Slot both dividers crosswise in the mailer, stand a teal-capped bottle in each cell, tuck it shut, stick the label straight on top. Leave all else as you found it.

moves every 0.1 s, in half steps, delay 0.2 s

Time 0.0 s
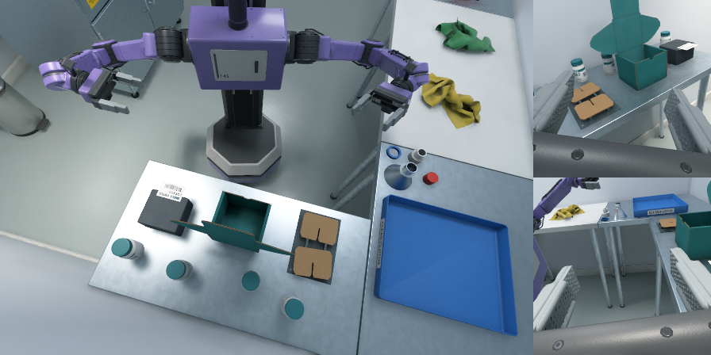C569 R412660370597509479480493402094e355700452 L580652351428507431436532570094e615691460

hold
R500496500 L500496500
R500488500e500488500 L500488500e500488500
R500472500e500472500 L500472500e500472500
R500456500e500456500 L500456500e500456500
R500442500e499444498 L500442500e502446499
R500432500e498440496 L500432500e503440496
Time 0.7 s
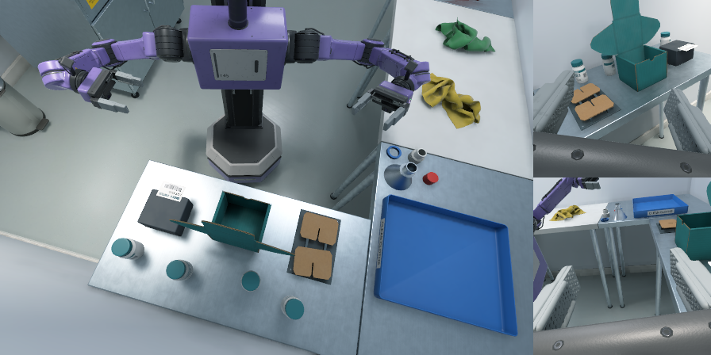C569 R412658370597509479480493402094e355698452 L580650351428507431436532570094e615690460

R500434500e498440496 L500434500e501440497
R500438500e499440498 L500438500e500440500
R500442500e500442500 L500442500e500442500
R500442500e500442500 L500442500e500442500
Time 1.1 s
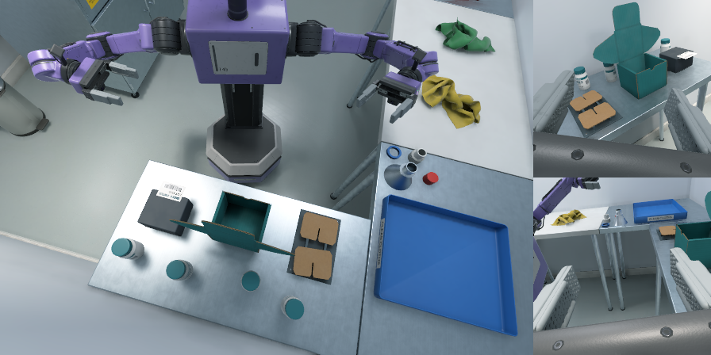C569 R412648370597509479480493402094e355689451 L580640351428507431436532570094e616681460

R500442500e500442500 L500442500e500442500
R500442500e500442500 L500442500e500442500
R500444500e501442502 L500444500e500442500
R500442500e501442502 L500442500e500442500
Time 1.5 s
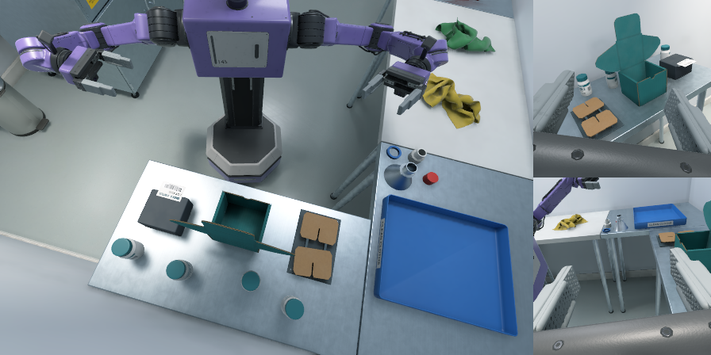C569 R412639370597509479480493402094e354680451 L580631351428507431436532570094e616672459

R500440500e500440500 L500440500e500440500
R500440500e500440500 L500440500e500440500
R500440500e500440500 L500440500e500440500
R500446500e502444504 L500446500e499444503
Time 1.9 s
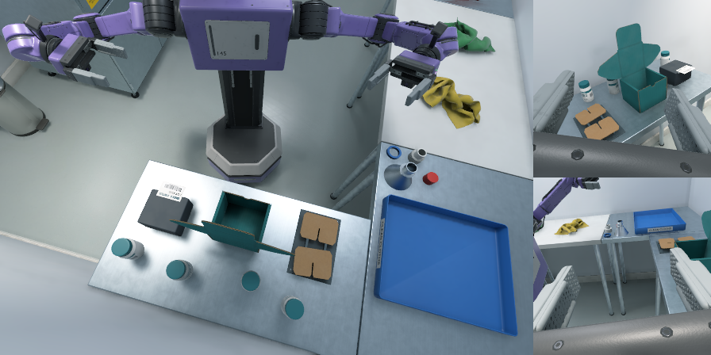C569 R412630370597509479480493402094e355671451 L580622351428507431436532570094e616663459

R500458500e503450505 L500458500e498450505
R501474502 L500474500e498466505
hold
hold
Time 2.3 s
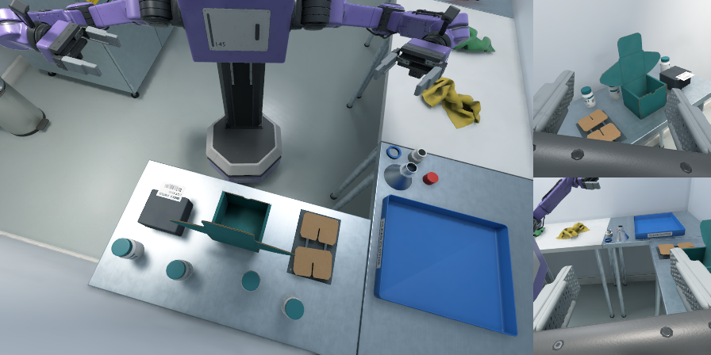C569 R412622370597509479480493402094e355662451 L580613351428507431436532570094e615654460

hold
hold
B500500502
B500500510
B500500525
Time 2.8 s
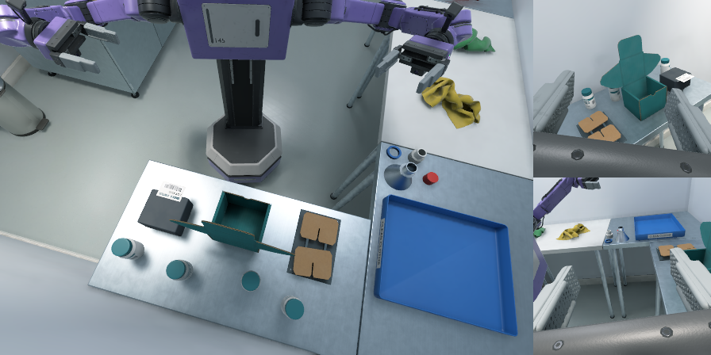C569 R412620370597509479480493402094e355660452 L580612351428507431436532570094e615651460

R502498499 L501498502 B500500541
R504498498 L504500503 B500500555
L504500505 B500500564
B500500571
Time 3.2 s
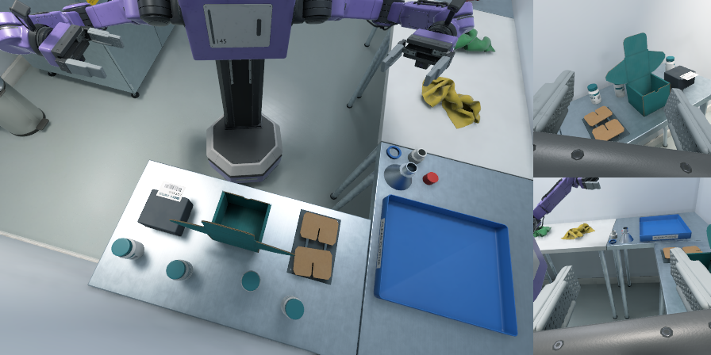C569 R417620365599509486486493401094e356660444 L587612357432507427432532566094e615651469

R502500499 B500500573
B500500572
B500500566
B500500557
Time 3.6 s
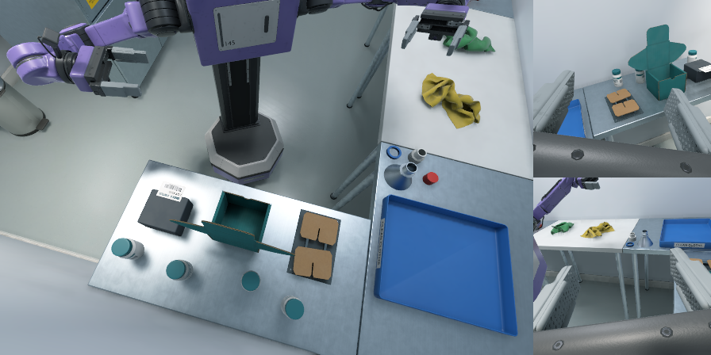C569 R438620354599509506506493400094e361660418 L606612380448507415420532551094e610652495

R498500501 B500500545
B500500531
R496500500 L498498496 B500500516
R496500500 L497498495 B505500504
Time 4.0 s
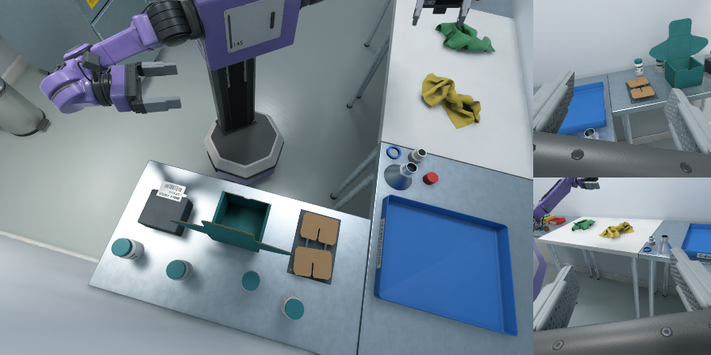C569 R457620348597509523524493403094e370660398 L618612403464507407413532536094e602652516

B515500499
B529500499
R505502491 B542500500
L507506490 B553500500
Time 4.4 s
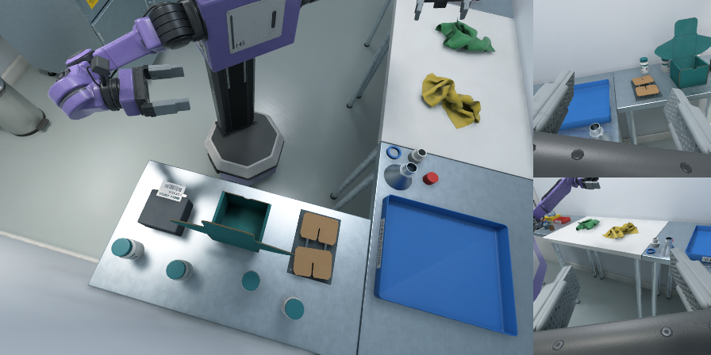C569 R460620346596509525526492404094e373660393 L620611405467507406412533534094e602651517

B560500500
B563500500
B563500500
B560500499
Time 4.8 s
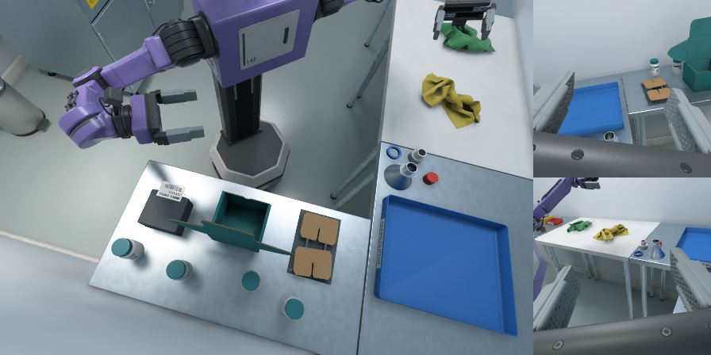C569 R471620327596509525526493404094e383660375 L630612385467507406412532534094e612651499

B554500499
B545500500
B534500500
B520500500
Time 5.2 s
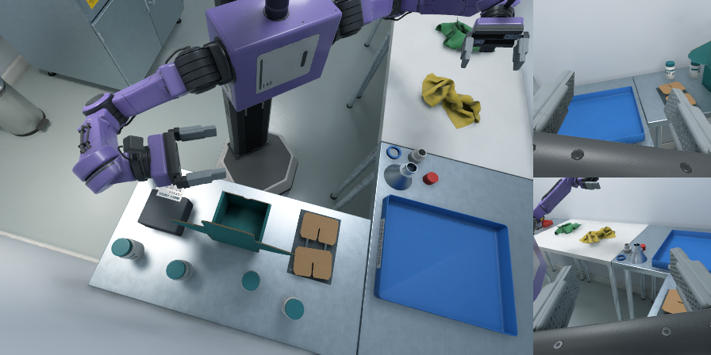C569 R484620304596509525526493404094e396660353 L643612363466507406412532534094e625652477

B507500498
B500500492
B499500480
R498500501 B499500467
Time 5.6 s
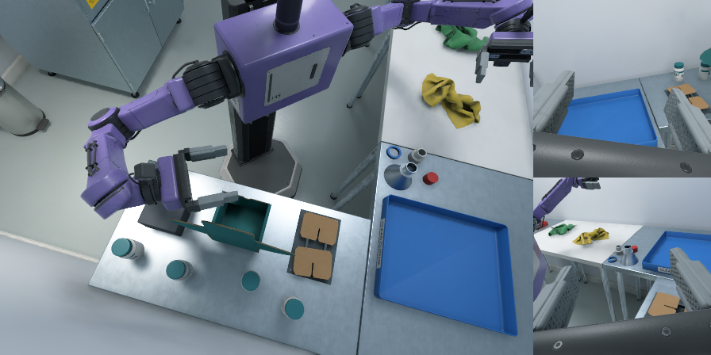C569 R489620295596509525526493404094e400660344 L648612353466507406412532534094e630651468

L500502491 B500500456
R498502496 B500500447
B500500438
L498498501 B500500431
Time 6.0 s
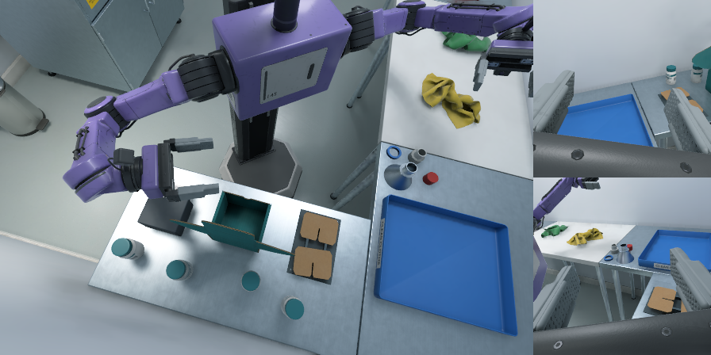C569 R479620299598509517518493402094e395660354 L642612343458507409415532541094e634652458

L498498501 B500500425
R497500499 B500500422
L498500496 B500500420
B500500420
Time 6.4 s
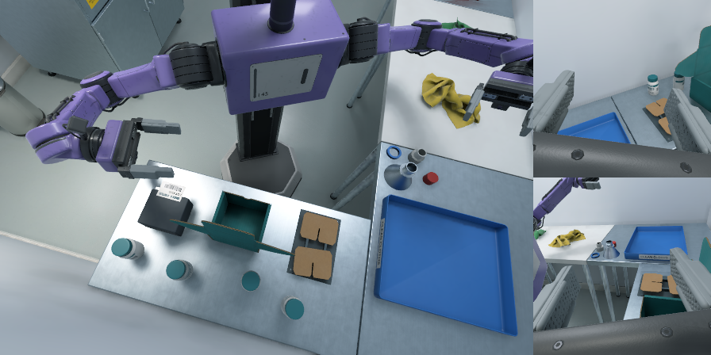C569 R457620308600509497498493400094e387660378 L626612319441507419425532557094e641651433

L498500501 B500500421
B500500425
B500500430
B500500438
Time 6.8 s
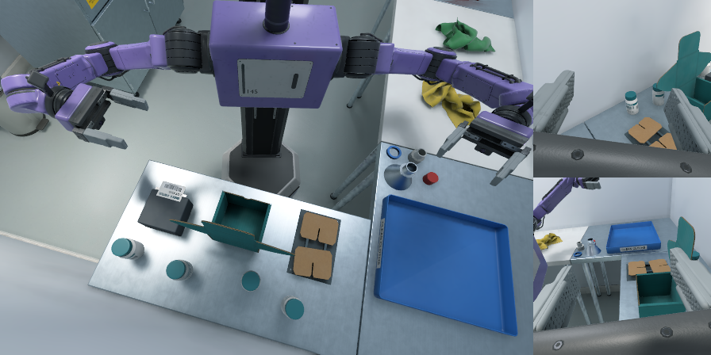C569 R435620323596509474475493404094e383660408 L602612294424507435440532573094e644651402

L503500501 B500500446
R502500499 B500500456
B500500467
R504500498 L503500501 B500500479
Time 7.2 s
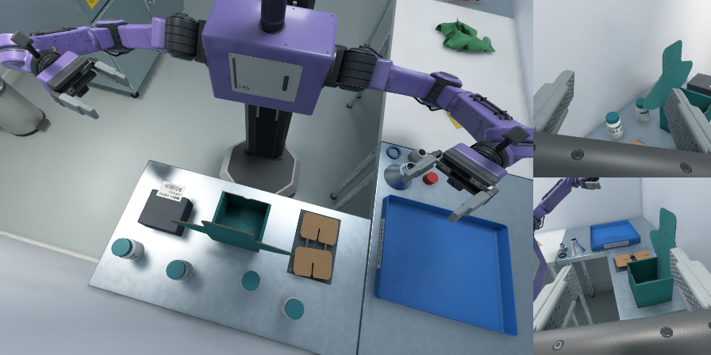C569 R420620339590509457457493410094e385660432 L579612280413507451455532583094e640651377

hold
L505500502
hold
hold
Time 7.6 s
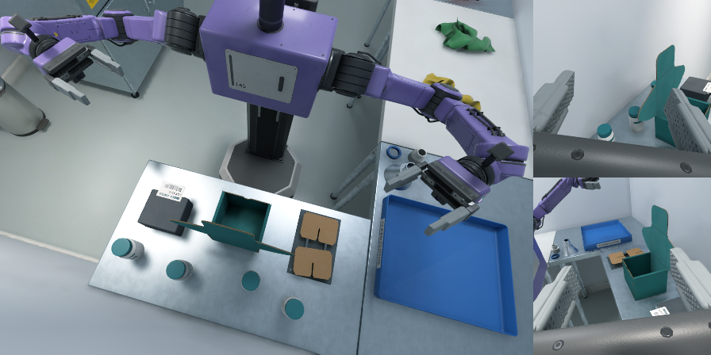C569 R415620346586509450451493413094e387660441 L570612275410507457461532586094e637651369

hold
hold
hold
L500498500
L500496500500500504500
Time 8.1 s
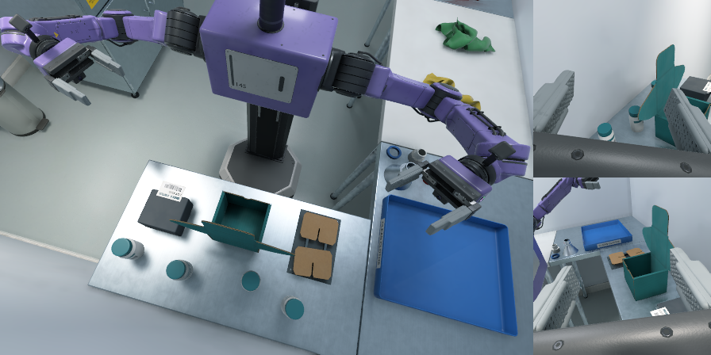C569 R416620345587509451451493413094e387660441 L571612276410507456461532586094e637652369

L497490499502500508500
L495484498502500514500e502492504
L495476494503498521500e503488505
L496468491505496529500e503488512
L498464486505494535500e503486512
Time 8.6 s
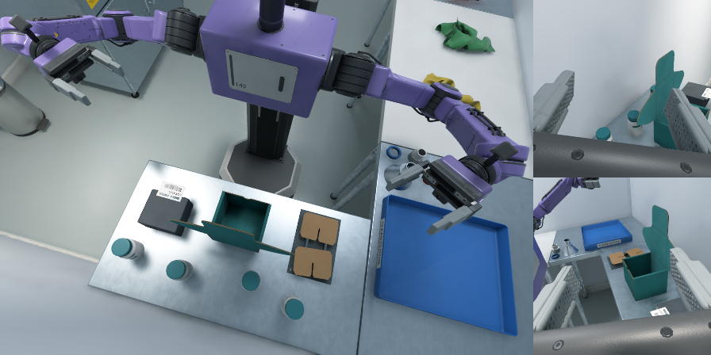C569 R416620345587509451451493413094e387660441 L570610275410503457459530586094e637651369

L502462481508492540500e503484512
L509462472511488543500e504484514
L517462461516484548500e504476509
L525470451522478552500e504472509
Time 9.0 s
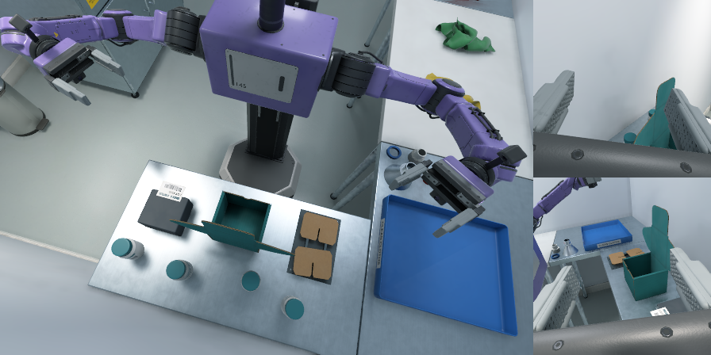C569 R416620345587509451451493413094e387660441 L570605273412488454452519586094e638649371

L535482437529472553500e504472509
L545502426536466554500e504472514
L555526415544460552500e503468507
L563558409553454548500e503464505
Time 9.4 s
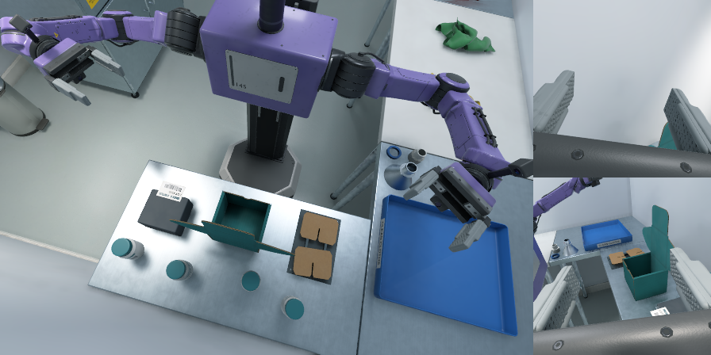C569 R416620345587509451451493413094e387660441 L574600265424472442441494580094e639645372

L567596407566450542500e503462505
L567636411577446537500e503462501
L565676426587446526500e499462498
L560714448595448511500e498462492
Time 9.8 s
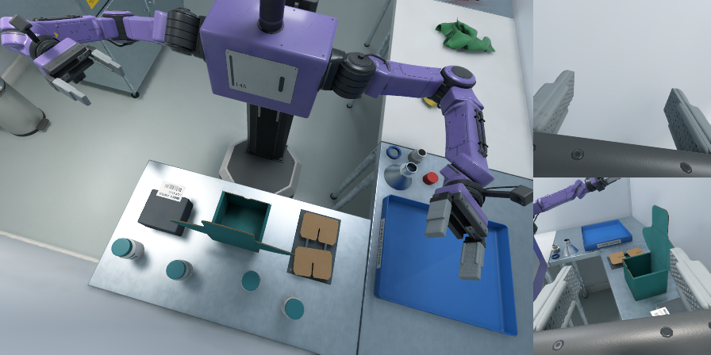C569 R416620345586509451451493413094e387660441 L583609251448476418430457557094e639640374

L549742477600458491500e498470481
L535742504597474472500e497480475
L520716524584494458500e498490472
L505682535571514449500e496496469
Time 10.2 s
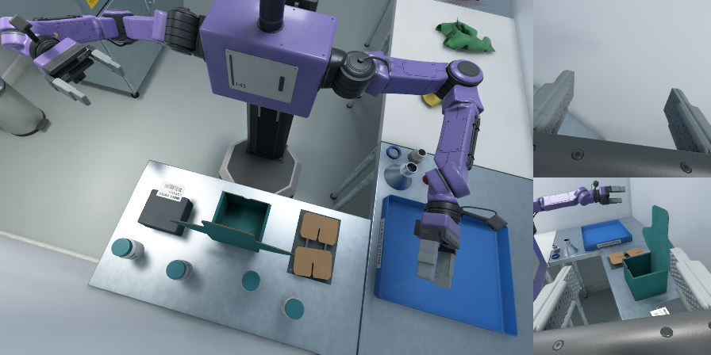C569 R416620345586509451451493413094e387660441 L592641243473518405424436510094e639634372

L495648537556532445500e498504468
L487622537545546446500e495506467
L482602537537558447500e497512466
L477592540533566452500
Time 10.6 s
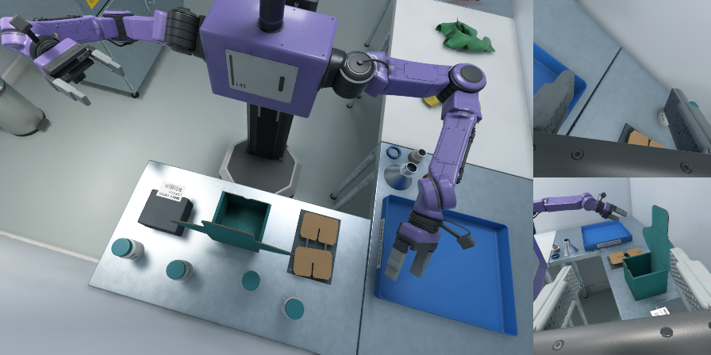C569 R416620345586509451451493413094e387660441 L593669247478557421409458495094e639633368

L472580540526572457500
L467570542522576463500
L464560546520580471500
L460552547516584477500
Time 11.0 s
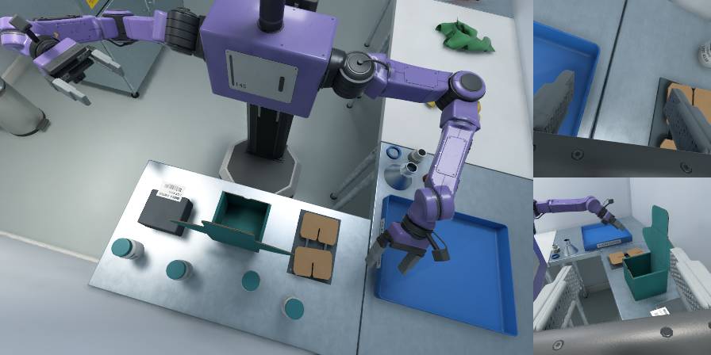C569 R416620345586509451451493413094e387660441 L590684253472576441404481522094e638635363

L457544549514586482500
L457536549510586489500
L456528547506584495500
L456520547502582499500
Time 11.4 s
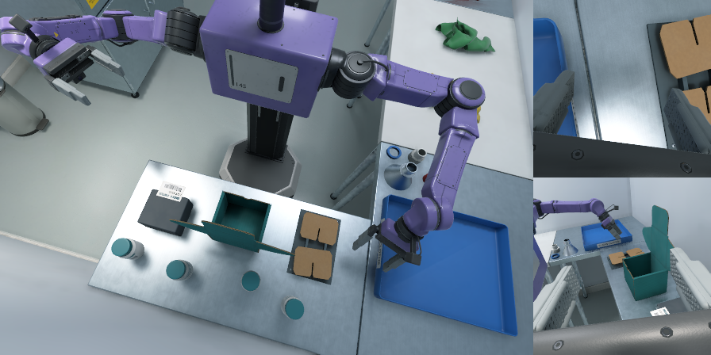C569 R416620345586509451451493413094e387660441 L584692260461585464421489560094e637636358

L458514546498580505500
L459506544495576509500
L461500540495572513500
L464496537494566516500
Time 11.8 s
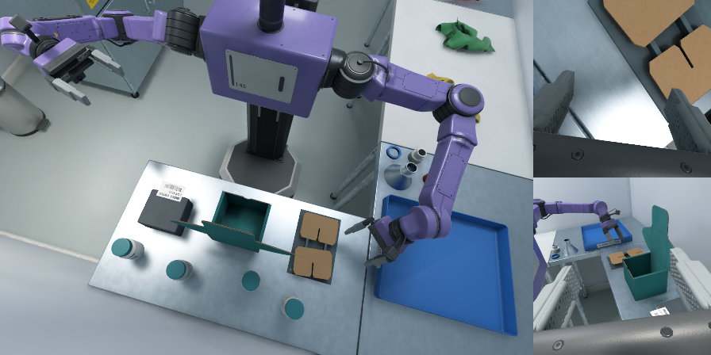C569 R416620345586509451451493413094e387660441 L577695268450585485454489588094e636637354

L468494535492562517500
L469490532491556519500
L473488528491550519500
L473488523491544519500
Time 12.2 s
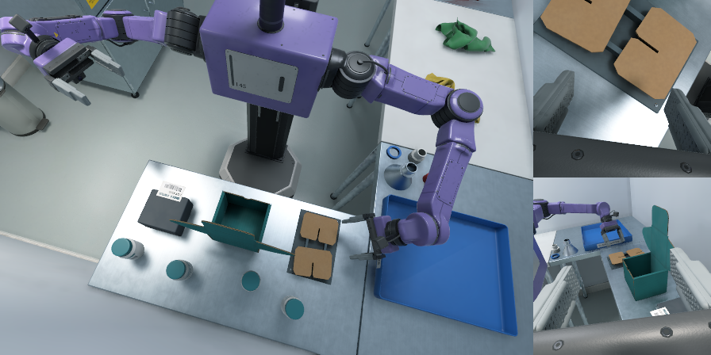C569 R416620345586509451451493413094e387660441 L572695274441581502489490599094e635638350

L478488519491538518500
L482488517492532515500
L484488514492526515500
L490490511494522511500
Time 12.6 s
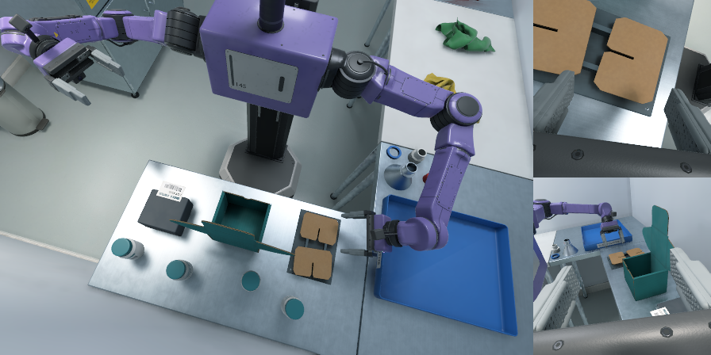C569 R416620345586509451451493413094e387660441 L568693277435575513513495599094e634638348

L493494508495516509500
L495496504
hold
hold
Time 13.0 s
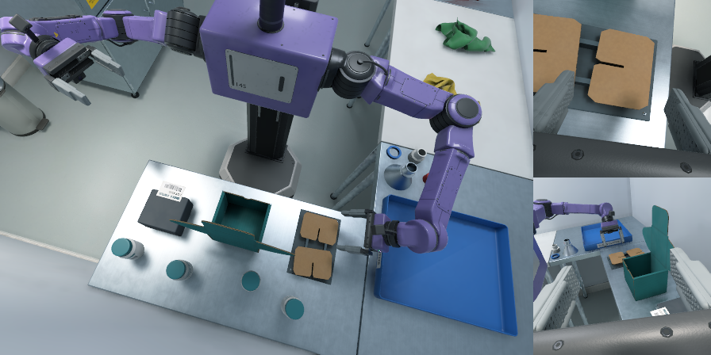C569 R416620345587509451451493413094e387660441 L566692279432571518525499597094e633638346

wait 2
R502496499499500498500
R504486498497500495500
R508470498494498487500e497492499
R512450497491498480500e495486498
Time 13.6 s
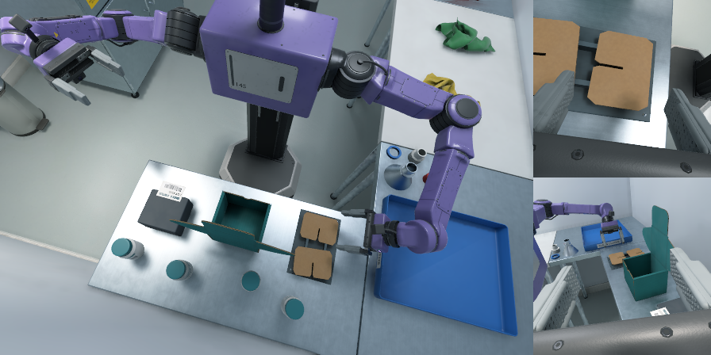C569 R416620345587508451451493413094e387660441 L566692279432571518526500597094e633638346

R514430493486498471500e494478501
R514412487484498461500e491474500
R511396482482500453500e488468499
R501386473484504446500e487466495
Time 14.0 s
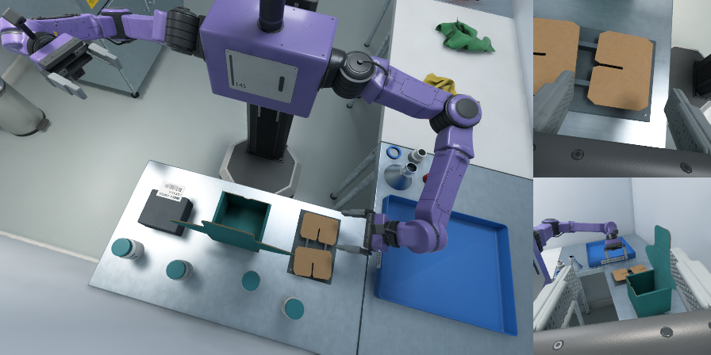C569 R418612344587496451451494413094e386658441 L566691279432571518526500597094e633638346

R491378462486510438500e487462495
R476378449493514433500e485460492
R464388433501520427500e485458487
R451406415513524423500e484458479
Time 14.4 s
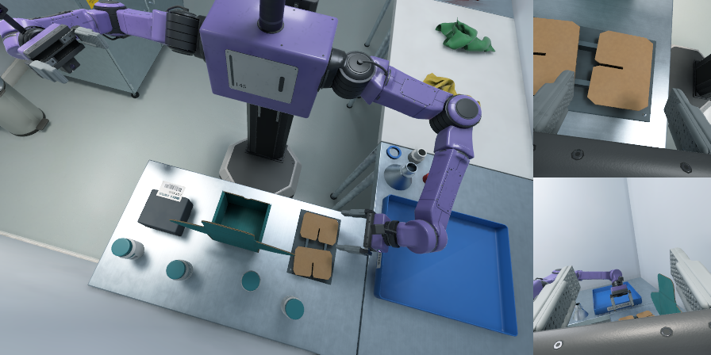C569 R418594340581468451449500414094e384653440 L566692279432571518526500597094e633638346

R444436394526530424500e484456475
R439474374541532428500e483456473
R445518360557534433500e483458468
R463558350571532445500e481460458
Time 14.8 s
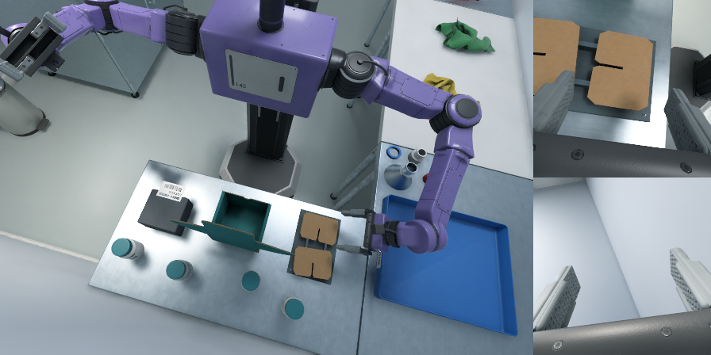C569 R411580327556443440444527422094e382646437 L566692279432571518526500597094e633638346

R491594349582528462500e480462443
R527624359588518481500e480462434
R565644379593506501500
R602656406594492516500
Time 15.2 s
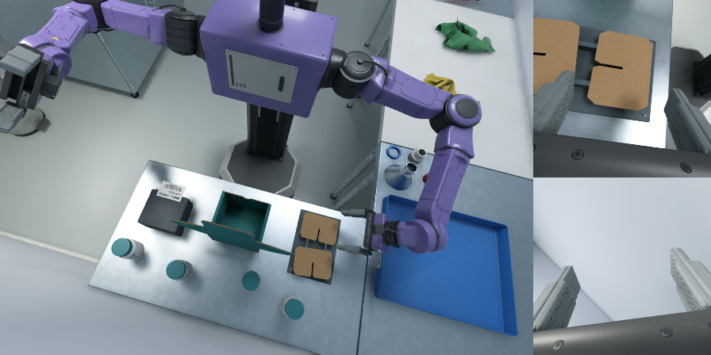C569 R405587304530457414446567448094e379639431 L566692279432571518526500597094e633638346

R633660440591474530500
R656654475586458537500e490468408
R670642513580442540500
R675626548573428539500
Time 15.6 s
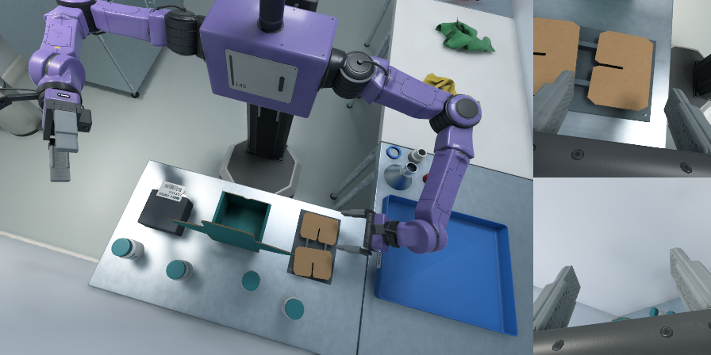C569 R420611289534504406442580483094e376633419 L566692279432571518526500597094e633638346

R672606579564418534500
R661582604557414528500
R645560617550412521500e512482422
R624538623542416514500e514488427
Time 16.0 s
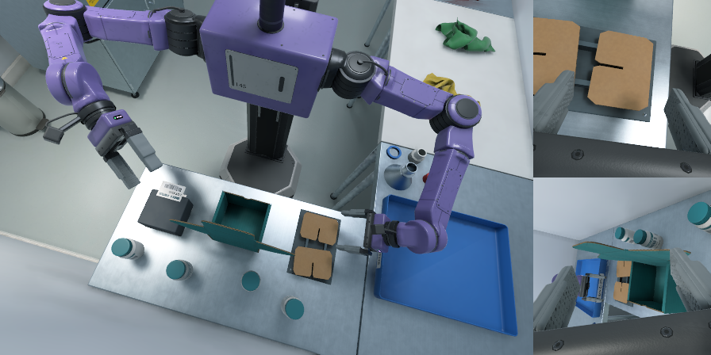C569 R447630295559546434431572489094e376628405 L566692279432571518526500597094e633638346

R602522620535420508500
R580510610528428503500
R561500597522438501500
R545496578517450499500
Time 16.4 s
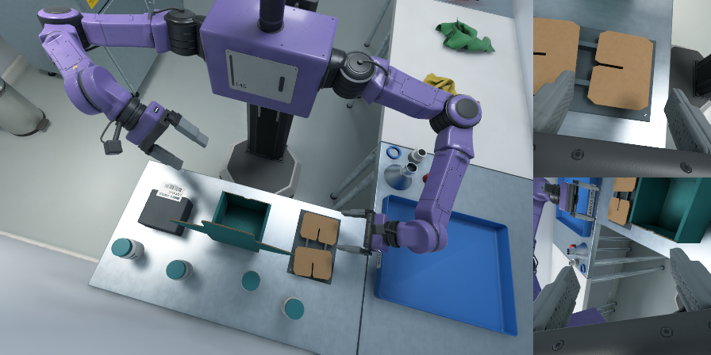C569 R466637314575562476434570474094e377626393 L566692279432571518526500597094e633638346

R530494559513464499500
R517494536508476498500
R509496520505488497500
hold
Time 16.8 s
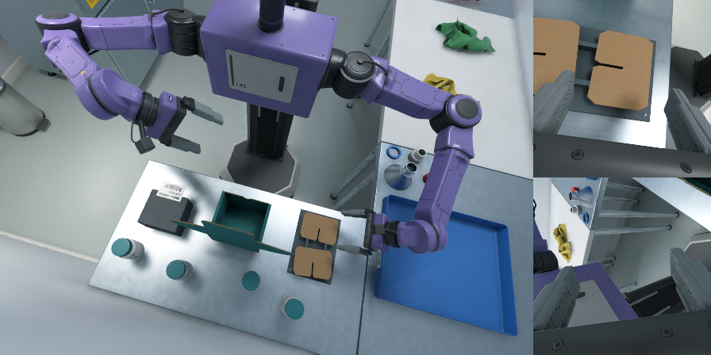C569 R473636326578563502442573464094e379625387 L566692279432571518526500597094e633638346

hold
R500500500
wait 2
L496506502500500500497
L495514503
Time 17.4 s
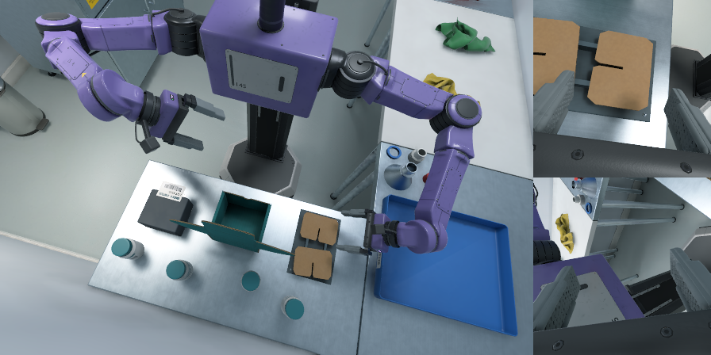C569 R474636327578562506444574464094e380625386 L566692279432571518526500597094e633638346

L489528505
L487542506499500503500
L486552507
L486558507
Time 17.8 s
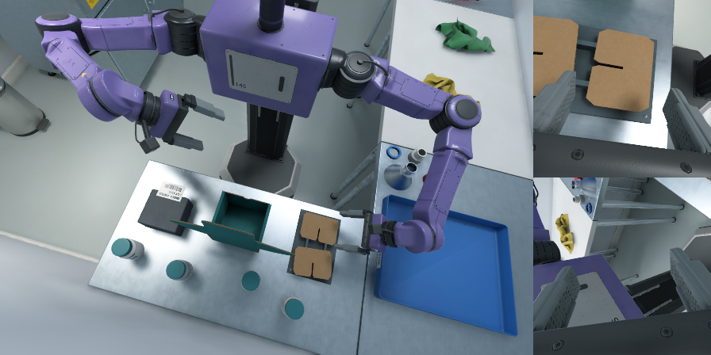C569 R474636327578562506444574464094e380625386 L565694280432571518526500597091e633638346

L489554505
L493544503
L497532504
L498520501
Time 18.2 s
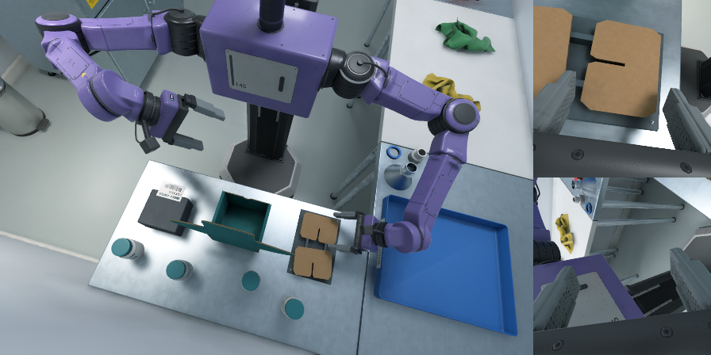C569 R474636327578562506444574464094e380625386 L563703281431570518526500597091e632640345

L498512501
hold
hold
hold
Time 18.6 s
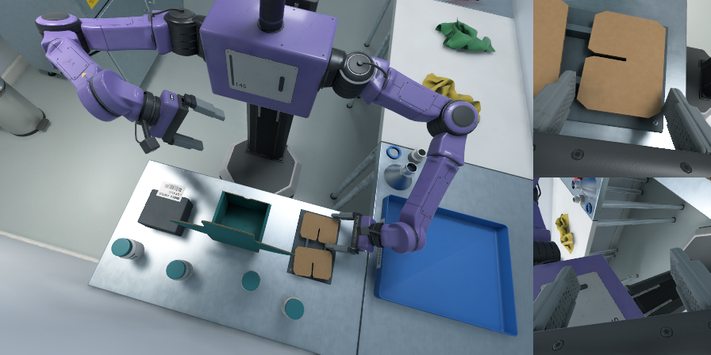C569 R474636327578562506444574464094e379625386 L562706281431570518526500597091e632640344

hold
R500500500500500500460 L500500500500502500486
R500500500500500500460
R500500500500500500460
R500500500500500500465
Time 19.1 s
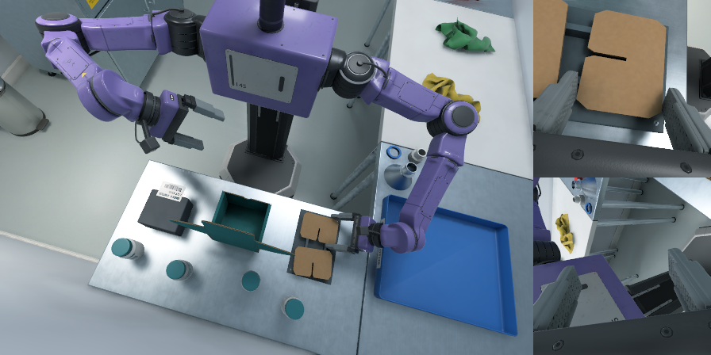C569 R474636327578562506444574464074e379625386 L562706281431570518526500596083e632640344

hold
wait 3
R502500499 L500498500
R505500496 L500494500
R512502488 L500482500
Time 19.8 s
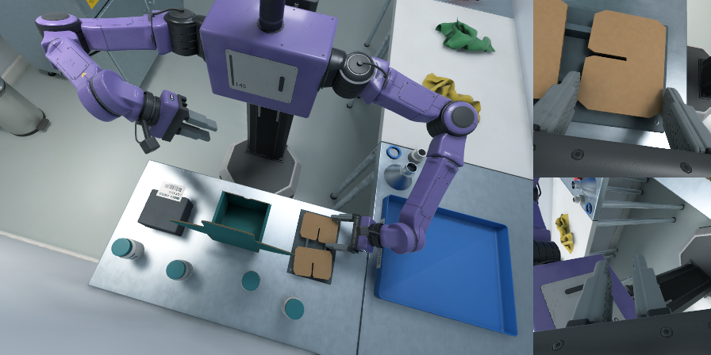C569 R474636327578562506444574464024e380625386 L562706281431570519527500596083e631640343

R522506476 L500466500
R536510463 L494448501496502502500
R550514450 L484434503494508505500
R560516439 L472428506486514509500
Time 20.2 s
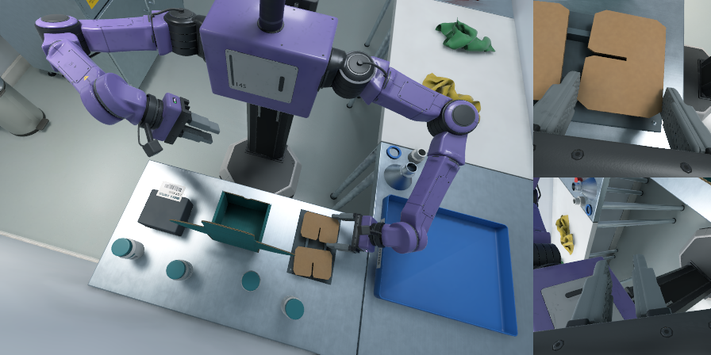C569 R476637325578562506444574464024e380624384 L562703281431570519527500596083e632640344

R566516434 L460426510482522513500
R567516431 L449428513477528517500
R567516431 L441428515474532521500
R567518431 L437430516473534522500
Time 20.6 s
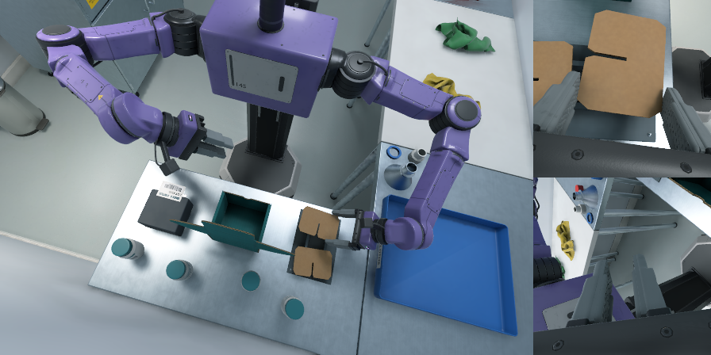C569 R485639316578562507444574464024e385623374 L558692282430569519534509594083e633639345

R565516432 L435430517471534523500
R558514440 L435432517471534523500
R550512450498500501500 L435430517471534523500
R534510464 L435430517471534523500
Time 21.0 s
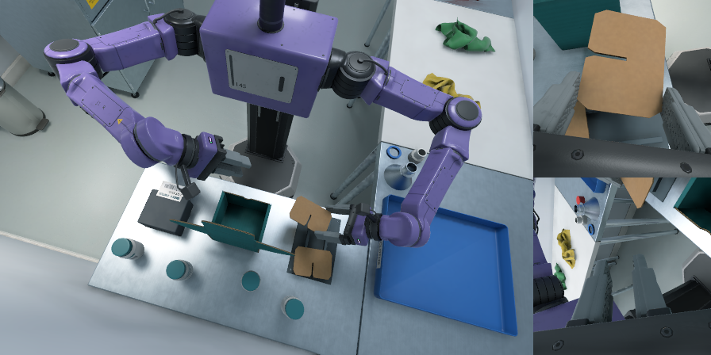C569 R496641305578562507444575464024e394622362 L548681284426563522548527584083e632638344

R520506477 L435430517471534523500
L435430517468536522500
L433432518468536522500
L438434518470534521500
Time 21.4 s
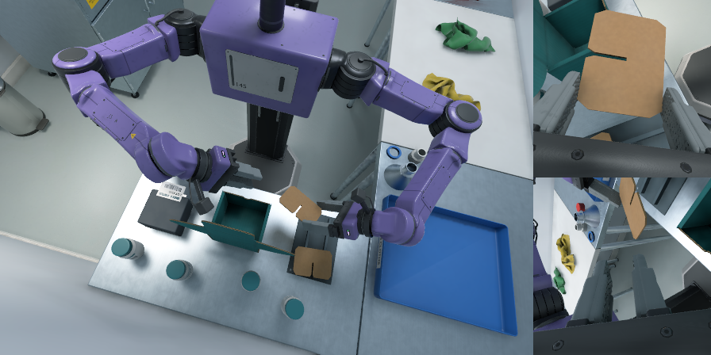C569 R501643300578562507444574463024e400622356 L538671287423558527558545568083e630637341

L443440516474530521500
L453450513479524516500e482500471
L465462510484518512500e487502477
L478474506489512510500
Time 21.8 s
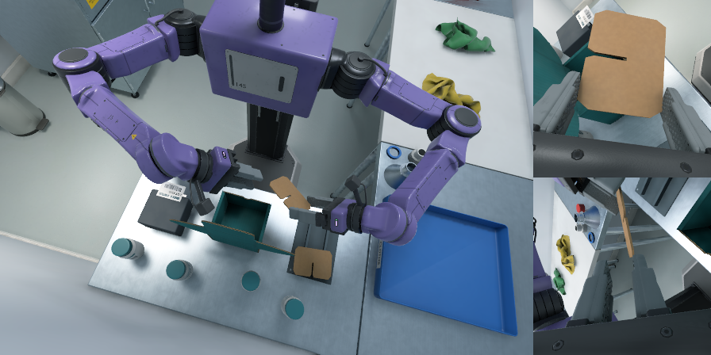C569 R501643299578562506444574463024e400622355 L529661289422554532563561548083e627636335

L488486503
hold
L498498501
hold
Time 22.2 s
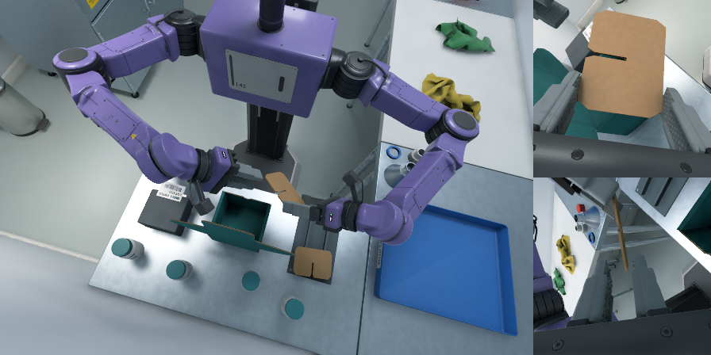C569 R501643299578562506444574463024e400622355 L525657290422552534562567540083e625636333

hold
R504502500
R512508501
R523516502
R532524503
R541532503
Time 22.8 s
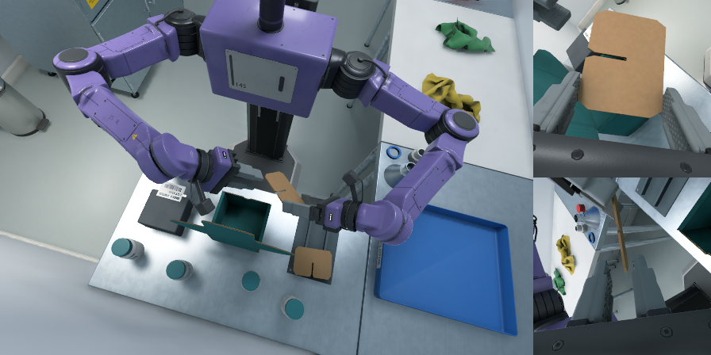C569 R502643299578562506444574463024e401622355 L525657290422552534562567540083e625636333

R546536503
R544534504499502498500
R539530504
R528522503
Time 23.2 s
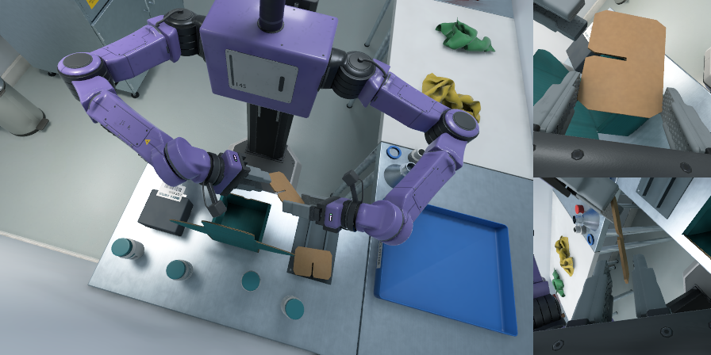C569 R507648299578562506444574463024e403624352 L525657290422552534562567540083e625636333

R519516502500500500500
hold
hold
hold
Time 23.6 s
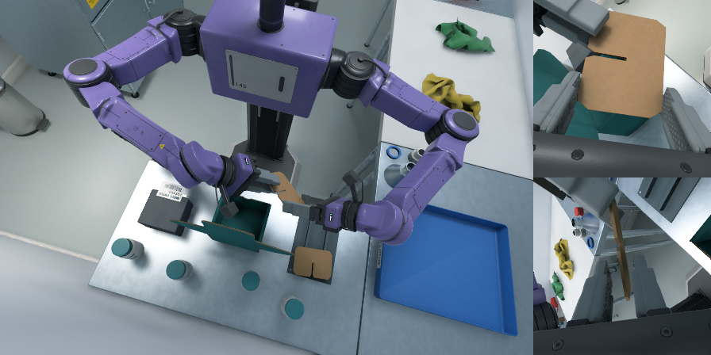C569 R513652300578562506444574463024e405625350 L525657290422552534562567540083e625636333

hold
R500500500500500500495
hold
R500500500500500500495
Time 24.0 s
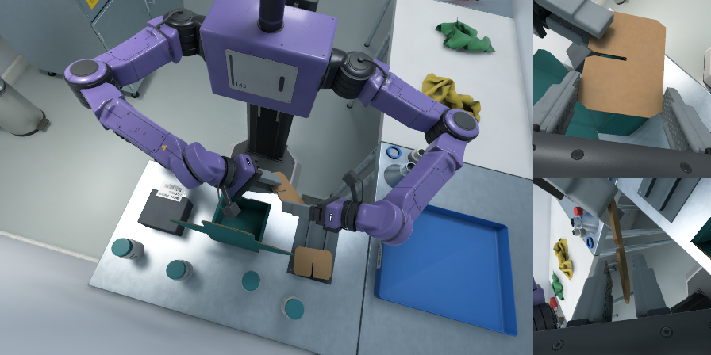C569 R513652300578562506444574463024e406625350 L525657290422552534562567540083e625636333

hold
R500500500500500500496
hold
R500500500500500500497
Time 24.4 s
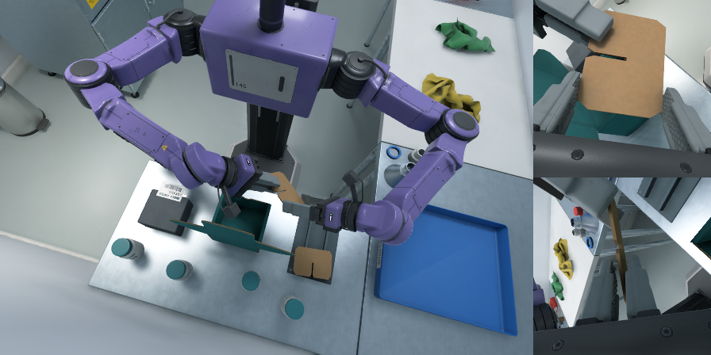C569 R513652300578562506444574463010e406625350 L525657290422552534562567540083e625636333

hold
R501500502500500500497
hold
hold
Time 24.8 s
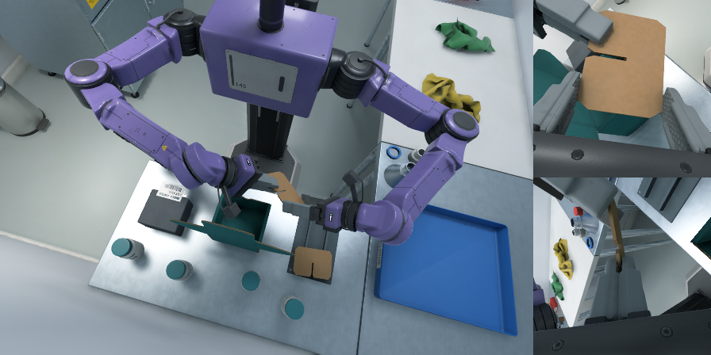C569 R513652300578562506444574463002e406625350 L525657290422552534562567540083e625636333

hold
L500500500499500498510
R500500500500500500505 L500500500499500498508
hold
hold
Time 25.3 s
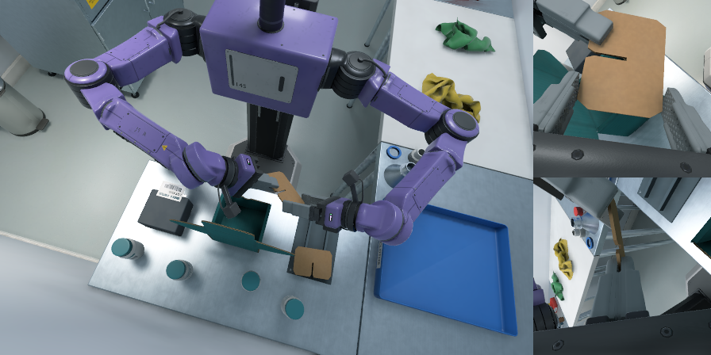C569 R513652300578562506444574463002e406625350 L525657290422552534562567540094e625636333

hold
L500498500
L505496497
L514490493
L525484488
L538478482502498499500
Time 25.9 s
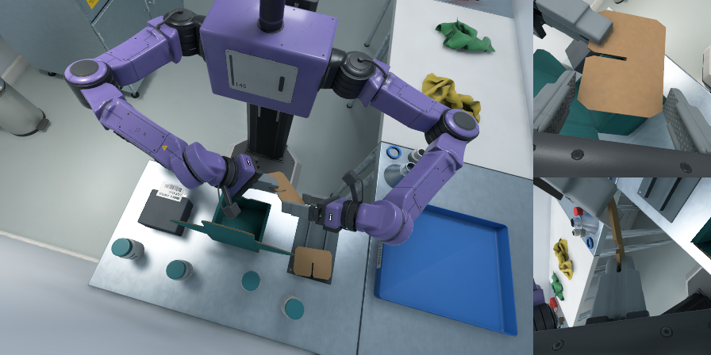C569 R513652300578562506444574463002e406625350 L525656290422553534563567540091e625636333

L544482477504494498500
L550492470509490496500
L547510465514484491500
L547530458519476489500
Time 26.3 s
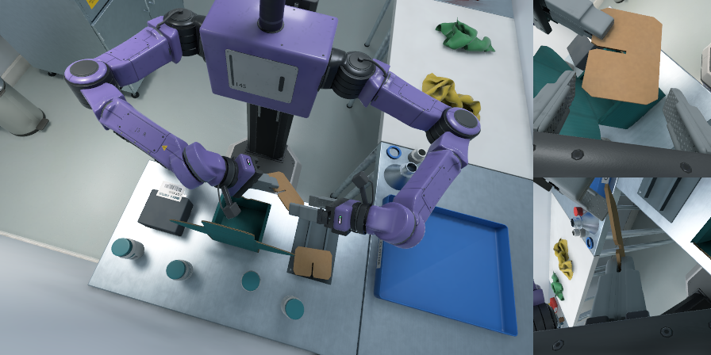C569 R513652300578562506444574463002e406625350 L530654288422553533563566541091e626635334

L543544455524470485500
R501500502 L542556452527466483500
R506502504499504503500 L542560452526466481500
R515506508496506506500 L539562451526466481500
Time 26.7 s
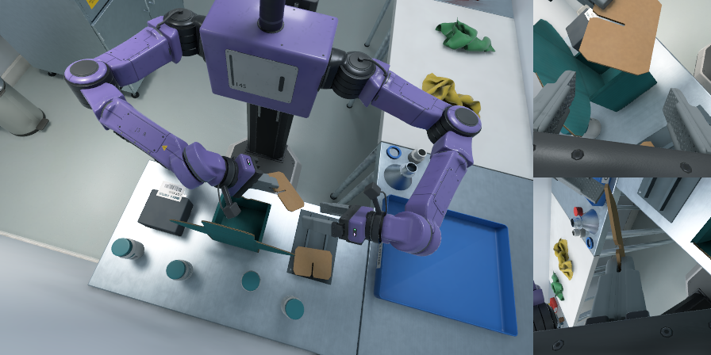C569 R513652300578562506444574463002e406625350 L537657282421554530561559553091e627635335

R524510513494512511500 L539562451526464481500
R533512518492516517500 L542564452528464480500
R539516522490518522500 L542562452529464482500
R545518525490520525500 L542564452529464482500
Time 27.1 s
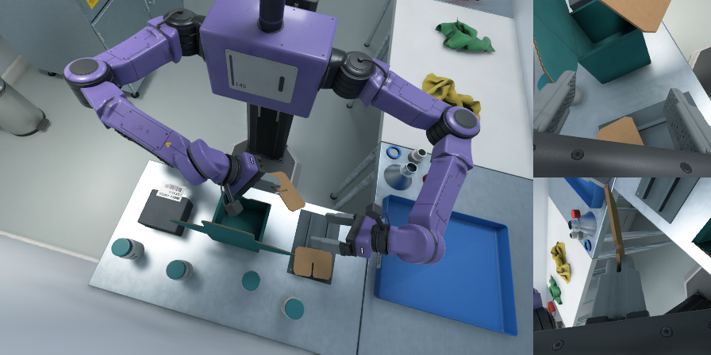C569 R515653301577564503441572464002e406624350 L544666274422558523554544572091e627636335

R545518525490522525500 L542564452526464481500
R548518526488524526500 L542564452526464481500
R545518525488524526500 L542562452526464481500
R546518527488524526500 L542562452526464481500
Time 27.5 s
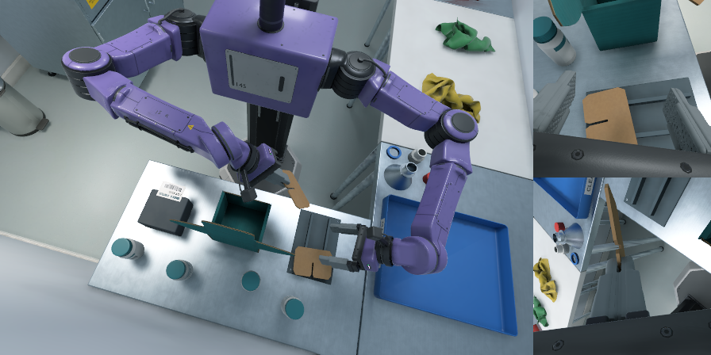C569 R522656304568573492429563468002e411615350 L550676266424562518542526587091e625637333

R542518524490522525500 L539558455525466484500
R540516523490520522500 L535552462522470485500
R531514519493516519500 L528542469518476487500
R523510516493512514500 L519528480511484490500
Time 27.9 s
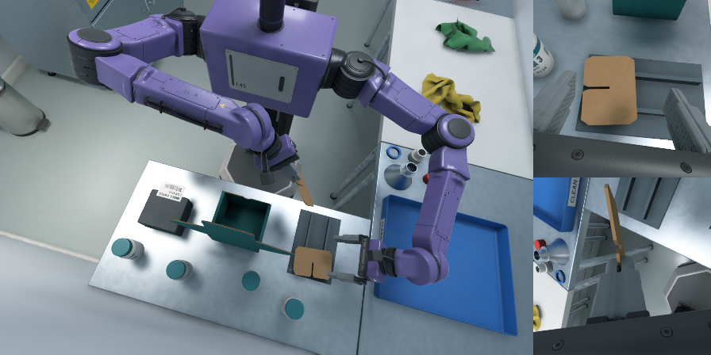C569 R529659308555581479418550474002e421603350 L556686259427568513526510596091e623638330

R513506509495508509500 L510516489506490495500
L504508494
hold
hold
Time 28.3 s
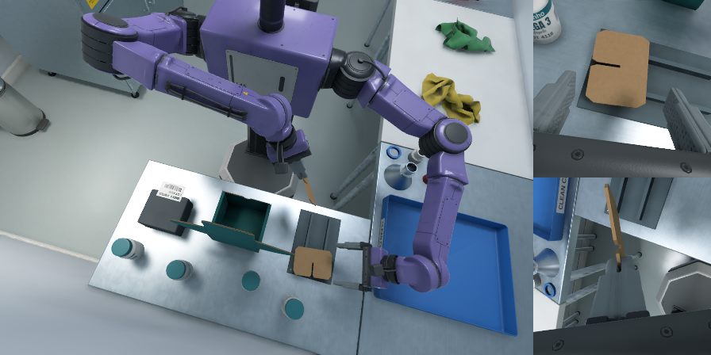C569 R533661311546584472412542479002e429596351 L560691255430570511516500599091e622639328

hold
hold
L498506501
L496514502
L490528502
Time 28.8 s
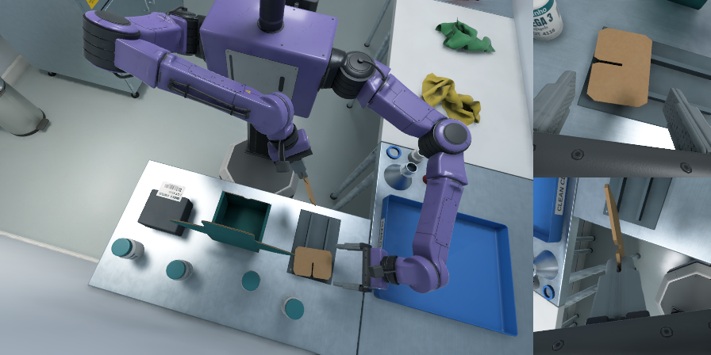C569 R533661311546584472411541479002e430596351 L560692254430571511515500599091e621639328

L486540502
L484552503
L486556502
L487552501
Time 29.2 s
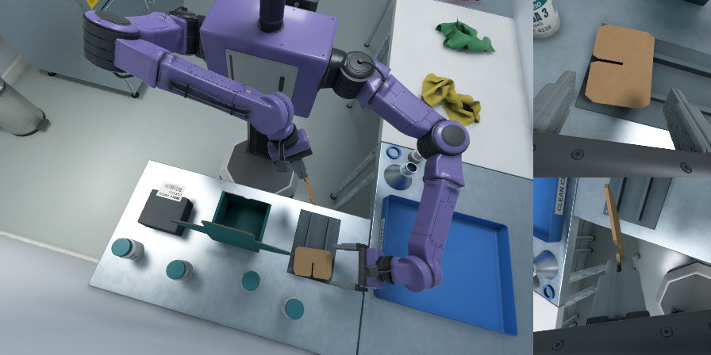C569 R533661311546584472411541479002e430596351 L559696255430571511515500599091e621640328

L492546502
L496532500
L498522501
hold
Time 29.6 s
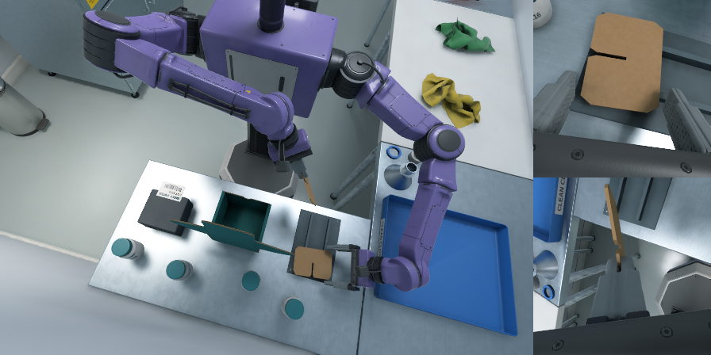C569 R533661311546584472411541479002e430596351 L557704255430571511515500599091e619643326

hold
hold
hold
L500500500499500498486
hold
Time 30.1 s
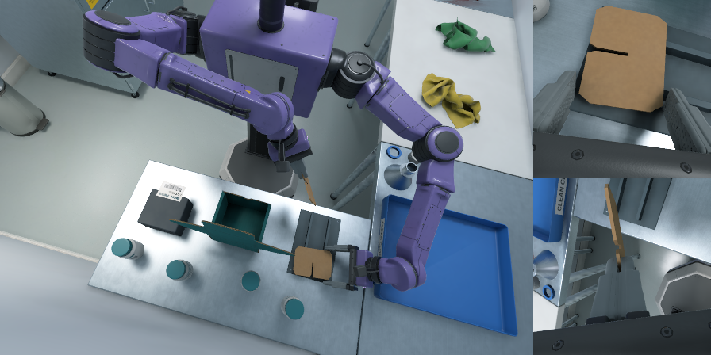C569 R533661311546584472411541479002e430596351 L557706255430571511515500599091e619643326

hold
hold
hold
hold
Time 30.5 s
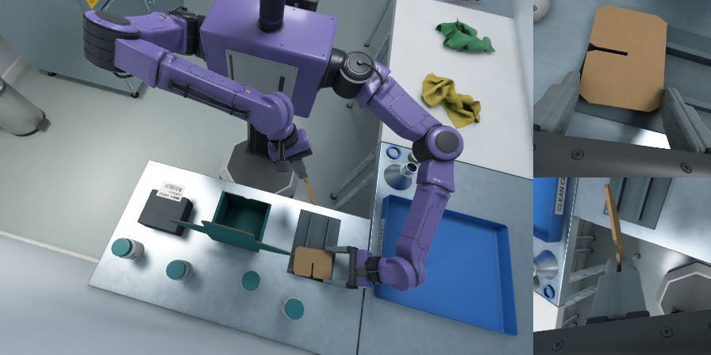C569 R533661311546584472411541479002e430596351 L557706255430571511515500599083e619643326

hold
L501496502
L501488502502500499500
L499474503504498498500
L498458505506496499500
L494444511514494498500
L493434519525490497500e505490506
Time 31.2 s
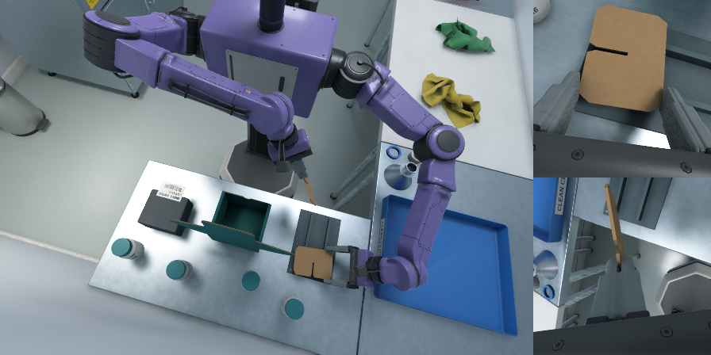C569 R533661311546584472411541479002e430596351 L557704255431571511515499599083e619643326

L488430526537486494500e502486499
L486432531545484492500
L485432534549482492500
R500498500 L484432536551480491500
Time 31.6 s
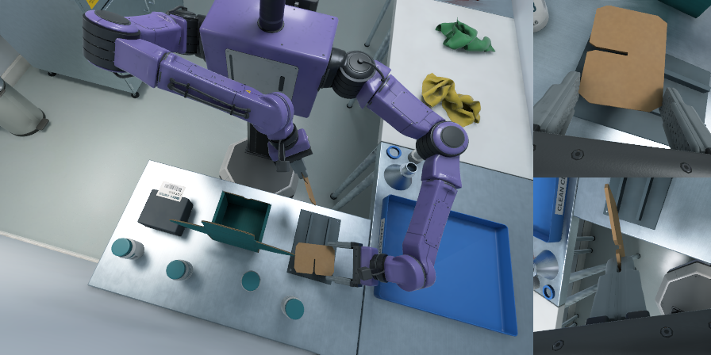C569 R533661311546584472411541479002e430596351 L556694258431571517509485599083e620641327

L484432536553480491500
L484434536553480491500
L484432536554480492500
L484432536554480492500
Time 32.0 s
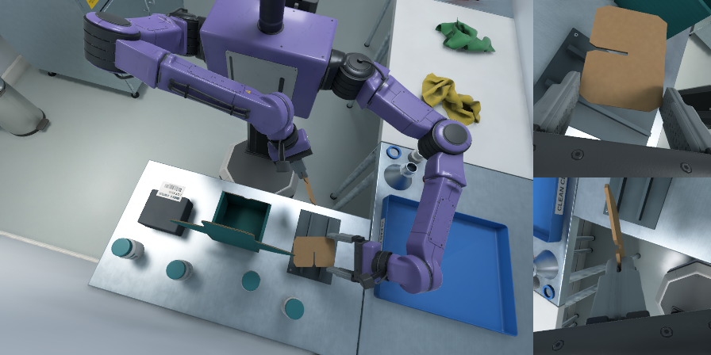C569 R533661311546584472411541479002e430597351 L553684263432568528497459591083e620638326

L482432537554480492500
L482432537553480491500
L481430535553480491500
L483430534553480491500
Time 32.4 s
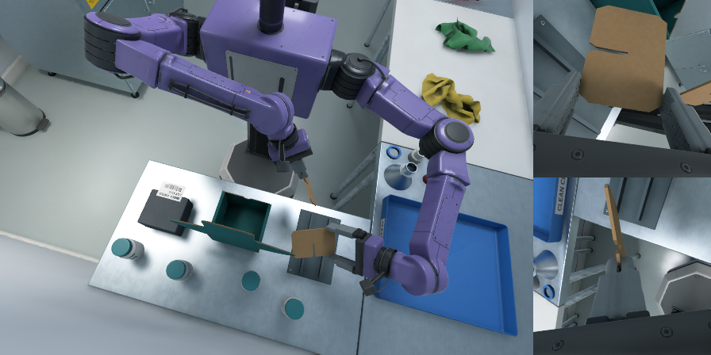C569 R534661311546584472411541479002e430597351 L551673269431561540485435575083e619635325

L482430533553480491500
L482430533551480491500
L480430533552480493500
L480430533552480493500
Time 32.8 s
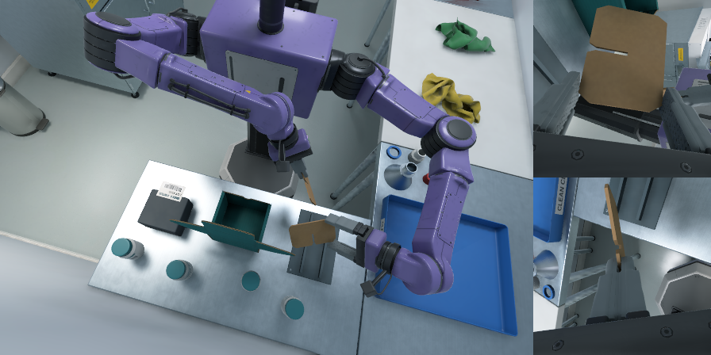C569 R534661311546584472411541479002e430597351 L548663274430552548474418551083e619634325

R501500497 L482430533554480492500
R501500493 L481430531553480491500
R505500478 L482432528551480491500
R508500461 L481436526547482491500
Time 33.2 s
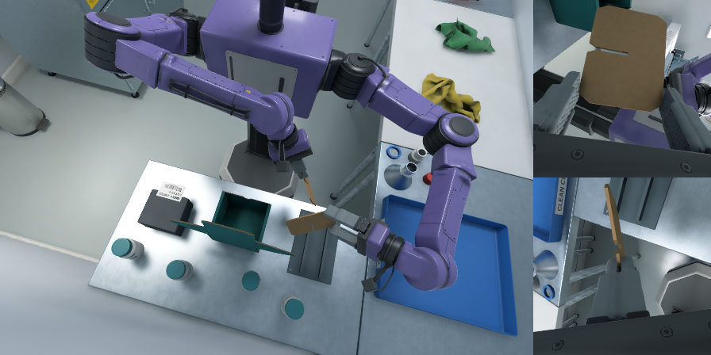C569 R534661311546584472411541479002e430597351 L545652279426541553466409523083e620632327

R515500438 L486448522539484493500
R520500420 L490460516529488495500
R521500413 L493476510519492498500
R519500414500500500500
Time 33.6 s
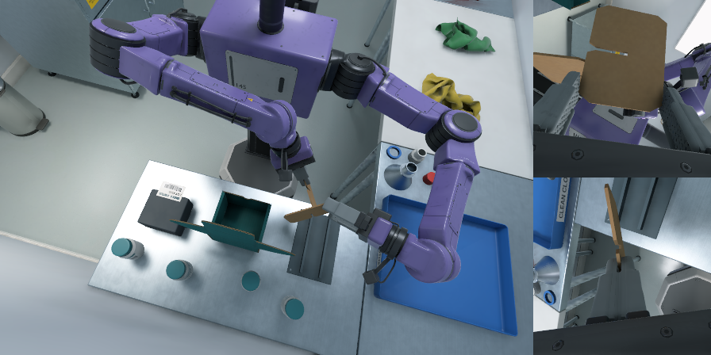C569 R535661304545585472411541479002e432598349 L543642283422532555461408497083e621632328

R516500431
R512500450 L498498501
R506498471500502500500
R502498486
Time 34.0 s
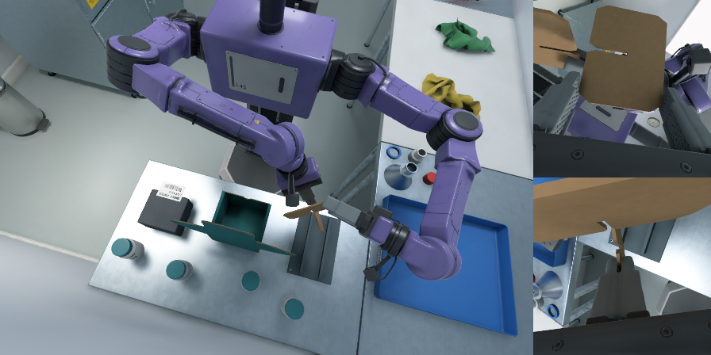C569 R538661292545585472411541479002e438604345 L542640284421529554460409490083e622632329

hold
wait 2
L500502500
L503504501
L505510502
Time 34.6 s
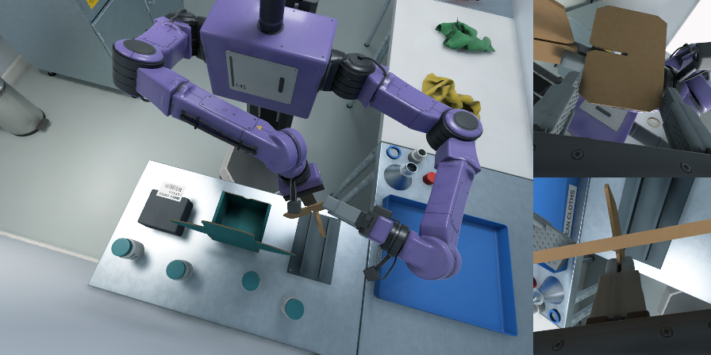C569 R539661289545585472411541480002e440605344 L542640284421529554460409490083e622632329

L507514501
L510520502
L510524502498502501500
L512528503
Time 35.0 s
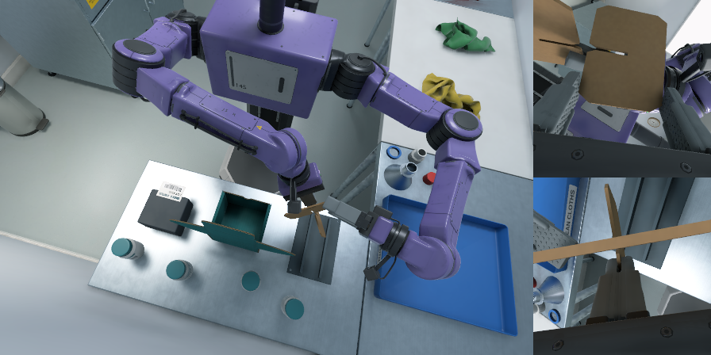C569 R539661289545585472411541480002e440605344 L543641284421529554460409490083e622632330

L513530505
L516536506
L518542505
L520550506
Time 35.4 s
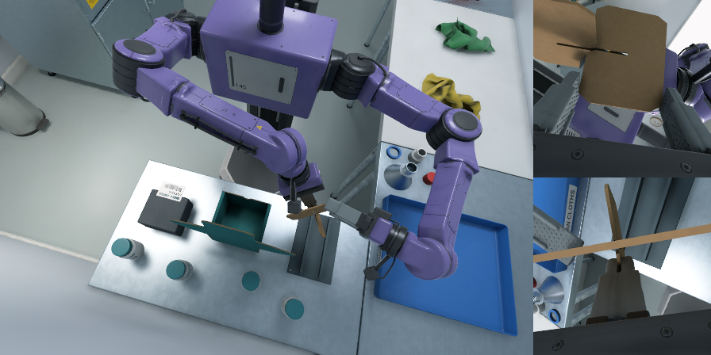C569 R539661289545585472411541480002e440605344 L545646285421529555461408491083e623633330

L522554505
L525554506
L523552507
L520544506
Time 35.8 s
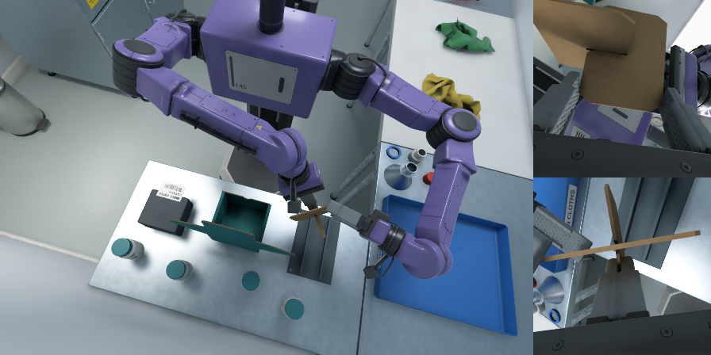C569 R539661289545585472411541480002e440605344 L548653286421529555461408491083e625634332

L515536504
L510526502
L507518501
hold
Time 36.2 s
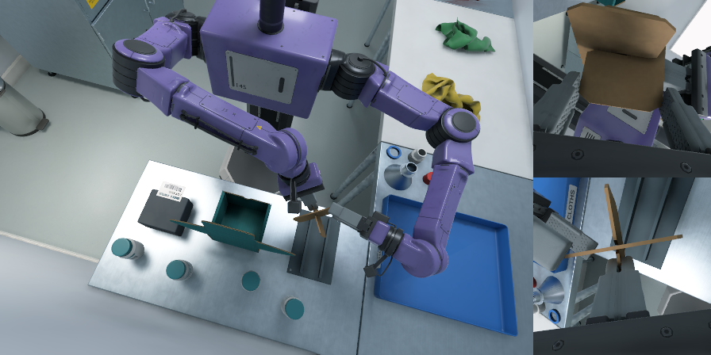C569 R539661289545585472411541480002e440605344 L551660286421528555461408491083e626636333

hold
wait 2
L498498501500500500510
L498498501500500500508
hold
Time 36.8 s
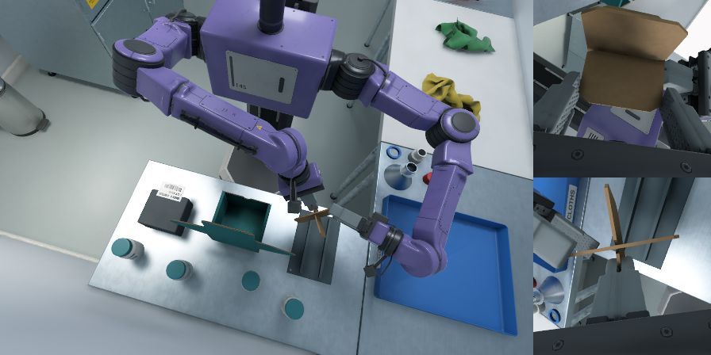C569 R539661289545585472411541480002e440605344 L552662286422529555461409491083e626636334

hold
L500500500
hold
hold
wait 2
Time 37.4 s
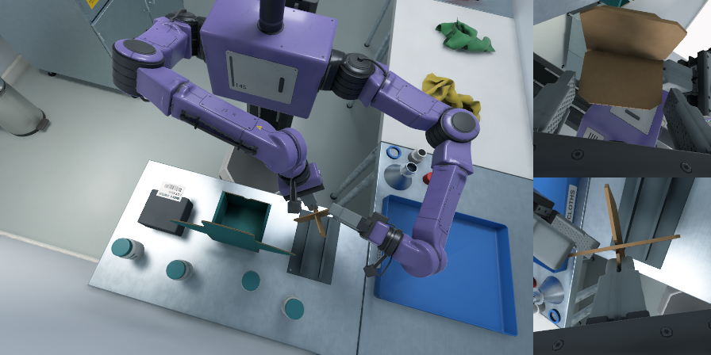C569 R539661289545585472411541480002e440605344 L552662286421529555461409491091e626636334

L502498499
L508496494
L516492488
L527490478499498498500
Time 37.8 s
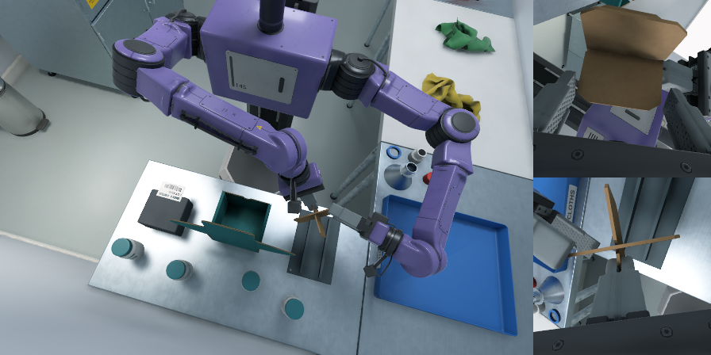C569 R539661289545585472411541480002e440605344 L552662286422529555461409491091e626636334

L534488469496498497500
L532492456491496491500
L518500445482494486500
R494500501501500502500 L498510435474492477500e478492473
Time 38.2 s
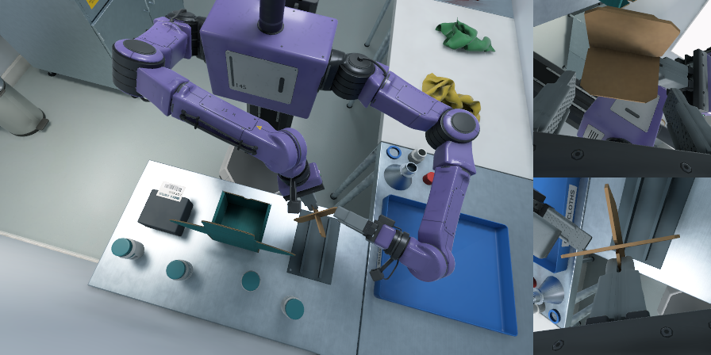C569 R539661289545585472411541480002e440605344 L555661284421529554460409492091e625636333

R486498502500504504500 L479518426464490470500e475488470
R470496507500510509500 L465524419457486465500e475490470
R450494512499518516500 L460528415454484462500
R431492517499526522500 L458528414453484460500
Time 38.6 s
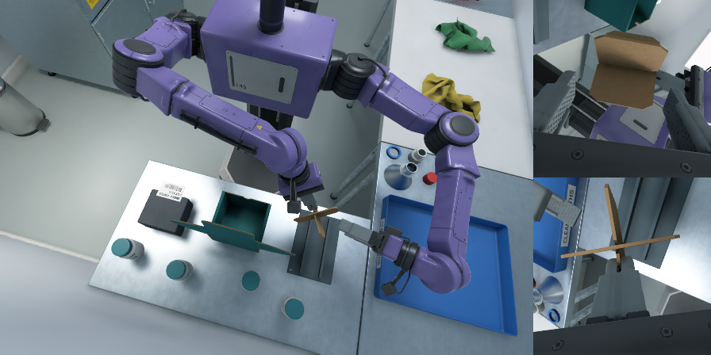C569 R538661289544585472410540480002e440604344 L557661274423543547451413501091e622634329

R413490521500532529500 L457528412451484461500
R403490523501534530500 L455526413451484461500
R396490524500536533500 L453526414451484461500
R395494521500536533500e496442548 L454526416451484461500
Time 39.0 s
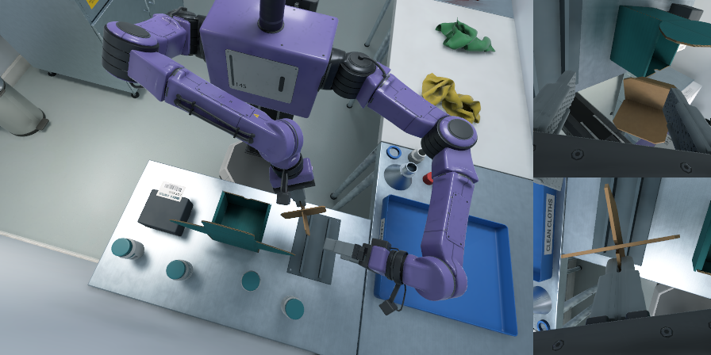C569 R529660291532589467405531491002e438597348 L550666261432567528434427516091e617632324

R393498512501534530500e496450544 L452526416451484461500
R395506503502530528500 L451524419451484461500
R398514490500526524500 L450524422450484459500
R405520485500522520500 L448524423450484459500
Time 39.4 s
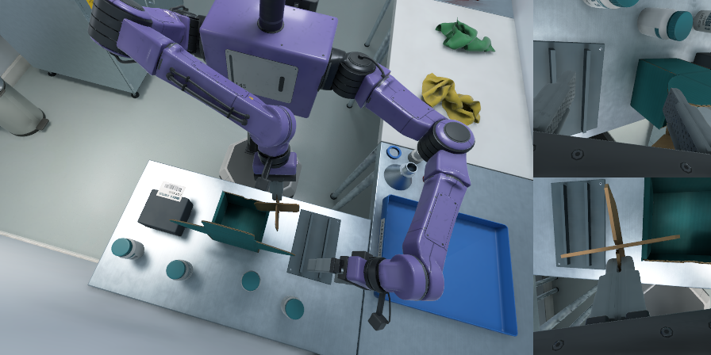C569 R513659295510592463401515509002e436588355 L543670248446584503419448526091e612629320

R416520482500518515500 L447522425449484462500
R435516484501514511500 L447520430452484463500
R457512489500508509500 L451518437455486466500
R475508494 L458514449462488471500
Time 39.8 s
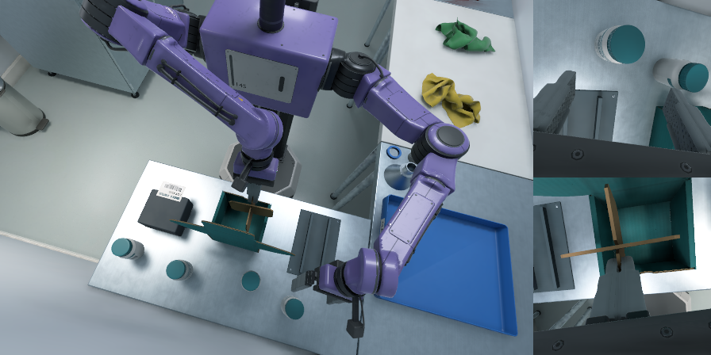C569 R498661293495593463402504522002e434586358 L536674236466591477408474529091e605627315

L469510462470492479500
L477504475480494485500
L488502488
hold
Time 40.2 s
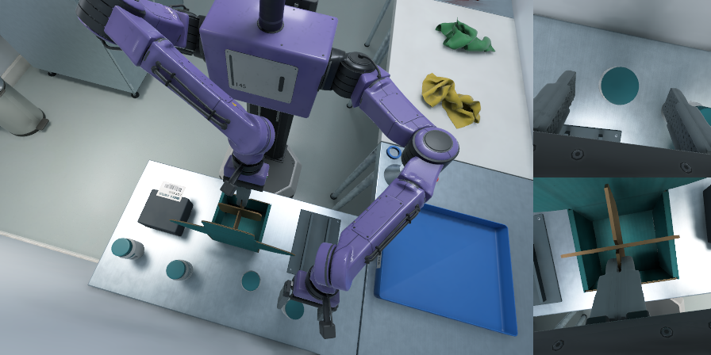C569 R493663291490593463403500525002e433586359 L529677227484588456404495526091e597624311

L499500498497500499500
hold
hold
hold
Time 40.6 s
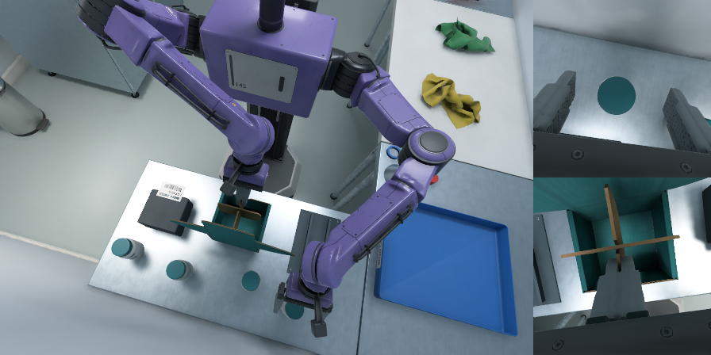C569 R492663291490593463403500525002e433586359 L527677225487587452403500525091e595624310

R499502498 L498500501500500500474
R498504496500502500500 L500502500
R499512494 L500508500
R499522494 L502516499
R499536494 L502526499
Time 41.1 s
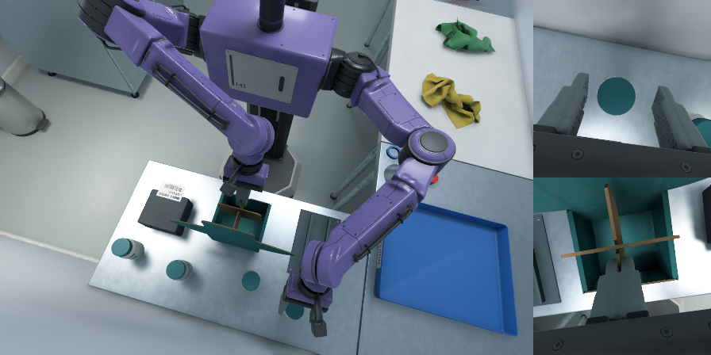C569 R492663291490593463403500525002e433586358 L527677225487586451403500525065e595624310

R497550495 L502534499500502500500
R498564496 L502538499
R499576498 L502540499
R500584500 L502536499
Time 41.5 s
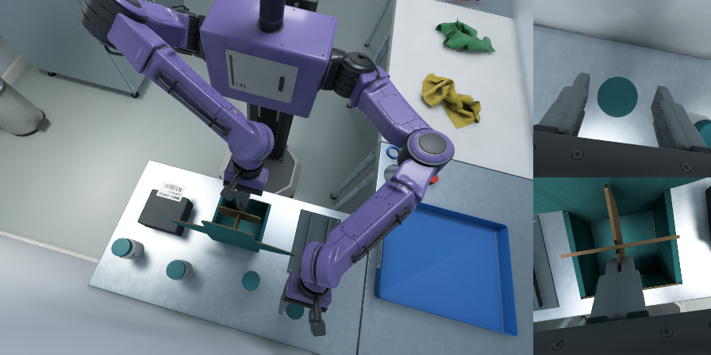C569 R492668290490593464403500526002e434587356 L528680225487586451403500525065e595625310

R501588502 L500528500
R501584502 L500518500
R501578502
R499564503
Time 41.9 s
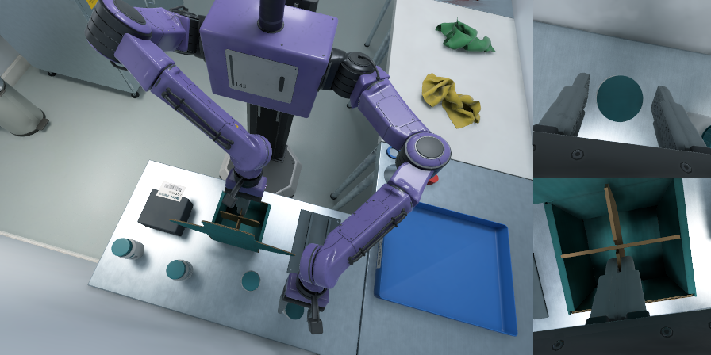C569 R492680290490593464403500526002e435592352 L528686225487586451403500526065e595628309

R500550500e513518485
R500532500
R500520500
hold
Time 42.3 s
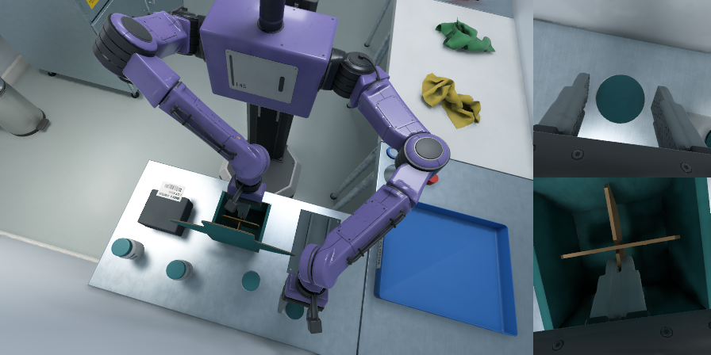C569 R492691290490593464403500526002e437597348 L528687225487586451403500526065e595628309

hold
hold
hold
R500500500500500500540 L500500500500500500474
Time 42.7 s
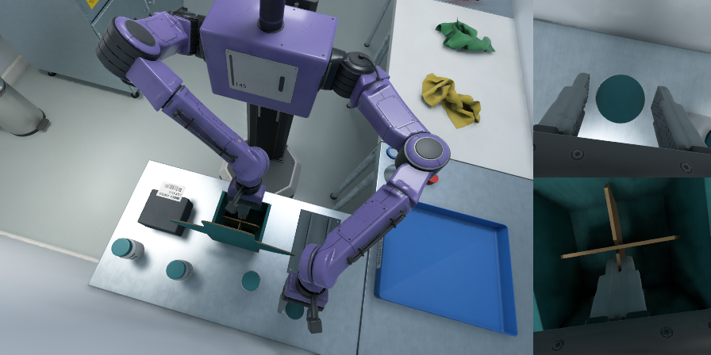C569 R492694290490593464403500526002e438597348 L528687225487586451403500526065e595628309

R500500500500500500540
R500500500500500500540
R500500500500500500540
R500500500500500500540
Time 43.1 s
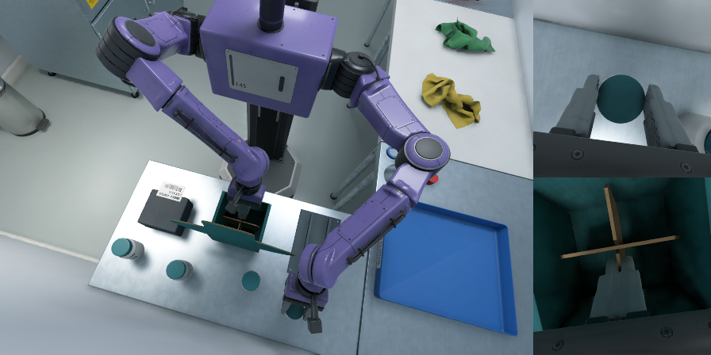C569 R492694290490593464403500526002e438598348 L528687225487586451403500526047e595628309

R500500500500500500540
R500500500500500500534
hold
hold
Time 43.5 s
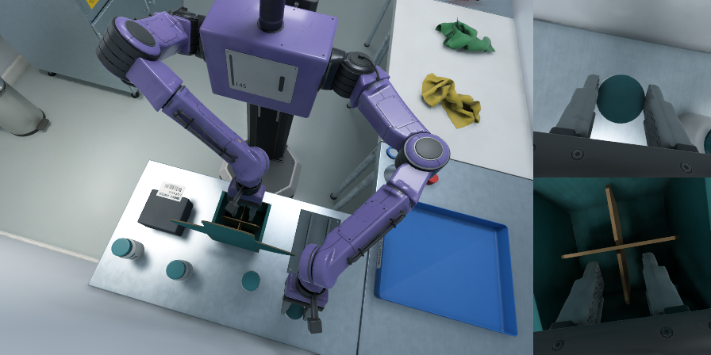C569 R492694290490593464403500526042e438598348 L528687225487586451403500526047e595628309

hold
hold
hold
R499496503 L500498500
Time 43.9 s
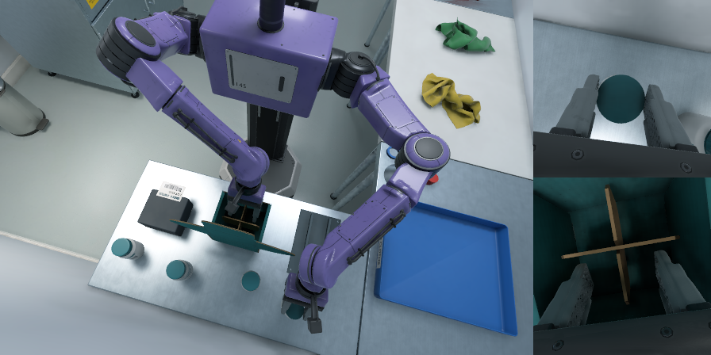C569 R492694290490593464403500526065e438598348 L528687225487586451403500526047e595628309

R500490504 L500492500
R502478510 L501478502
R505462515 L504460505
R504446522 L515440513
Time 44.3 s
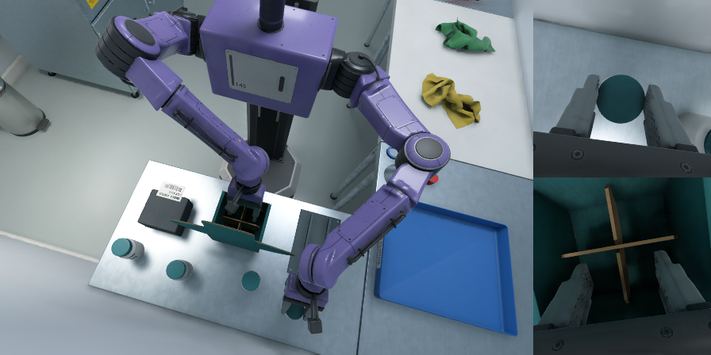C569 R492693290490593464403500526065e438597348 L528687225487586452403500526047e595628309

R501432526 L526422528
R490428525 L539414546
R469428519498500501500 L550416569
R440440513 L553428590
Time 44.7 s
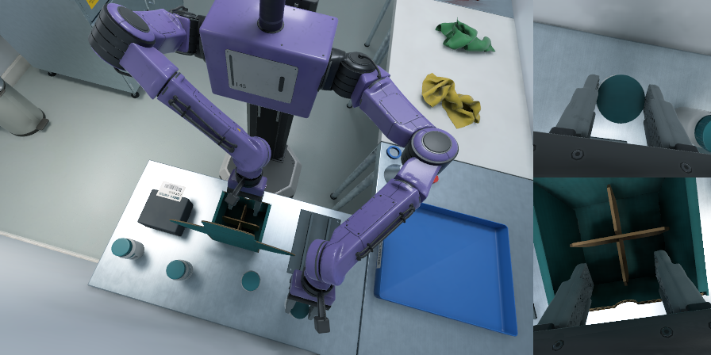C569 R493685293490593463403500526065e436593351 L530678227487586451403500526047e597625311

R409454507496500500500 L551438609502500499500
R382468502e413480559 L540448623
R364482502494502501500 L524454632
R356494503 L501456634
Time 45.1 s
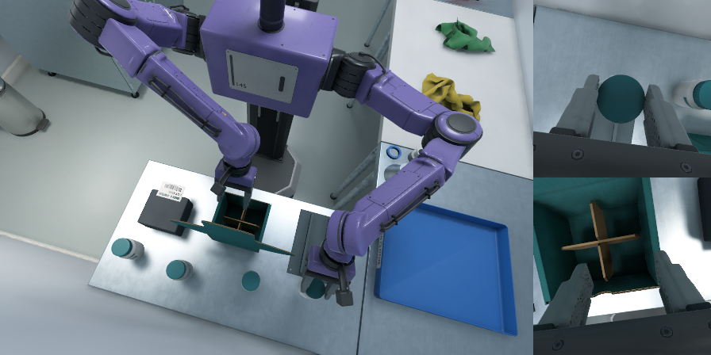C569 R483676295490592462403500526065e428588358 L538666240487586451403500526047e609620319

R356504503495500503500 L475456631e531494534
R355510497495500503500 L447456618e502482508
R358514489 L418456598e469468481
R359516478495500503500 L392460575
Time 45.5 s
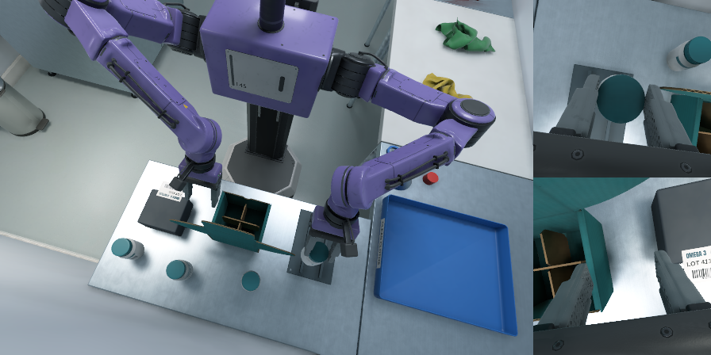C569 R461675296490591459403501526065e414587368 L539659261487586451403500526047e618620328

R360516464495500503500 L372468553
R362512445495500503500 L360482532
R368510429495500503500 L356496519
R376506414495500503500 L365508508
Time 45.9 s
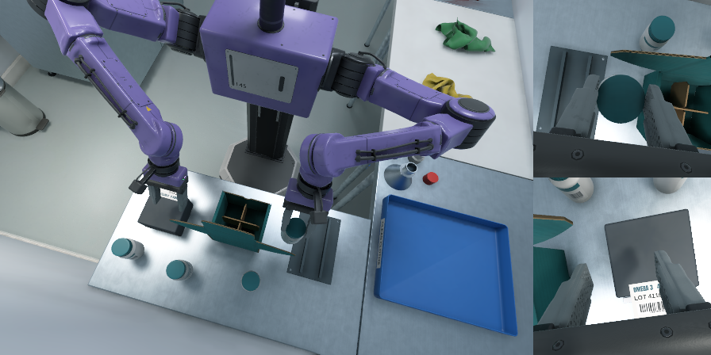C569 R440677292489589457403501526065e401591376 L522653272487587452403500526047e612614324

R389502404493500503500 L382516502
R404498399 L411518499
R418496401494502501500 L445514499
R438496414494500501500 L471508500
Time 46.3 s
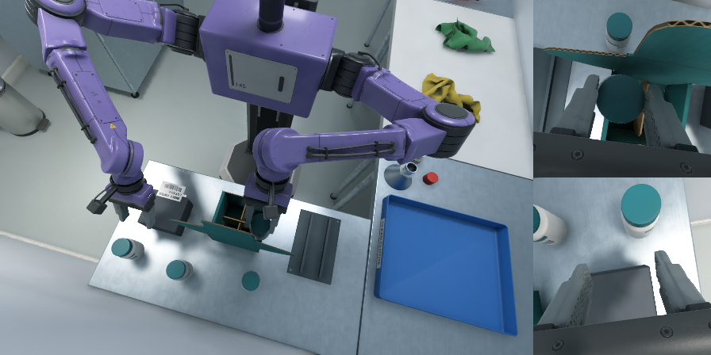C569 R420678279488588454403500526065e396597376 L502654274488587452403501526047e594608315

R458496434
R474496455496500502500
hold
R495498489
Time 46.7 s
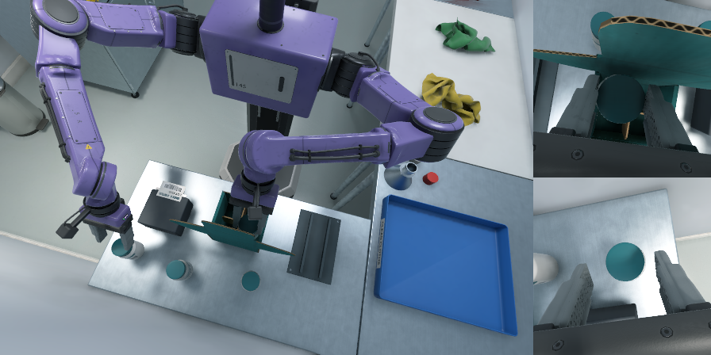C569 R410678266488587452403501526065e396602370 L497655274487587452403500526047e587607312

hold
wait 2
L499502498
L498506496
R502506499 L497512495500498500500
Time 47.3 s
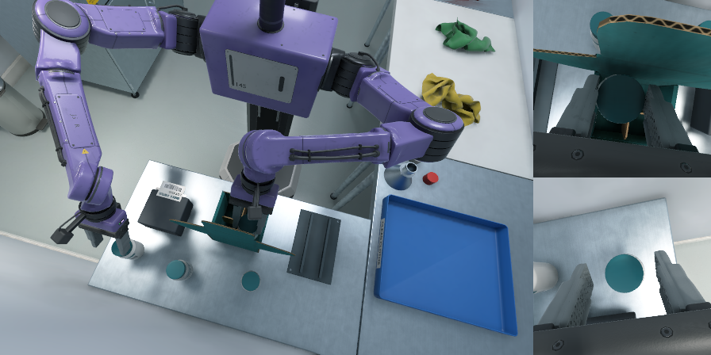C569 R409677264487587452403500526065e397603368 L497655274487587452403500526047e587607312

R501514497 L499520494
R501524497 L499532494
R501532497 L500544496
R502538499 L499554498
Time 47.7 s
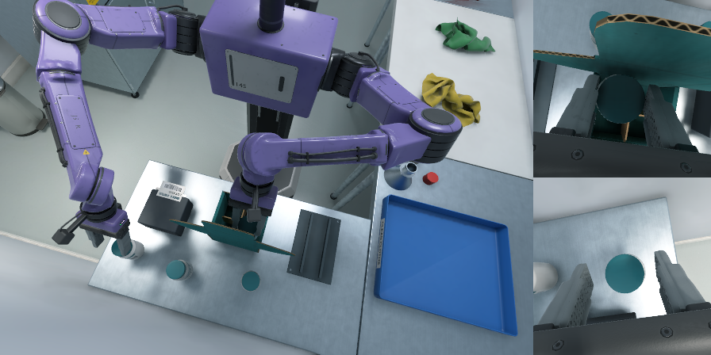C569 R409678264487587452403500526065e397604368 L496657273487587452403500525047e586608312

R502540499 L500562500
R500534500 L498570501
R500526500 L496574502
R500518500 L495576503
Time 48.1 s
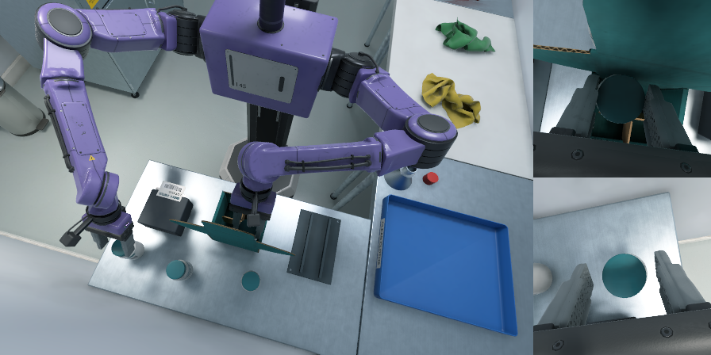C569 R409684263487587452403500526065e397606366 L496666273488587452403500525047e586611310

L495574503
L497568504
L499558503
L499546503
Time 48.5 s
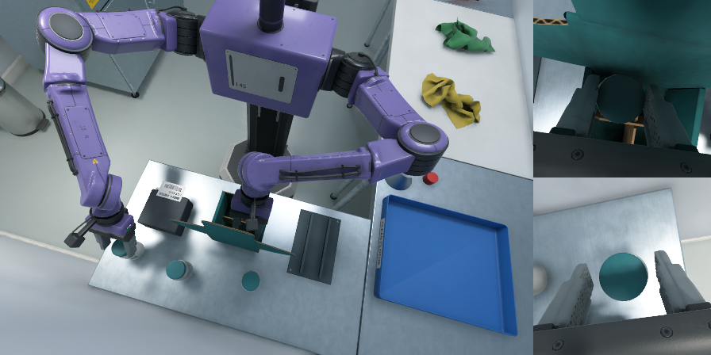C569 R409687263487587452403500526065e397607365 L495678273488587452403500525047e585616308

L501534502
L500524500
L500514500
hold
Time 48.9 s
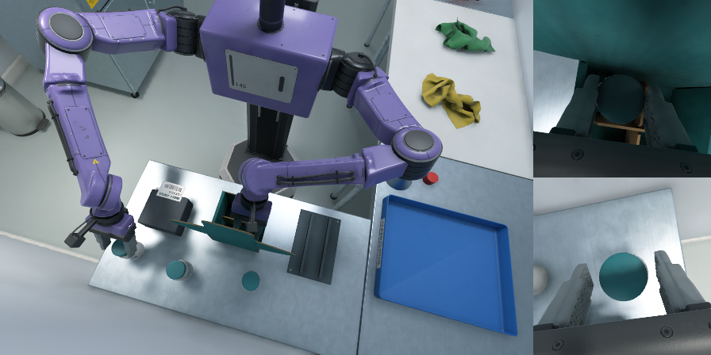C569 R409687263487587452403500526065e397607365 L495685273487587452403500525047e584619307

hold
hold
hold
R500500500500500500475 L500500500500500500510
L500500500500500500504
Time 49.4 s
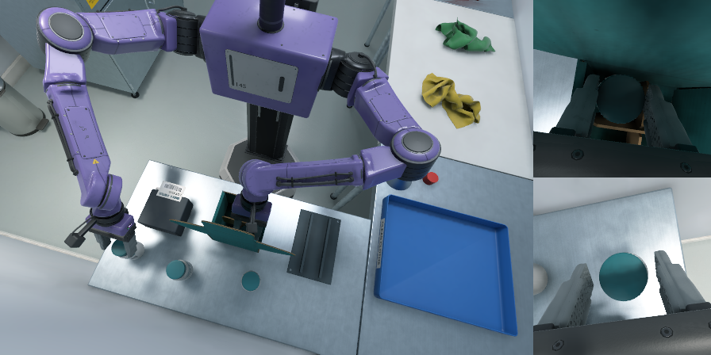C569 R409687263487587452403500526065e397607365 L495686273487587452403500525047e584620307

hold
hold
hold
R500500500500500500492
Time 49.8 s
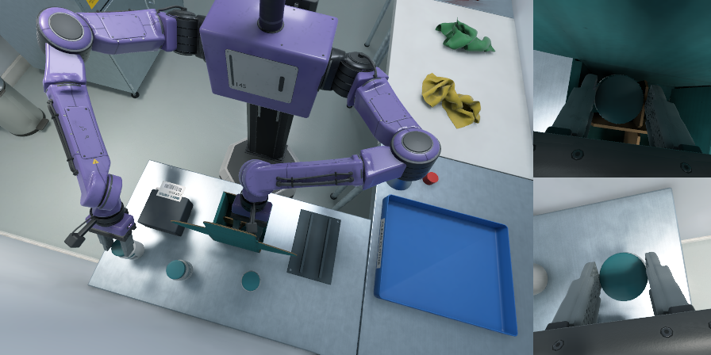C569 R409687263487587452403500526047e397607365 L495686273487587452403500525051e584620307

R500498500 L500496500
R500494500 L500492500
R501482502 L501478502
R503464501 L502464504
R511440504 L510444507500506500500
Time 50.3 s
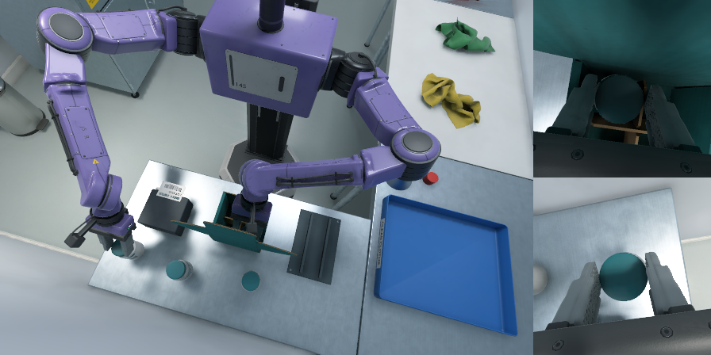C569 R409687263487587452403500526047e397607365 L495686273487587452403500525051e584620307

R521414508 L520426515500512500500
R533400520e512448530 L538412520500522500500
R547392535 L557402522500532500500
R559400554 L570398513500544500500
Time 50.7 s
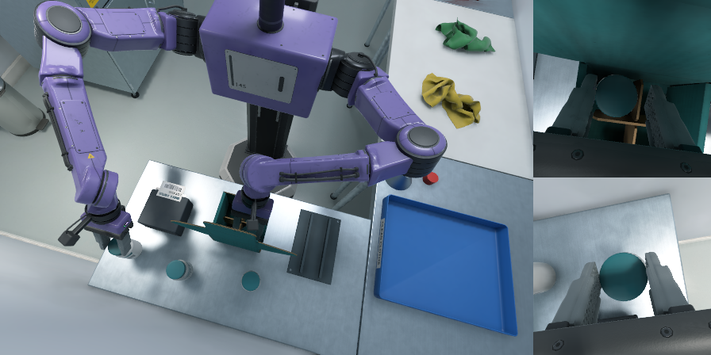C569 R410680264487587452403500526047e397604367 L496679274486587452404500527051e586617309

R567412572 L575398500500552500500e605506555
R571430586 L569404479500558500500e593512552
R575446595 L562414458500560500500
R584458595 L548426438500562500500
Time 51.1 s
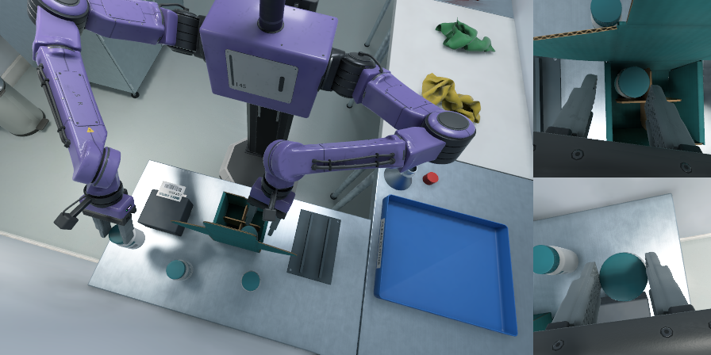C569 R419664270487586451403500526047e399595374 L506663276477587456411500546051e601614316

R596466592 L534440422500562500500
R611472576 L518456412500564500500
R625476554 L503476408498564501500
R634480528 L487496407498564501500
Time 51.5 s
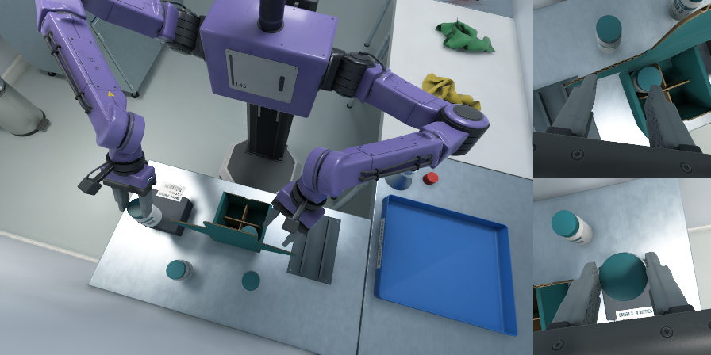C569 R431656285487586451403500526047e400588383 L514651268464587466431500572051e609616321

R639484499 L474514411498566501500
R638492475500498500500 L462536418498566501500
R635502454 L450554431498566501500
R627510445 L443574445498564501500
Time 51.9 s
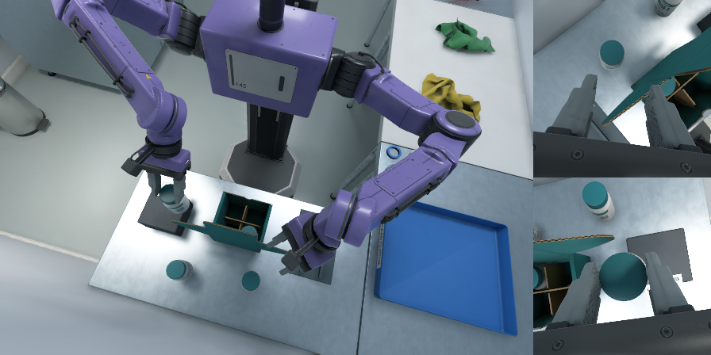C569 R451652291487586452403500526047e408582381 L513649254455587480460500591051e603617316

R614518442e597508424 L439592460498564501500
R593520450 L443604478498562501500
R568518462 L448606493498556501500
R544514475 L460594503498546501500
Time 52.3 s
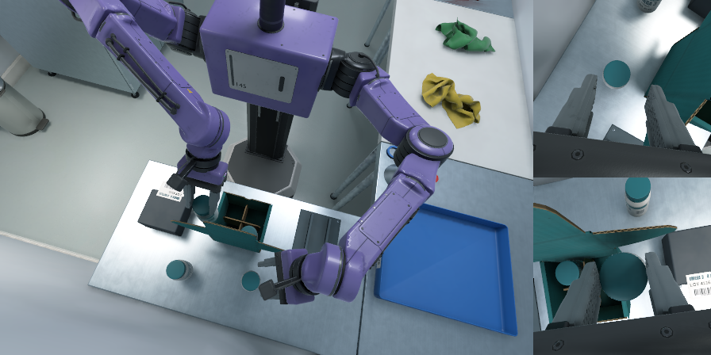C569 R471653283487587452403499526047e423581368 L505658244451587497494500600051e588621308

L471574509498534501500
L482550508500522500500
hold
hold
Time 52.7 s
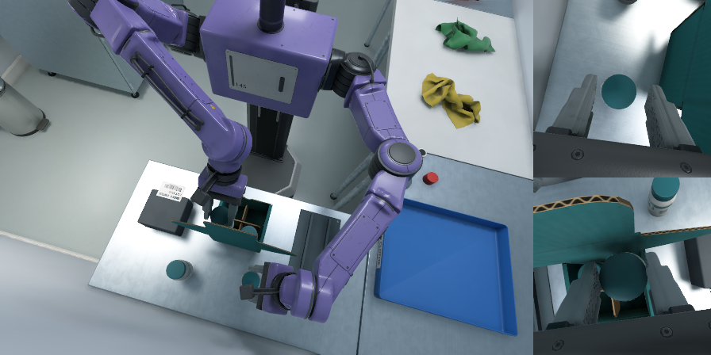C569 R480655278487587452403500525047e431583362 L498674243451587510521500598051e577628304

hold
hold
hold
R501500497 L499500503500500500514
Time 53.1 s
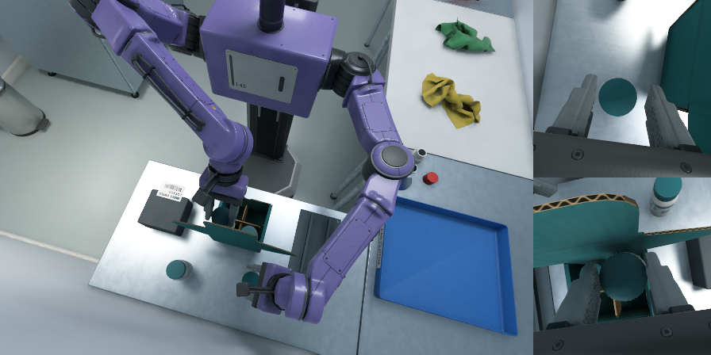C569 R480655278487586451403500525047e431583362 L497677244452587513526500597051e575629304

R502502495
R504510494 L500506500
R505518491 L502514499
R504530494 L502526499498500501500
R502542495 L500534500
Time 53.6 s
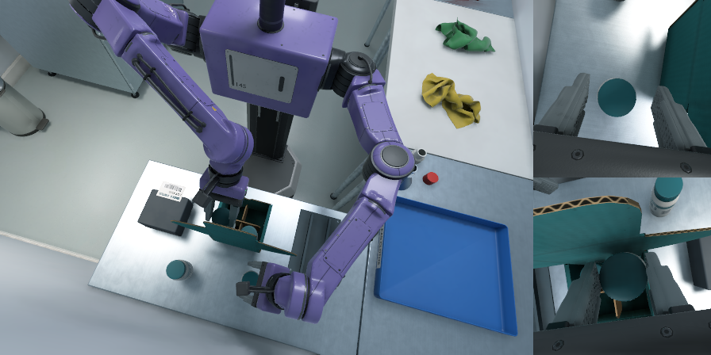C569 R480656278487587451403500525047e431584361 L497677244452587513526500597065e575629304

R501554497 L500540500
R502562499 L500540500
R502570499 L500534500
R504574500 L500526500
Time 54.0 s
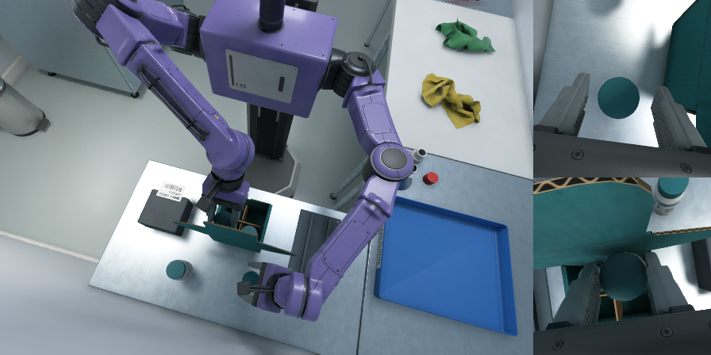C569 R481662277487586451403500525047e432586359 L497682244452587512526500597065e575631304

R504576500 L500516500
R504576500
R504568500
R503560501
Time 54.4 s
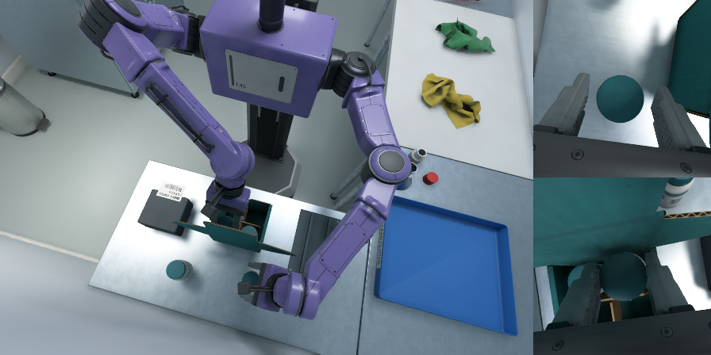C569 R481673276487586451403500525047e433589355 L497687244452587512526500597065e575634304

R501546502 L500500500
R501536502e511510490
R500522500
R500514500
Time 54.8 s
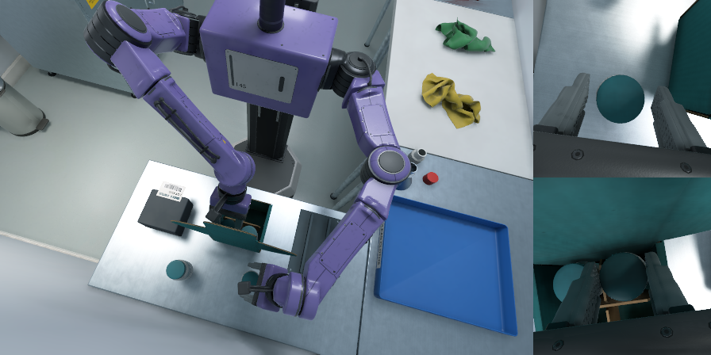C569 R482683276487586451403500525047e435593351 L497687244452587512526500597065e575634304

hold
hold
hold
hold
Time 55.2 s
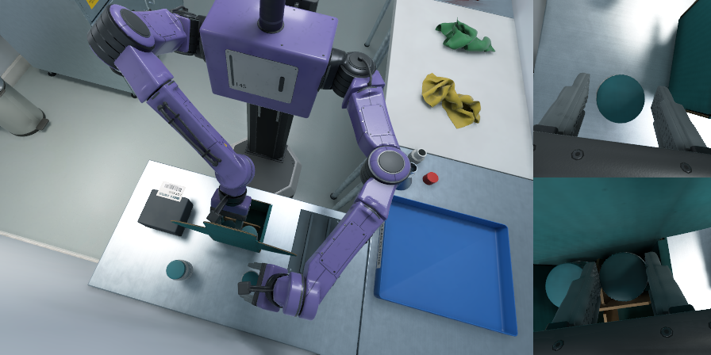C569 R482686276487586451403500525047e436594351 L497687244452587512526500597065e575634304

R501500502500500500510 L500500500500500500474
R501500502500500500504
hold
R500500500
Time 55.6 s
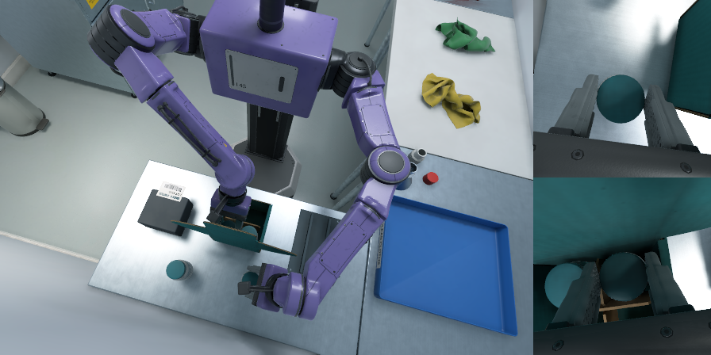C569 R482686276487586451403500525047e436594351 L497687244452587512526501597047e575634304

hold
hold
R500496500 L500498500
R500490500 L500494500
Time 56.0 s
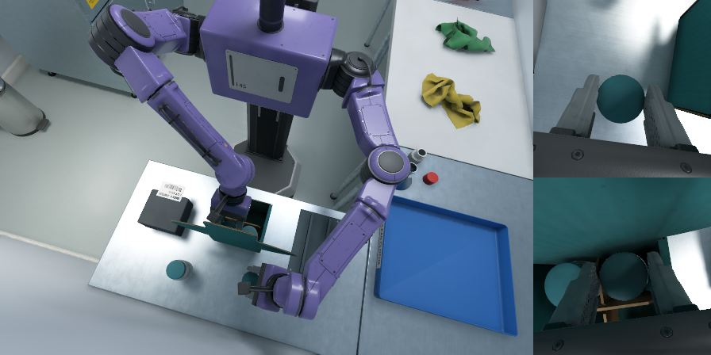C569 R482686276487586451403500525051e436594351 L497687244452587512526500597047e575634304

R499476503 L504482498
R497460504 L509466496
R493442512500496500500 L526450490
R485426525500490500500 L549438482
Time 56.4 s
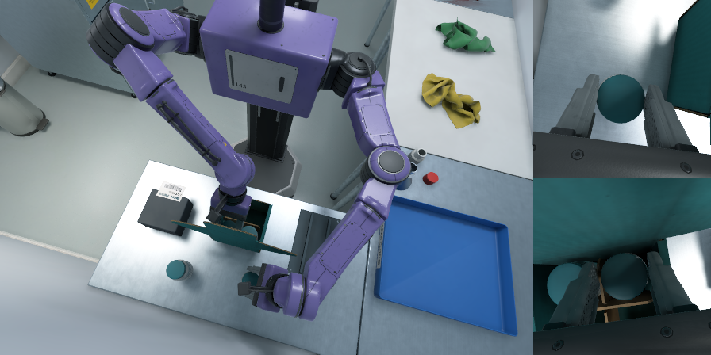C569 R482684276487586451403500525051e436594351 L498686244452587512526500597047e575633304

R471412538502482499500 L576436478
R456402547500474500500 L600438478
R438398542500468500500 L618444489
R425396528500460500500 L630448505
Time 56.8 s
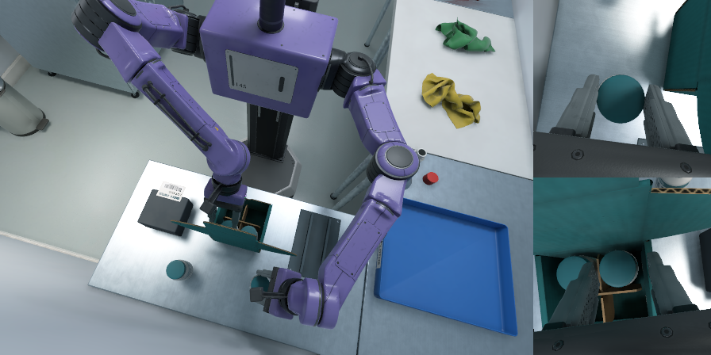C569 R479673280490587451402500520051e431589357 L505677241452587512526501597047e577630304

R415402502503454501500 L632452527
R408412473503446501500 L627454549
R408430446501442502500 L611452572502500499500
R412452426500440500500 L588450594
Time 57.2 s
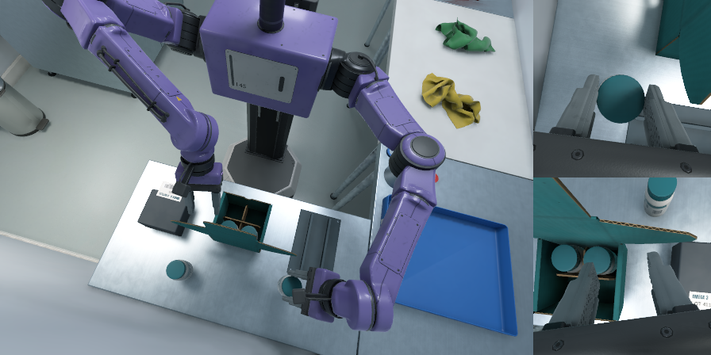C569 R468657284501587450400500498051e415585369 L525669242451587512525501597047e590626308

R425480416500440500500 L556448611
R437506412500442500500 L520446623
R453532414498444501500 L482448626
R465554417498446501500 L449454621
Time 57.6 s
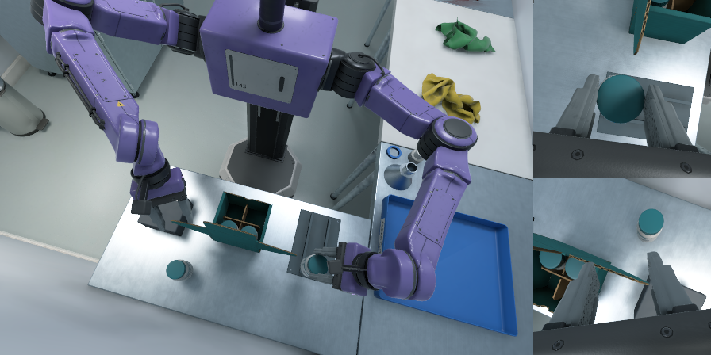C569 R455650273516587454406500467051e403593371 L539661255451587511525501597047e608623318

R479572422497446499500 L420462612
R488588428497446499500 L397470601
R497598437497448499500 L383478590
R501600446498450501500 L375490578
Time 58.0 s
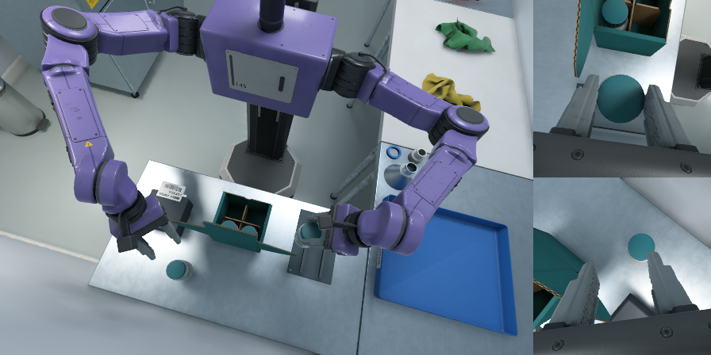C569 R450657260529587460419500441051e403604361 L531654274452587512525501597047e617623325

R505590458498458501500 L377502567
R505572469498466501500 L383512557e445496457
R504550480498478501500 L401518544
R502528490500486500500 L425516533
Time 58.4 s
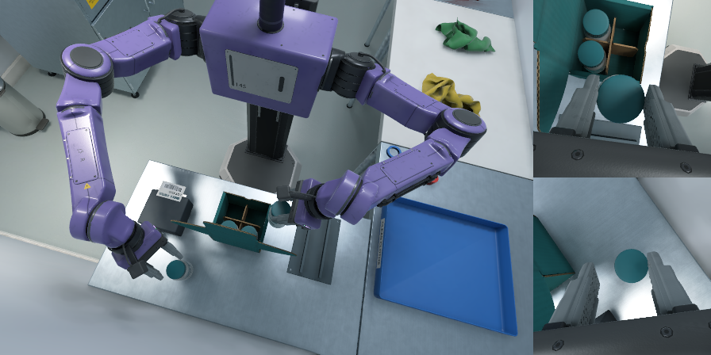C569 R449672252538587469437500423051e408617351 L513652286452587512525500597047e612620321

L450514521
R502504499
hold
hold
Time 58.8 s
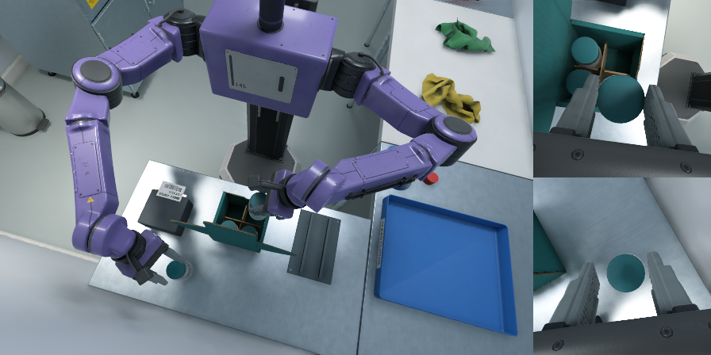C569 R450677250541587472443500418051e411622347 L501655291452587513525500597047e605620316

hold
hold
R500500500500500500514 L498502501
L497506499
R500506500 L497514499
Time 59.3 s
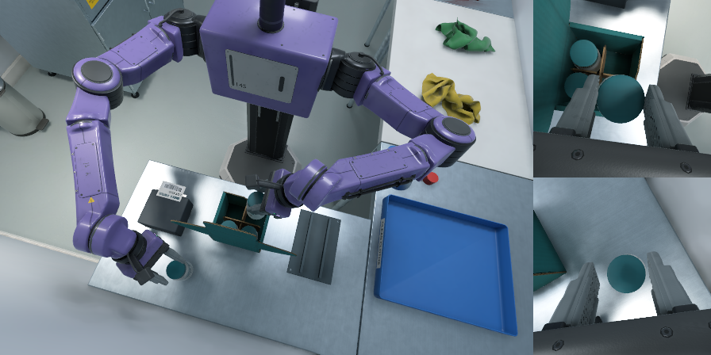C569 R450677250541587472443500418051e411622347 L500655291452587512525500597047e604620316

R500512500 L497524499
R500524500 L498536501
R500532500497502499500 L498546501
R500538500 L500556500
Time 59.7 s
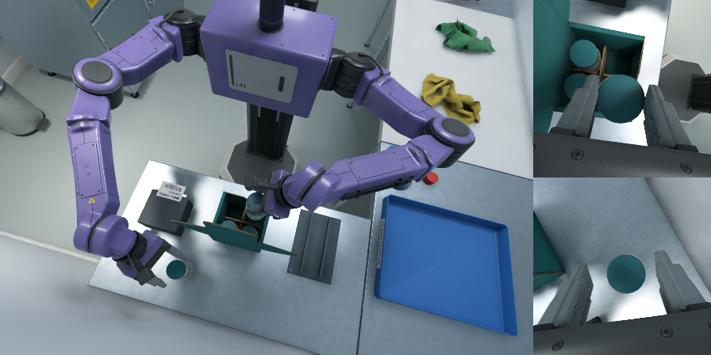C569 R450678250541587472443500418065e411622347 L500657291452587512525500597047e604620315

R500538500 L499562498
R500534500 L499570498
R500526500 L496574497
R500518500 L496574497
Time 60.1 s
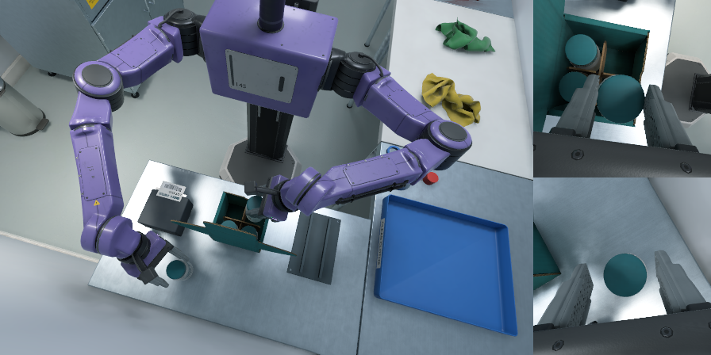C569 R450683250541587471443500418065e410625347 L500665291452587513525500597047e604623315

L496572497
L499564498
R500502500 L499554498500498500500
L500544500
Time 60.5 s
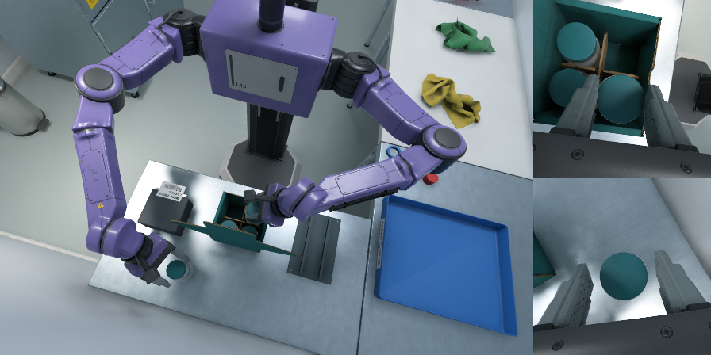C569 R450687250541586471443499418065e410626347 L499677290452587513525500597047e604627314

L500532500
L500522500
L500512500
L500506500
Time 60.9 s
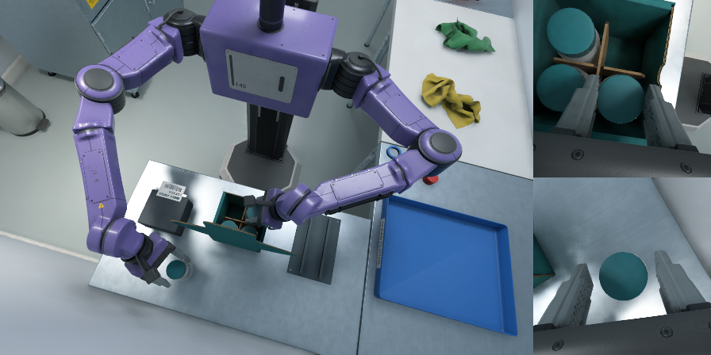C569 R450687250541586471443499418065e410627347 L499684290452587512525500597047e604630314

hold
hold
hold
R500500500500500500474 L500500500500500500510
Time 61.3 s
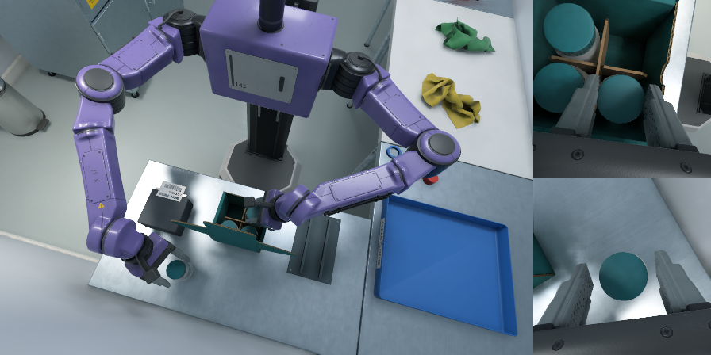C569 R450687250541586471443499418065e410627347 L499686290452587512525500597047e604631314

L500500500500500500504
hold
hold
hold
hold
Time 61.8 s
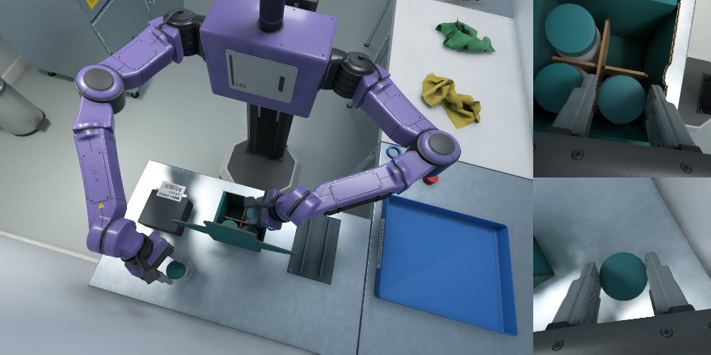C569 R450687250541586471443499418047e410627347 L499686290452587512525500597051e604631313

R501498502 L500496500
R501494502 L500492500
R497480504 L500478500
R494462505500498500500 L502464499
R484440514500496500500 L510446493
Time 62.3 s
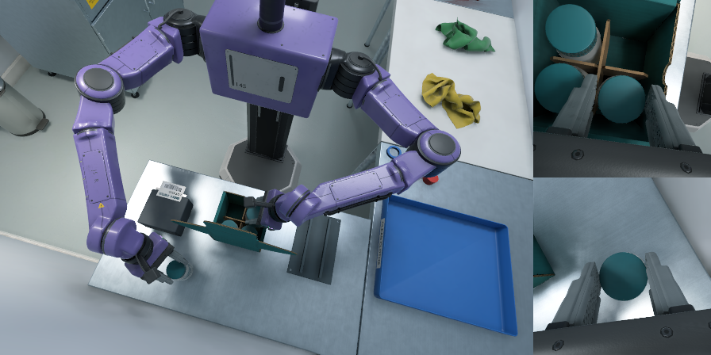C569 R450687250541586471443499418047e410627347 L499685290452587512525500597051e604630313

R472420526500494500500 L522432485
R458404546502492499500e460446543 L541422474
R442400569502490499500e443440562 L561418460
R437406591502488499500 L578416450
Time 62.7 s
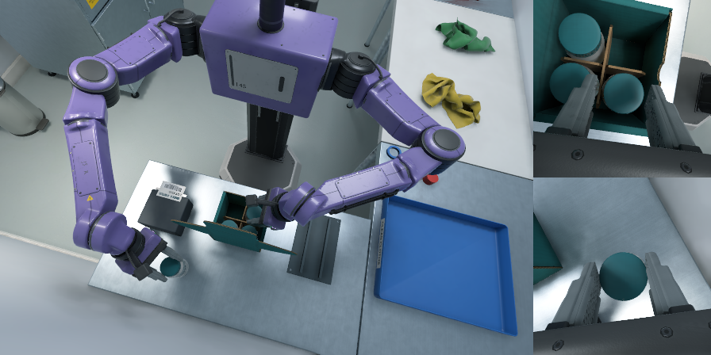C569 R447678252541587471444499417047e408623349 L501677288452587512524500597051e604628314

R438416608500486500500 L587418441500502500500
R450428620502486499500 L589424434
R469440627502484499500 L584434425
R497448625502482499500 L576452416
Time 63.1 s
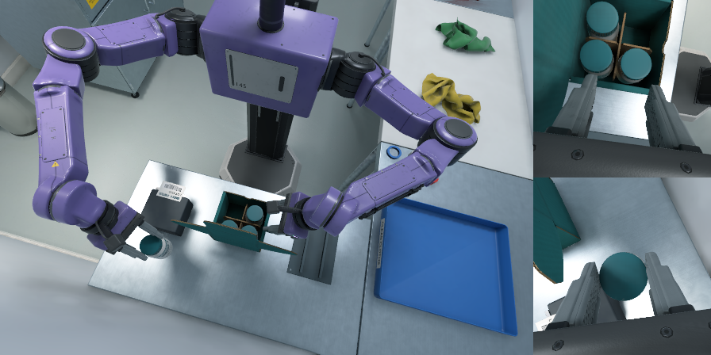C569 R438663266543586474449499414047e398614360 L513665280451587512525500597051e609624318

R527456620503482501500 L562474411
R561464606503482501500 L546494414
R592470587503482501500 L531508424
R618478564502482499500 L518514443
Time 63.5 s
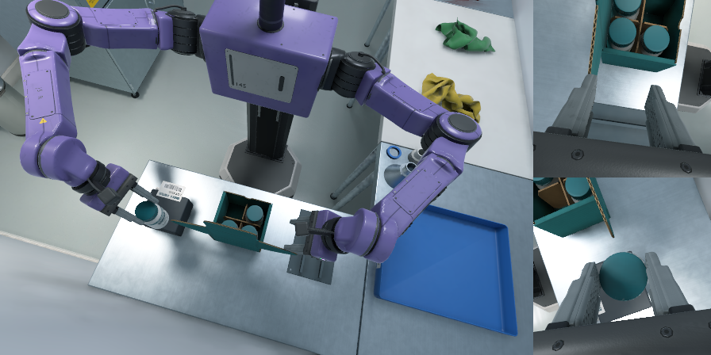C569 R438655285545586478457499410047e388610375 L524657268451586513525500597051e610622319

R637484542502482499500 L508510465
R651492525502484499500 L503506483
R656502513502486499500
R652512504500486500500 L501502497
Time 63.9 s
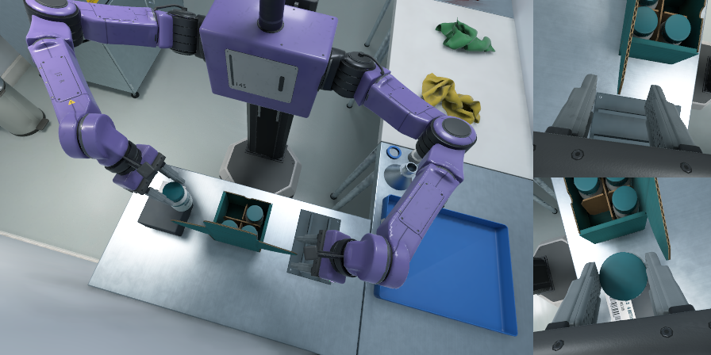C569 R455651294547587483466500406047e388607378 L527659259452587513525500597051e606622317

R639518499499488498500
R614522498499490498500
R582520497499492498500 L500500500
R550514499
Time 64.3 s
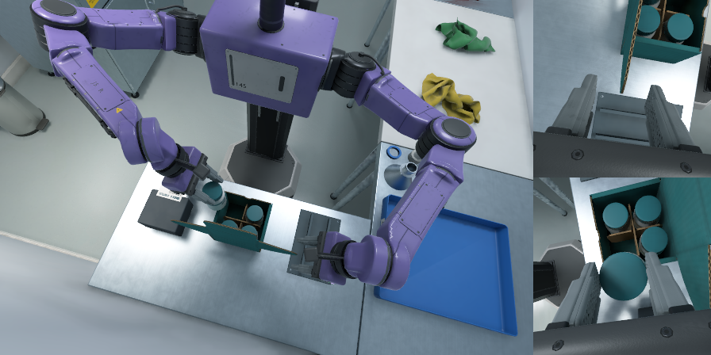C569 R478653295548587487472500404047e397604368 L527659258452587513525500597051e606622316

R526508499
hold
hold
hold
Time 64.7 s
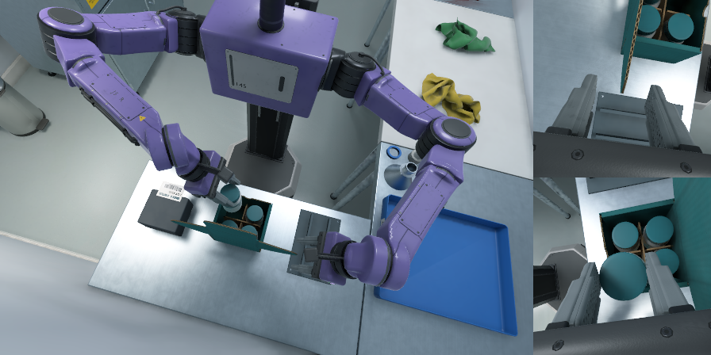C569 R487655294548587488475500403047e402604362 L527659258452587513525500597051e606622316

hold
R500502500
R500506500
R501516502
R501524502
R501536502e500508496
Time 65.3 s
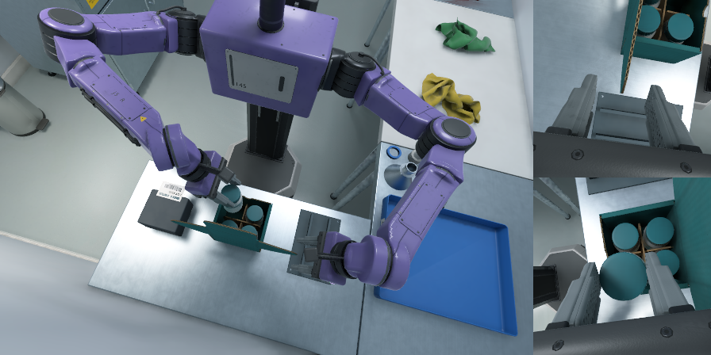C569 R487656294548587488475500403047e402604362 L527659258452587513525500597051e606622316

R501546502e500510496
R500558500
R502564499
R501570497
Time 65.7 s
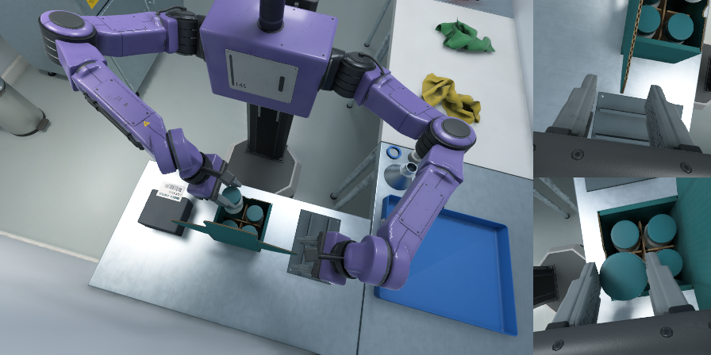C569 R487660294548587488475500403047e402605361 L527659258452587513525500597051e606622316

R500574496
R500574496
R500572496
R501564497
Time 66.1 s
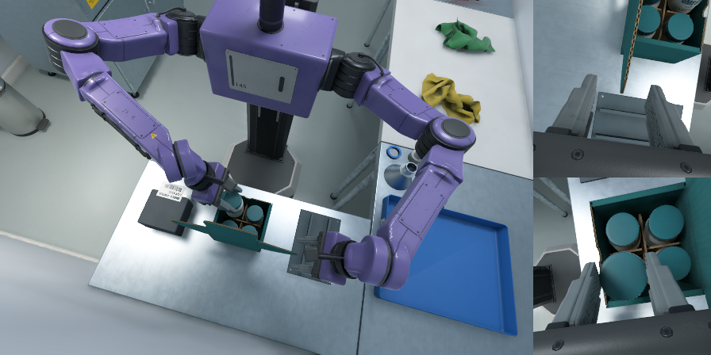C569 R487671294548587488475500403047e402609359 L527659258452587513525500597051e606622316

R501556497
R500544500
R500532500
R500520500
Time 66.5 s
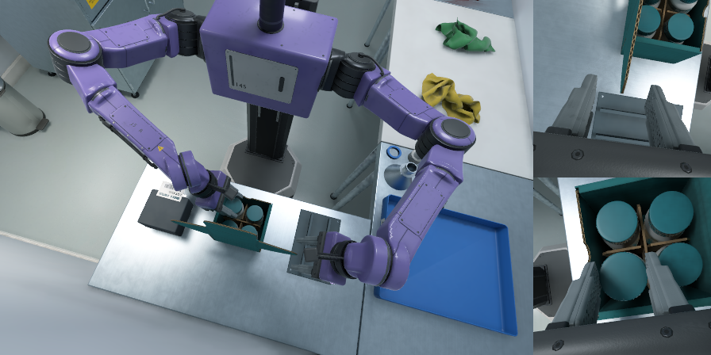C569 R488681293548587488475500403047e402614357 L527659258452587513525500597051e606622316

R500512500
R500506500
hold
hold
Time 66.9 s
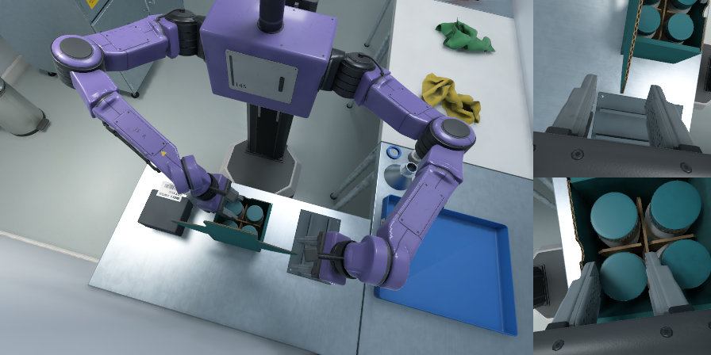C569 R488686293548587488475500403047e402616356 L527659258452587513525500597051e606622316

hold
R500500500500500500510
R500500500500500500504
hold
hold
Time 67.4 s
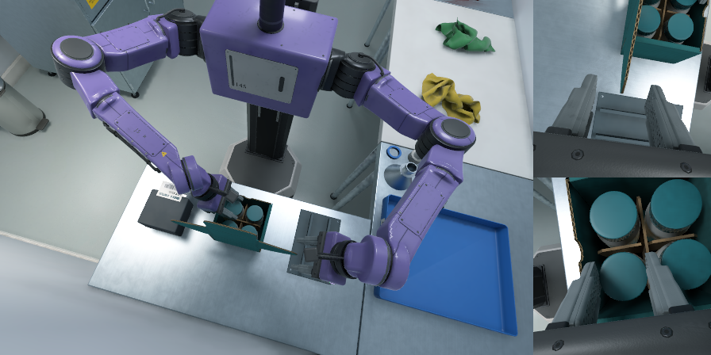C569 R488686293548587488475500403054e402616356 L527659258452587513525500597051e606622316

R500496500
R500488500
R498474501
R496458500
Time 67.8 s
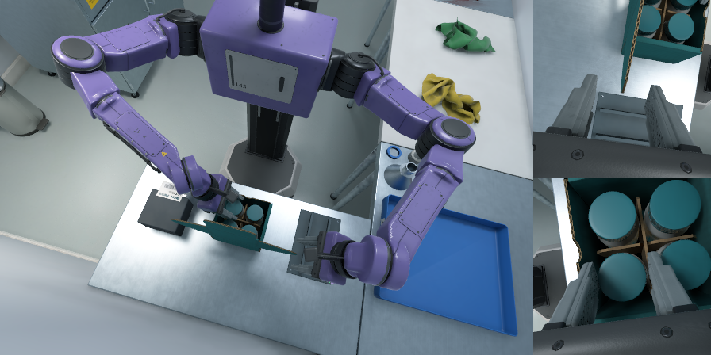C569 R488686293548587488475500403051e402616356 L527659258452587513525500597051e606622316

R484442499
R466428498
R443418496
R420414493
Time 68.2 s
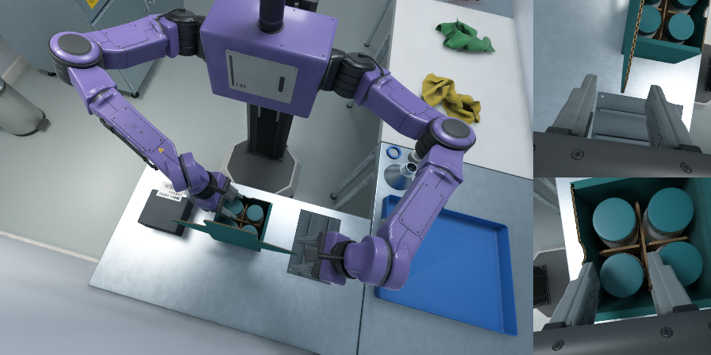C569 R487681293548587488475500403051e402614357 L527659258452587513525500597051e606622316

R401414491
R388418488e465480552
R386426478
R387440467500498500500
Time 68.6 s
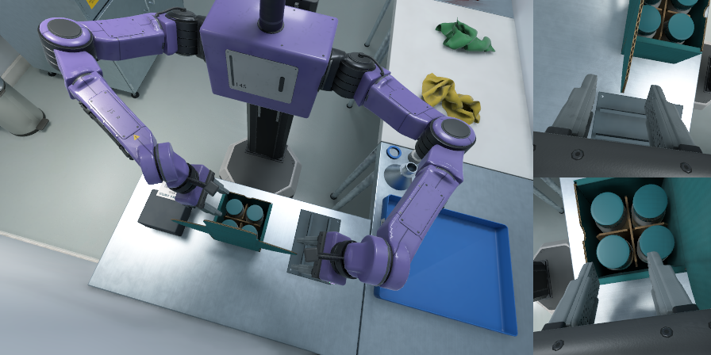C569 R476668292548587487475500403051e397610364 L527659258452587513525500597051e606622316

R396462456
R408484446
R428502445
R449510453
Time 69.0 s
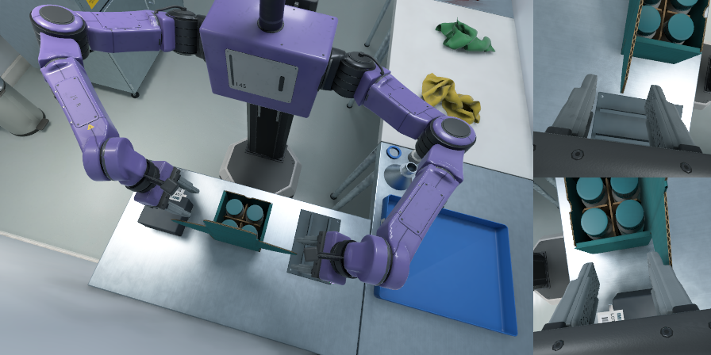C569 R459658288549586488476500403051e393609369 L527659259452587513525500597051e606622316

R469512466
hold
hold
hold
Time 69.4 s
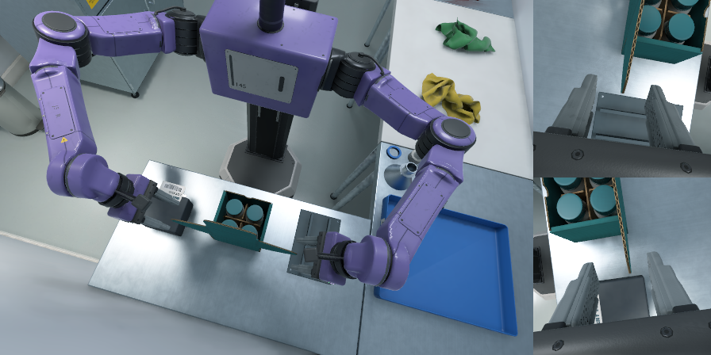C569 R449658280549586488476500403051e395610366 L527659258452587513525500597051e606622316

hold
hold
R498500496 L498500496 B499500500
R495500494 L495500494 B497500501
R495500489 L494500487 B494500502
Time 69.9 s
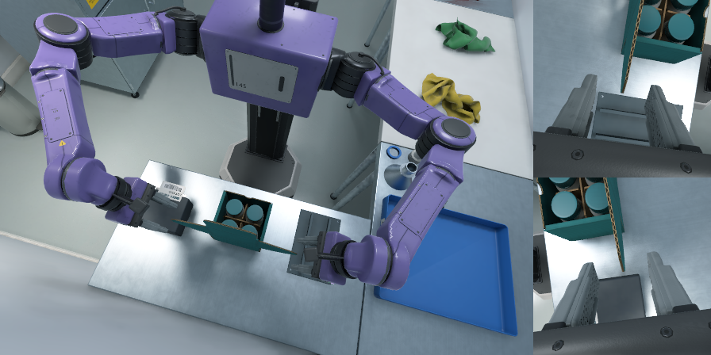C569 R448659279549587488476500403051e395611366 L527659258452587513525500597051e606622316

R493498486 L492500484 B492500503
R492498479 L492498477500502500500 B490500504
R490498474500502500500 L489498472 B488500505
R486500469 L485500467 B486500505
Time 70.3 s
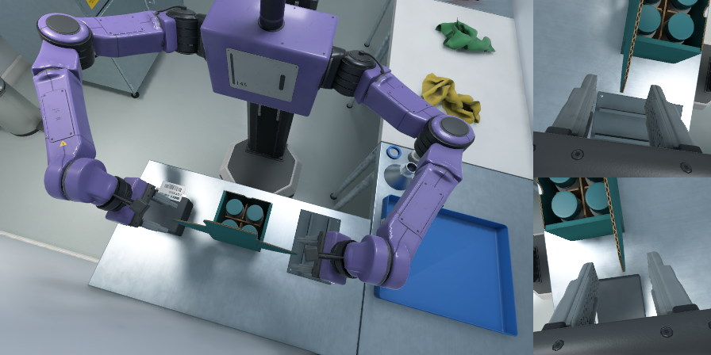C569 R449659280549587488476500403051e396611366 L527659259452587513525500597051e605621318

R483500468 L481500465 B485500505
R480500467500502500500 L478500462500502500500 B485500505
R478500466 L476500458 B484500506
R479500464500504500500 L475500456500502500500 B484500506
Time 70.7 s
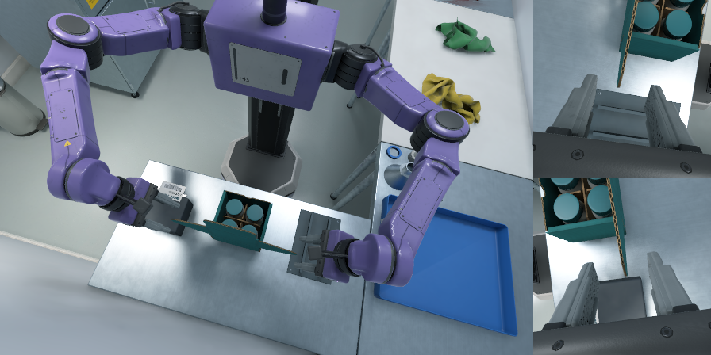C569 R450659280549587489477500403051e401612367 L529659260452587513525500597051e603621322

R479500464 L475500456500502500500 B484500506
R478498466 L476498458 B485500505
R476500467498504501500 L475500461498502501500 B486500505
R477500471 L476500463498504501500 B487500504
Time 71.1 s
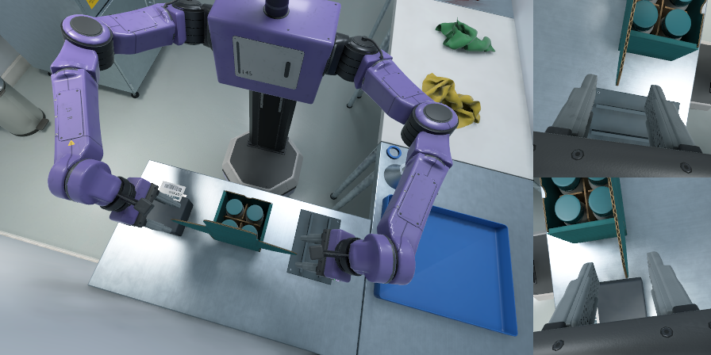C569 R451659280549586489477500403051e407613368 L529659260452587513524499597051e597621326

R478500473 L478500466 B489500504
R483500477500502500500 L480500472 B490500503
R485500483 L483500477 B492500503
R488502488500502500500 L485502483499502498500 B495500502
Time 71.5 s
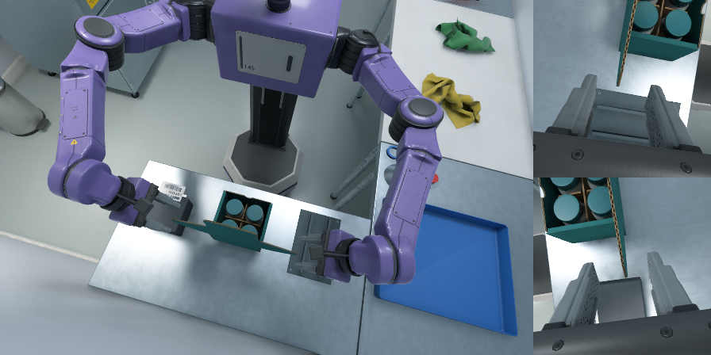C569 R450659279549587488477500403051e412614369 L529659259451586513525500597051e590621329

R490500493500502500500 L488500488 B498500501
R489500496 L489500492
R491500500 L491500495
hold
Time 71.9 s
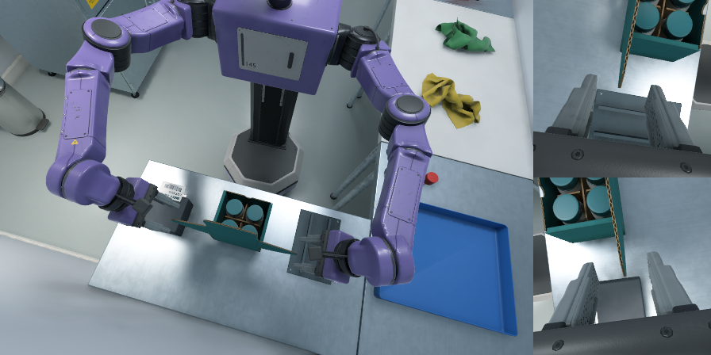C569 R450659279549587488477500403051e415615369 L529659259452587513525500597051e584621330

hold
hold
hold
hold
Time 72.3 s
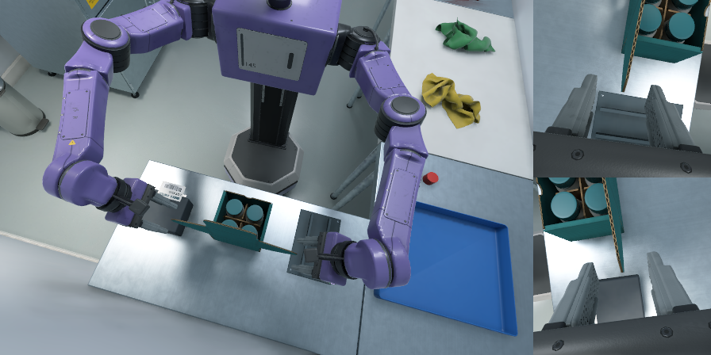C569 R448659279549587488476500403051e414615369 L527659258452587513525500597051e582621330

R502504499500500500473 L498504501500500500473
R503508501 L495506504
R508514503 L492514506
R512522501500502500500 L486522509
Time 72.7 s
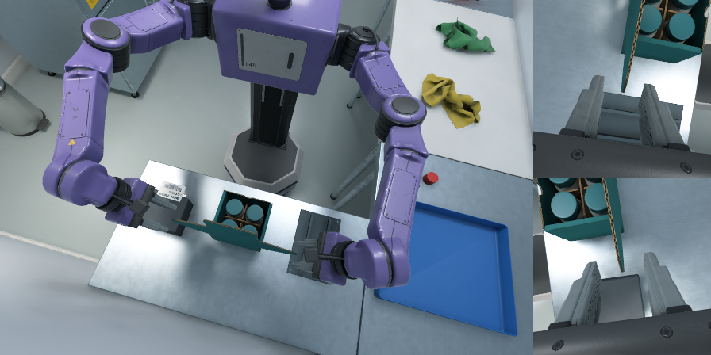C569 R448659279549587488476500403029e414615369 L527659258452587513525500597025e582621330

R517530499 L483530510500502500500
R519536498 L478536510
R521536497 L480536509
R519534498 L481532507
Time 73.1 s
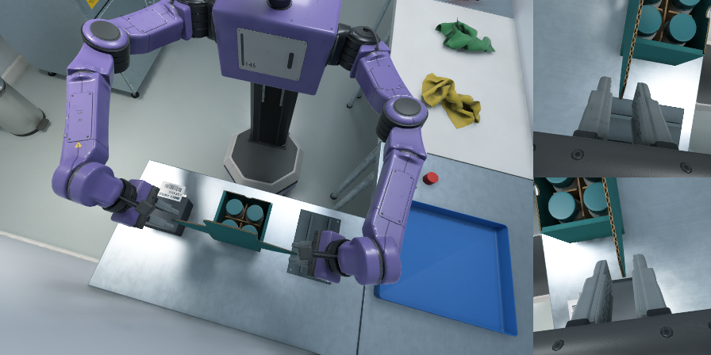C569 R450662279549587488475500403024e414616369 L525663260452587513526500597024e584622330

R514526498 L486524504
R511518499 L490518502
hold
hold
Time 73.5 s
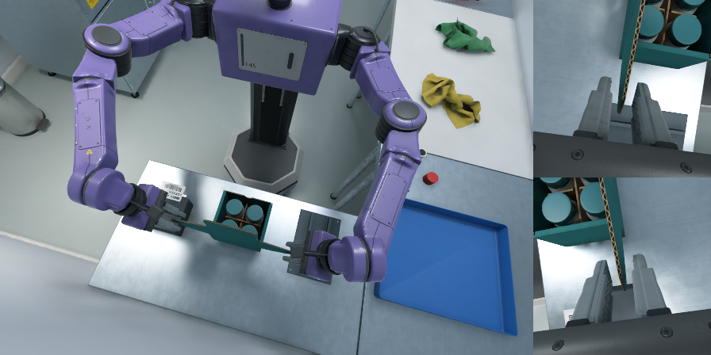C569 R453668279549587488475500403024e414618368 L522667261452587513526500597024e584624329

hold
R500500500
hold
hold
R500500500500500500483 L500500500500500500483
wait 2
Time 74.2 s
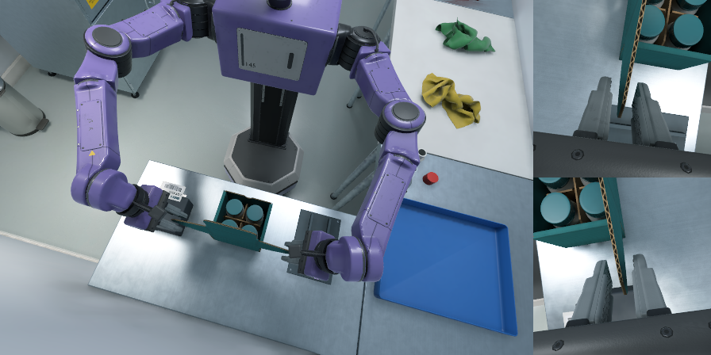C569 R454668279549587488475500403024e414619368 L522668261452587513526500597024e584625329

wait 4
R501500502500502500500 L501500502500498500500
R503500505500508500500 L501500506500492500500
R504500509500516500500 L501500511500484500500
R508500516500526500500 L502500519500472500500
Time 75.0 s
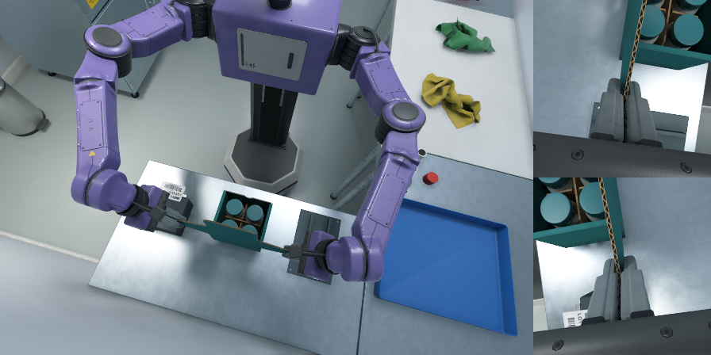C569 R454668279549587488475500403007e414619368 L522668261452587513526500597007e584625329

R512500525500538500500 L502500528501460502500
R516500530500550500500 L501498535501450502500
R521498535500556500500 L499498540501444502500
R525498535500560500500 L496498544501440502500
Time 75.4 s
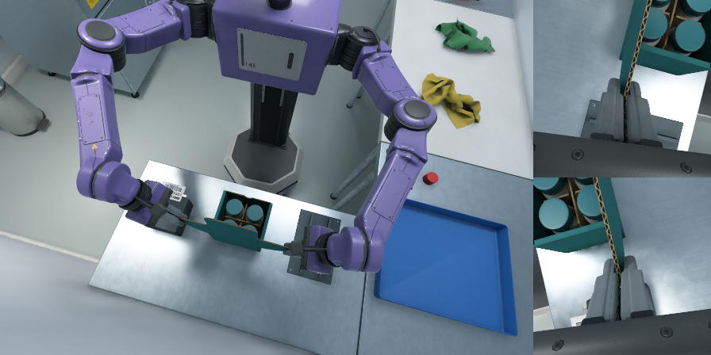C569 R454669281547587482464500407007e409617372 L522669263451587507513500599007e592625331

R530498535500562500500 L492496544498438501500
R533498533500562500500 L487498544498438501500
R534498530500562500500 L485498543500438500500
R535500528500562500500 L481498540501438502500
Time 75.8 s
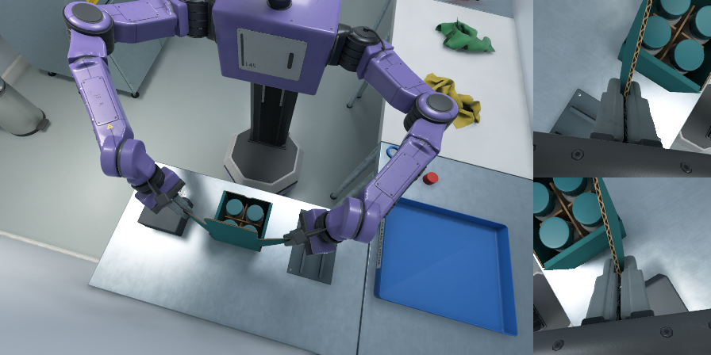C569 R457669286538587469437500422007e403613380 L522669269451587491482500598007e605624336

R535500523499562498500e527444510 L480498538500438500500
R536500521500562500500e538442502 L477498535500438500500
R539500517500564500500 L474498534500438500500
R540500514500564500500 L471500531500436500500
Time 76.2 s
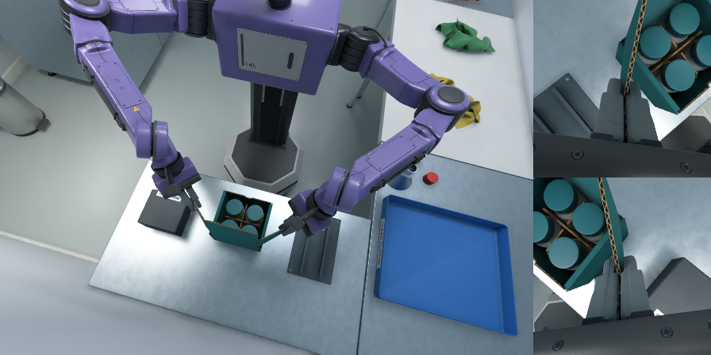C569 R462668290526587458415500448007e404605383 L520668275456587476451500587007e611622339

R540500510498564501500 L470500530500436500500
R539500508498562501500 L468500526500438500500
R539500504500560500500 L466498522498440501500
R538500500500558500500 L467500520498444501500
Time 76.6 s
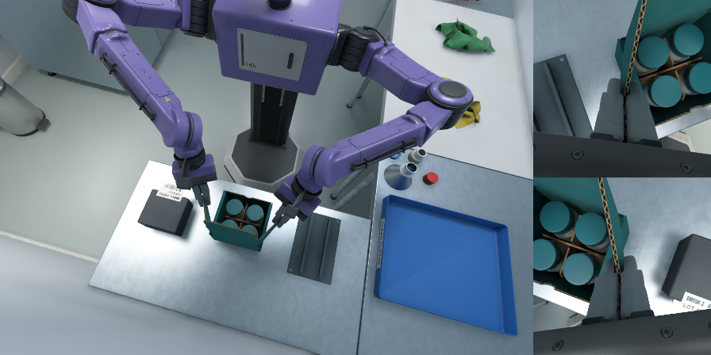C569 R469668292511587452402500479007e412597382 L516668280467587462425500566007e608618339

R537500498497554499500 L468500517498446501500
R532502498494546501500 L472502515495454503500
R528506503487536501500 L477506513491462504500
R519512507482526504500 L484512514483474506500
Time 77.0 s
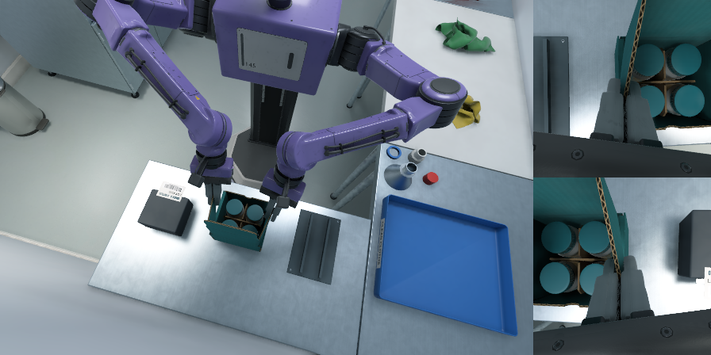C569 R474669293495587451401500511007e424592378 L511668284480586454408500540007e600614337

R514520511474516506500 L493520514475484507500
R509524514468508508500 L499524516468492508500
R507528514464504508500 L500528515465496510500
R504530514462500509500 L502530514463500511500
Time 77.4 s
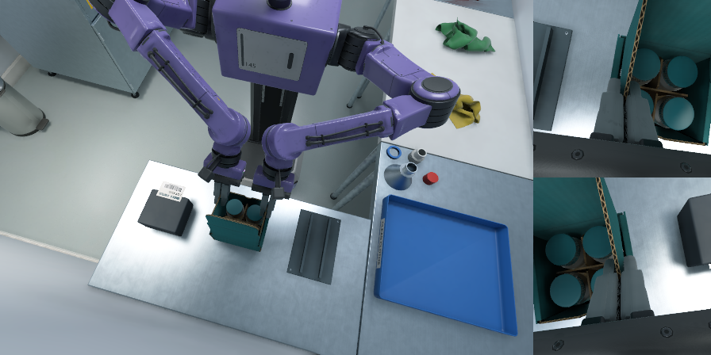C569 R478670293485582445404500527007e432589376 L508670286487582444403500523007e596612336

R503532512462500509500 L501532513462500509500
R505530511464498508500 L501530511465500510500
R504528509466498507500e551500487 L500530509467500509500
R505524506472498506500 L501524506472502506500e494522492
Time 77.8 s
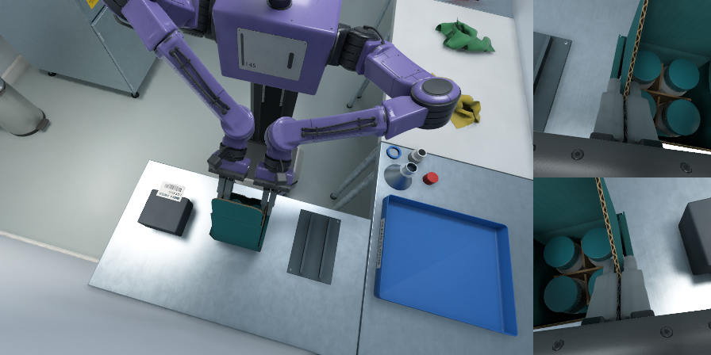C569 R479674295480569431404501529007e437587376 L508674288484569429402499521007e597614336

R503518505478500504500 L501518506478502506500e495516494
R502512504 L500512504486500504500e497512495
hold
hold
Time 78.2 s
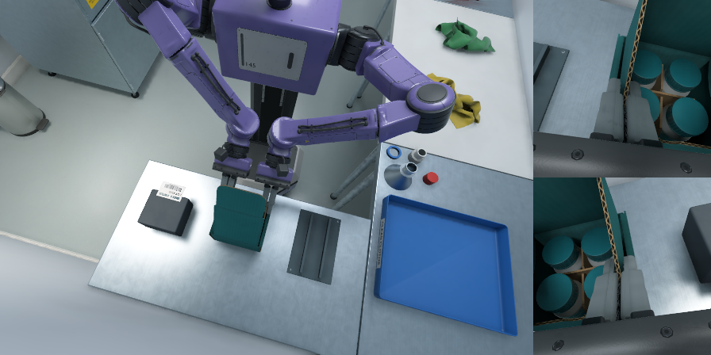C569 R479678297478556420404502528007e444587374 L508678289481556419402498522007e597616335

hold
hold
hold
R500500500500500500508
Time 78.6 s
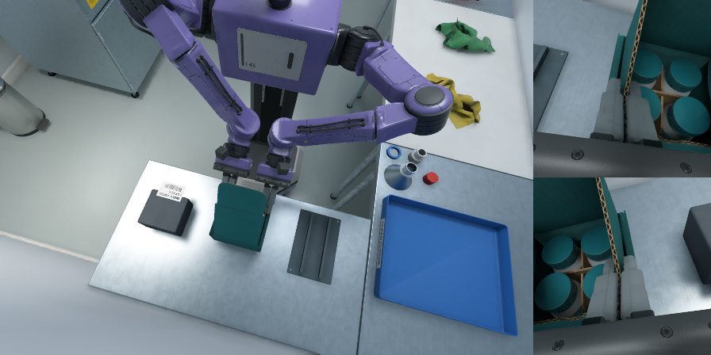C569 R479679297477553419404502528007e446587373 L508679289480553417402498522007e596617334

hold
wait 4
R502498504
R502494508499500503500
R505486520
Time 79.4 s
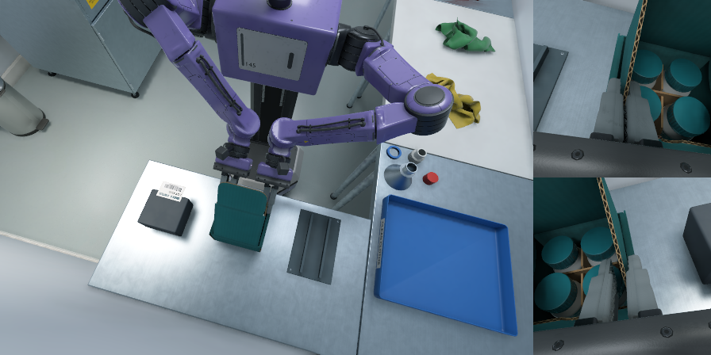C569 R479679297477553419404502528015e446587373 L508679289480553417402498522007e596617334

R507478530
R506468537501494502500
R503462539503486501500
R491454533504474503500
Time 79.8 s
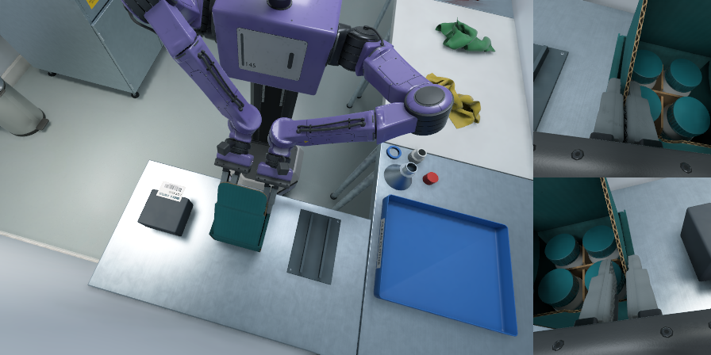C569 R480677300477553418404501528015e446586375 L508679289480553417402498522007e596617334

R480450523506462504500
R469444514509450505500e390474580
R461442512511442504500e378484593
R460442508511436504500e382492602
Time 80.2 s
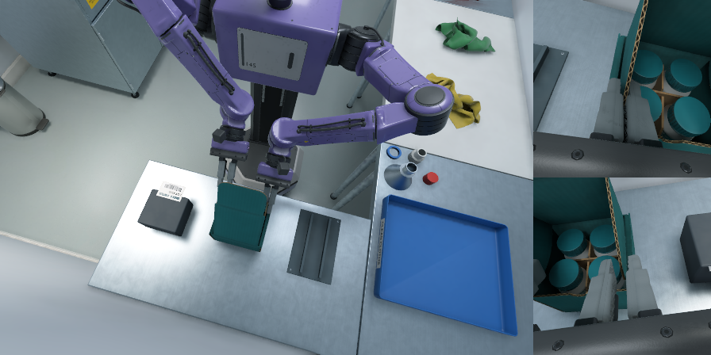C569 R479670305488555417401499514015e439581382 L509679289480553417402498522007e596617334

R460442505511434506500
R465440496511434506500
R472436482511434504500
R480426463508434503500e608436547
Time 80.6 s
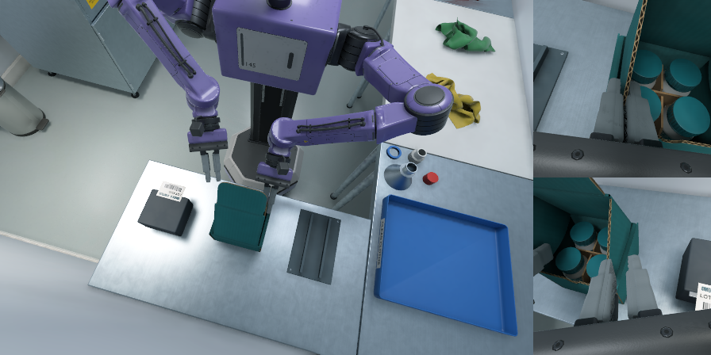C569 R472661306513560421402496481015e421578397 L508679290480553417402498522007e596617334

R488416442507434501500
R495414432508434503500
R498420430511434506500
R508432437512438507500
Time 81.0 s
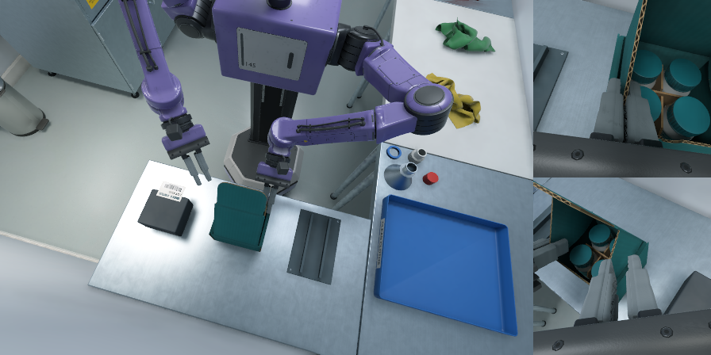C569 R469650299538563433415497448015e431571406 L508679290480553417402498522007e596617334

R524446447510446507500
R545460459509454505500
R571474471506462504500
R581486484505472502500
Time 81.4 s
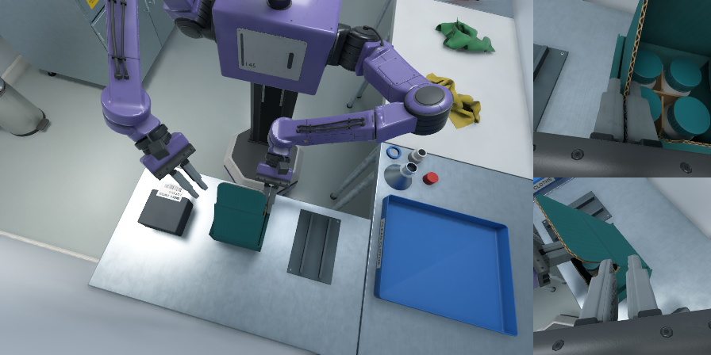C569 R471639289555568452436498424015e439572396 L508679290481553417402498522007e596617334

R578498497503480501500
R562504511503486501500
R541510523
R527518534
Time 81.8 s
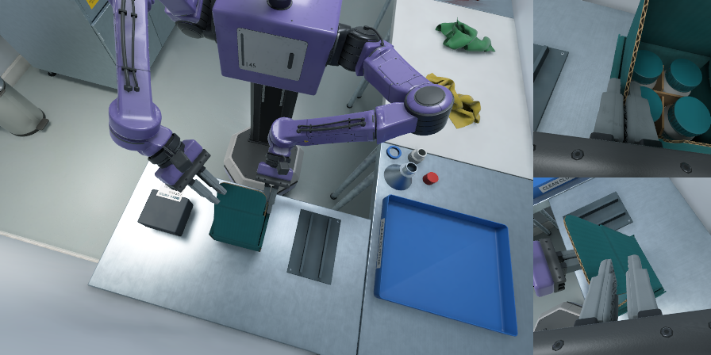C569 R482637287561570463448500414015e443576388 L509679290480553417402498522007e596617334

R519526540
R514534544
R514540544
R514546544500498500500
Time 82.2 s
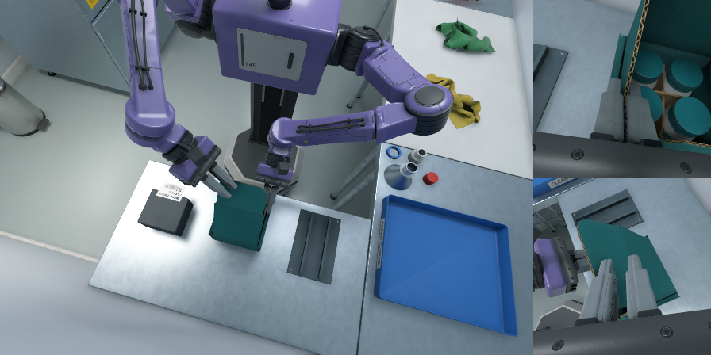C569 R487640292561571465450500413015e444574390 L508679289481553418402498522007e596617334

R515552542
R516556539
R514558535500500500500e496500502
R514558531
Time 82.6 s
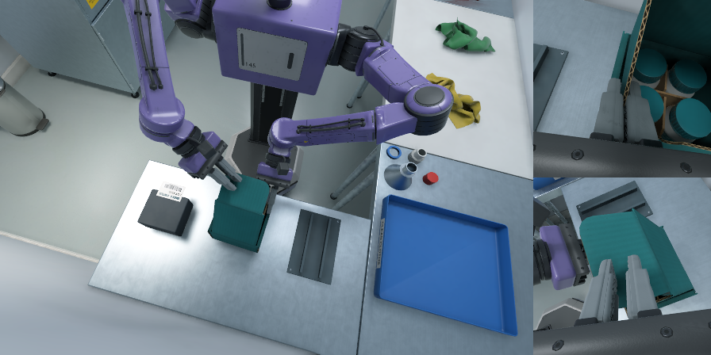C569 R489647298562571465451500413015e443573393 L508679289480553418402498522007e596617334

R511554524
R510546517
R507536510
R504526505
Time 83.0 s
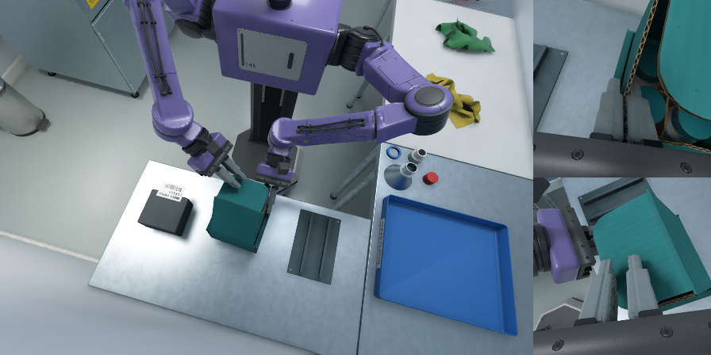C569 R491655303562570464451499413015e442573392 L508679290480553417402498522007e596617334

hold
hold
hold
hold
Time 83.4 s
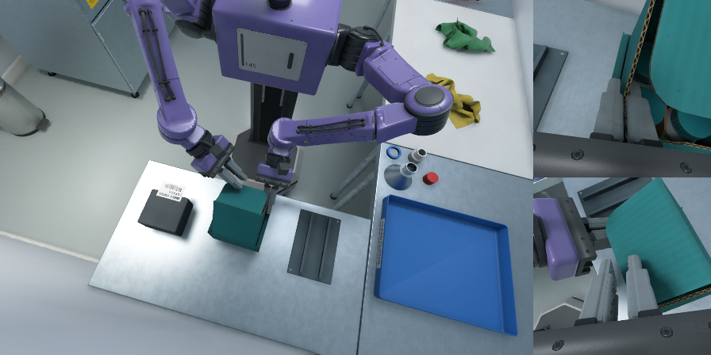C569 R492659303562570465451499413015e441574391 L508679289480553418402498522007e596617334

L500498500500500500508
hold
L500500500
hold
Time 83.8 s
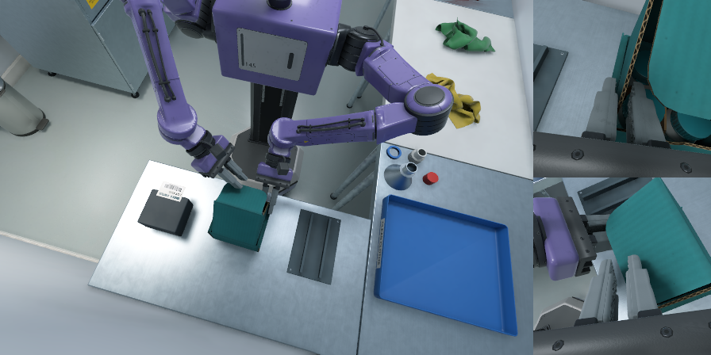C569 R492660303562570465451499413015e441574391 L508679289480553417402498522015e596617334

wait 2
L502498504
L502496508
L504488518499502498500
L506480528
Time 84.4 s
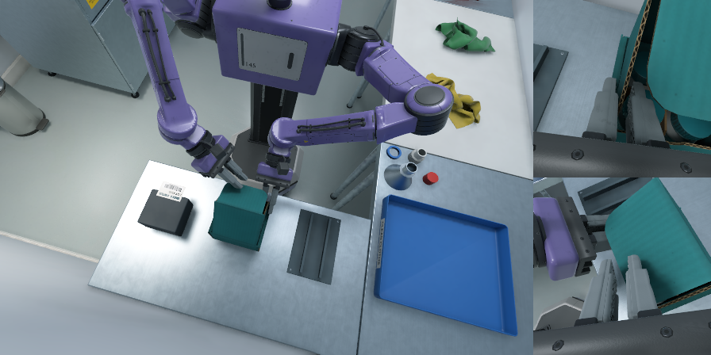C569 R492660303562570465451500413015e441574391 L509679290480553418402498522015e596617334

L512472534499506498500
L518466534499512498500
L525462521500524496500
L534460506502538495500
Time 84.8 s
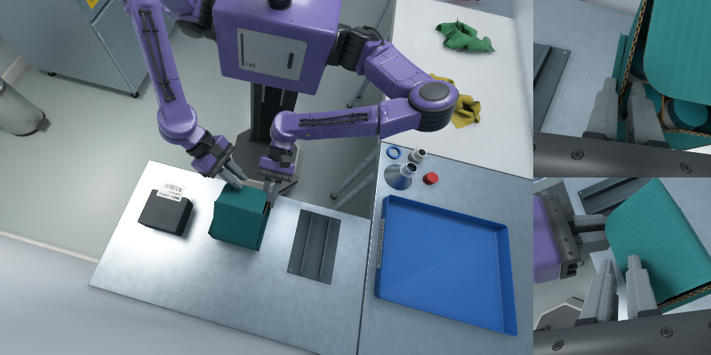C569 R492660303562570465451500413015e441574391 L510676294479553418403499524015e598615335

L540458492501550493500
L544458481503558492500
L546456476503564492500
L544456471501566493500
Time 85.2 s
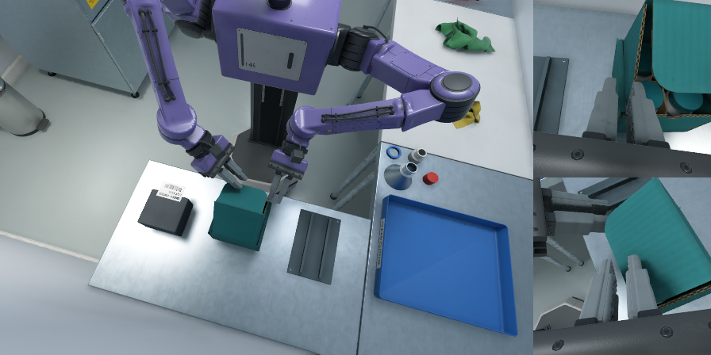C569 R492659303562570465451500413015e441574391 L515670295465554424409502542015e612615342

L532458465501568493500
L519462456500566496500
L502466444500566496500
L487470433500564496500
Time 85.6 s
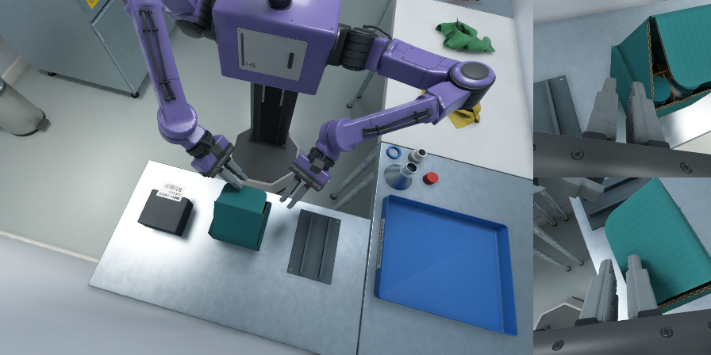C569 R492659304561571465451499413015e441574391 L522664290445559441430505571015e627619355

L476474425499566494500
L468476422499568494500
L463478425500568496500
L457482432500566496500
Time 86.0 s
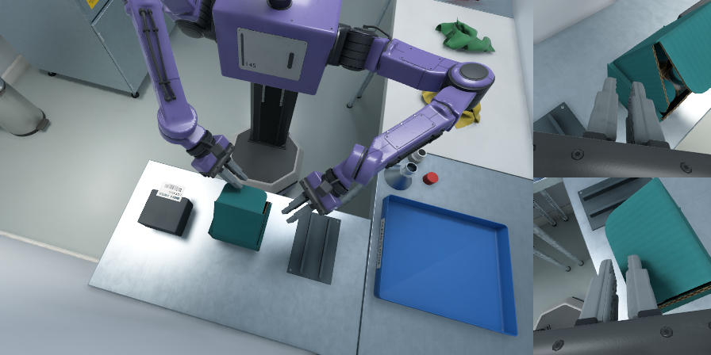C569 R492659304562570465451499413015e441574391 L520660280431562463458507590015e625618353

L450488444501558497500
L439498460499548498500
L428510478499536498500
L417522497499524498500
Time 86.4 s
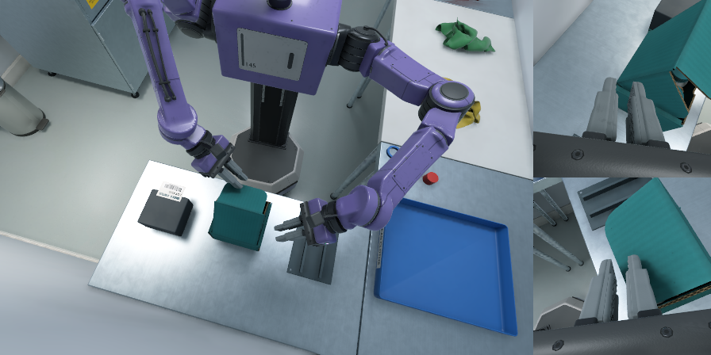C569 R492660303562571465451500413015e441574391 L514658269424565489491507599015e612621341

L411530508499516498500
L412532515499510498500
L423528514499508498500
L442520512
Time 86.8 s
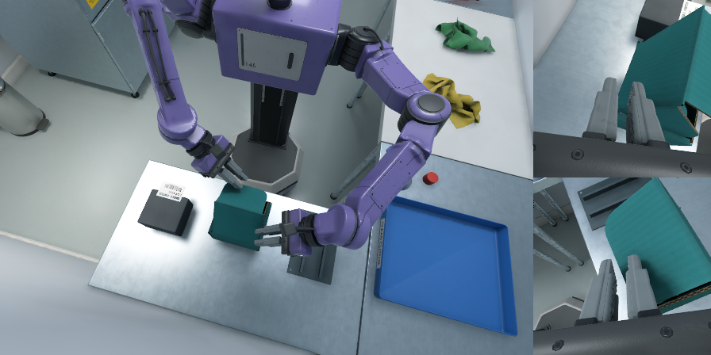C569 R492660303562571465451500413015e441574391 L501661268424565499505507600015e598623333

L460514508
hold
L490504502
hold
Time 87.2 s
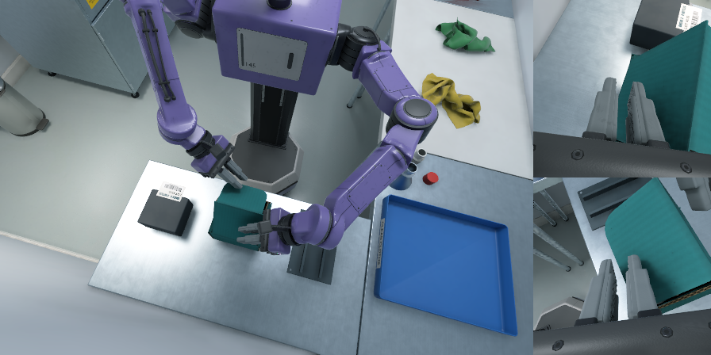C569 R492660303562570465451500413015e441574391 L492664270425566501508507599015e591624331

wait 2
L501502502500502500500
L500502504
R499504503500502500500 L499504507
R499508503 L499506512500502500500
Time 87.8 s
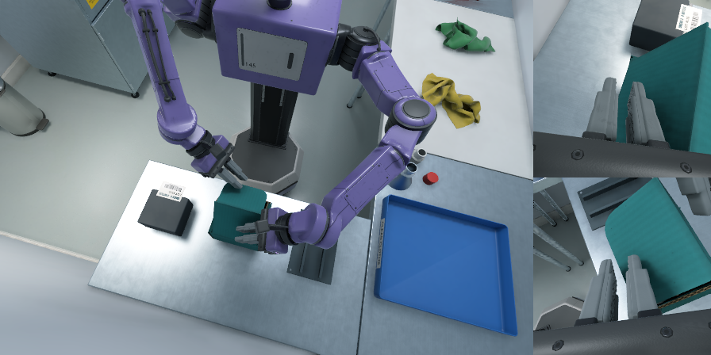C569 R492659303562570465451500413015e441574391 L491665271425566502508507599015e590624331

R498516501 L500508513
R497522499502502499500 L500508513
R496530497 L501506511
R496534495 L501506511
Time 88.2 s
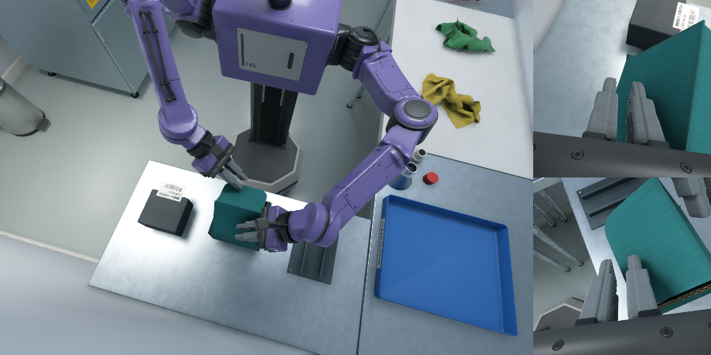C569 R492661304561570464450499413015e440575391 L491665272425566502509507599015e591625331

R497534493 L502506510
R498532490 L502506510
R498530490 L502506510
R498526490 L502506508
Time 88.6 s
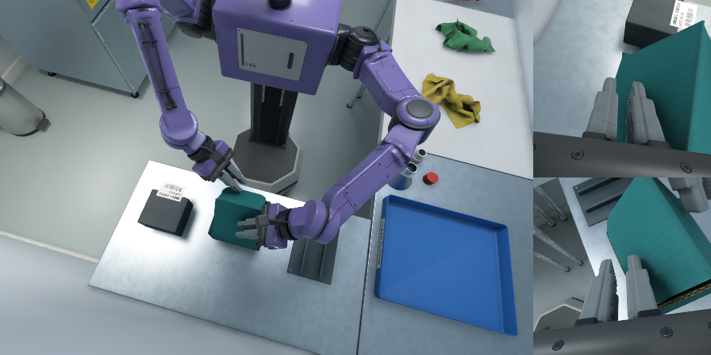C569 R492666303561570464450500414015e439577388 L492666274425566502509507599015e593625331

R498524490 L502506508
R498522492 L502506508
R497520495 L502508510
R498518496 L502508510
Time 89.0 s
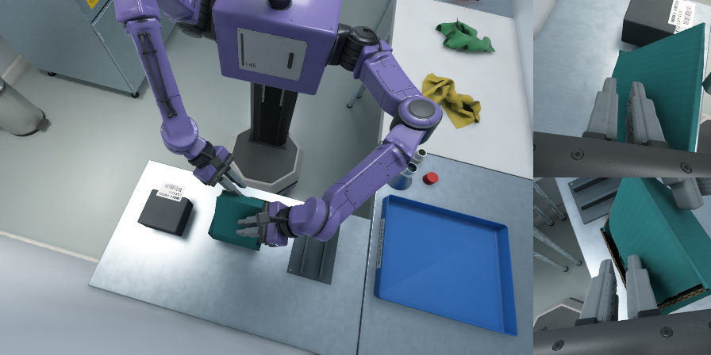C569 R491670301561570464450500414015e438579385 L492667275425566502509507599015e594625332

R499516498 L502508510
R500514500 L503510512
R502514504 L502510510
R503512507 L503512512
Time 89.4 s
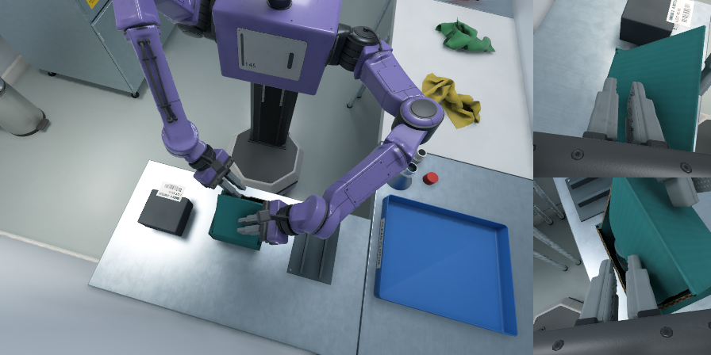C569 R491673301561571465450501414015e437581383 L492668277425566502509507599014e595625332

R504510509 L503512512
R504510509 L502512510502502499500
R502508510 L502512510
R502508510 L502512510
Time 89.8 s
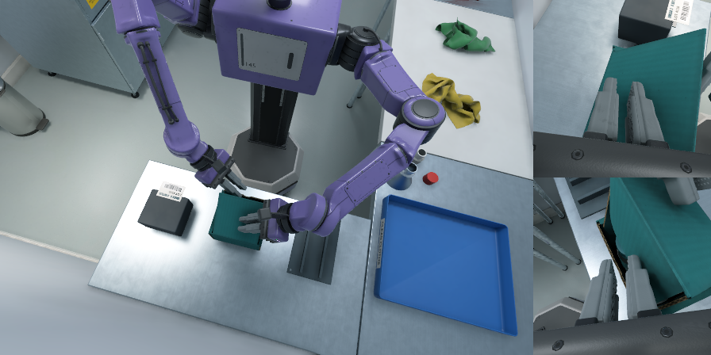C569 R491675302561571465450501414014e436581382 L493669278424566502509508599014e597626332

R502508508 L502514510
R502508508 L502514510
R502508508 L502514508
R503506505 L501512506
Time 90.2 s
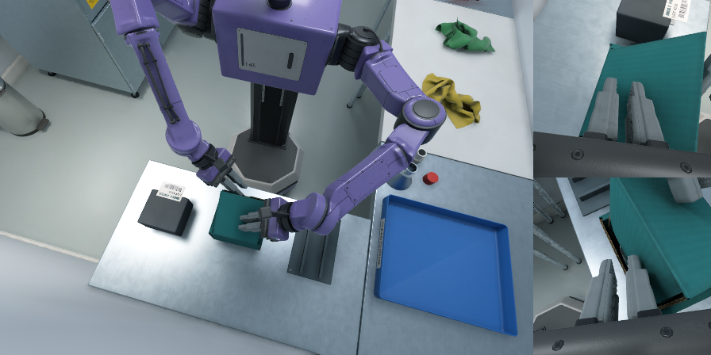C569 R492676304561571465450500414014e435582382 L493671279424565502509507599014e597626332

R502506504 L501512506
R501504502
hold
R500500500
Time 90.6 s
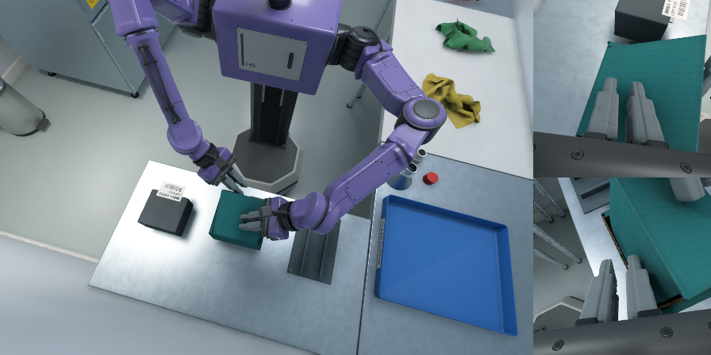C569 R492677305561571465450500414014e435582382 L493672280424565502509507599014e598626333

hold
hold
R502498504498500501506 L502508504
R500496509 L500510504
R496494515495502504500 L502514508
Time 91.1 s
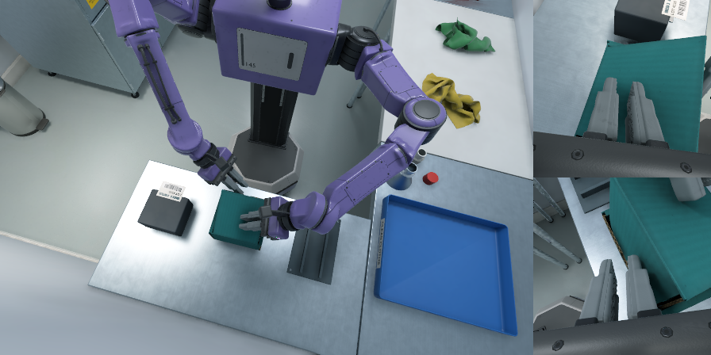C569 R492677305561571465450501414014e434582382 L493672280424565502509507599014e598627333

R489492523491504509500 L502518510
R477496526483506517500 L502520510
R464500528476508524500 L503522512
R454506524471512531500 L503524512
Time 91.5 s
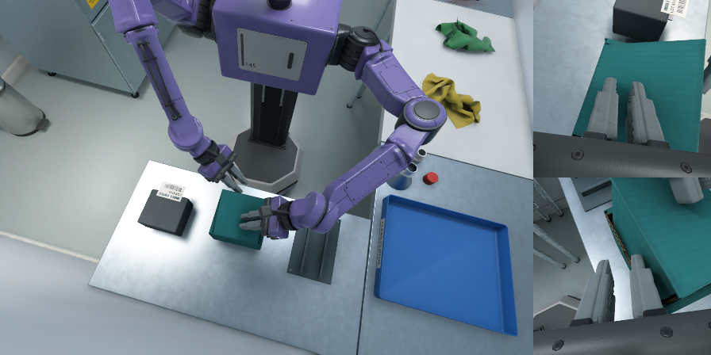C569 R492677307560571463449498414020e433581384 L493673281425566503510507599015e599627333

R448512516466512536500 L502526510
R446518508464514537500 L502526508
R445524499462514537500 L501526506
R444526493462514537500 L500524504
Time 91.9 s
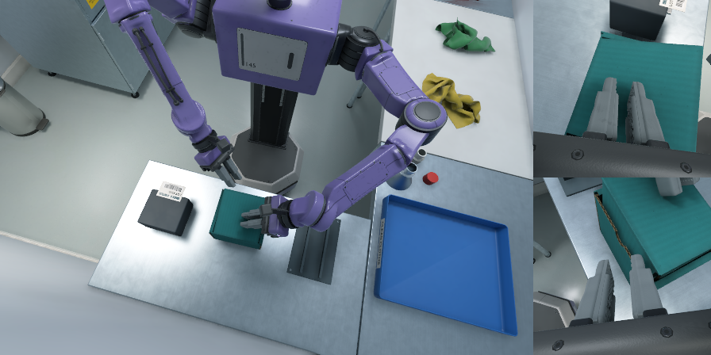C569 R486677311547572449446478419020e426580390 L494676282425566503510507599015e600628333

R445528491462514537500 L502522504
R448528489461516538500 L501518502
R449530491461516538500 L503514501
R450530492458516542500 L500510500
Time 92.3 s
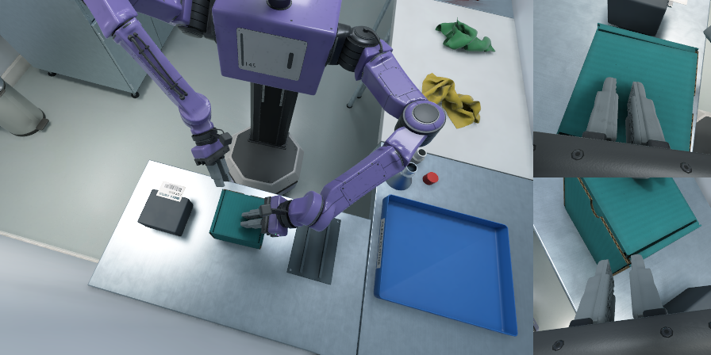C569 R477681310528569433448452429020e413589389 L494680283425566503510507599015e600630333

R447532496458516542500 L500510500
R443530500456516543500
R439528506454516544500
R435524513454516544500
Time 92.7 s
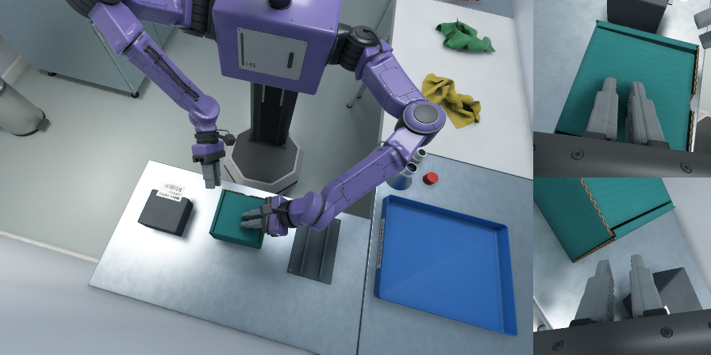C569 R469686309508556418457428446020e416593382 L494681283424565503510507599015e600630333

R432520521454516544500
R425516528456516543500
R418512536456516543500
R415508540459514539500
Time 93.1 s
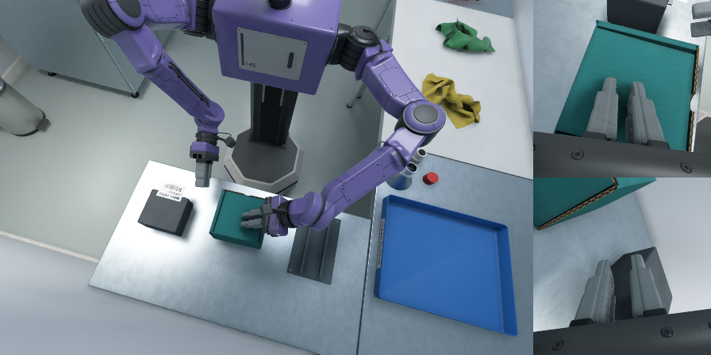C569 R459691311490535407473409469020e428596371 L494681283424565503510507599015e600630333

R418504538463514535500
R433500531472510526500
R451498523480508518500
R468498513
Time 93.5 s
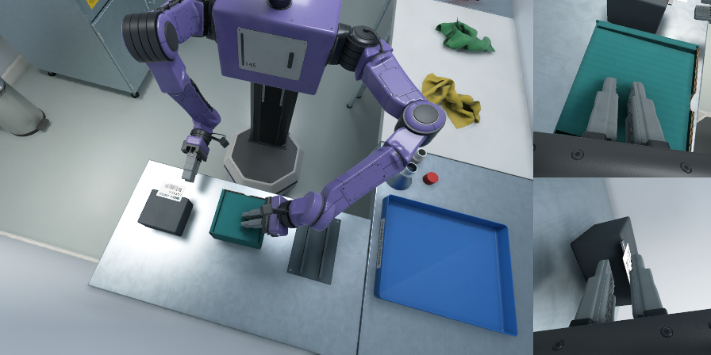C569 R446692317478510403492401491020e446604362 L494681283424565503510507599015e600630333

R483500506494504505500
hold
hold
hold
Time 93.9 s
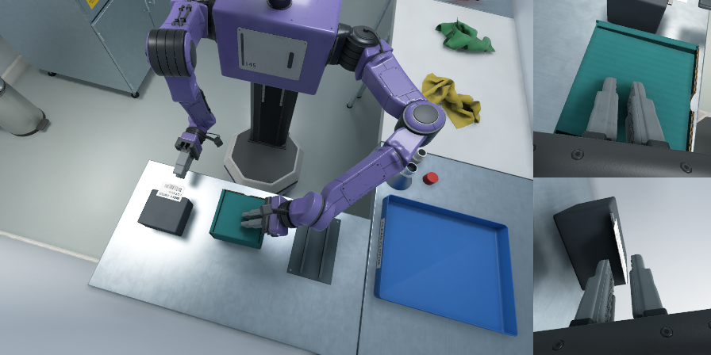C569 R440692320475500403500400500020e454609359 L494681283424565503510507599015e600630333

hold
hold
hold
R500500496
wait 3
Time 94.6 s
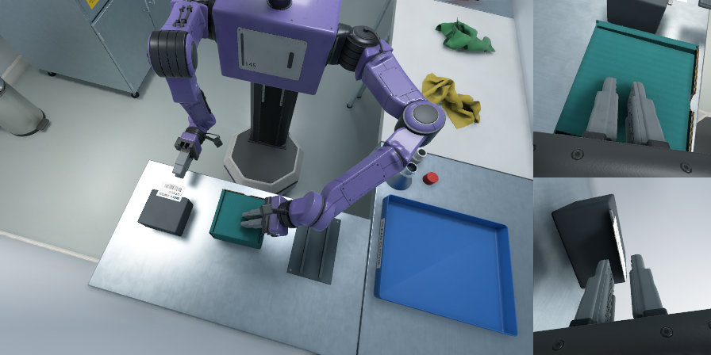C569 R440692321474500403500400500020e454610359 L494681283424565503510507599015e600630333

hold
R498502492 L499506498
R496504486 L499500498
R493504477 L497488495
R492504468 L498476490499498498500
R490502460 L495462480500496500500e491476500
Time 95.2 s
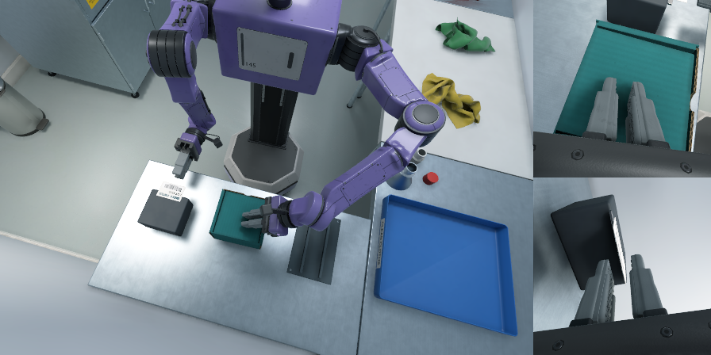C569 R440692320474500403500400500020e454610359 L494681283424565503510507599015e600630333

R489500457 L494454472500494500500
R488500461503498501500 L493456466500492500500
R490502465 L492462464499492498500
R493502475 L494472468
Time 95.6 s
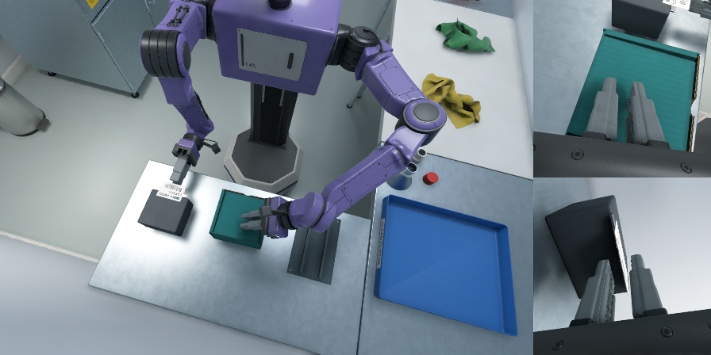C569 R438693314474499403500400501020e450609359 L494677281425566502508507599015e599628333

R495500485500500500500 L495480476
R498500492 L496488486500498500500
L498492492
hold
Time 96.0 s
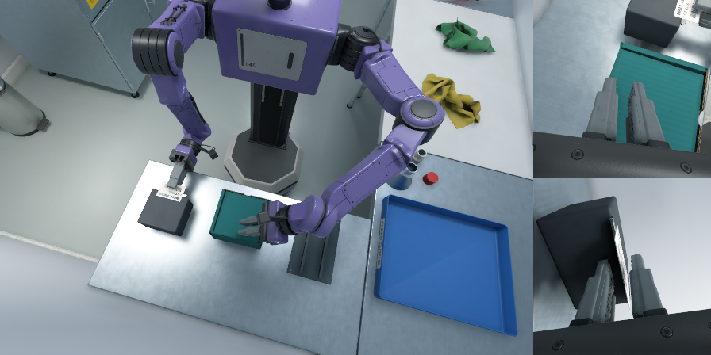C569 R437693309475500403500400499020e446609360 L492672276425566499505507600015e596625332

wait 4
R501498502
R500498504
hold
hold
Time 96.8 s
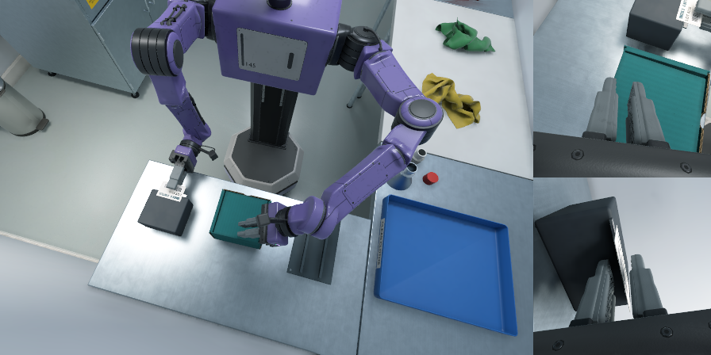C569 R437693309474500403500400500020e446609360 L492671275425566499504507600015e595625332

R500500500
hold
hold
R500500500500500500480
hold
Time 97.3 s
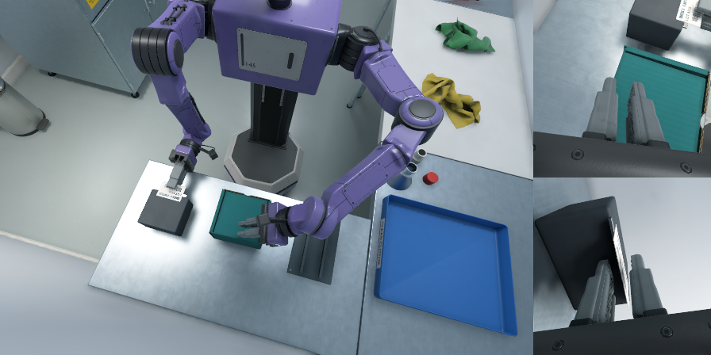C569 R437693309474500403500400500020e446609360 L492671275425566499504507600015e595625332

hold
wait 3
R500500500500500496500
R500498500496500486500
R500496500
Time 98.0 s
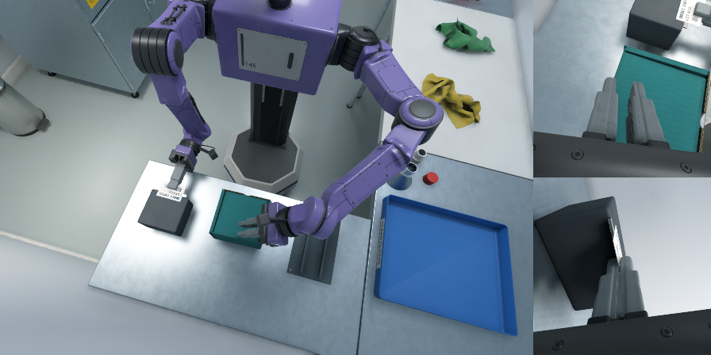C569 R437693309474500403500400500000e446609360 L492671275425566499504507600015e595625332

R500494500499500498500
R500494500503500512500
R500494500506500522500
hold
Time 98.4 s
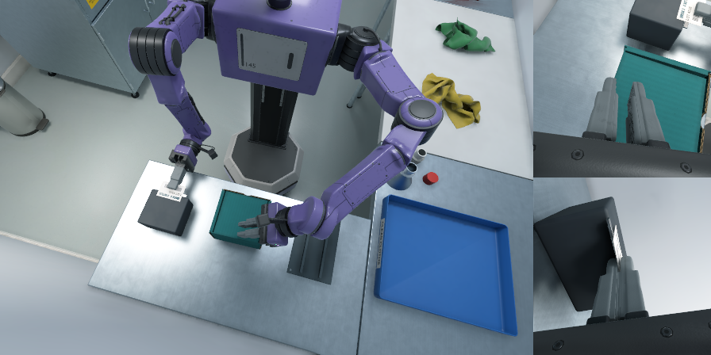C569 R437693309474500403498400500001e445609360 L492671275425566499504507600015e595625332

R501500502501500502500
R500502500498500490500
hold
hold
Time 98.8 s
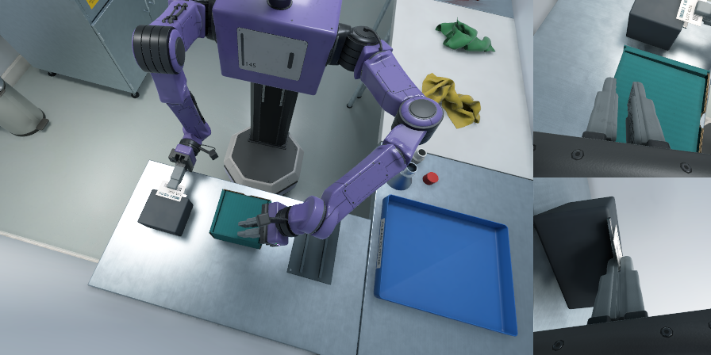C569 R437692309474500403504400499000e447608360 L492671275425566499504507600015e595625332

hold
hold
R501492502
R502484504502500499500
R507468506505500497500
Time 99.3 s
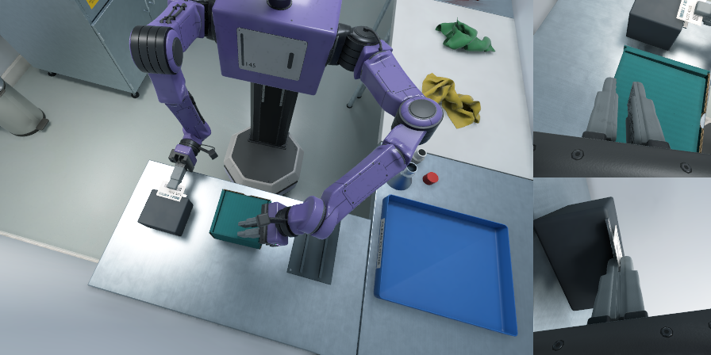C569 R437692309474500403500400500000e446608360 L492671275425566499504507600015e595625332

R515456504510498498500
R535446495514498498500
R559442485520498495500
R586444471526498494500
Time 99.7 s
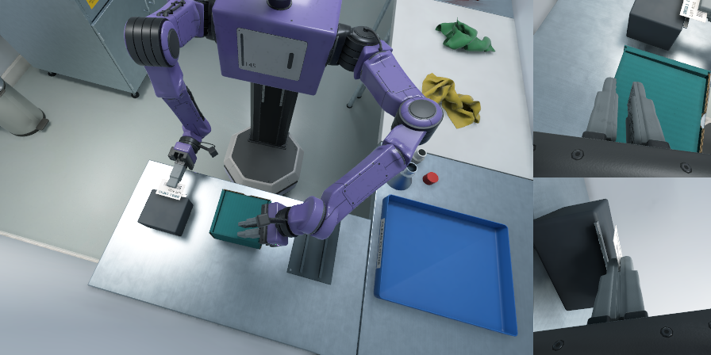C569 R438688310474503403499400497000e444603363 L492671275425566499504507600015e595625332

R607448459530496493500
R619456453532496492500
R625464450529496491500
R625478450525496493500
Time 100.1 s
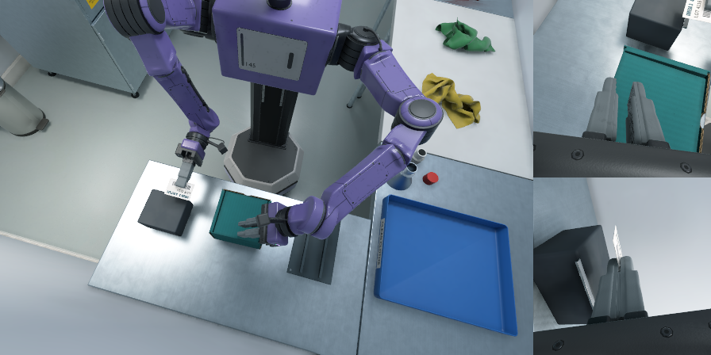C569 R449680306475515404497401485000e439592371 L492671275425566499504507600015e595625332

R622488449523496493500
R618498451520496495500
R617504452517496494500
R608508458515496495500
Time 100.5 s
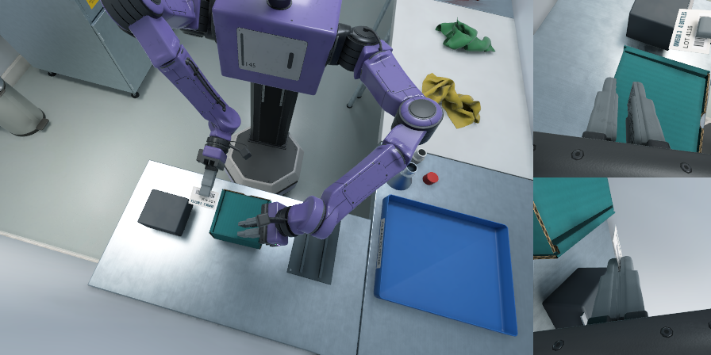C569 R468676298477530407494405471000e438590372 L492671275425566499504507600015e595625332

R597508461514498496500
R577506471512498497500
R554504479
R532502489
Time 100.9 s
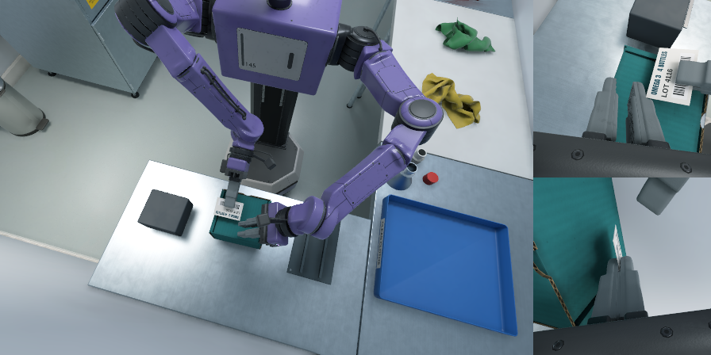C569 R485676291479539410492408462000e445594368 L492671275425566499504507600015e595625332

hold
hold
hold
hold
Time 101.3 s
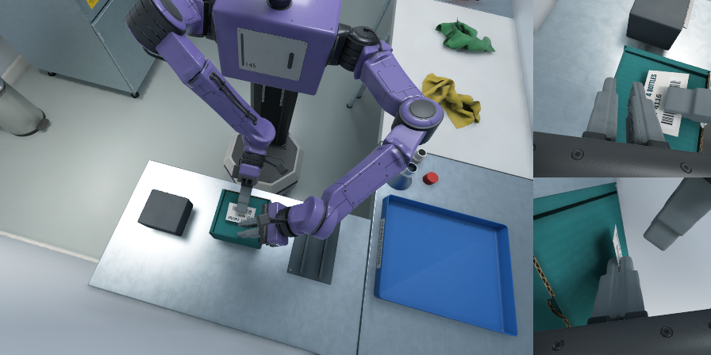C569 R492677288480542411491409459000e449597366 L492671275425566499504507600015e595625332

R499502498502500499500 L499502503
R499504498 L495506504
R499508498501500497500 L491514509
R499510498501500497500 L486522513
R499512498501500497500 L482530517
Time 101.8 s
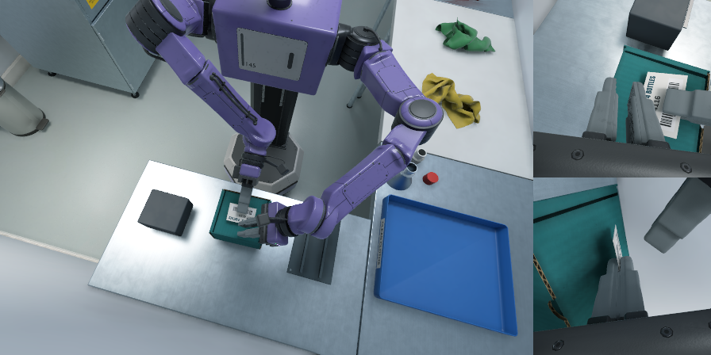C569 R492677288481542411491409459000e448597366 L492671275425566499504507600015e595625332

R499514498 L480536518
R499512498502500499500 L481536516
L486532513
R500504500 L491526509
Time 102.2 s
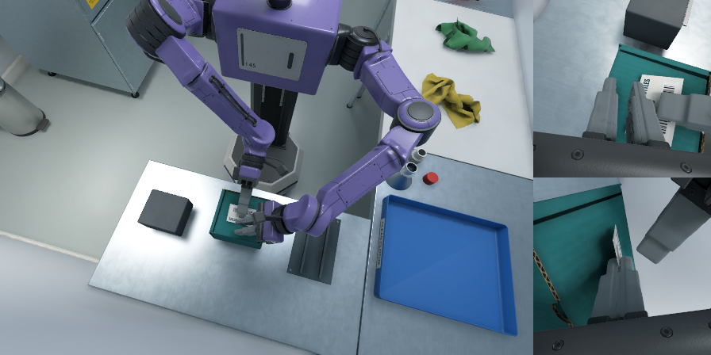C569 R492679288481543412490410458000e448598365 L490675277425566499504507600015e594627331

L495520504
L498516501
L500510500
hold
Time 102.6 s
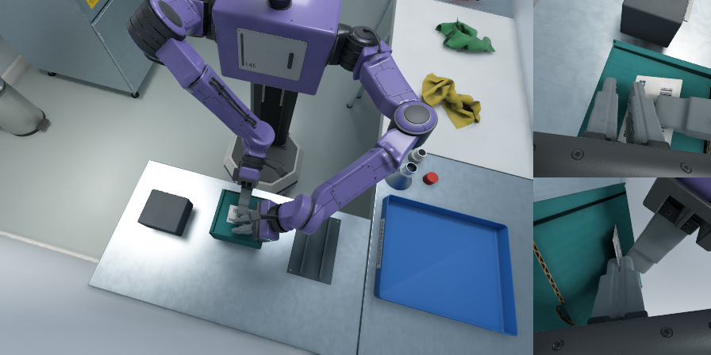C569 R492680287481544412490410458000e448599365 L488680279425566499504507600015e594629331

hold
hold
R500500500500500500500 L499506498498500501500
hold
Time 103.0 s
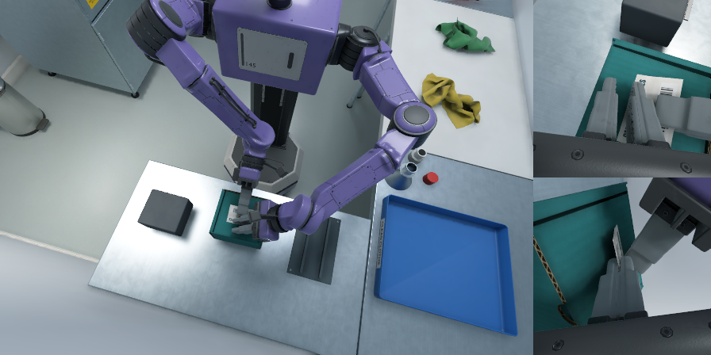C569 R492680288481544412490410457000e448599365 L488680279425566499504507600015e594629331

hold
hold
R500498500500500500510
R500498500499500498508
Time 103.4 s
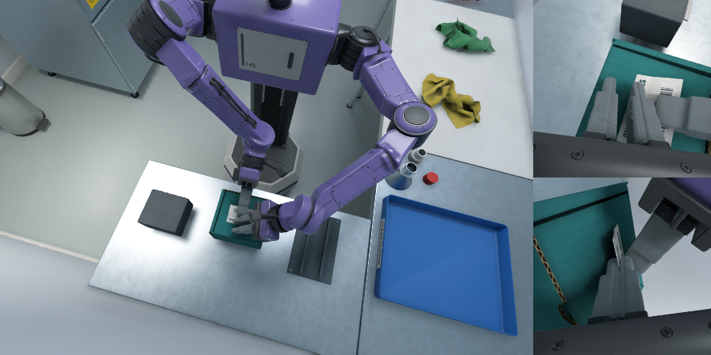C569 R492680288481544412490410457000e448599365 L488680279424565499504507600015e594629331

R502496499
hold
R502498504
R503494512
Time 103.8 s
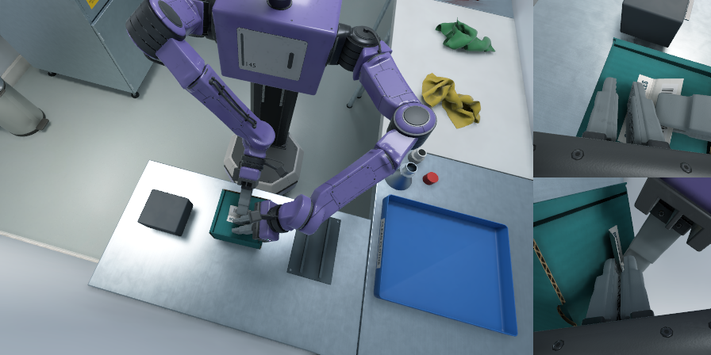C569 R492680288481544412489410457007e448599365 L488680279424565499504507600015e594630331

R504490522
R506484532
R508480540
R510478544
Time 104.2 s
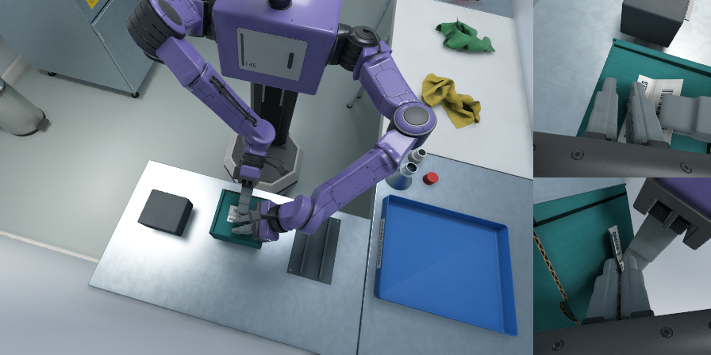C569 R492679289481544412489410457007e448598365 L488680279424565499504507600015e594629331

R508478545
R509480542
R508482536 L498502501
R505486524 L495502503
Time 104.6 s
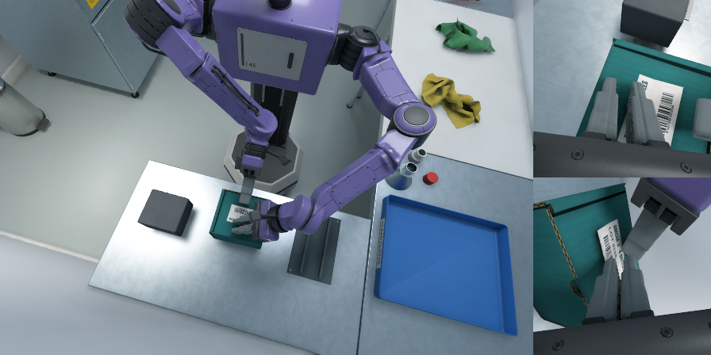C569 R494676296481544412489410457007e448594368 L488680279424565498504507600015e594630331

R502492514 L488502508
L476502515
L471502527
L477502540
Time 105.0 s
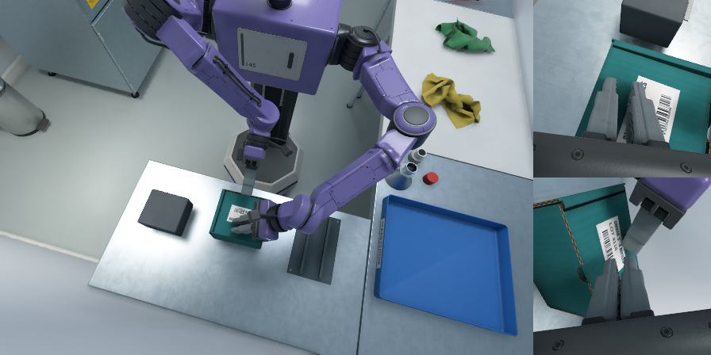C569 R495674300481544412489410457007e448591370 L487680279424566499504507600015e594629331

L492504544
L514502540
L533502529
L548502513
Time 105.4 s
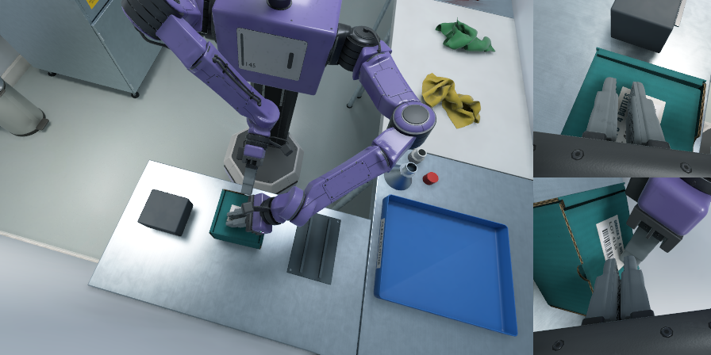C569 R495674301481544412489410457007e448591370 L483681284425566498504507600015e593628331

L554502497
L552500484
L541500474
L522500463
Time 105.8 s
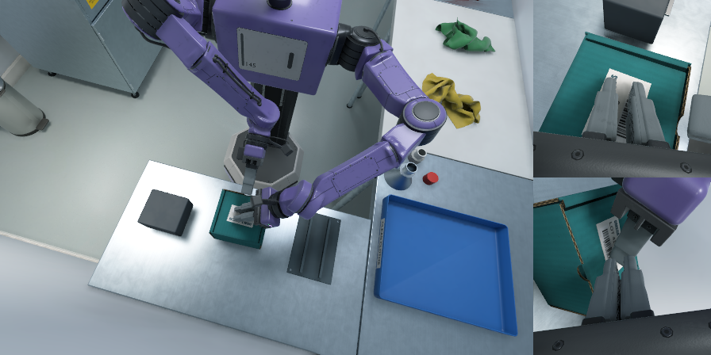C569 R495673301481544412489410457007e448591370 L490681287425566498504508600015e600628333

L502500462
L481500478
L471502498
L467502513
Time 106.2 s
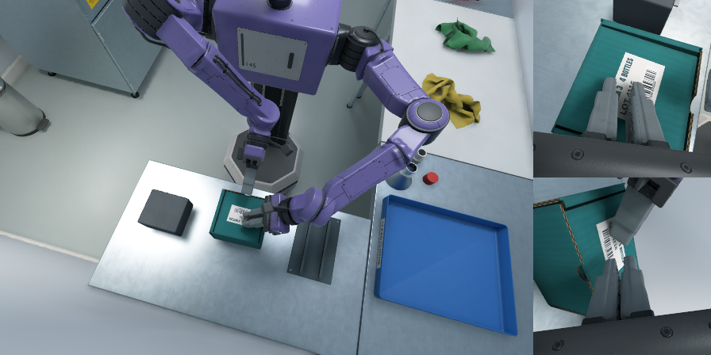C569 R495673301481544412489410457007e448591370 L494681283425566498504507600015e601629334

L473502517
hold
hold
R500500500
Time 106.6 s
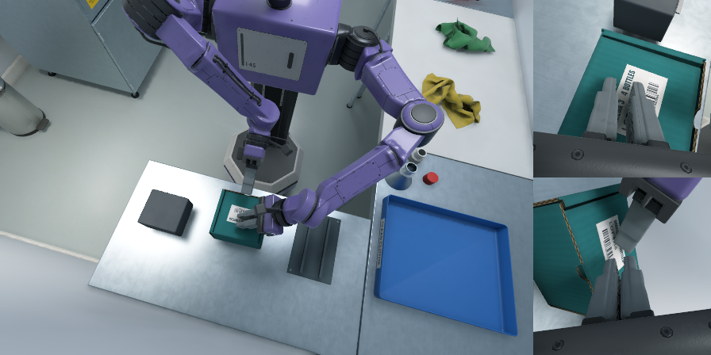C569 R495673301481544412489410457007e448591370 L490681283425566499504507600015e598629332

hold
hold
R501494502498500501533 L498496501500500500525
R500488504 L500488500
R502478510 L503472501
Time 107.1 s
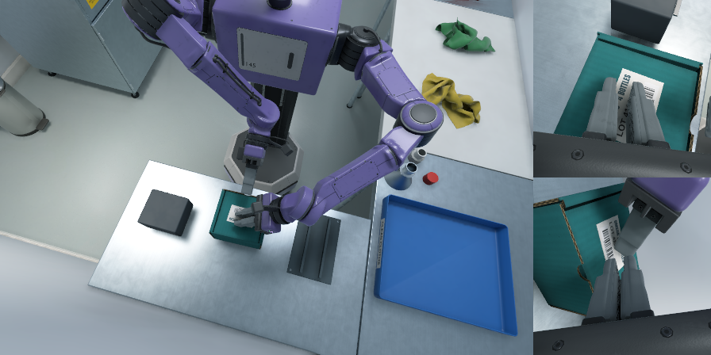C569 R495673301481544412489410457007e448591370 L489681284425566498504507600015e598629332

R502466514500500500500 L510456502
R503452521 L523438502
R505442524 L536424501e528462518
R506442526 L551414500
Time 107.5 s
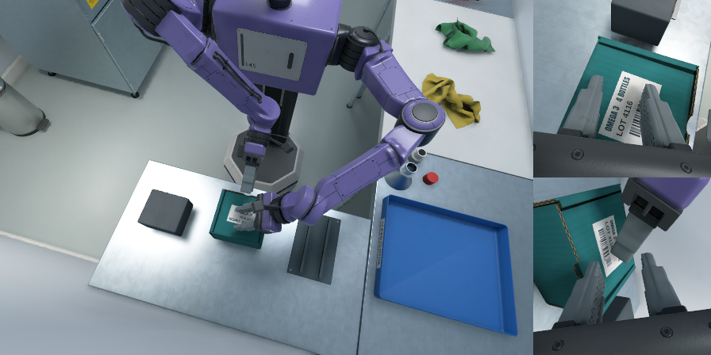C569 R495671302481543412489410458040e448589371 L489678284425566499504507600040e598627333

R507446523 L563408502
R505456520 L565414503
R504466514 L561424502
R502480508 L548442504
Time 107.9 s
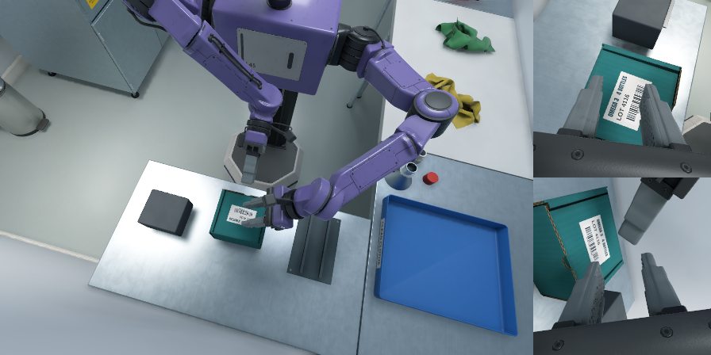C569 R496662305481544412489410458040e445585376 L496665284425566498504508600040e604622336

R499490503 L534460502
L520478500502500499500
hold
hold
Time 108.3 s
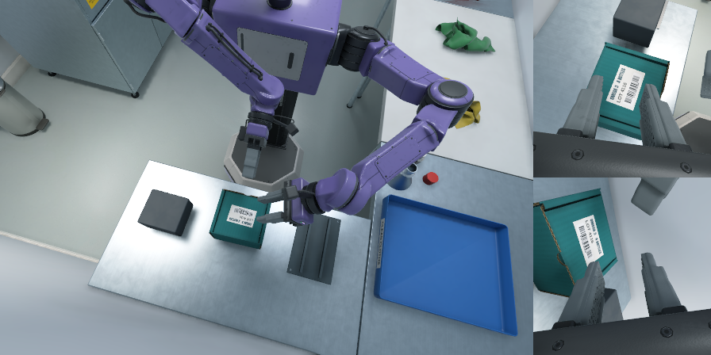C569 R496658307481544412489410458040e444583378 L505655284425566498504508600040e610619340

hold
hold
hold
hold
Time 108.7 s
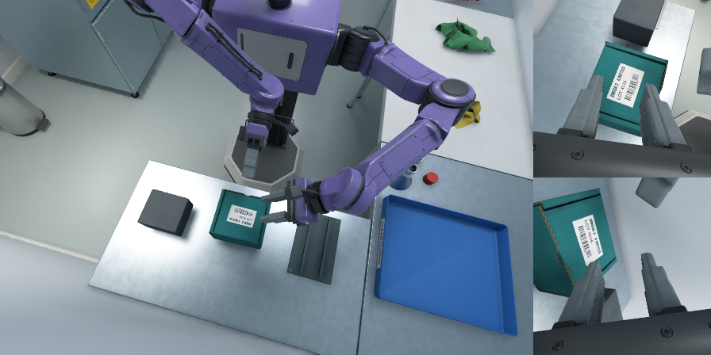C569 R496658307481544412489410458040e444583379 L506654284425566499504507600040e610618340

hold
hold
hold
hold
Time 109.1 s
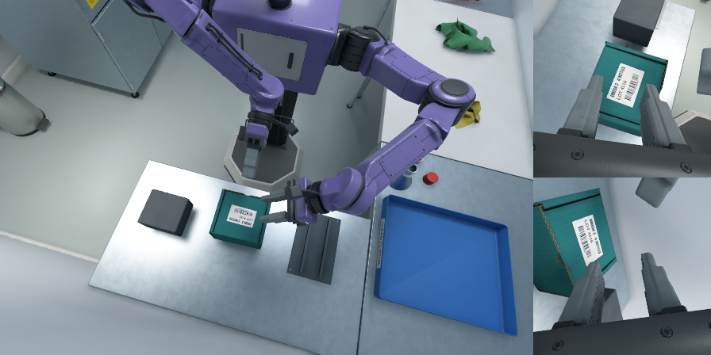C569 R496658307481544412489410458040e444583379 L506654284425566499504507600040e610618340

hold
hold
hold
hold
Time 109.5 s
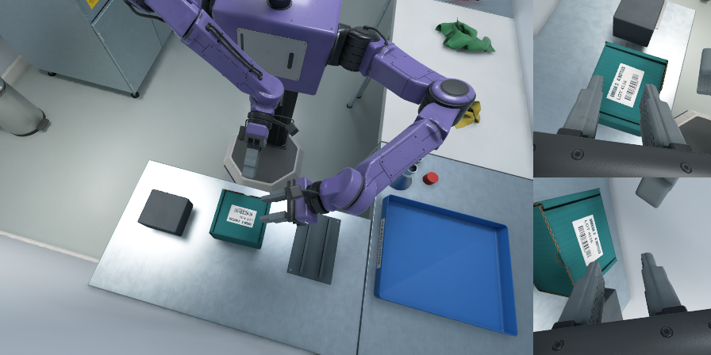C569 R496658307481544412489410458040e444583379 L506654284425566499504507600040e610618340

done
